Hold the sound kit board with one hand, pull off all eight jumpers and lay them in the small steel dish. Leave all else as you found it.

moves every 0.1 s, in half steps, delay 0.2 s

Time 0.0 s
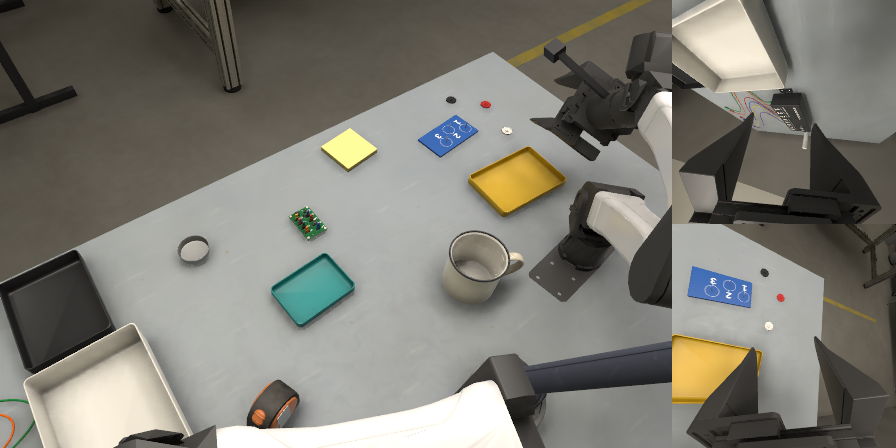C554 R588650428484576563554454570075 L443639265440580504507510401075

hold
R496500500501496497500 L496498506500506500500
R488500499503488496500 L493496517500514500500
R481500498505478491500 L489494532498524501500
R475500499506468488500 L486494544498532501500
R470500497507460486500 L484496554500540500500
R467500496507458486500 L484498559500544500500
R464500495508456485500 L485498562499546498500
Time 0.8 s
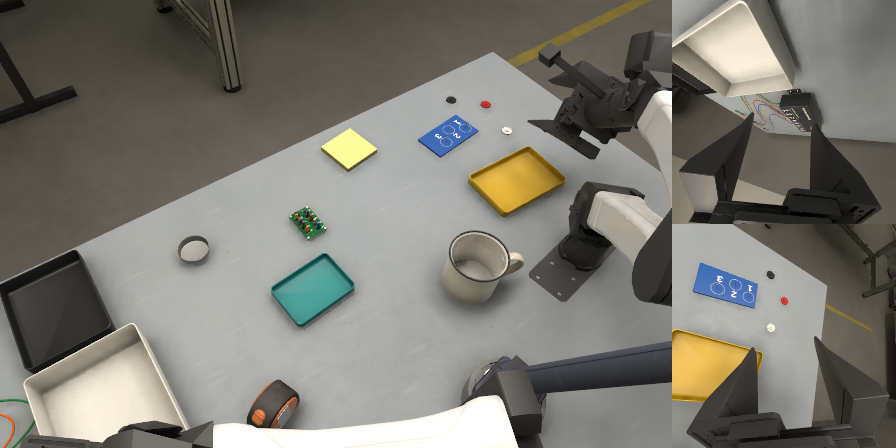C554 R585651428481576562545450574075 L442639269441580510495509401075

R463500493508456485500 L486496564499546498500
R463502493509456482500 L487496566500546500500
R463502493510458484500 L488498568500546500500
R462502494510456484500 L489498570500546500500
R462502494510458484500 L489498570501546502500
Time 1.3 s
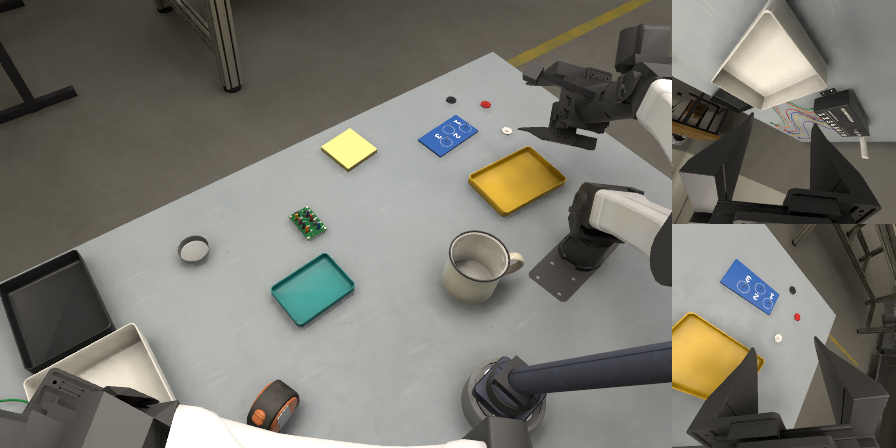C554 R578652426470576558514443581075 L439639282449581528464509407075

R460500495511456486500 L491498569501546502500
R460502495511456486500 L491498571503548501500
R462502494511456486500 L492498572503548501500
R462502494511458486500 L491498573504546503500
R462500494512458488500 L493500574504546503500
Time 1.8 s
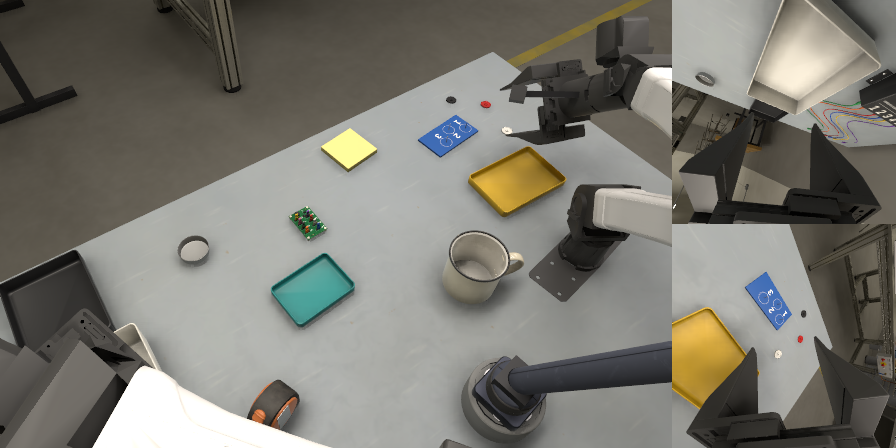C554 R570653424461576552481438576075 L438639297461581544435510425075

R460502495514458487500 L497500572504546503500
R459502493515456489500 L499500576505546502500
R458502491515456489500 L501500577506546504500
R460502490515456489500 L499498578506546504500
R460502490515456489500 L501496577506546504500
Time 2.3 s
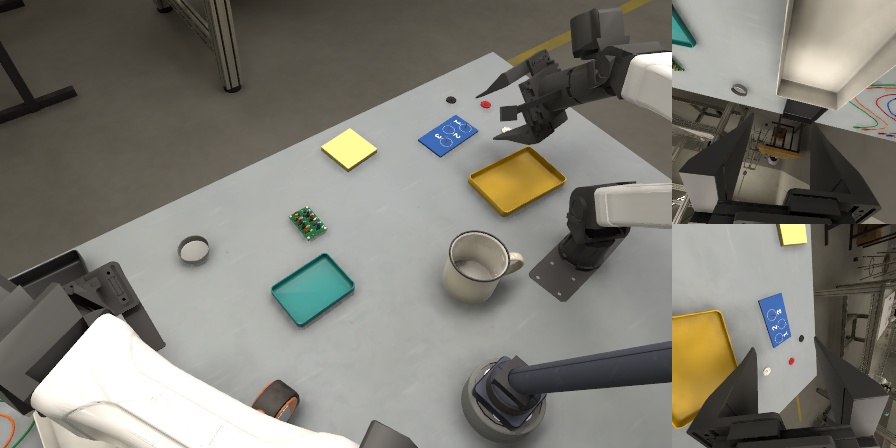C554 R562654422453576545453436561075 L437639312477579556414510451075

R460502490515456490500 L501496577508546503500
R458502491515456490500 L504498578507548501500
R458502491516456492500 L506500577507546501500
R457502489516456492500 L507500579509546500500
R459502488517456494500 L508500578509546500500
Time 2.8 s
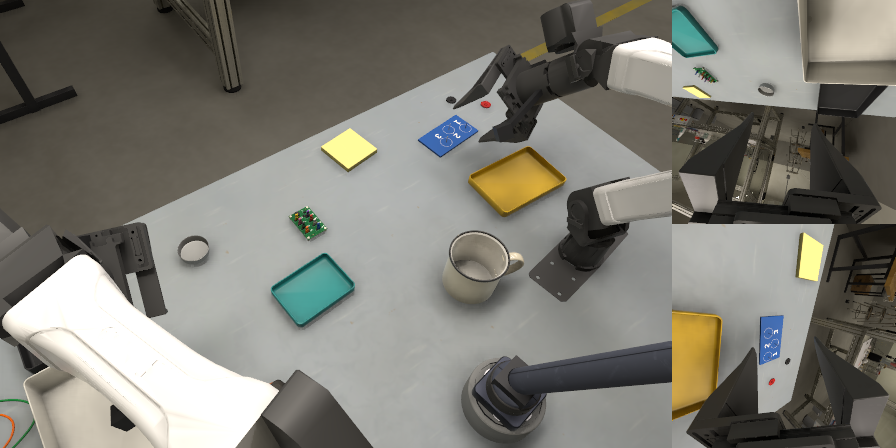C554 R554655419446576536432436535075 L437639327497576564402510483075

R459502488517458494500 L507502576510546502500
R459502488517458494500 L508502578512546501500
R456502488517456494500 L510502577512544501500
R458500487518456496500 L513500574511540499500
R457500485518456496500 L511500566509536500500
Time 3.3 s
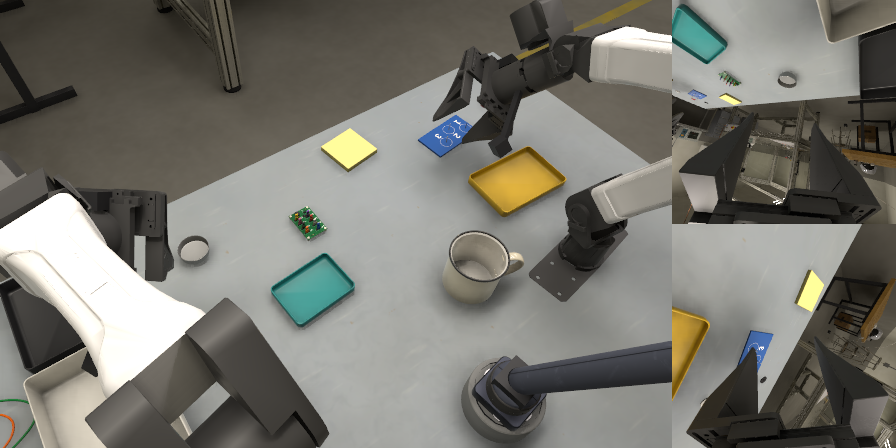C554 R545656416440576526421438501075 L438639345520572567402509520075

R457500485518456496500 L510500553507530501500
R456502486518456496500 L508500540506522499500
R455502488519456498500 L506500526504514498500
R456504486520456499500 L505500515502508499500
R456504486520456499500 L502500508
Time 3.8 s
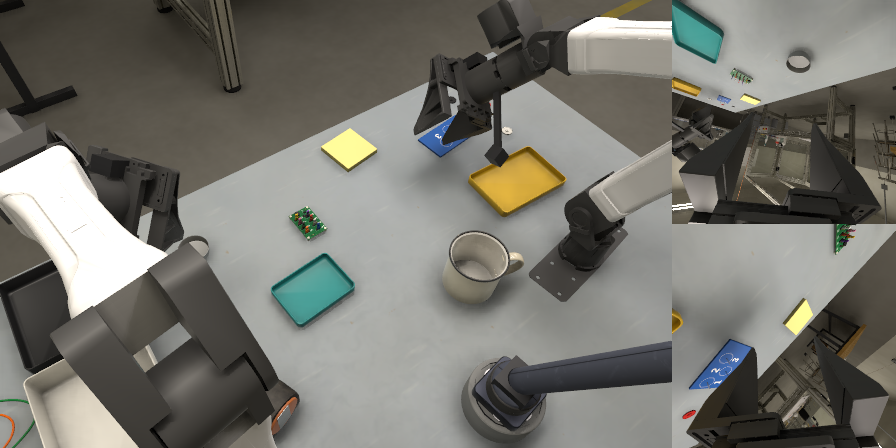C554 R538657413437576516423442472075 L440639357534568565409506541075

R455504484520456499500
R455502484520456499500
R456502483519456502500
R456502483519456502500
R456502481519456502500
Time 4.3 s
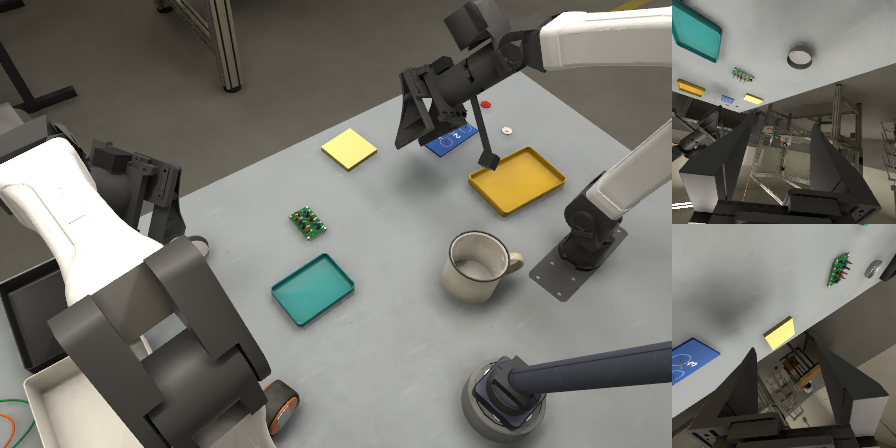C554 R529658409435576505436450442075 L440639358536568564410506543075

R457502480519456502500
R459504480518456505500
R461504479517456503500
R463504478517456503500
R460502477518456505500
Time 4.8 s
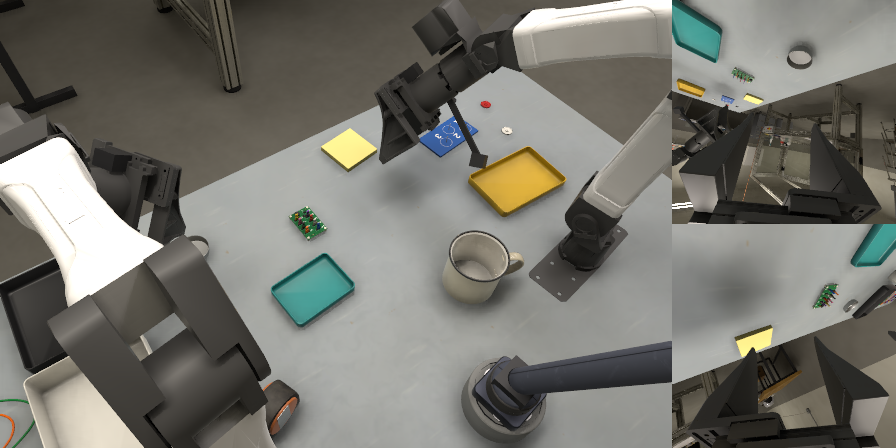C554 R521659405434575494459458419075 L440639358536568564410506543075

R460504477516458506500
R460506477517458507500
R460508477517456507500
R460506477517456507500
R458504478517456507500
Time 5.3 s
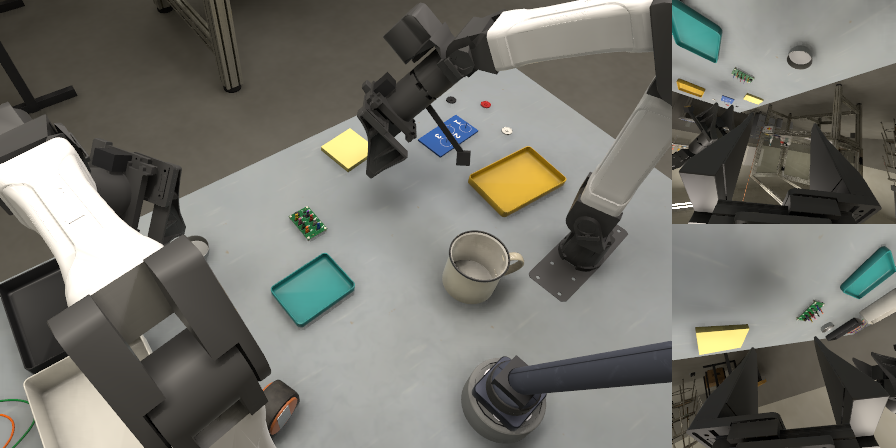C554 R513660400436575482491470405075 L440639358536568564410506543075

R460504477518456509500
R460506477516456510500
R464508475516456510500
R464508475516458510500
R465506472516458510500
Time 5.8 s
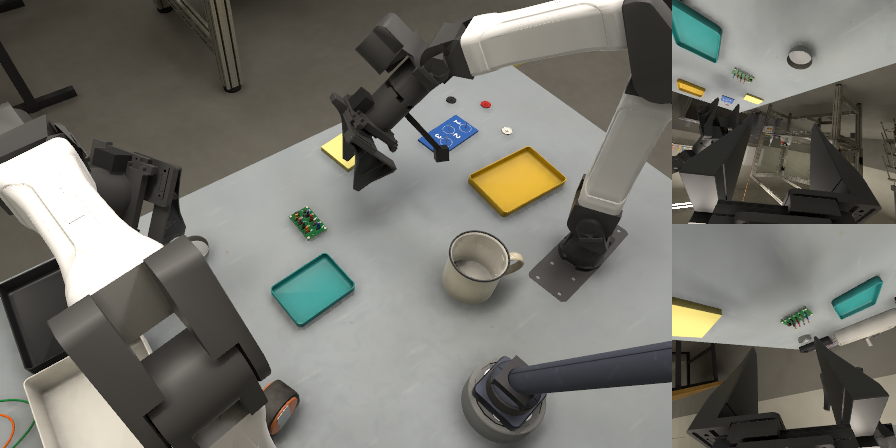C554 R505661396438574472521481404075 L440639358536568564410506543075

R465506472516458510500
R463512473514460511500
R460522477511464510500
R466524481509474509500
hold
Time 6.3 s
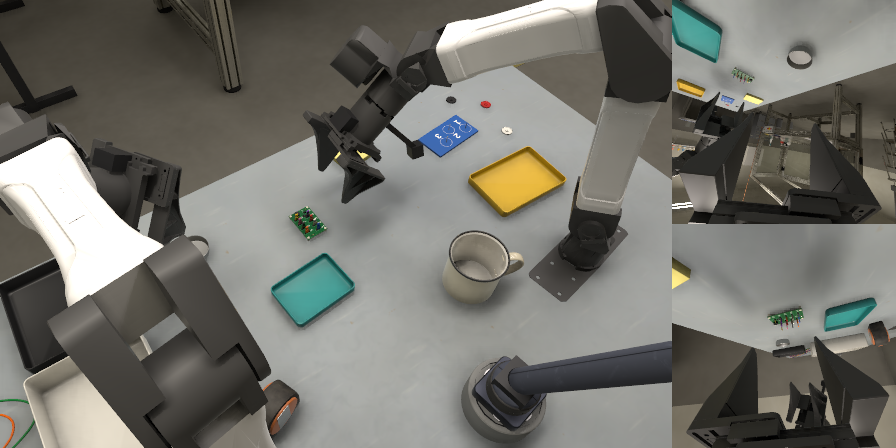C554 R497663390443573462552496415075 L440639358536568564410506543075

hold
R493498499501498502500
hold
R495500498
R497512495
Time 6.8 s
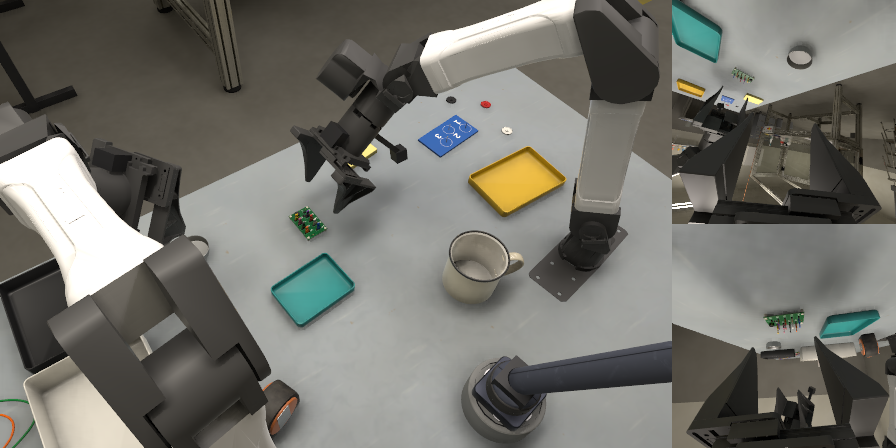C554 R494666388444573460559500419075 L440639358536568564410506543075

R498528492501500497500
R500532491500500496500
R501526493
hold
hold
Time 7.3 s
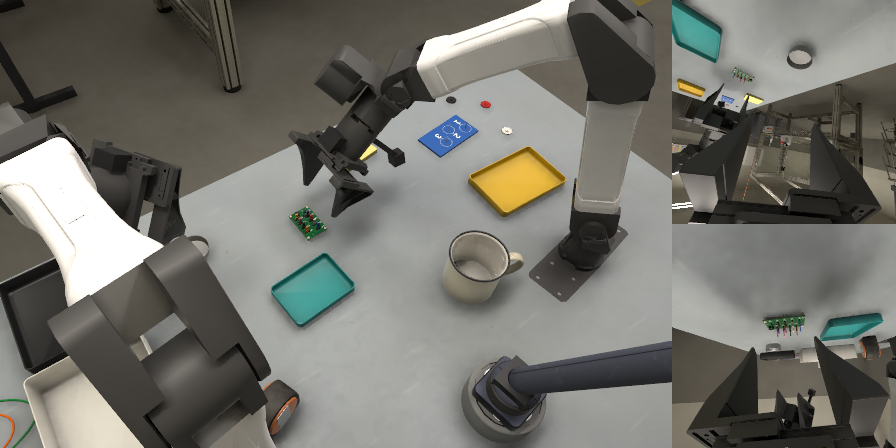C554 R494668388445573460559500419075 L440639358536568564410506543075

R502508499
R493516499498502496500
R485526496497502493500
R482536495496504491500
R484538494496504491500
R495538494497502493500
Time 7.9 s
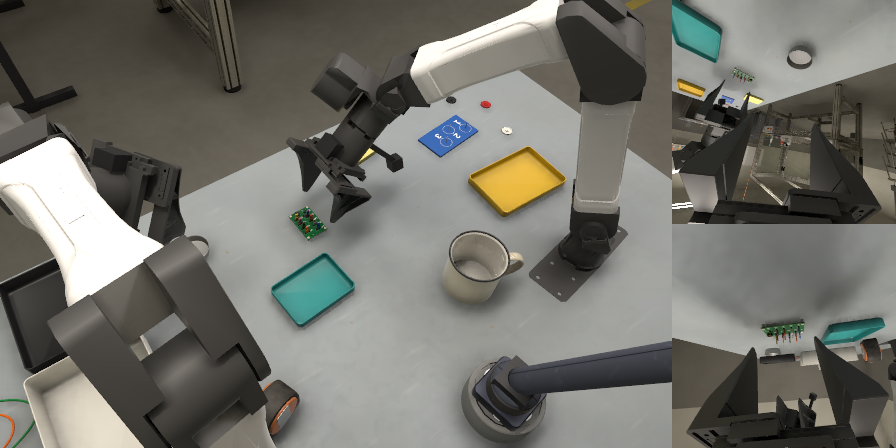C554 R493671387446574459559498419075 L440639358536568564410506543075

R501536493
R502524495499500498500
hold
hold
R503514496499500498460 L504502509502506499460
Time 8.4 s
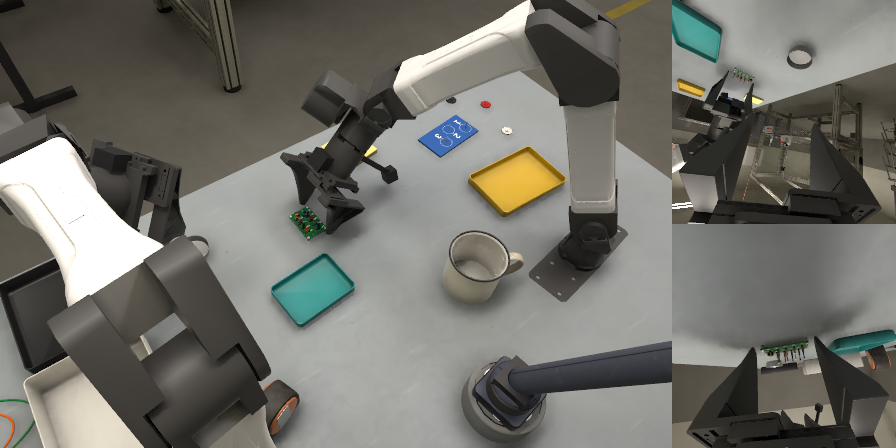C554 R492677386449575458557493418075 L440639358536568564410506543075

R501510497499500498460 L507504519502510499460
R499486498500500500460 L510506531505516497460
R493460503497498504490 L514506542508520498460
R470446512492494511490 L518508551510524498473
R440438522483490521490 L520510561511528499500
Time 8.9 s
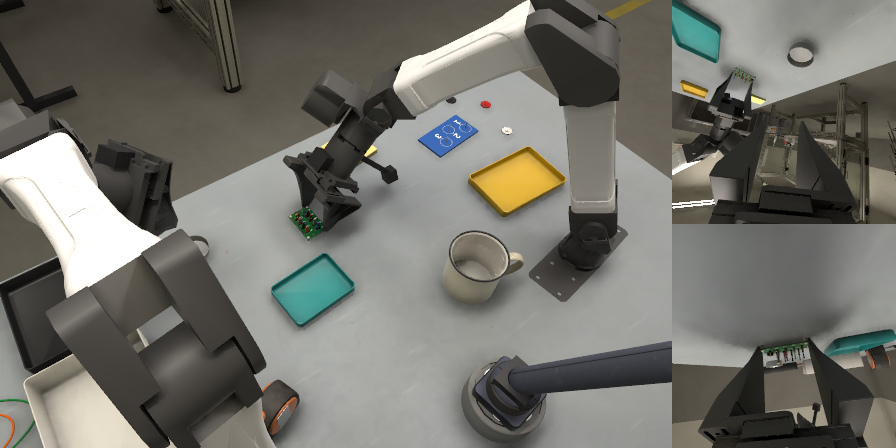C554 R492677386449575458557493418059 L441640361539567563412506548035

R414444532478488528500 L526516569511530499500
R405456532475486532500 L533522573511530499500
R411470527476486529500 L535528570508524498500
R424476521478486524500 L537530564506516499500
R439482516483490519500 L535534550502508499500
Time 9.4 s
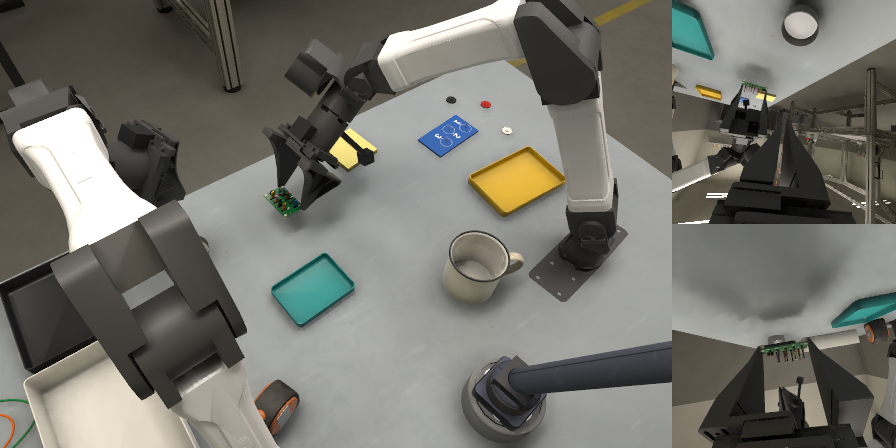C554 R480666390443562446564492423059 L445642373551562560423501564006

R453484513487492515500 L533532537
R470490507 L526526527499502498500
L522524518
L513518509
hold
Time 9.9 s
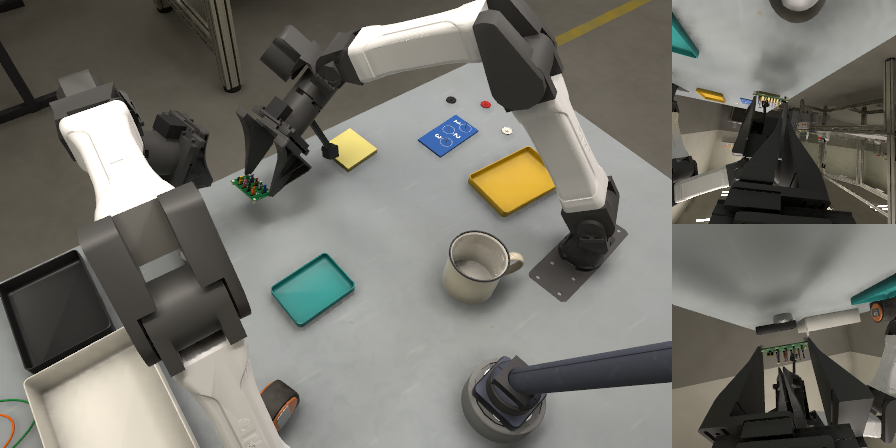C554 R467663393440548435570491429059 L452648384555560558428500569006

hold
hold
L513516509499502498500
L524520517502502495500
L533524522503504492500
L531526523
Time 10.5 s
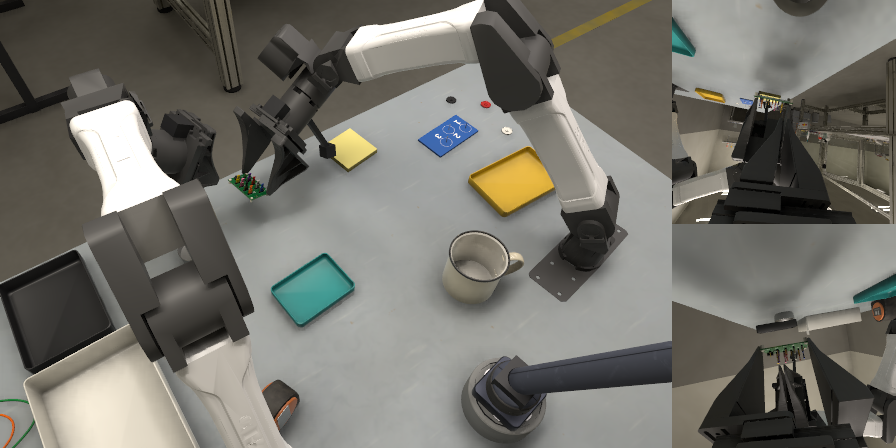C554 R467662393440548436570492429059 L454649385556560557428500570006

L526524521
L521520517
L518516514
L514516511
L511514508
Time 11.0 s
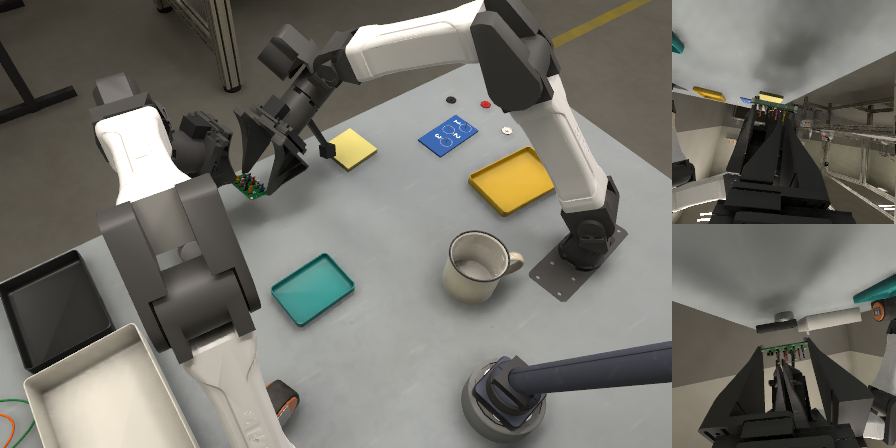C554 R467662393440548436570492429059 L459653390559557557429501571006

L506512504
hold
hold
L502510499498500501494
hold
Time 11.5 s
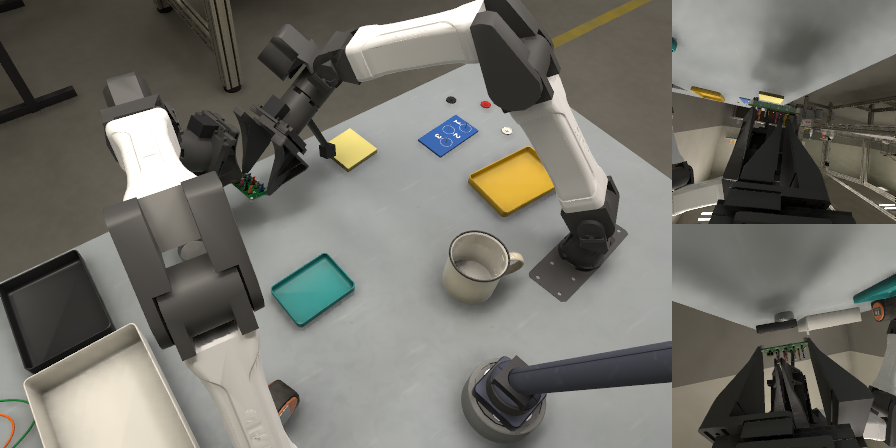C554 R467662393440548436570492429059 L461654391559557558430501571006

L502510499
hold
L504498503502500499500
L505476511507502501500
L508458516512504503500
L509442518516504506500
L509432520519504507500
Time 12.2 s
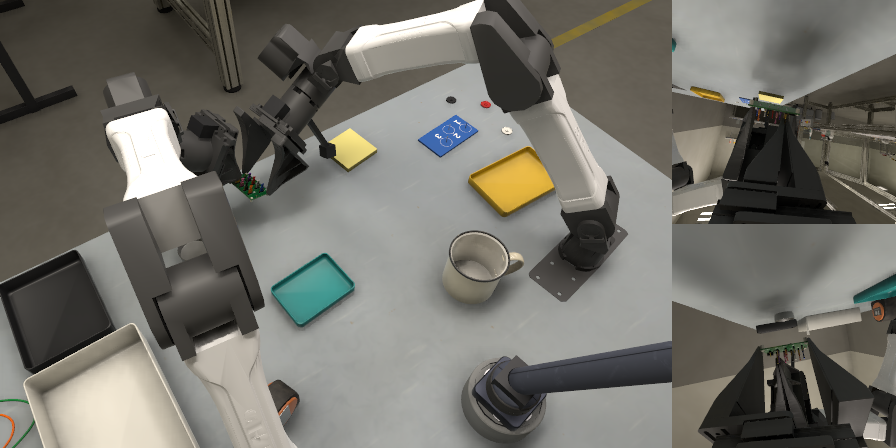C554 R467662393440548435570492429059 L461654391559556558430501571002

L511422519519504507500
L510426517519504507500
L507448510
hold
hold
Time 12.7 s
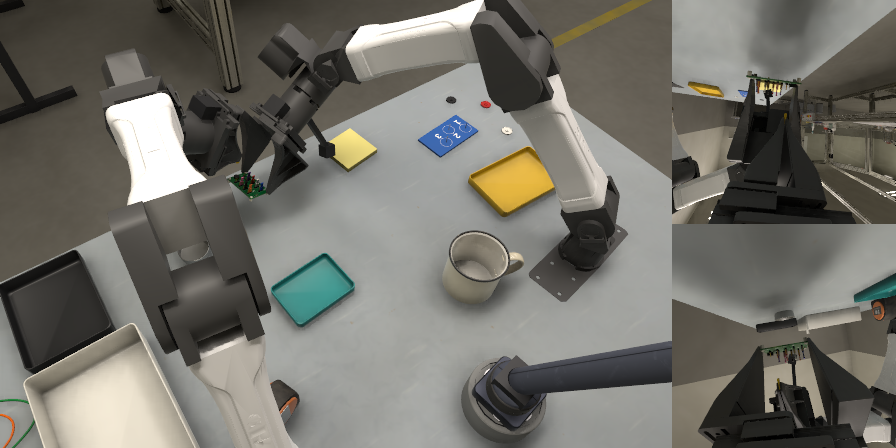C554 R467662393440547435570492429059 L462644394557555561431492572002

hold
L490504494494500501500
L475516485486498502500
L462532472475496508500
L453546456469496510500
L446560442471496514500
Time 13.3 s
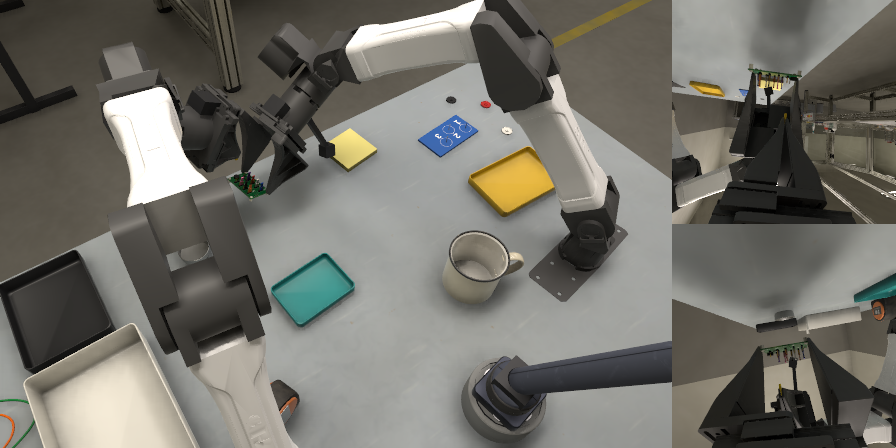C554 R467662393440547435570492429059 L461644393557557560431493572002

L443568432477498517500
L446574433482498518500
L455574433481500516500
L463562445486500513500
L469550457491500513500
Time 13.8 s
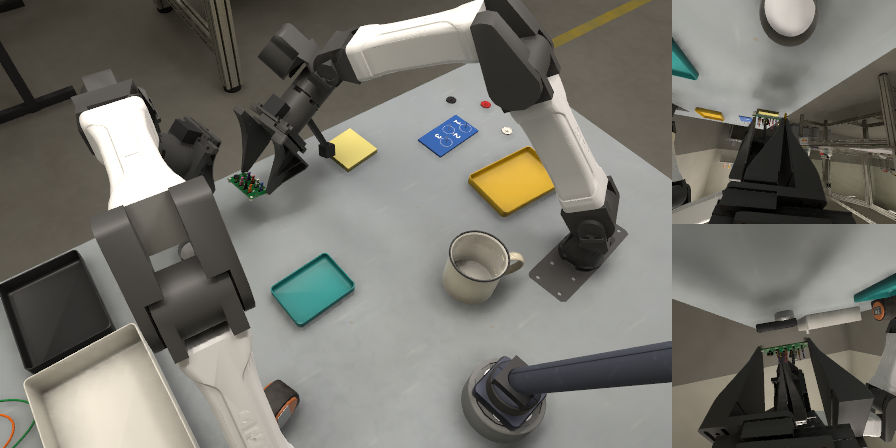C554 R467662393440547435570492429059 L450656381548572550429499571002

L479544470
L489540481495500504500
L495528489
hold
L496508497
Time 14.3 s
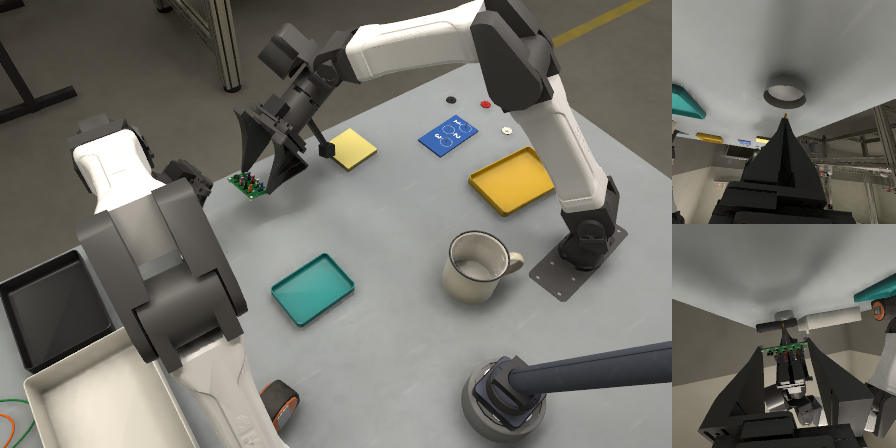C554 R467662393440547435570492429059 L445668373543579544429500571002

hold
L496508497
L495514494
L495522489
L494528487497498499500
L495526489
L495518494
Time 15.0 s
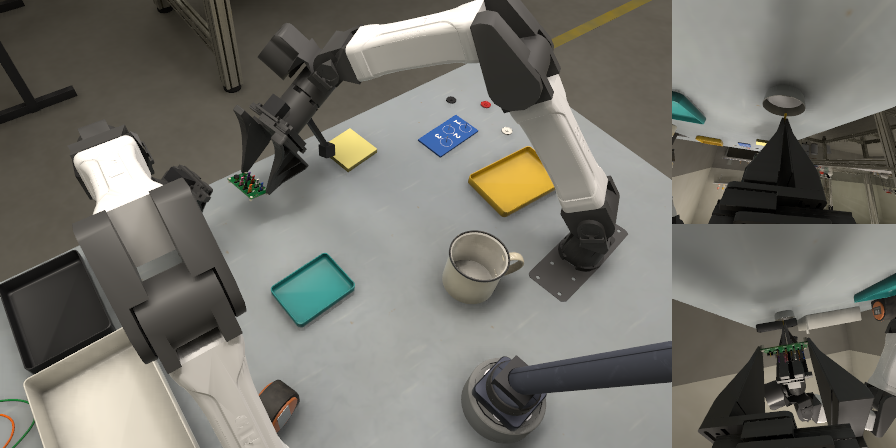C554 R467662393440547435570492429059 L444670372543579543429500571002

L496510497500500500510
L498506496500500500507
L499502498
L500474500502500499500
L503442507506500499500
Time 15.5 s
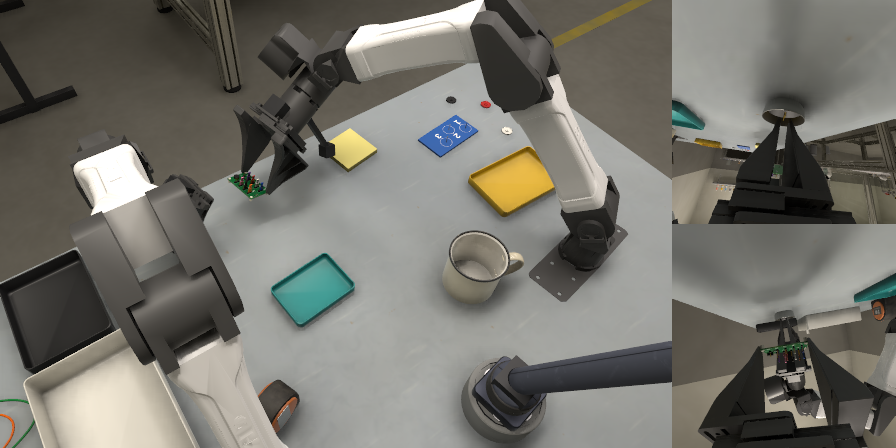C554 R467662393440547435570492429059 L443673371543579543429500570007

L525416524514502491500
L546402540521502483500
L563404552526502476500
L568412554528502475500
L567432548525502477500
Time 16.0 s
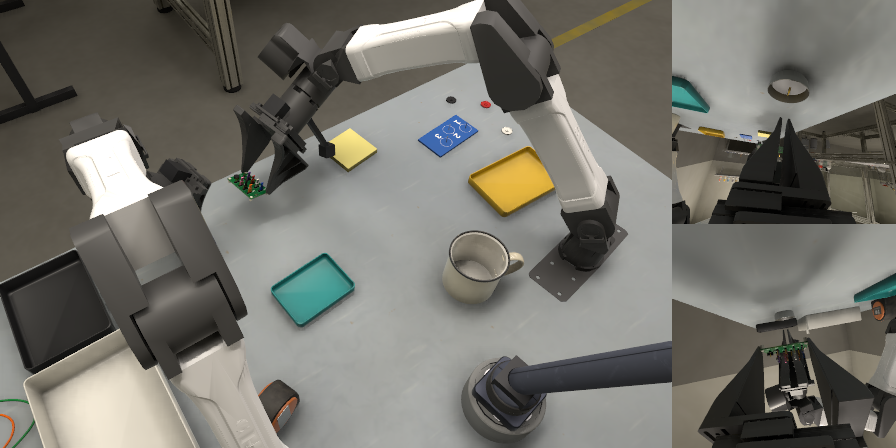C554 R467662393440547435570492429059 L447662373547575547429500571007

L561452540519502480500
L550484531509500487500
L539512526503500492500
L530522521500500496500
L525518519
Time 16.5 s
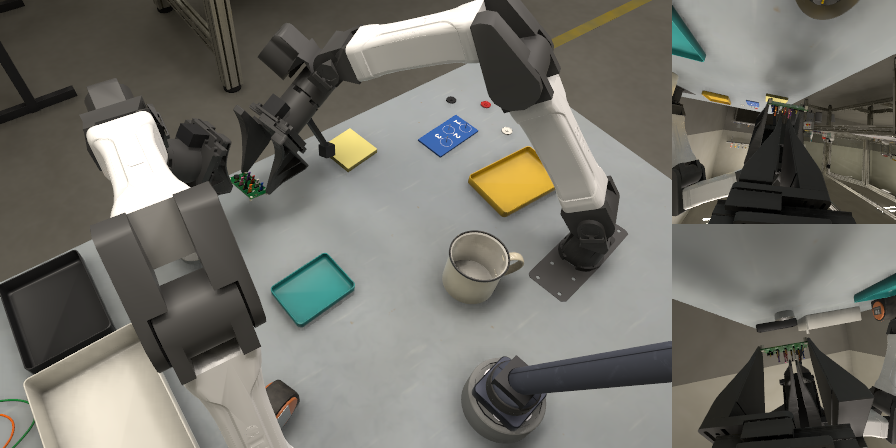C554 R467662393440547435570492429059 L460651384558559557430500571007

L521518517
L517518512
L512518506
hold
L503510501
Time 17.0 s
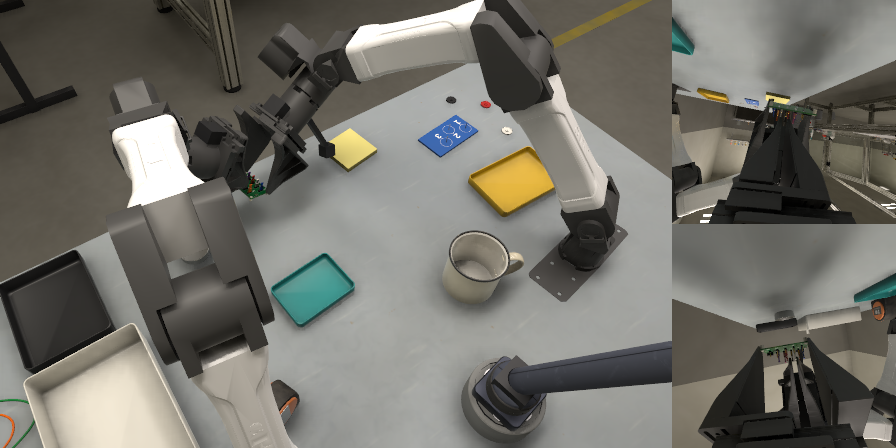C554 R467662393440547435570492429059 L465654387559557557430501571007

hold
L501510502497500499493
hold
L504508498
L504508498
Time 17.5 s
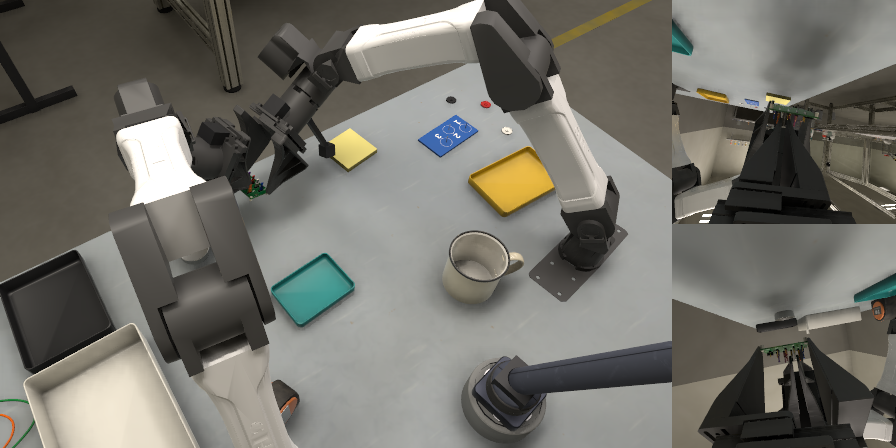C554 R467662393440547435570492429059 L465654388558557558430500571002

L504506500
L506492504500500500500
L509476509504502498500
L510456513509502500500
L512440516512504503500
R499504503500500500500 L511430519516504506500
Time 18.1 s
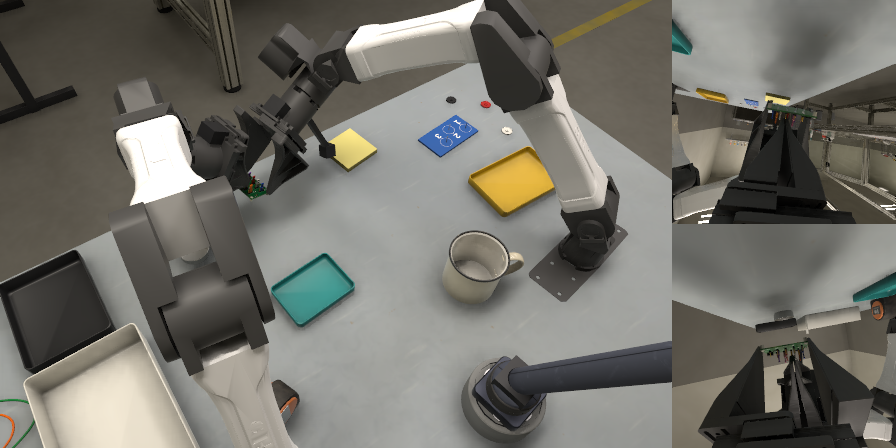C554 R467662393440547435570492430059 L465653388559557557430501571002

L511426519519504507500
L507442514516502506500
hold
R499504503
hold
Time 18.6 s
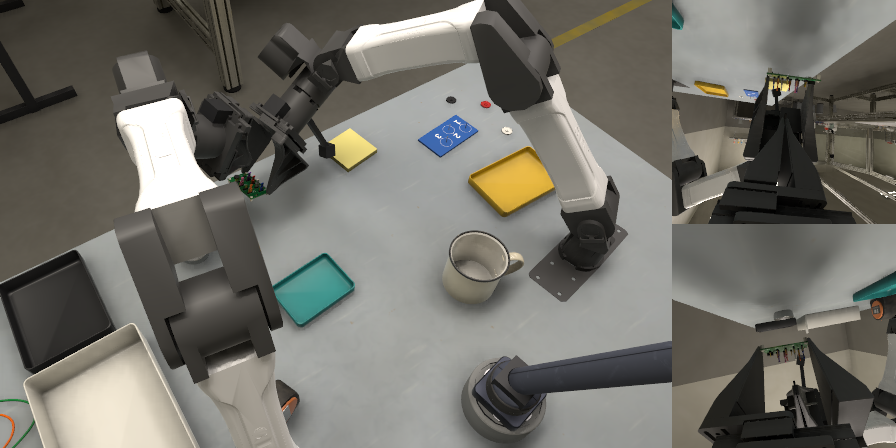C554 R467662393440547435570492430059 L467643390557555561431493572002

L500494500500500500500
L490502494494498501500
L478514482484496503500
L459534466473496508500
L441552451468496511500
L431574435467498515500
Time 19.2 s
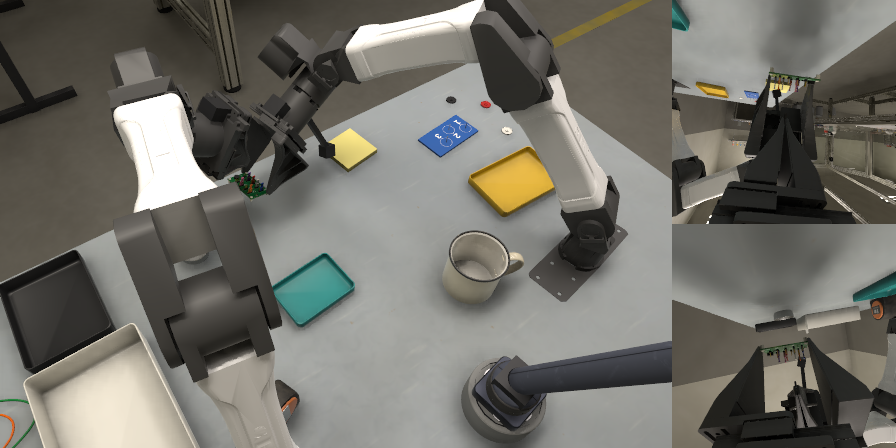C554 R467662393440547435570492430059 L464644388556559559430496571002

L431588424472498516500
L431588429480500518500
L434586436484500517500
L447580450486500513500
L463574464491500509500
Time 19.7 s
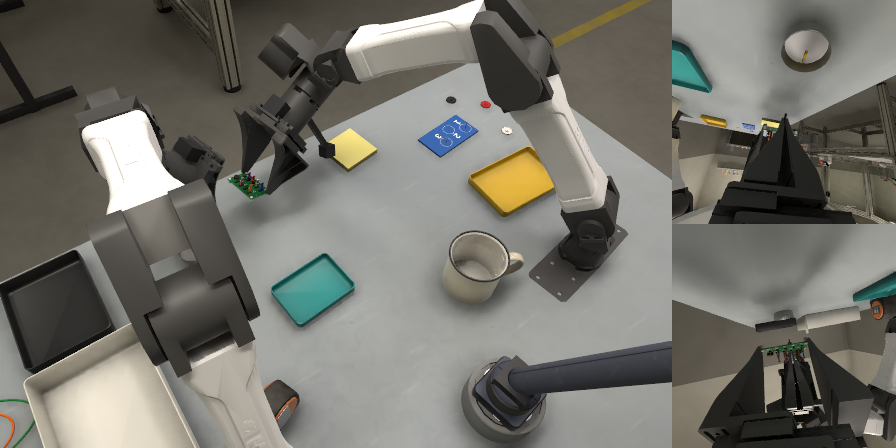C554 R467662393440547435570492429059 L450659375547575547429501570002

L481562478
L492550488
L497532495498500501500
hold
hold
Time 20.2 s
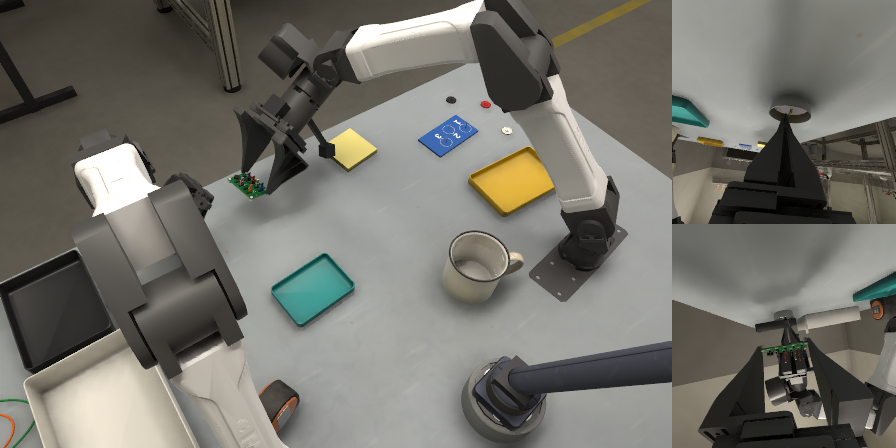C554 R467662393440547435570492429059 L445672370543579543429501570002

hold
L496508497498500501510
L496508497498500501508
hold
hold
L500492500500500500500
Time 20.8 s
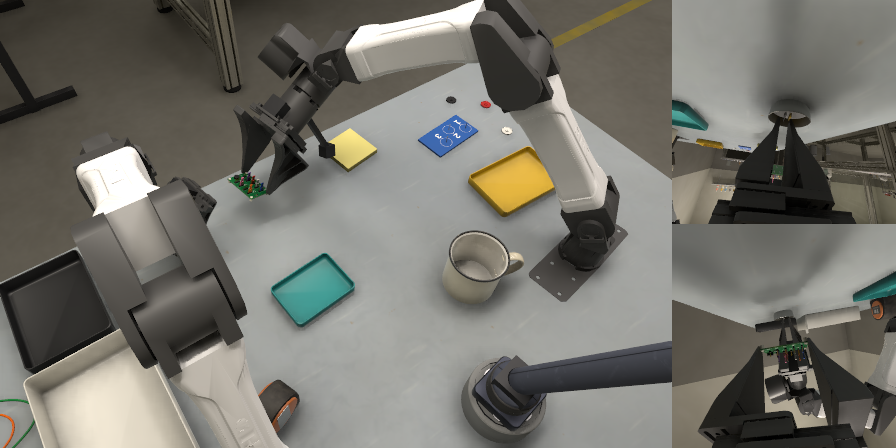C554 R467662393440547435570492429059 L445673369543579543429501570009

L500462504503500501500
L510434517507500497500
L531410536515500489500
L547402553522502481500
L554406563527502478500
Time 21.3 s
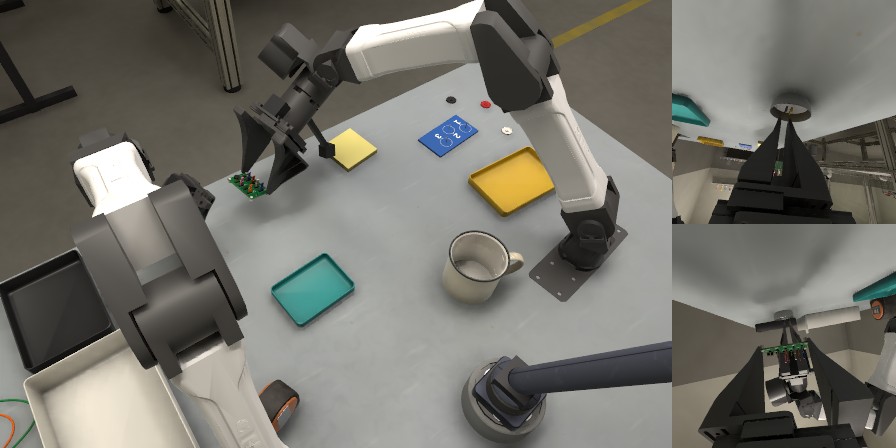C554 R467662393440547435570492429059 L445669370544579543429501570009

L552418564527502478500
L547430557524500480500
L544456550516500483500
L541490540509500487500
L536514534502500490500
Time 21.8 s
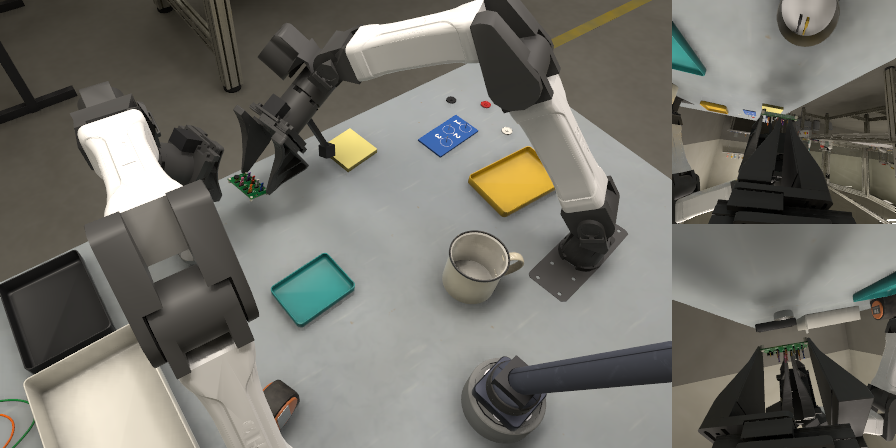C554 R467662393440547435570492429059 L455652382554564555429500571009

L528526526
L522530518
L521526512
L518520509497500499500
hold
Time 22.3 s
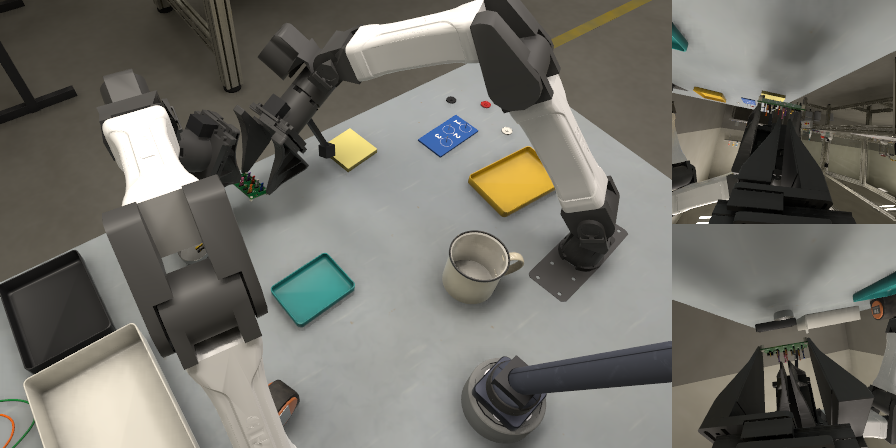C554 R467662393440547435570492430059 L462652389558558557429501570009

hold
hold
L502512499497500499491
hold
hold
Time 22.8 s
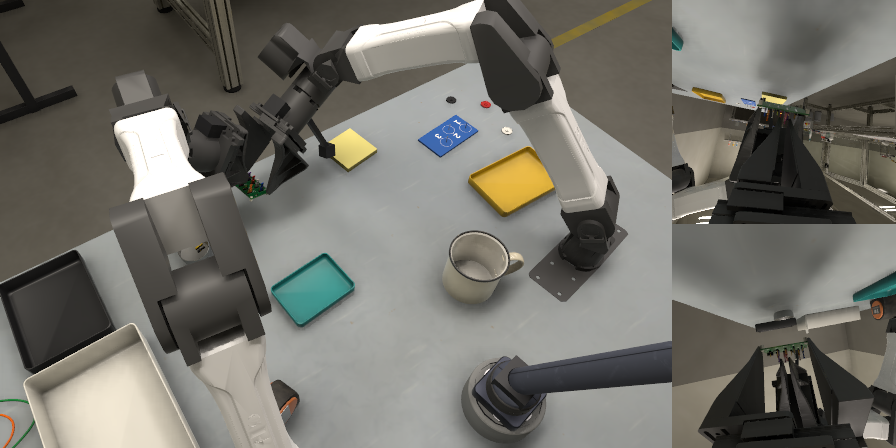C554 R467662393440547435570492429059 L464653390558558557429501571009

hold
L503506501500500500500
L504486509505502502500
L505464515512504503500
L507448519515504504500
L510436522518504505500
L510426522519504507500
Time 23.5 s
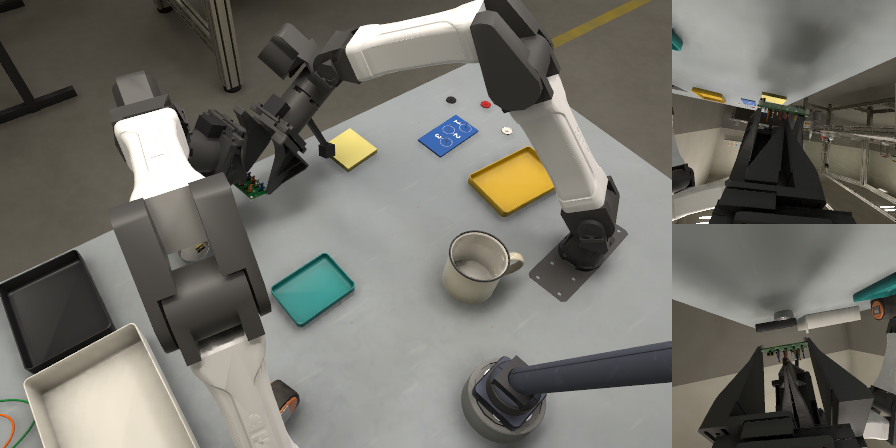C554 R467662393440547435570492429059 L464653390558558557429501571001

L509424520519504507500
L505442511
hold
hold
hold
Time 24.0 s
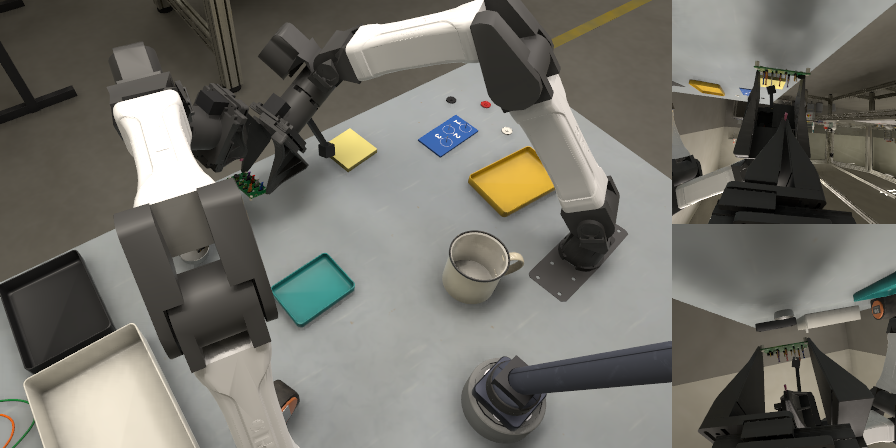C554 R467662393440546435571492430059 L465642393556555561430492571001

L489506492492498502500
L471516481484496503500
L455534466475496508500
L440552449468496511500
L433570434469498515500
L429578425475498518500
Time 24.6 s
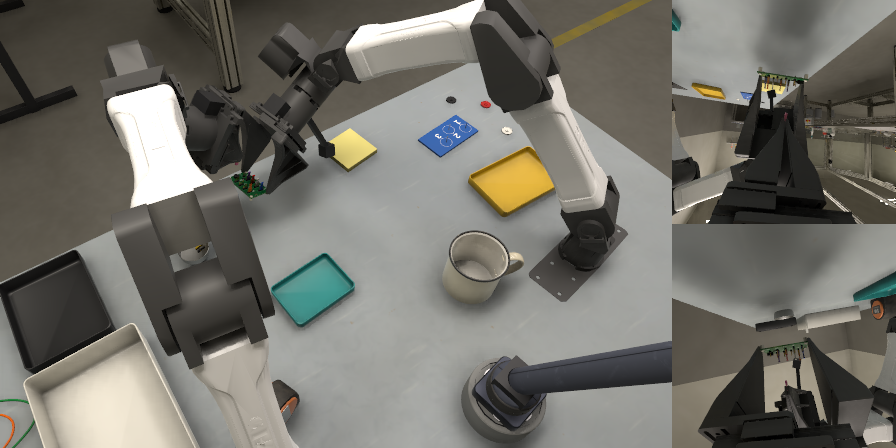C554 R467662393440546435570492430059 L461644390555560558430496571001

L428582428480500518500
L433588430481500516500
L447582445486500513500
L466576461491500509500
L483566477
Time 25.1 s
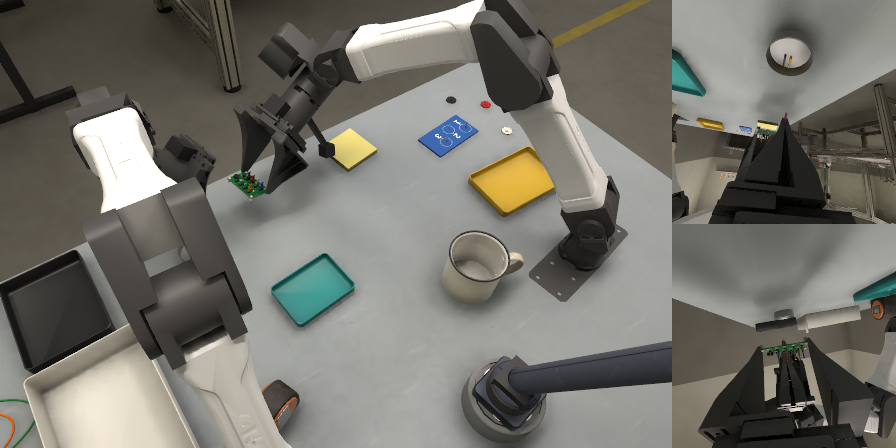C554 R467662393440546435571492430059 L447660376546576546429500570001

L492552488
L497534493
hold
hold
hold
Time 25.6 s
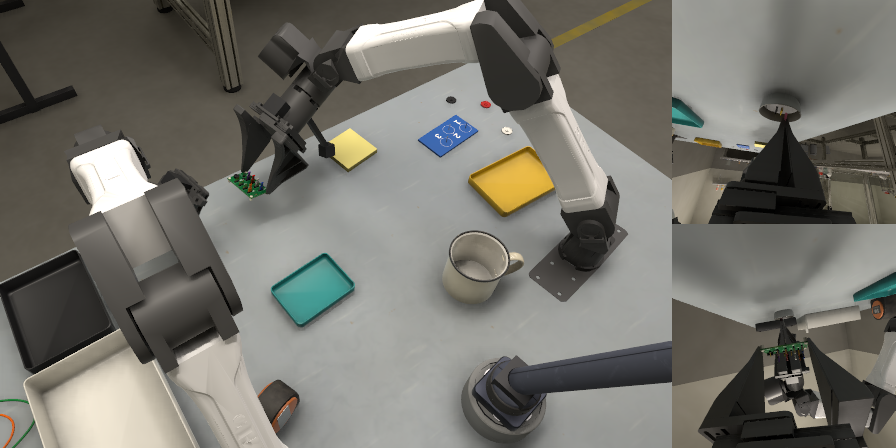C554 R467662393440546435570492430059 L442672371543579544429500570001

L496510497497500499510
L496510497497500499509
hold
hold
L496496502
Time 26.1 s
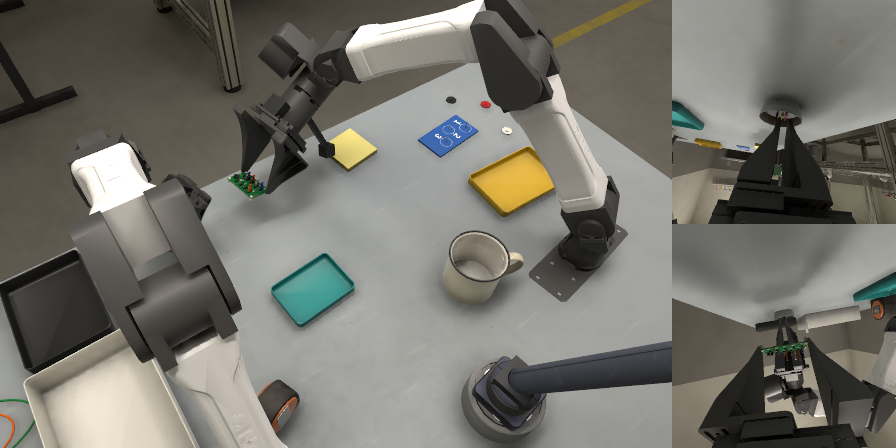C554 R467662393440546435571492430059 L443673371543579543429501570009

L497470504503500501500
L502442508505500502500
L527418520513500494500
L552406531519500484500
L574410538523502478500
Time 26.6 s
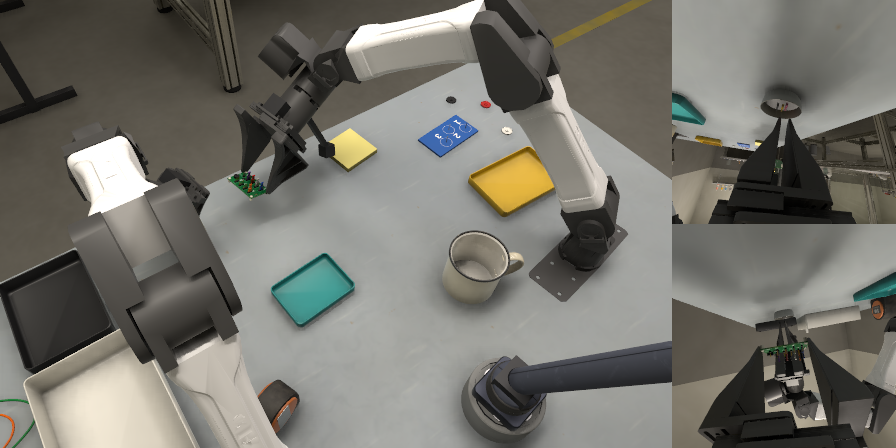C554 R467662393440546435570492430059 L443668372543579543429500570009

L579422540524502475500
L573434536522502476500
L566448531519500480500
L556472529513500485500
L547496529506500490500
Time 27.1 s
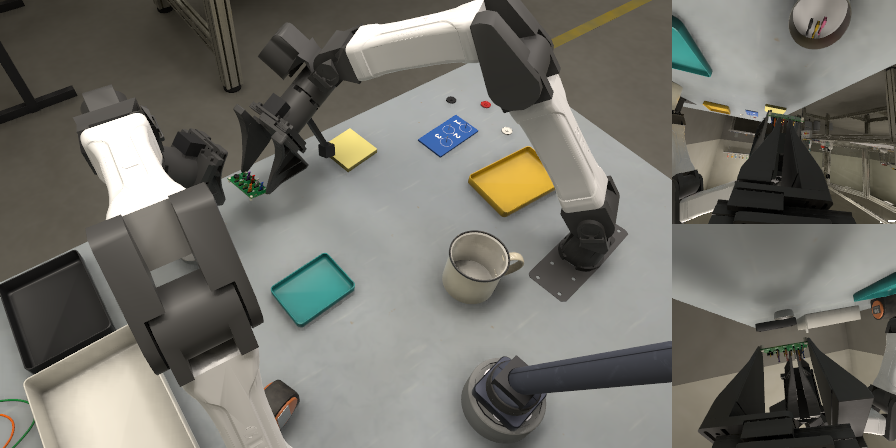C554 R467662393440546435570492430059 L457652379555564554429500571009

L536514525
L528520522499500498500
L522522518
L516522515
L511520508
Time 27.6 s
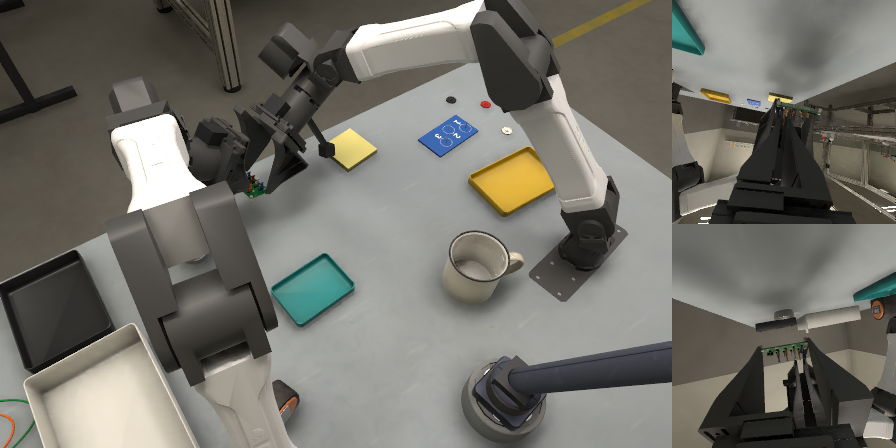C554 R467662393440546435570492430059 L465652385558559557429501571009

hold
hold
hold
L502508499498500501491
hold
hold
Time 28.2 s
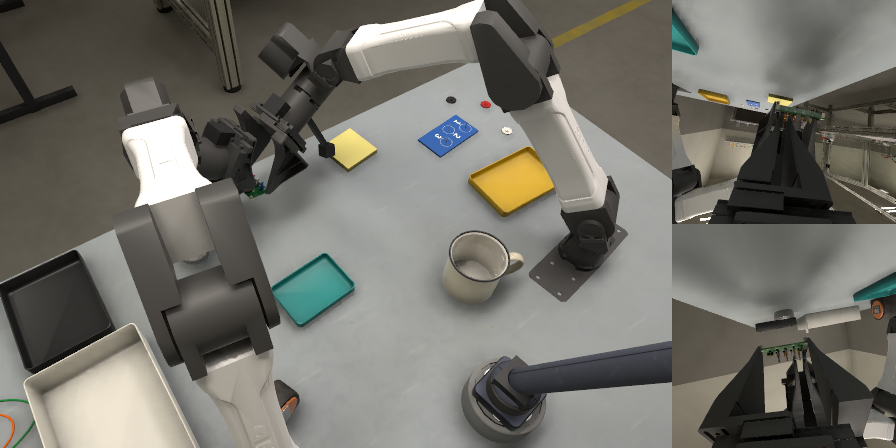C554 R467662393440546435571492430059 L467653386558559557429501571009

hold
L502494504502500499500
L505472511509502500500
L510454515513504500500
L510440517516504501500
L513430518519504502500
L513424518520504506500
L510430517
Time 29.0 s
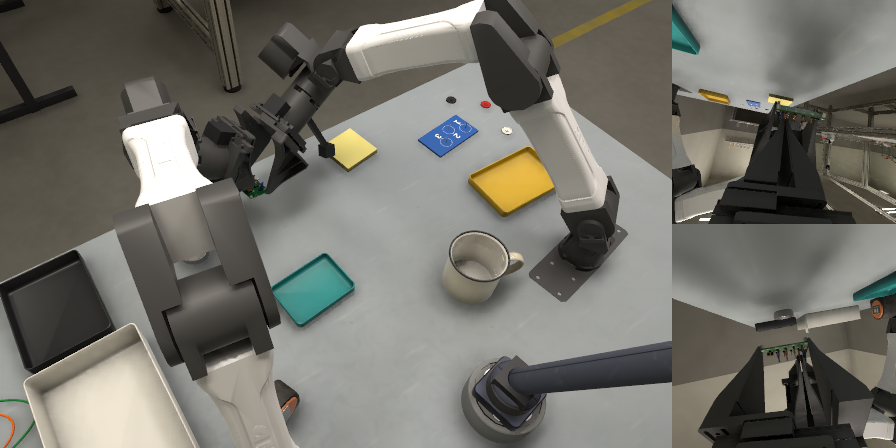C554 R467662393440546434571492430059 L467652386558559557429501571002

hold
hold
hold
L489498492494498501500
L471510481484496503500
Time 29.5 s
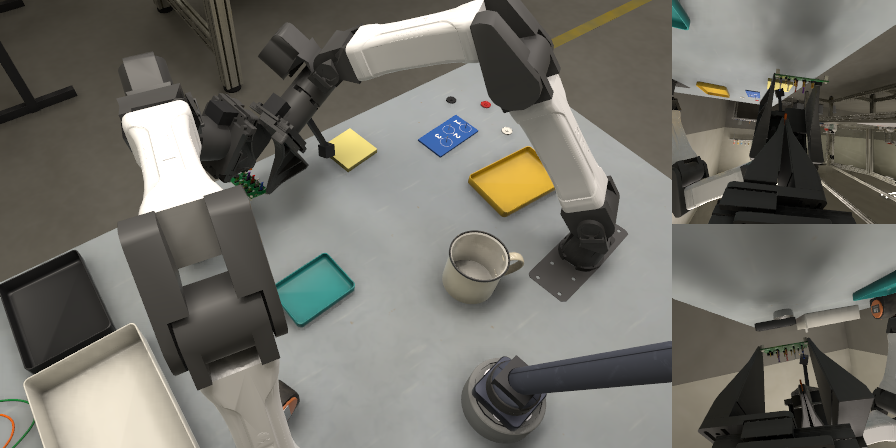C554 R467662393440546434571492430059 L468644389557556560430494571002

L452528465476496509500
L436550449470498512500
L428574432469498515500
L429588425472500516500
L430588432479500517500
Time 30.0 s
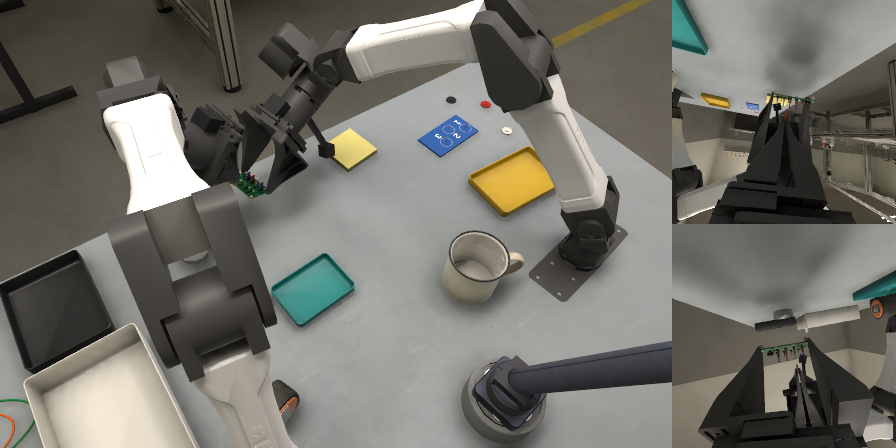C554 R467662393440546434571492430059 L460649382552567553429500571002

L432584441484500517500
L445580455488500512500
L462576467491500509500
L479564479
L490550489
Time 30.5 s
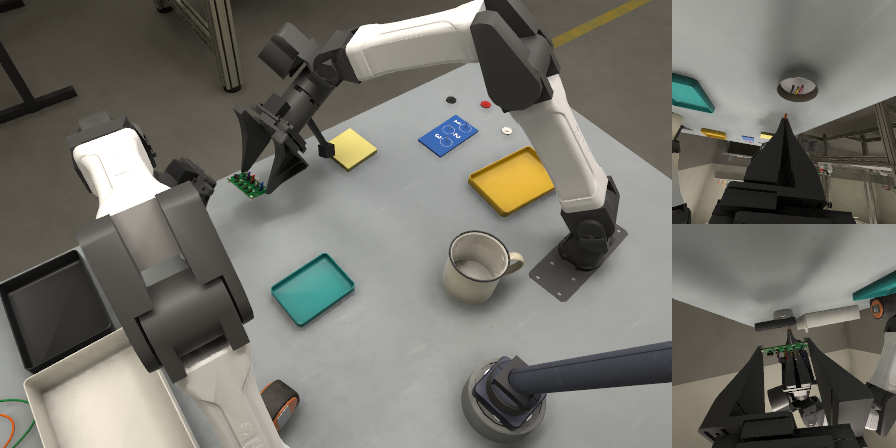C554 R467662393440546434571492430059 L446666370544578544429501570002

L497530495
hold
L496512495
hold
L498508496498500501510
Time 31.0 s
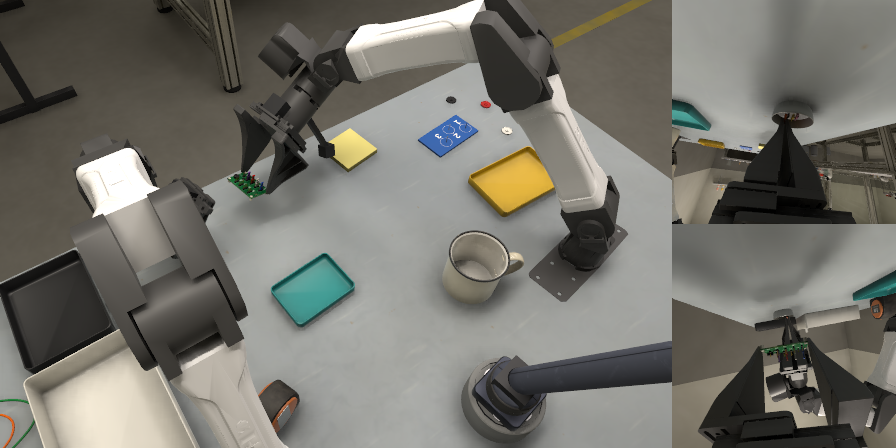C554 R467662393440546434571492430059 L445673368543579543429501570002

L498506496498500501507
hold
hold
L496502497
L497478499501500502500
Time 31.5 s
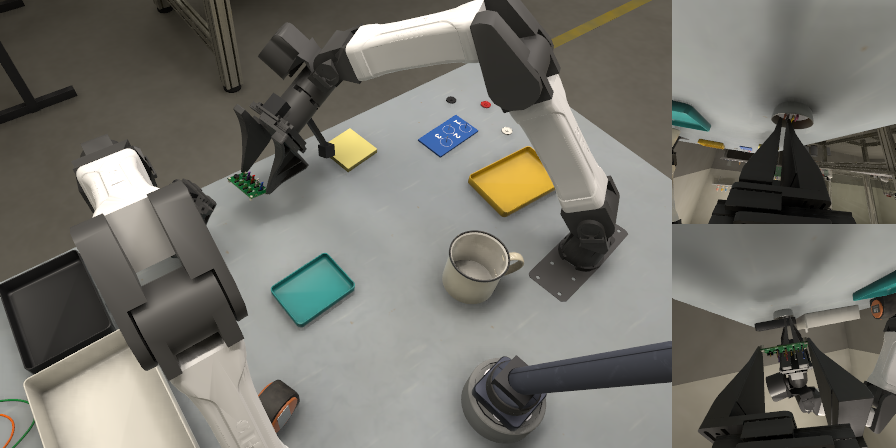C554 R467662393440546434571492430059 L445673368543580543429501570007

L503448505504500500500
L517422525510500493500
L532410549517500485500
L543410568524500480500
L549416574526502476500
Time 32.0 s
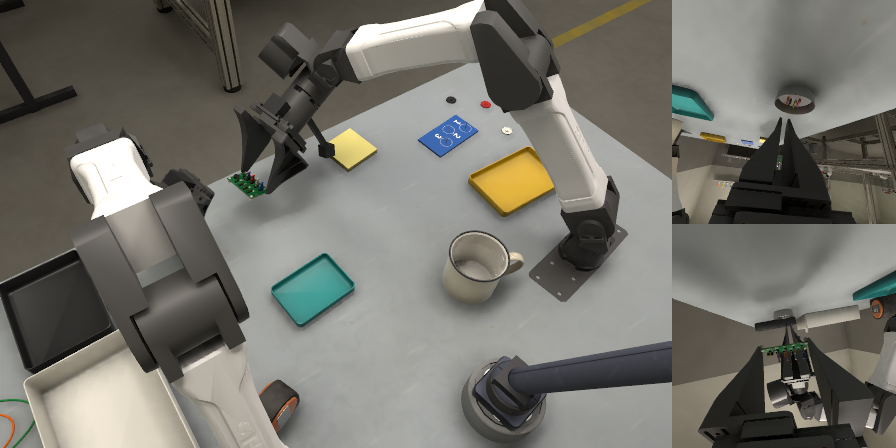C554 R467662393440546434571492430059 L447666370545577544429502570007

L550428573525502477500
L550444567519500480500
L549480556510500484500
L547510544
L540526537
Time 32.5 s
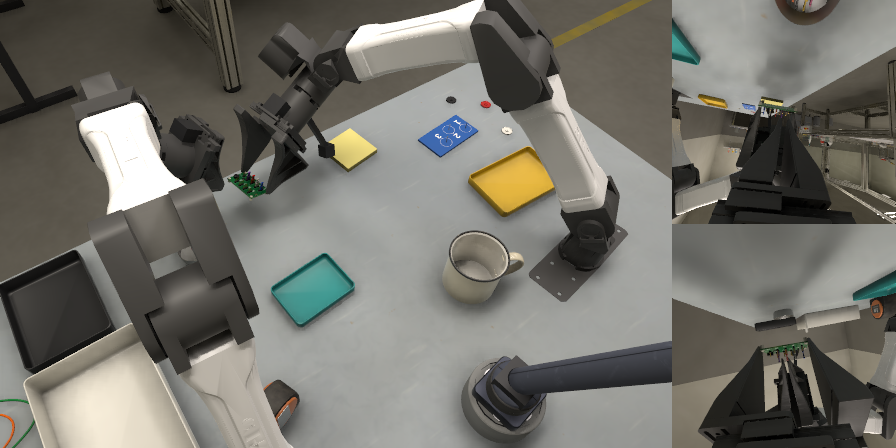C554 R467662393440546434571492430059 L456650385556561556429500571007

L533526531
L525522524499500498500
L520520519
L516520515
L514520511
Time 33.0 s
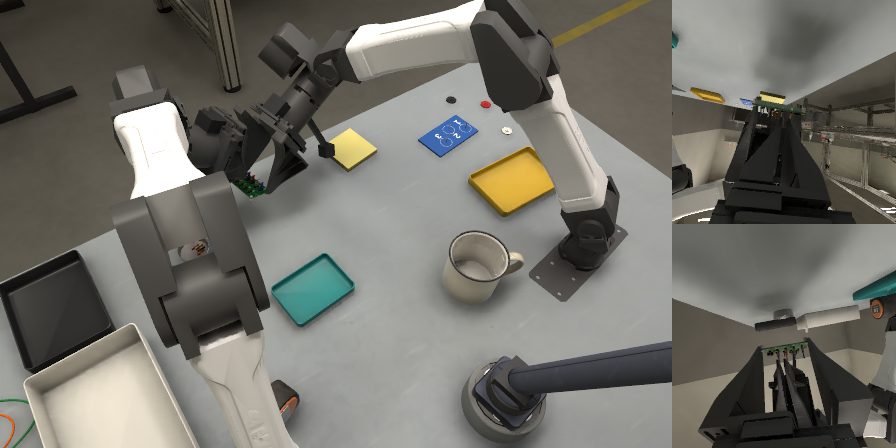C554 R467662393440546434571492430059 L464653392558559557429501571007

L510516506
hold
hold
hold
L502510499498500501493
hold
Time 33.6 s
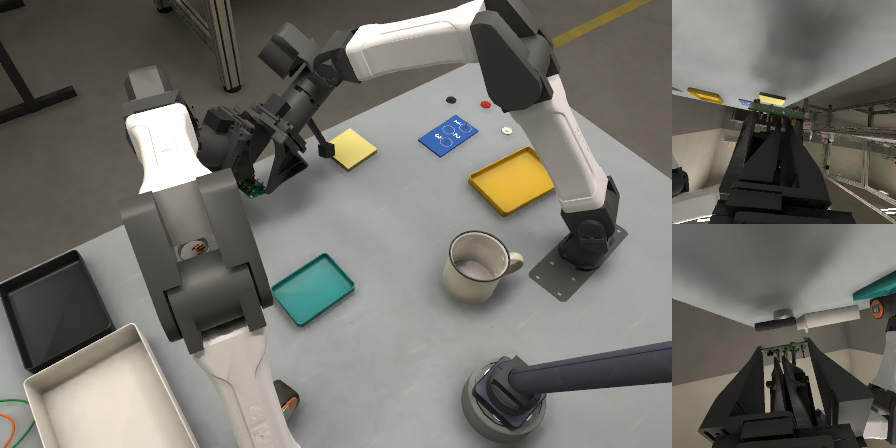C554 R467662393440546434571492430059 L466655394558559557429501571007

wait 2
L504496503500500500500
L504474509509502500500
L507454514513502500500
L509438520517504503500
L510426522520504504500
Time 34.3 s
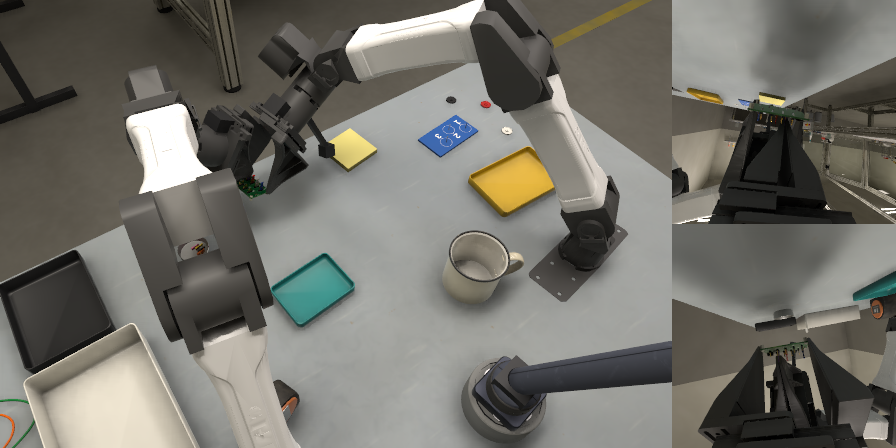C554 R467662393440546434571492430059 L466655394558558557430501571001

L511418523522504505500
L510424522522504505500
L507448514
hold
hold
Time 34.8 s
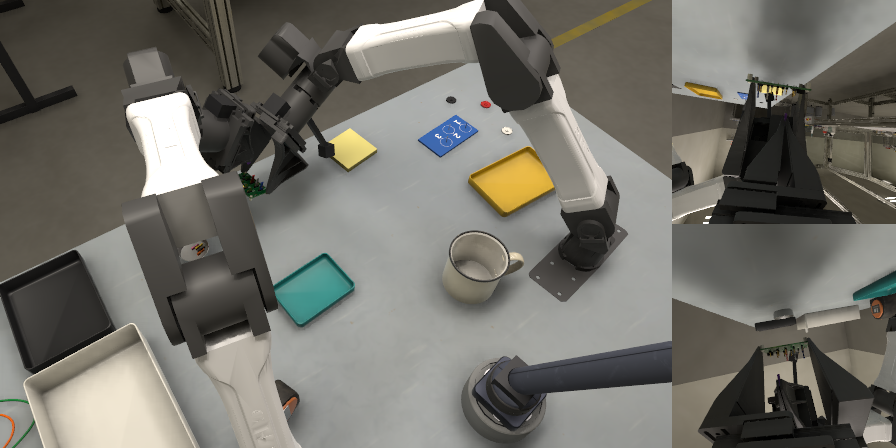C554 R467662393440546434571492430059 L467645397556556561430493571001

hold
L487498491496500500500
L466506476486498502500
L451514457476498505500
L437526442470496507500
L432540426472496511500
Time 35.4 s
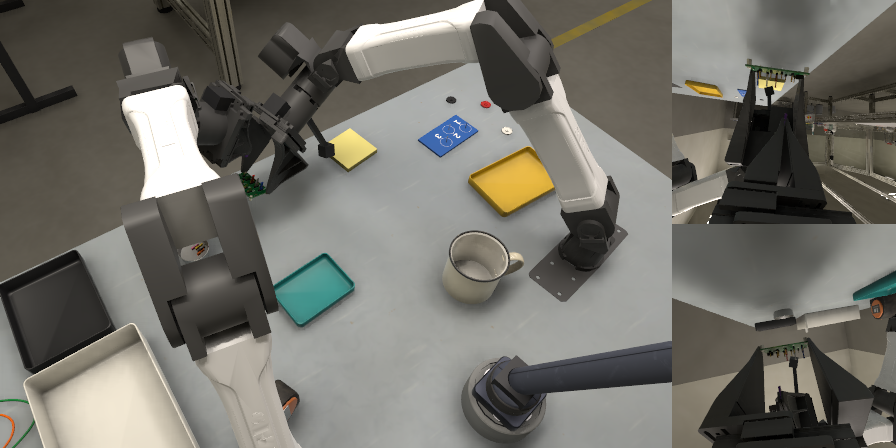C554 R467662393440546434571492430059 L464644395556557560430494571001

L433554419477498513500
L433566424483500515500
L434572427485500516500
L440564435488500517500
L449558444491500513500
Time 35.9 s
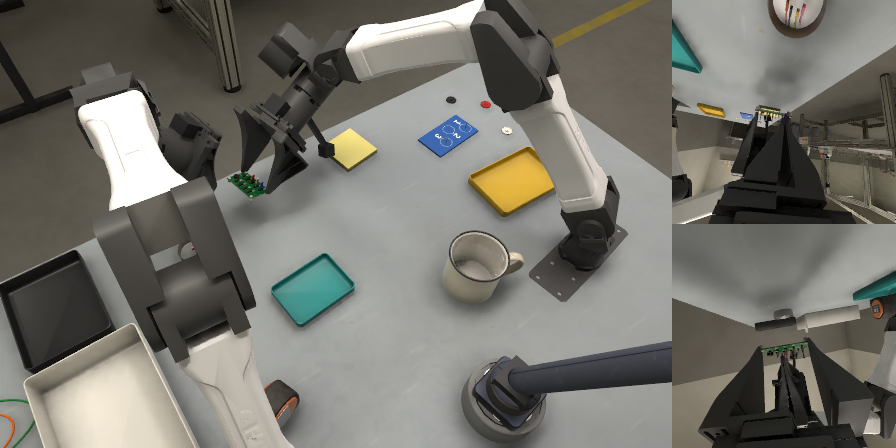C554 R467662393440546434571492430059 L451653381550571549429501570001

L462558458494500510500
L476560469494500505500
L488550484
L492538493
L496528497
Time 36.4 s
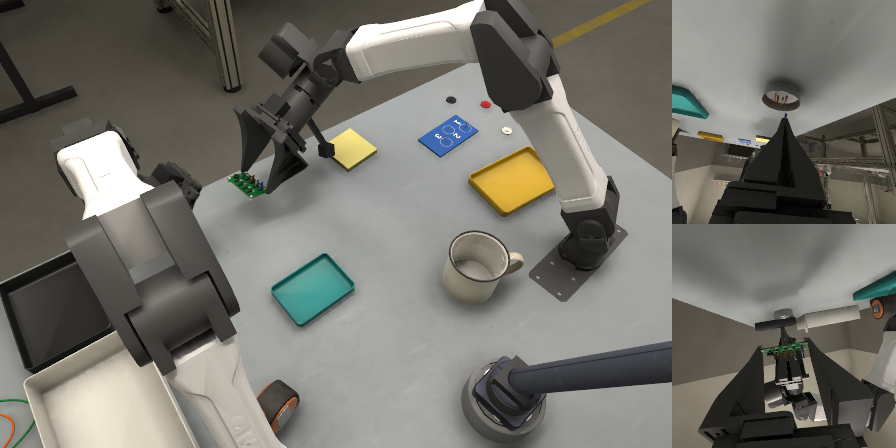C554 R467662393440546434571492430059 L441668370544579543429501570001

hold
hold
hold
L498510496498500501510
L498510496498500501507
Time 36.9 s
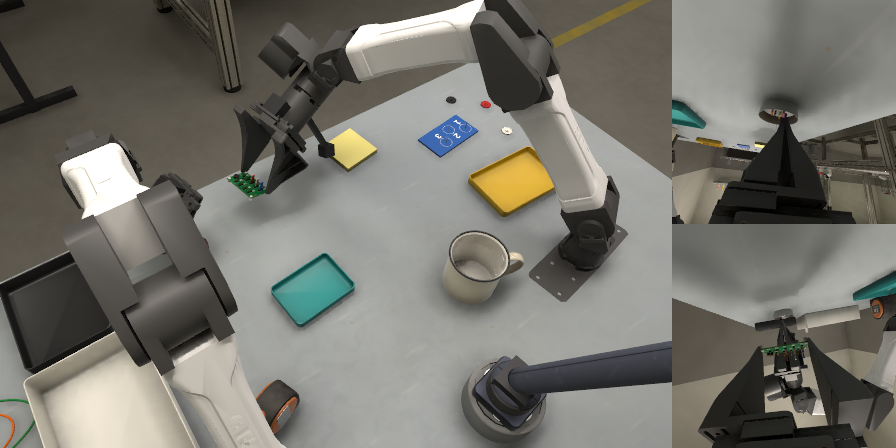C554 R467662393440546434571492430059 L441672370543579543429500570001

L496504495
L498476501500500500500
L505444506504500498500
L526418521510500493500
L551406538517500485500
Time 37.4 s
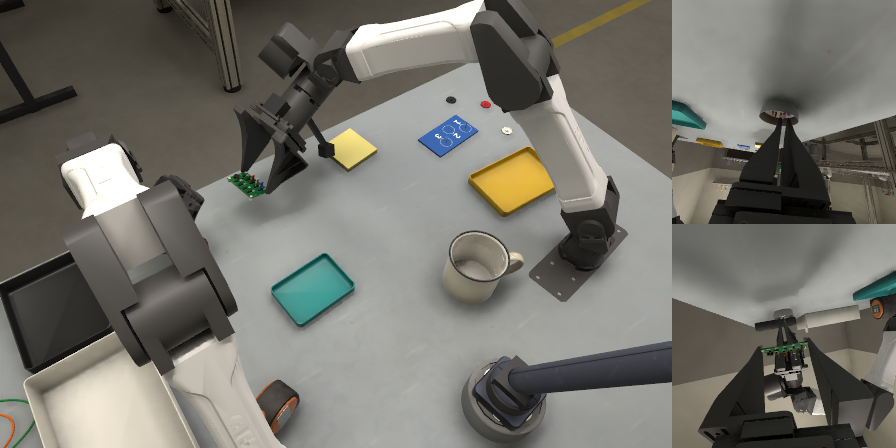C554 R467662393440546434571492430059 L441671370543579543429501571007

L574410549522502481500
L587420552525502477500
L585432553523500478500
L579446549519500480500
L567478543513500485500
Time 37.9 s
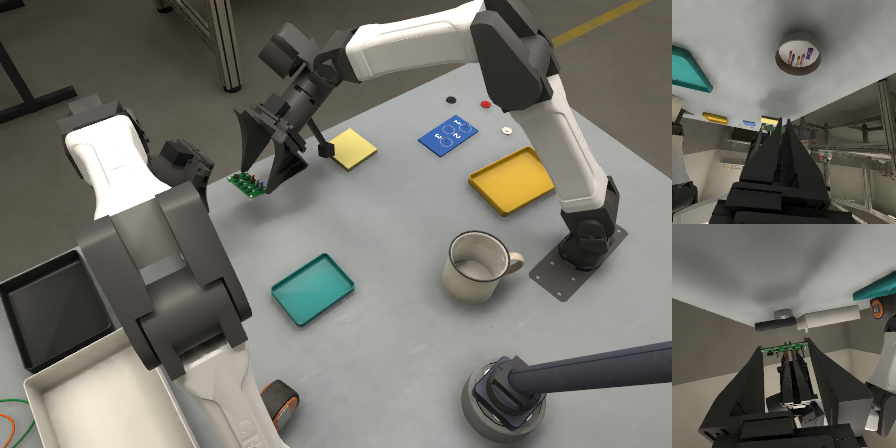C554 R467662393440546434571492430059 L451655377551569550429501571007

L556508538506500488500
L544526532
L536526529499500498500
L527522525
L520522519
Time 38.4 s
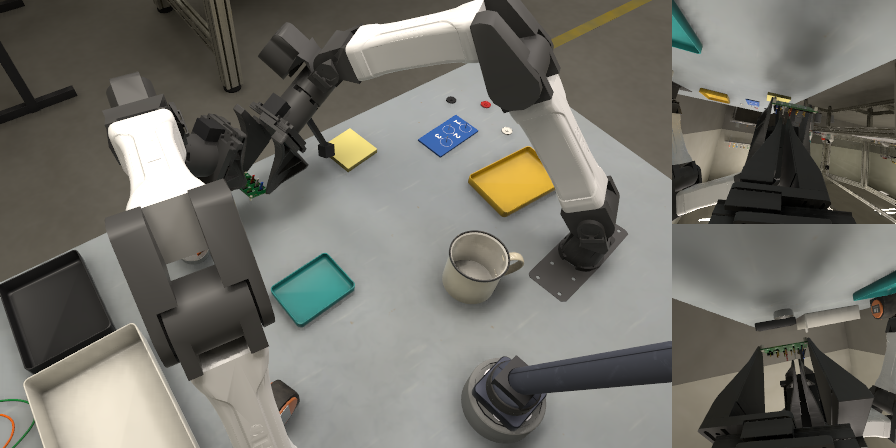C554 R467662393440546434571492430059 L465651386558559556429502571007

L515522513
L513522509
hold
hold
hold
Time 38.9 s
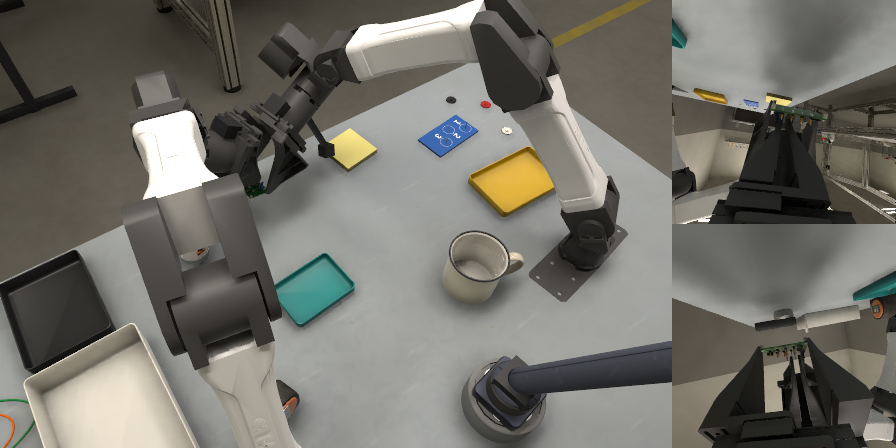C554 R467662393440546434571492430059 L469655390558559556429502571007

L503508501498500501493
hold
hold
L500506500499500498500
L503504501
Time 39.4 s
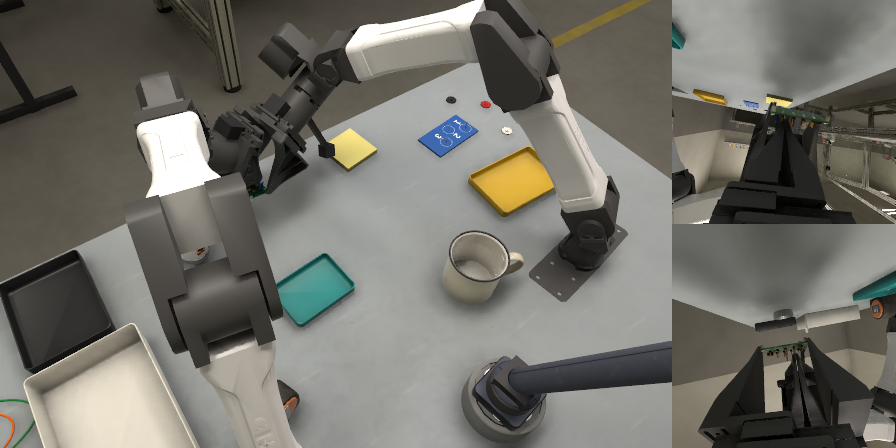C554 R467662393440546434571492430059 L470655391558559556429501571001

L508484507506504499500
L508464512513504500500
L510450515516506501500
L511436519519506502500
L511426519521504501500
L510420522521504503500
L509432518
L508458512
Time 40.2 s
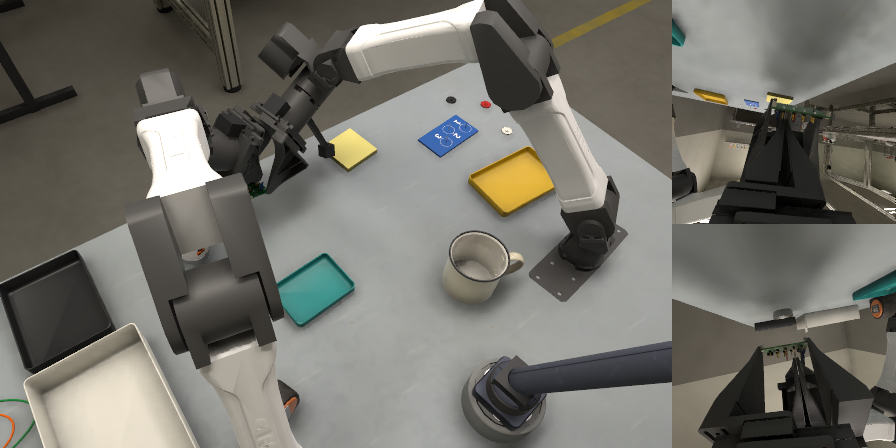C554 R467662393440546434571492430059 L470652391558558557430499571001

hold
hold
L489500490496500500500
L466508476486498502500
L450516460477498507500
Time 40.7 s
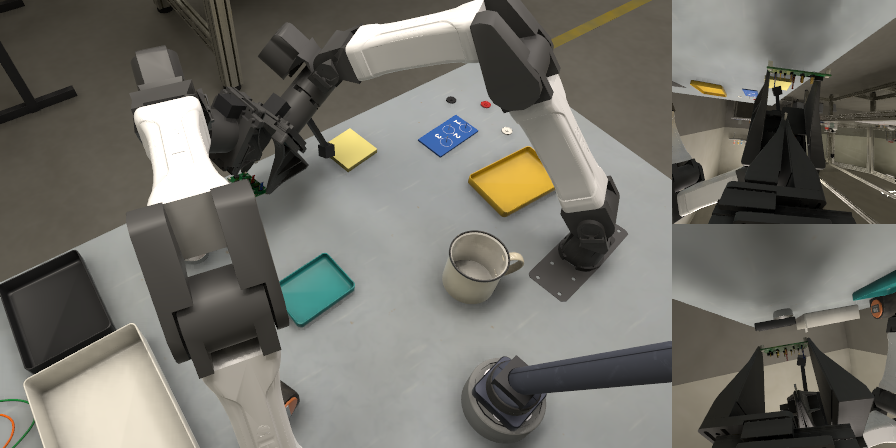C554 R467662393440546434571492430059 L470644393557555561431492572001

L436526444471496509500
L432544431472498511500
L431562424475498512500
L430570427480500514500
L432576431485500514500
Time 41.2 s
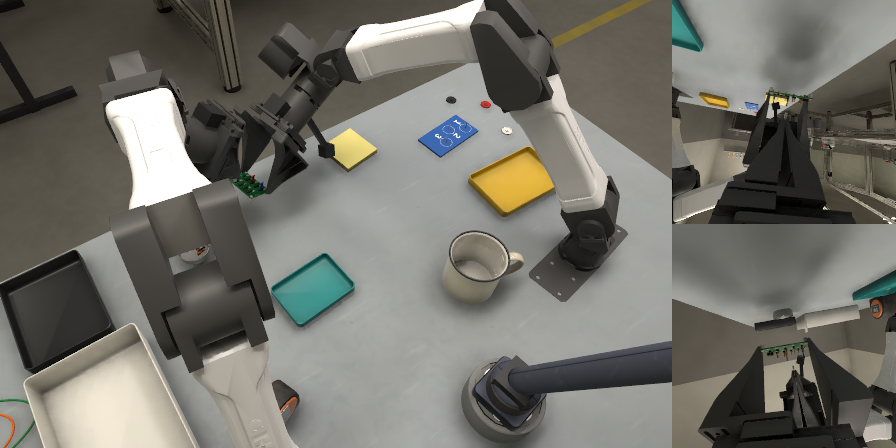C554 R467662393440546434571492430059 L460648384553567553430500571001

L437578437486500513500
L447578444488500512500
L458572458489500510500
L471564472
L484554485
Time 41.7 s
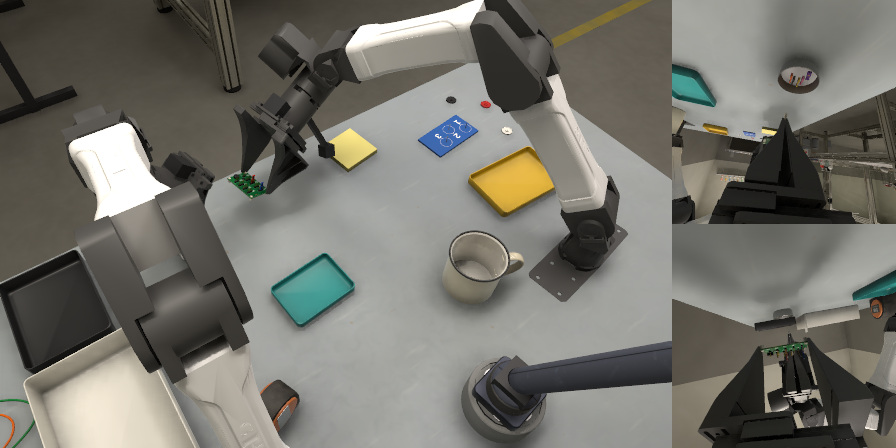C554 R467662393440546434571492430059 L446664369545578544429501571001

L494542492
L496528495
L496516497
hold
L498508496498500501500
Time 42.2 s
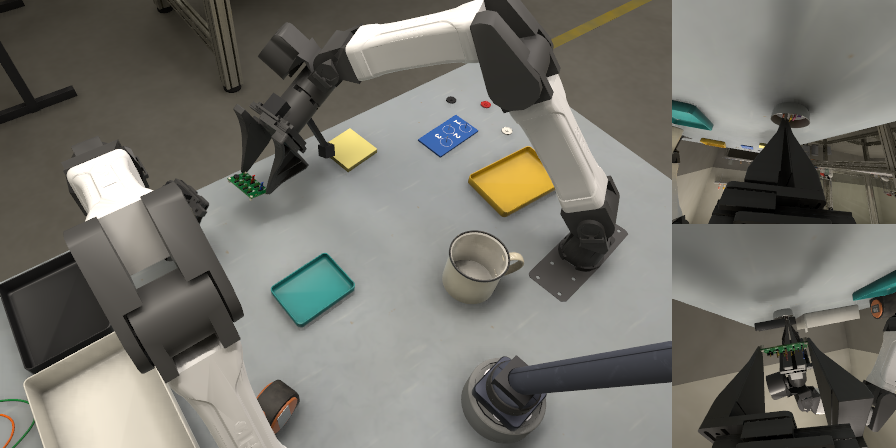C554 R467662393440546434571492430059 L443672367544579543429501571001

L497508495498500501510
L496508495498500501509
hold
hold
L497500499
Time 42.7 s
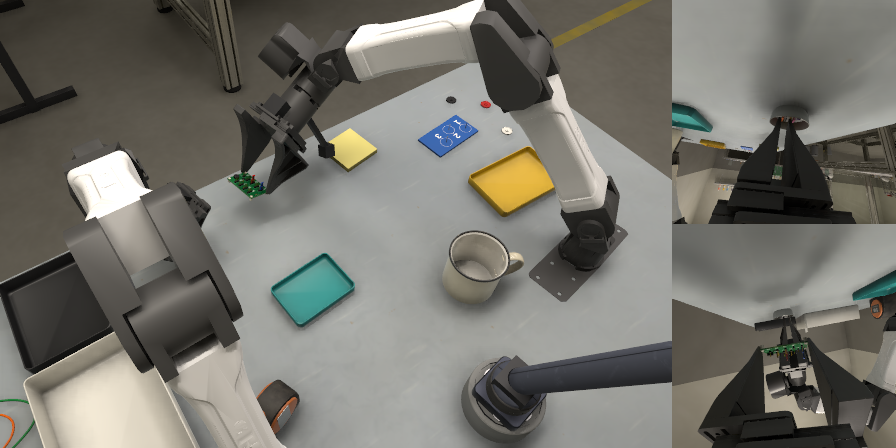C554 R467662393440546434571492430059 L443673367544579542429501571009

L498476501501500502500
L500448509504500500500
L517422527511500495500
L538408546516500488500
L555406560522500481500
L560412566525502479500
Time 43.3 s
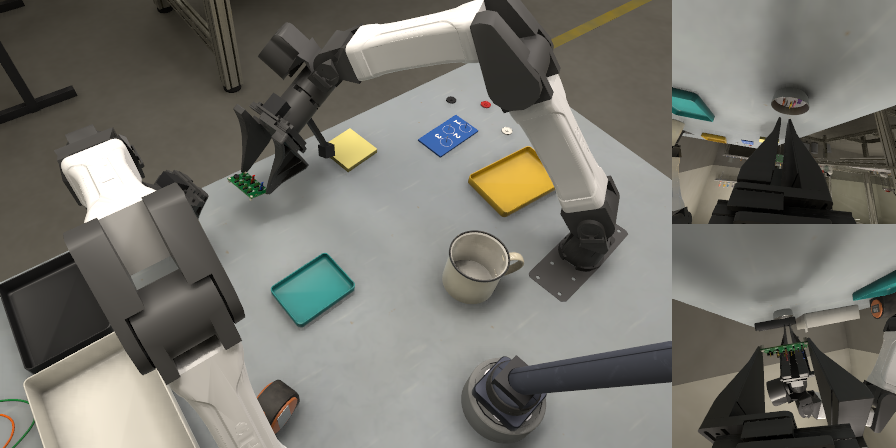C554 R467662393440546434571492430059 L445665369545577545429500571009

L561422564523502478500
L560436560519500480500
L559466554512500483500
L555500547507500486500
L546518540
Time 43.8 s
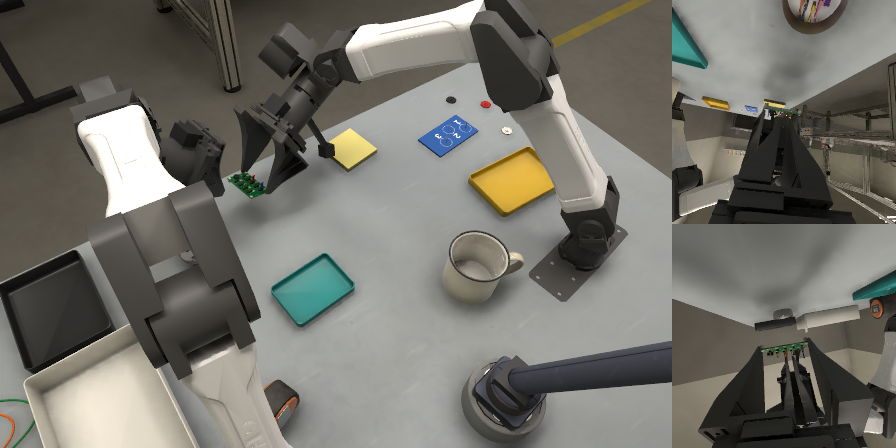C554 R467662393440546434571492430059 L457650382556562555430500571009

L535528532500500496500
L529530524497500499500
L525528519
L520526515
L517520512
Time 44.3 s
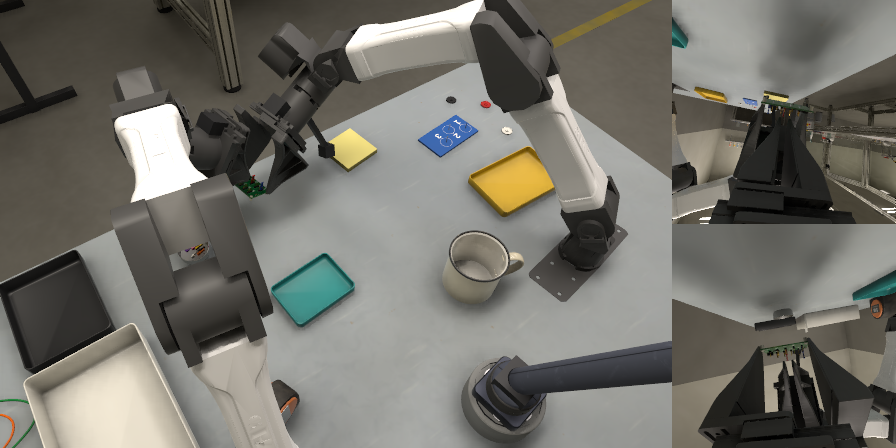C554 R467662393440546434571492430059 L465653390558559556430501571009

hold
L506510504
hold
hold
L502510499497500499491
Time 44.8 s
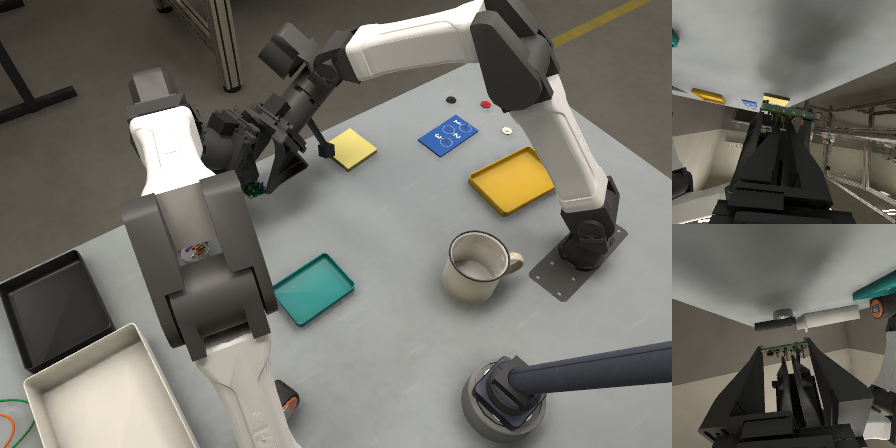C554 R467662393440546434571492430059 L467655392558559556430502571009

L502510499
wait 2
L503504501500500500500
L503484507504502500500
L504462513512502501500
L509446518516504501500
L512434521519504502500
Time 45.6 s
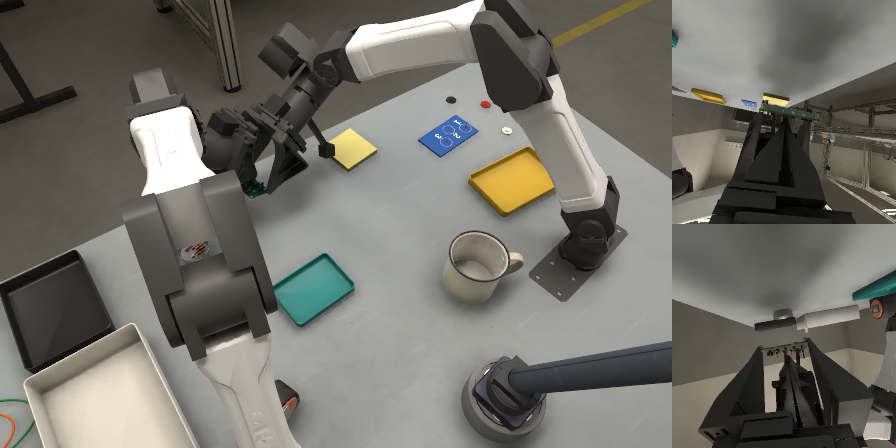C554 R467662393440546434571492430059 L467654392558559556430501571001

L512424521521504503500
L511420519520504506500
L506440513
L505468506
hold
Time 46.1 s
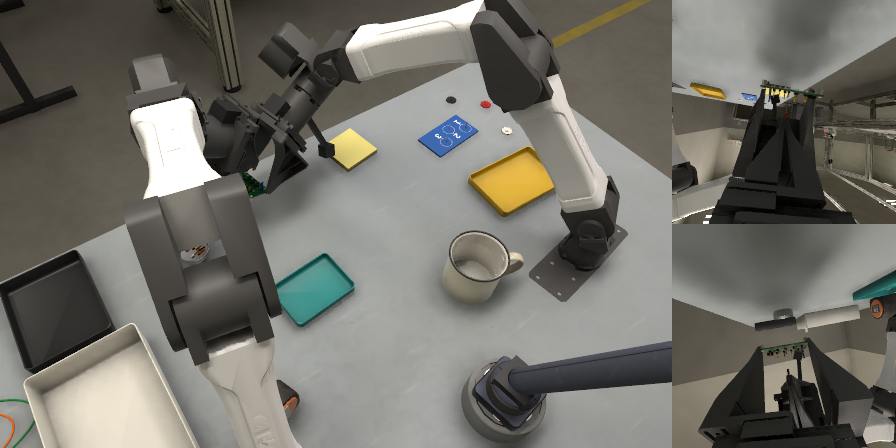C554 R467662393440546434571492430059 L469647394558556559431495572001

L504498500502502499500
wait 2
L488504488494500501500
L468508475486496502500
L450516460477496507500
L434526445471496509500
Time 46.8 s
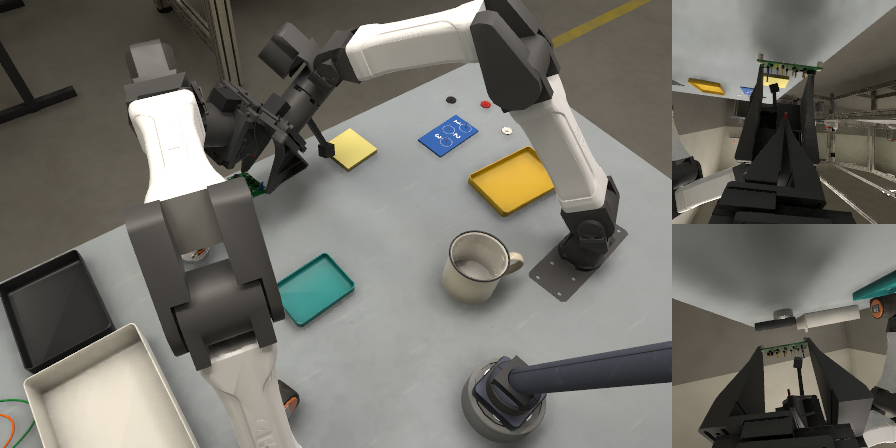C554 R467662393440546434571492430059 L468643394557555561431493572001

L428544432472498511500
L428558423476498514500
L430566427481500516500
L432576431485500516500
L438578434487500515500
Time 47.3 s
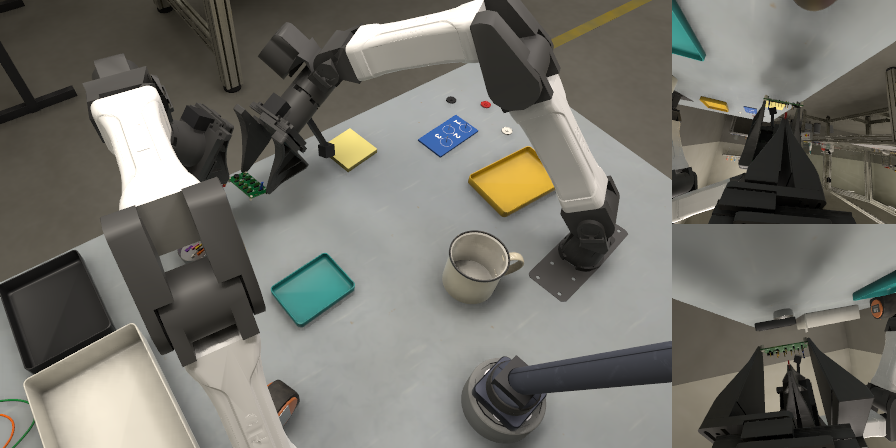C554 R467662393440546434571492430059 L454651381551570550429501571001

L446576442488500512500
L457568456489500510500
L471558472
L483552484
L493544490
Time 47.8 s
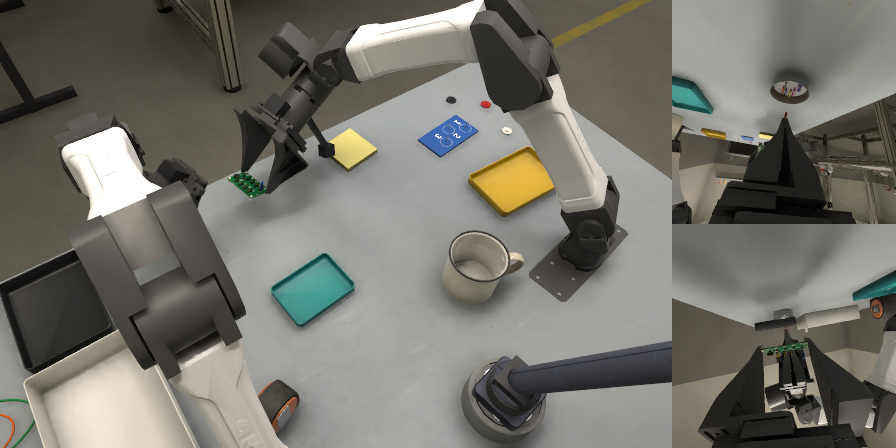C554 R467662393440546434571492430059 L443665370545578543429501571001

L497532495
L498518496498500501500
hold
L496506495498500501500
L496506497
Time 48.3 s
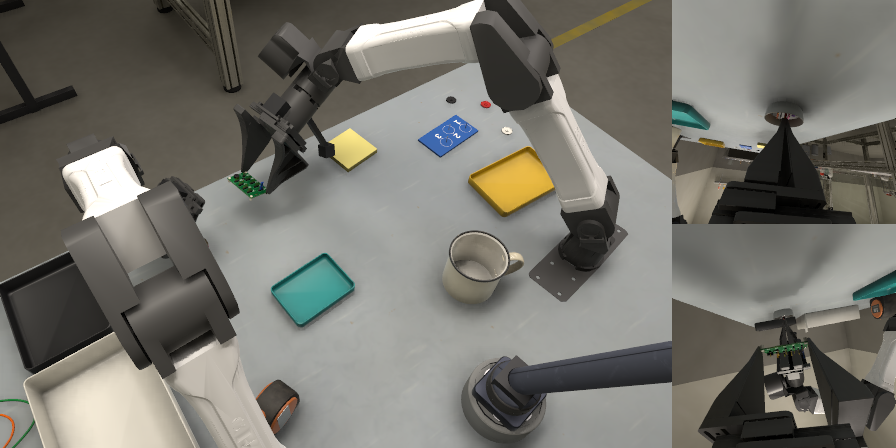C554 R467662393440546434571492430059 L442672368544579543430501571001

hold
L500500500500500500500
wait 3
L498500501500500500510
L498500501500500500508
hold
hold
L498498501
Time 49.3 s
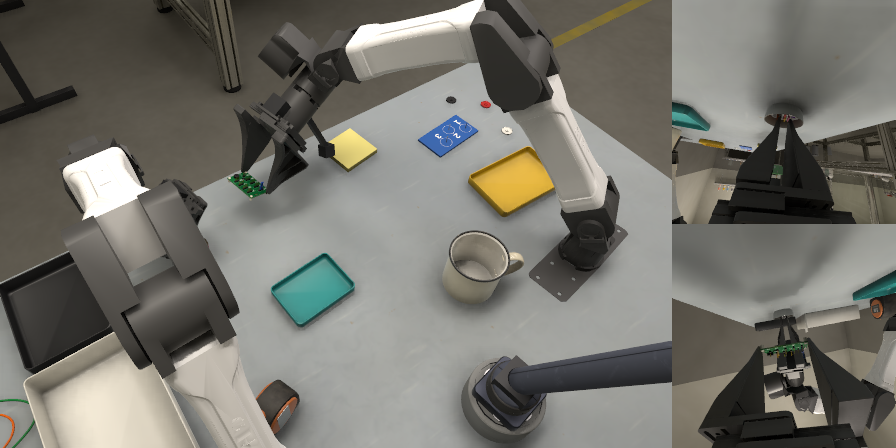C554 R467662393440546434571492430059 L442672368544579542430501571007

L499478503
L503452505503500501500
L523428516509500496500
L552412531515500486500
L576410544521500479500
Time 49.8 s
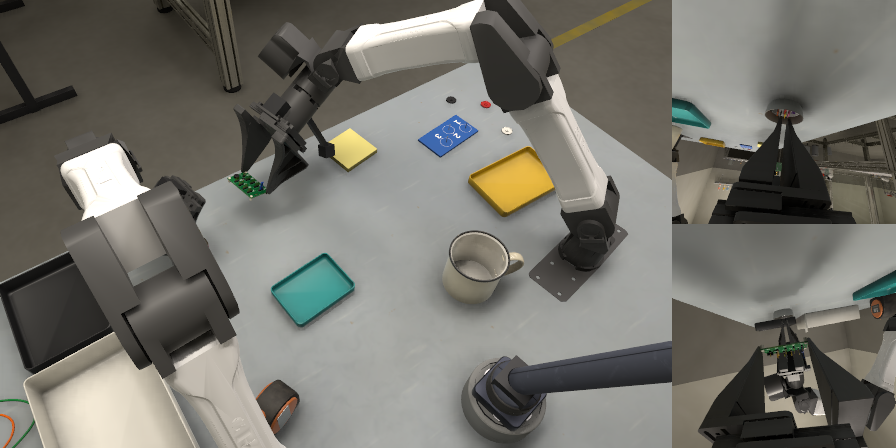C554 R467662393440546434571492430059 L442670369544579542430501571007

L585416548524500475500
L581424550523500478500
L575438546521500479500
L569468542515500484500
L561502540506500488500
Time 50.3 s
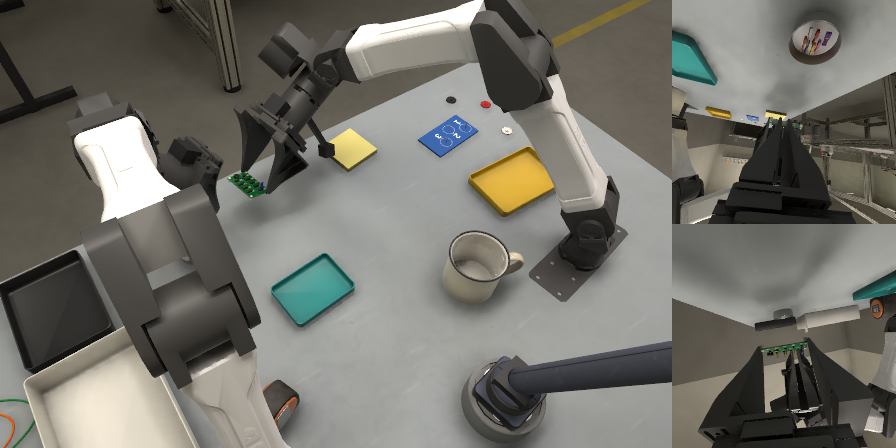C554 R467662393440546434571492430059 L455653377553567552430501571007

L548522535
L539522530
L528520526
L523522520
L518524516
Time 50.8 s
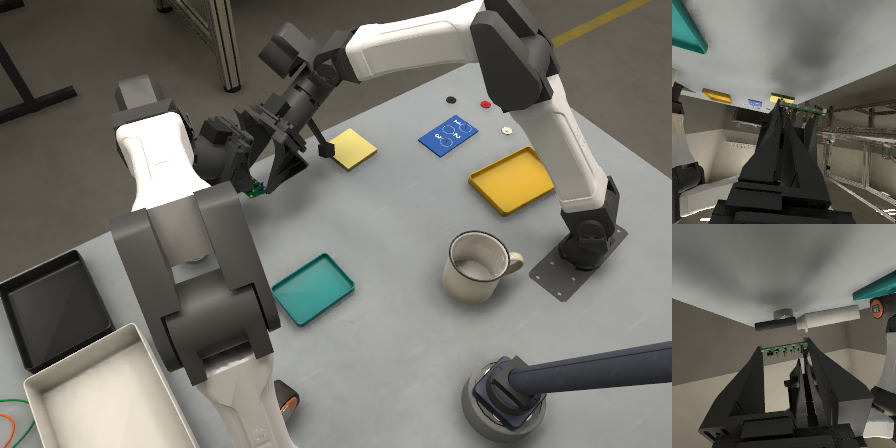C554 R467662393440546434571492430059 L467652385558559556430502571007

L516522510
L511516508
L506510504
hold
hold
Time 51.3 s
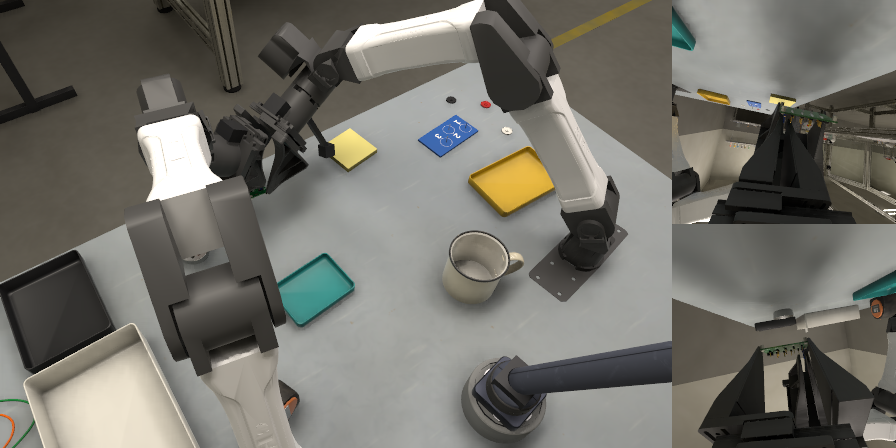C554 R467662393440546434571492430059 L471654389558559556430502571007

L502508499497500499493
hold
hold
L502508499498500501500
L502498504500500500500
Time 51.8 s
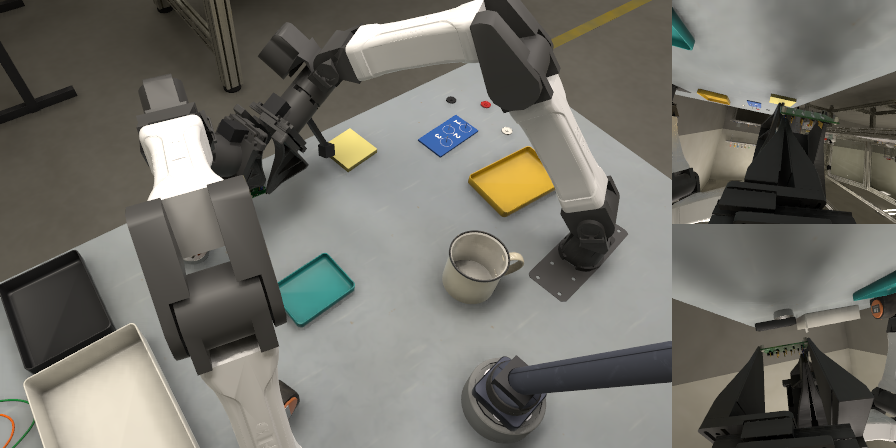C554 R467662393440546434571492430059 L471654389558559556430502571001

L504476509507502501500
L508456516513502500500
L509442520516502501500
L512430521519504502500
L513422523522504505500
L512426521
hold
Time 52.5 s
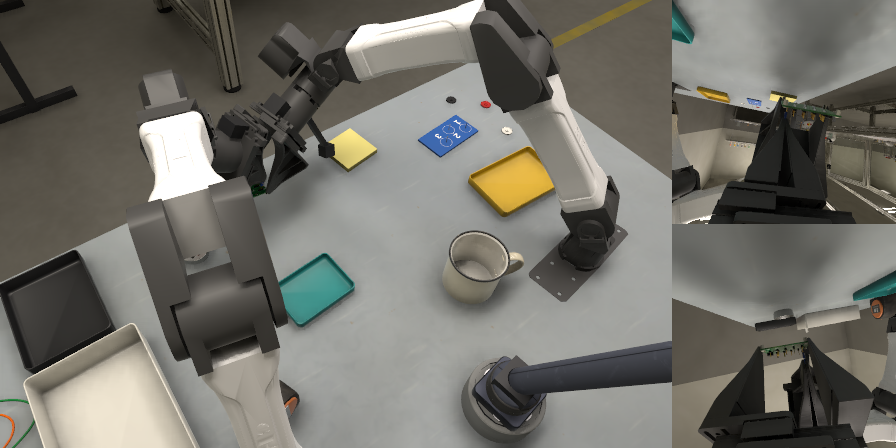C554 R467662393440546434571492430059 L472651390558558557430500571001

hold
hold
L487498491496500502500
L467504478487498504500
L448512461477496509500
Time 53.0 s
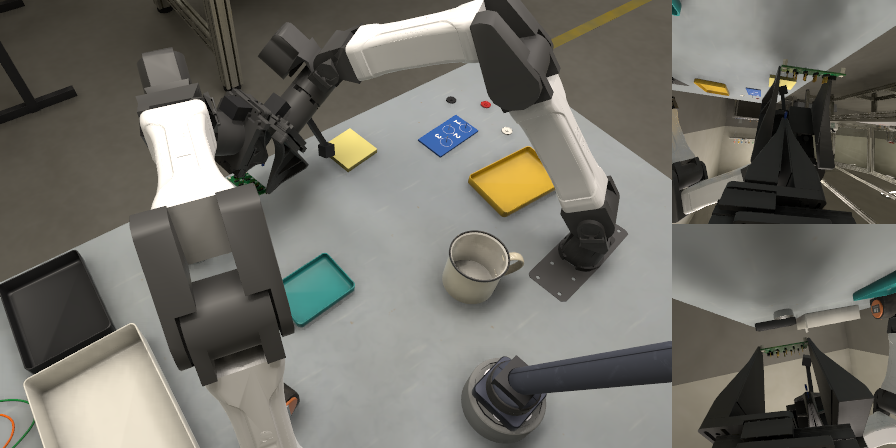C554 R467662393440546434571492430059 L472644391557555560430494572001

L430524447474496510500
L423548437472498511500
L423568435475498512500
L423578437477500513500
L425578440483500515500
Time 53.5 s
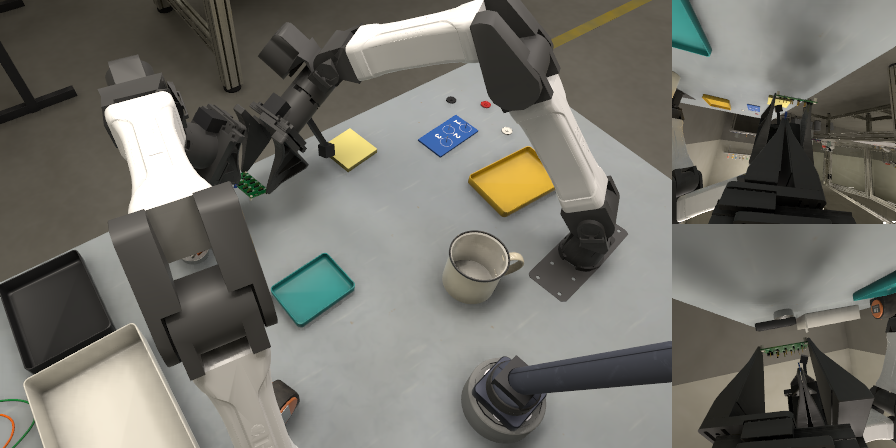C554 R467662393440546434571492430059 L460649382552568552429501571001

L429574449487500515500
L437572457489500514500
L451568468
L469564477494500505500
L484554485
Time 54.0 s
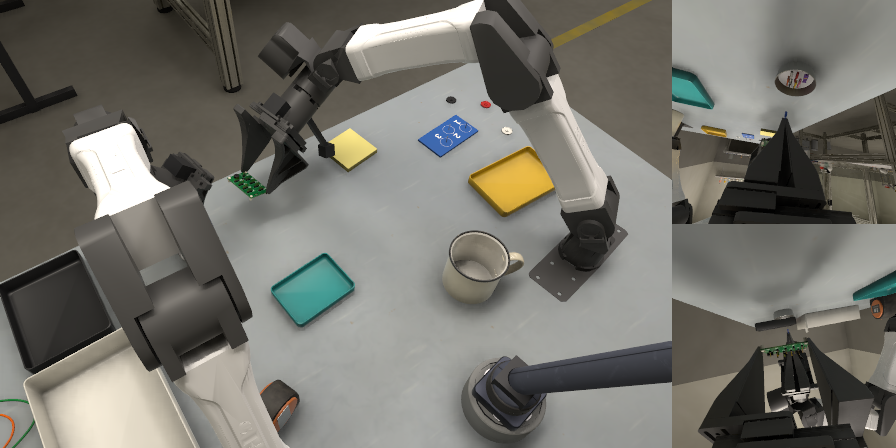C554 R467662393440546434571492430059 L446664371544578544429500571001

L492542493
L496526497
L496516497
hold
hold
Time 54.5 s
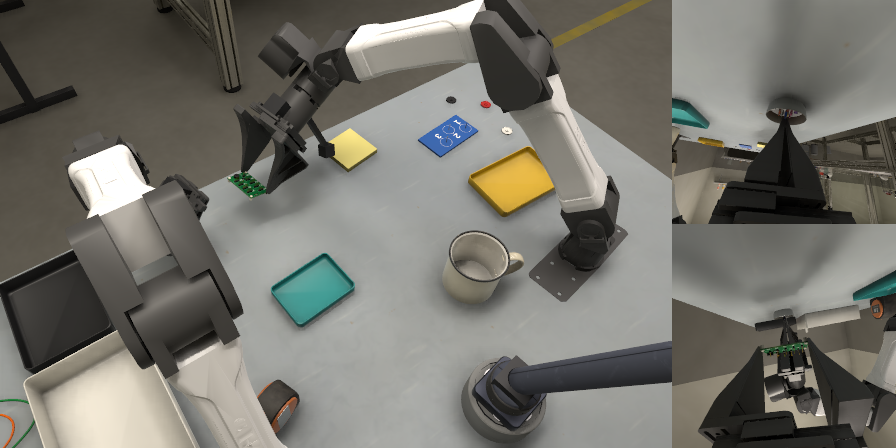C554 R467662393440546434571492430059 L443672369544579543429501571001

hold
L498512496498500501510
L496512497498500501508
L496512495
hold
R506506499503502496500 L497494499
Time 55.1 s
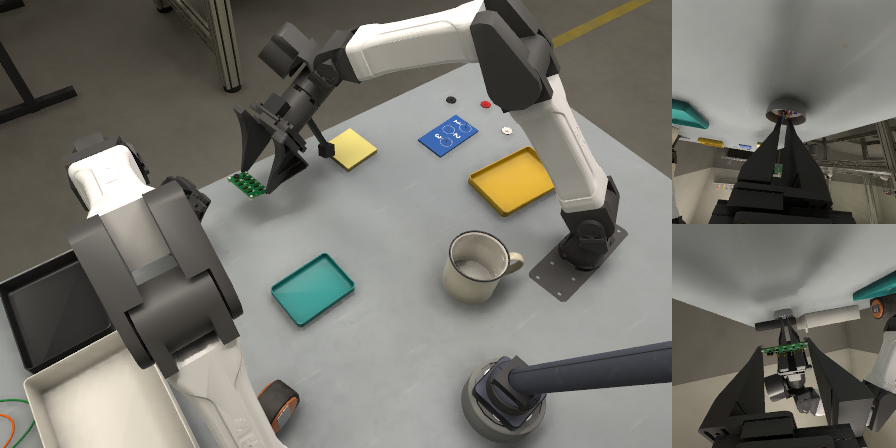C554 R467662393440546434571492430059 L443672369543579543429501571007

R518506491506504495500 L496462502501500502500
R539510484510506489500 L488434494503494501500
R560514478516510483500 L478414473505486497500
R577520475523512478500 L471410454506478495540
R588524476526514475500 L463412447508474494540
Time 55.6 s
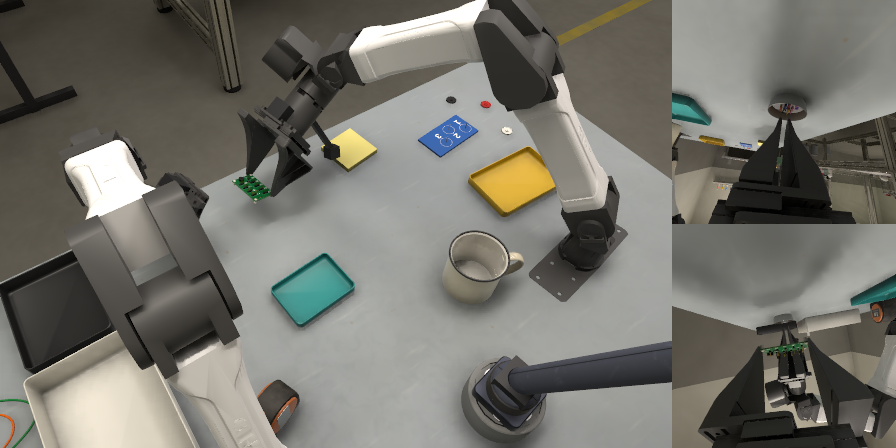C554 R470663392441550437569491428059 L443668369543579543429501570007

R590530475525516473500 L465426450508474494540
R585534479523516474500 L474446455506478493540
R569544483518512478500 L484466466504484494540
R543554488510508484500 L491482480501492497540
R521556492505504491500 L498490490502496499540
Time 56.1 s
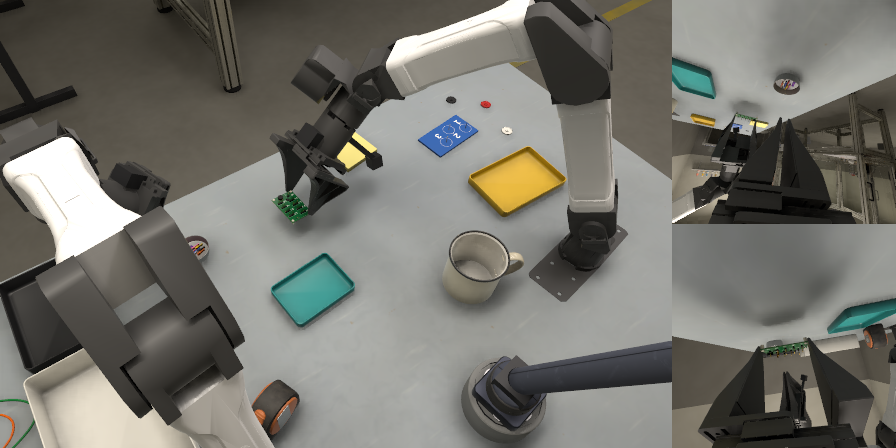C554 R487669387446569453560493420059 L436652359538575554418501557007

R507542497 L500492496502498499528
R502528499
L501494497
hold
hold
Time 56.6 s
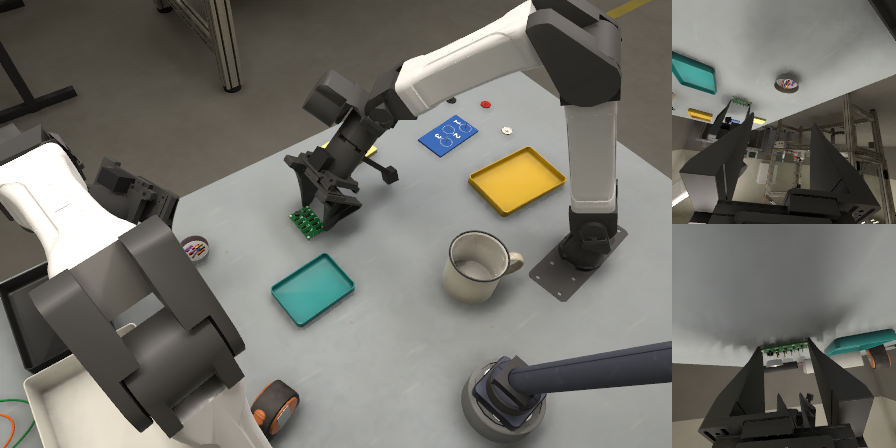C554 R492677386448574458557493418059 L434650357537575555416501554075

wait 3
R507520497500500496516
hold
hold
R514520491
R516510497
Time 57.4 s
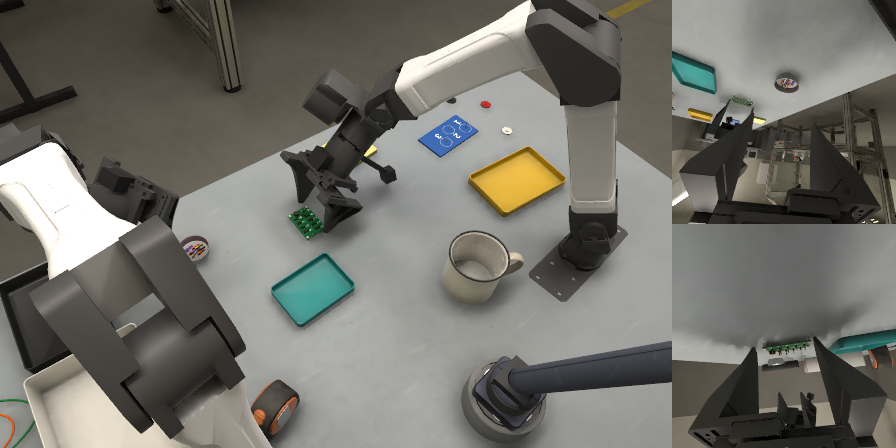C554 R491677387447574459557495418075 L434650357537575556416501554075

R522492505497500495500
R536468510497504495500
R552442515498512492500
R557422522503520492500
R557412522505526491500
R552418517506528493500
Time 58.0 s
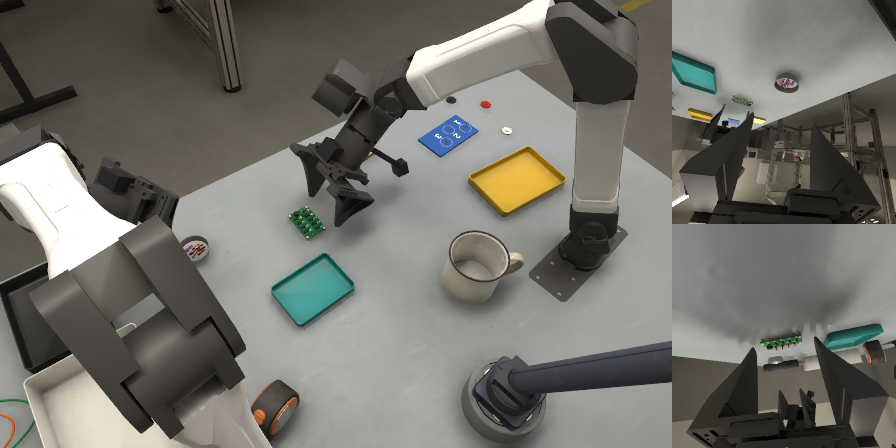C554 R497672389448576460553492416075 L434650357537575556416501554075

R542430513506524493500
R528448511505518496500
R517470507
hold
hold
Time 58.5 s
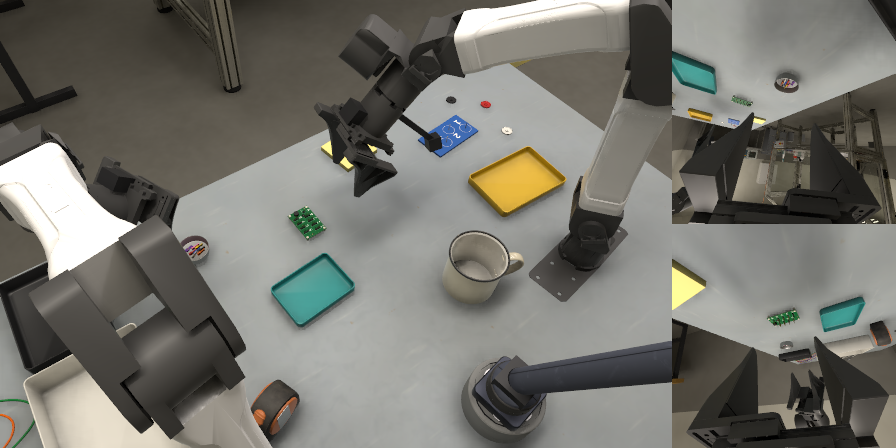C554 R505657392446579472539494408075 L434650357537575556416501554075

hold
hold
hold
hold
hold
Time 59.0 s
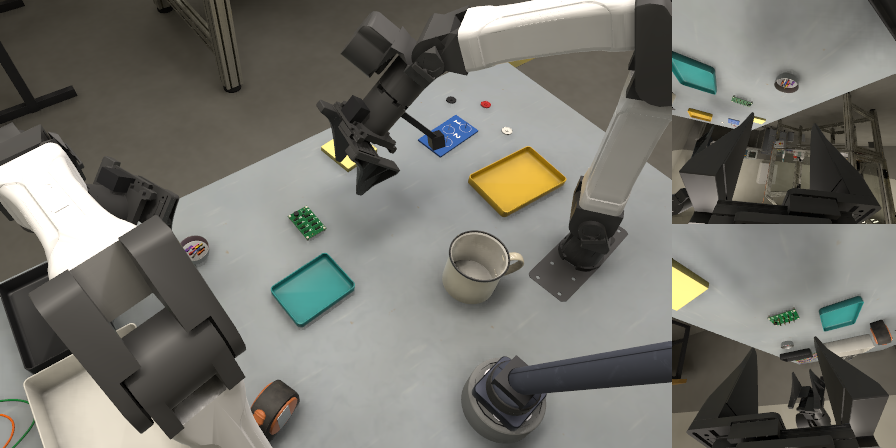C554 R506657392446579472538494408075 L434650357537575556416501554075

hold
hold
hold
hold
hold
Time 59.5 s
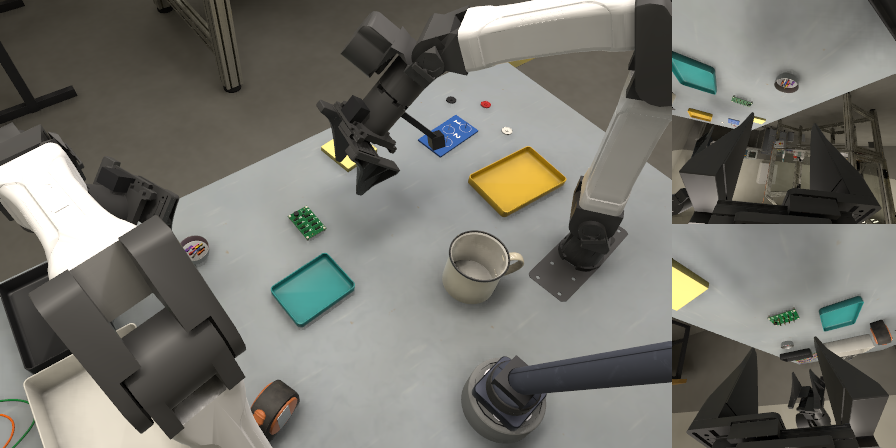C554 R506657392446579472538494408075 L434650357537575556416501554075

done
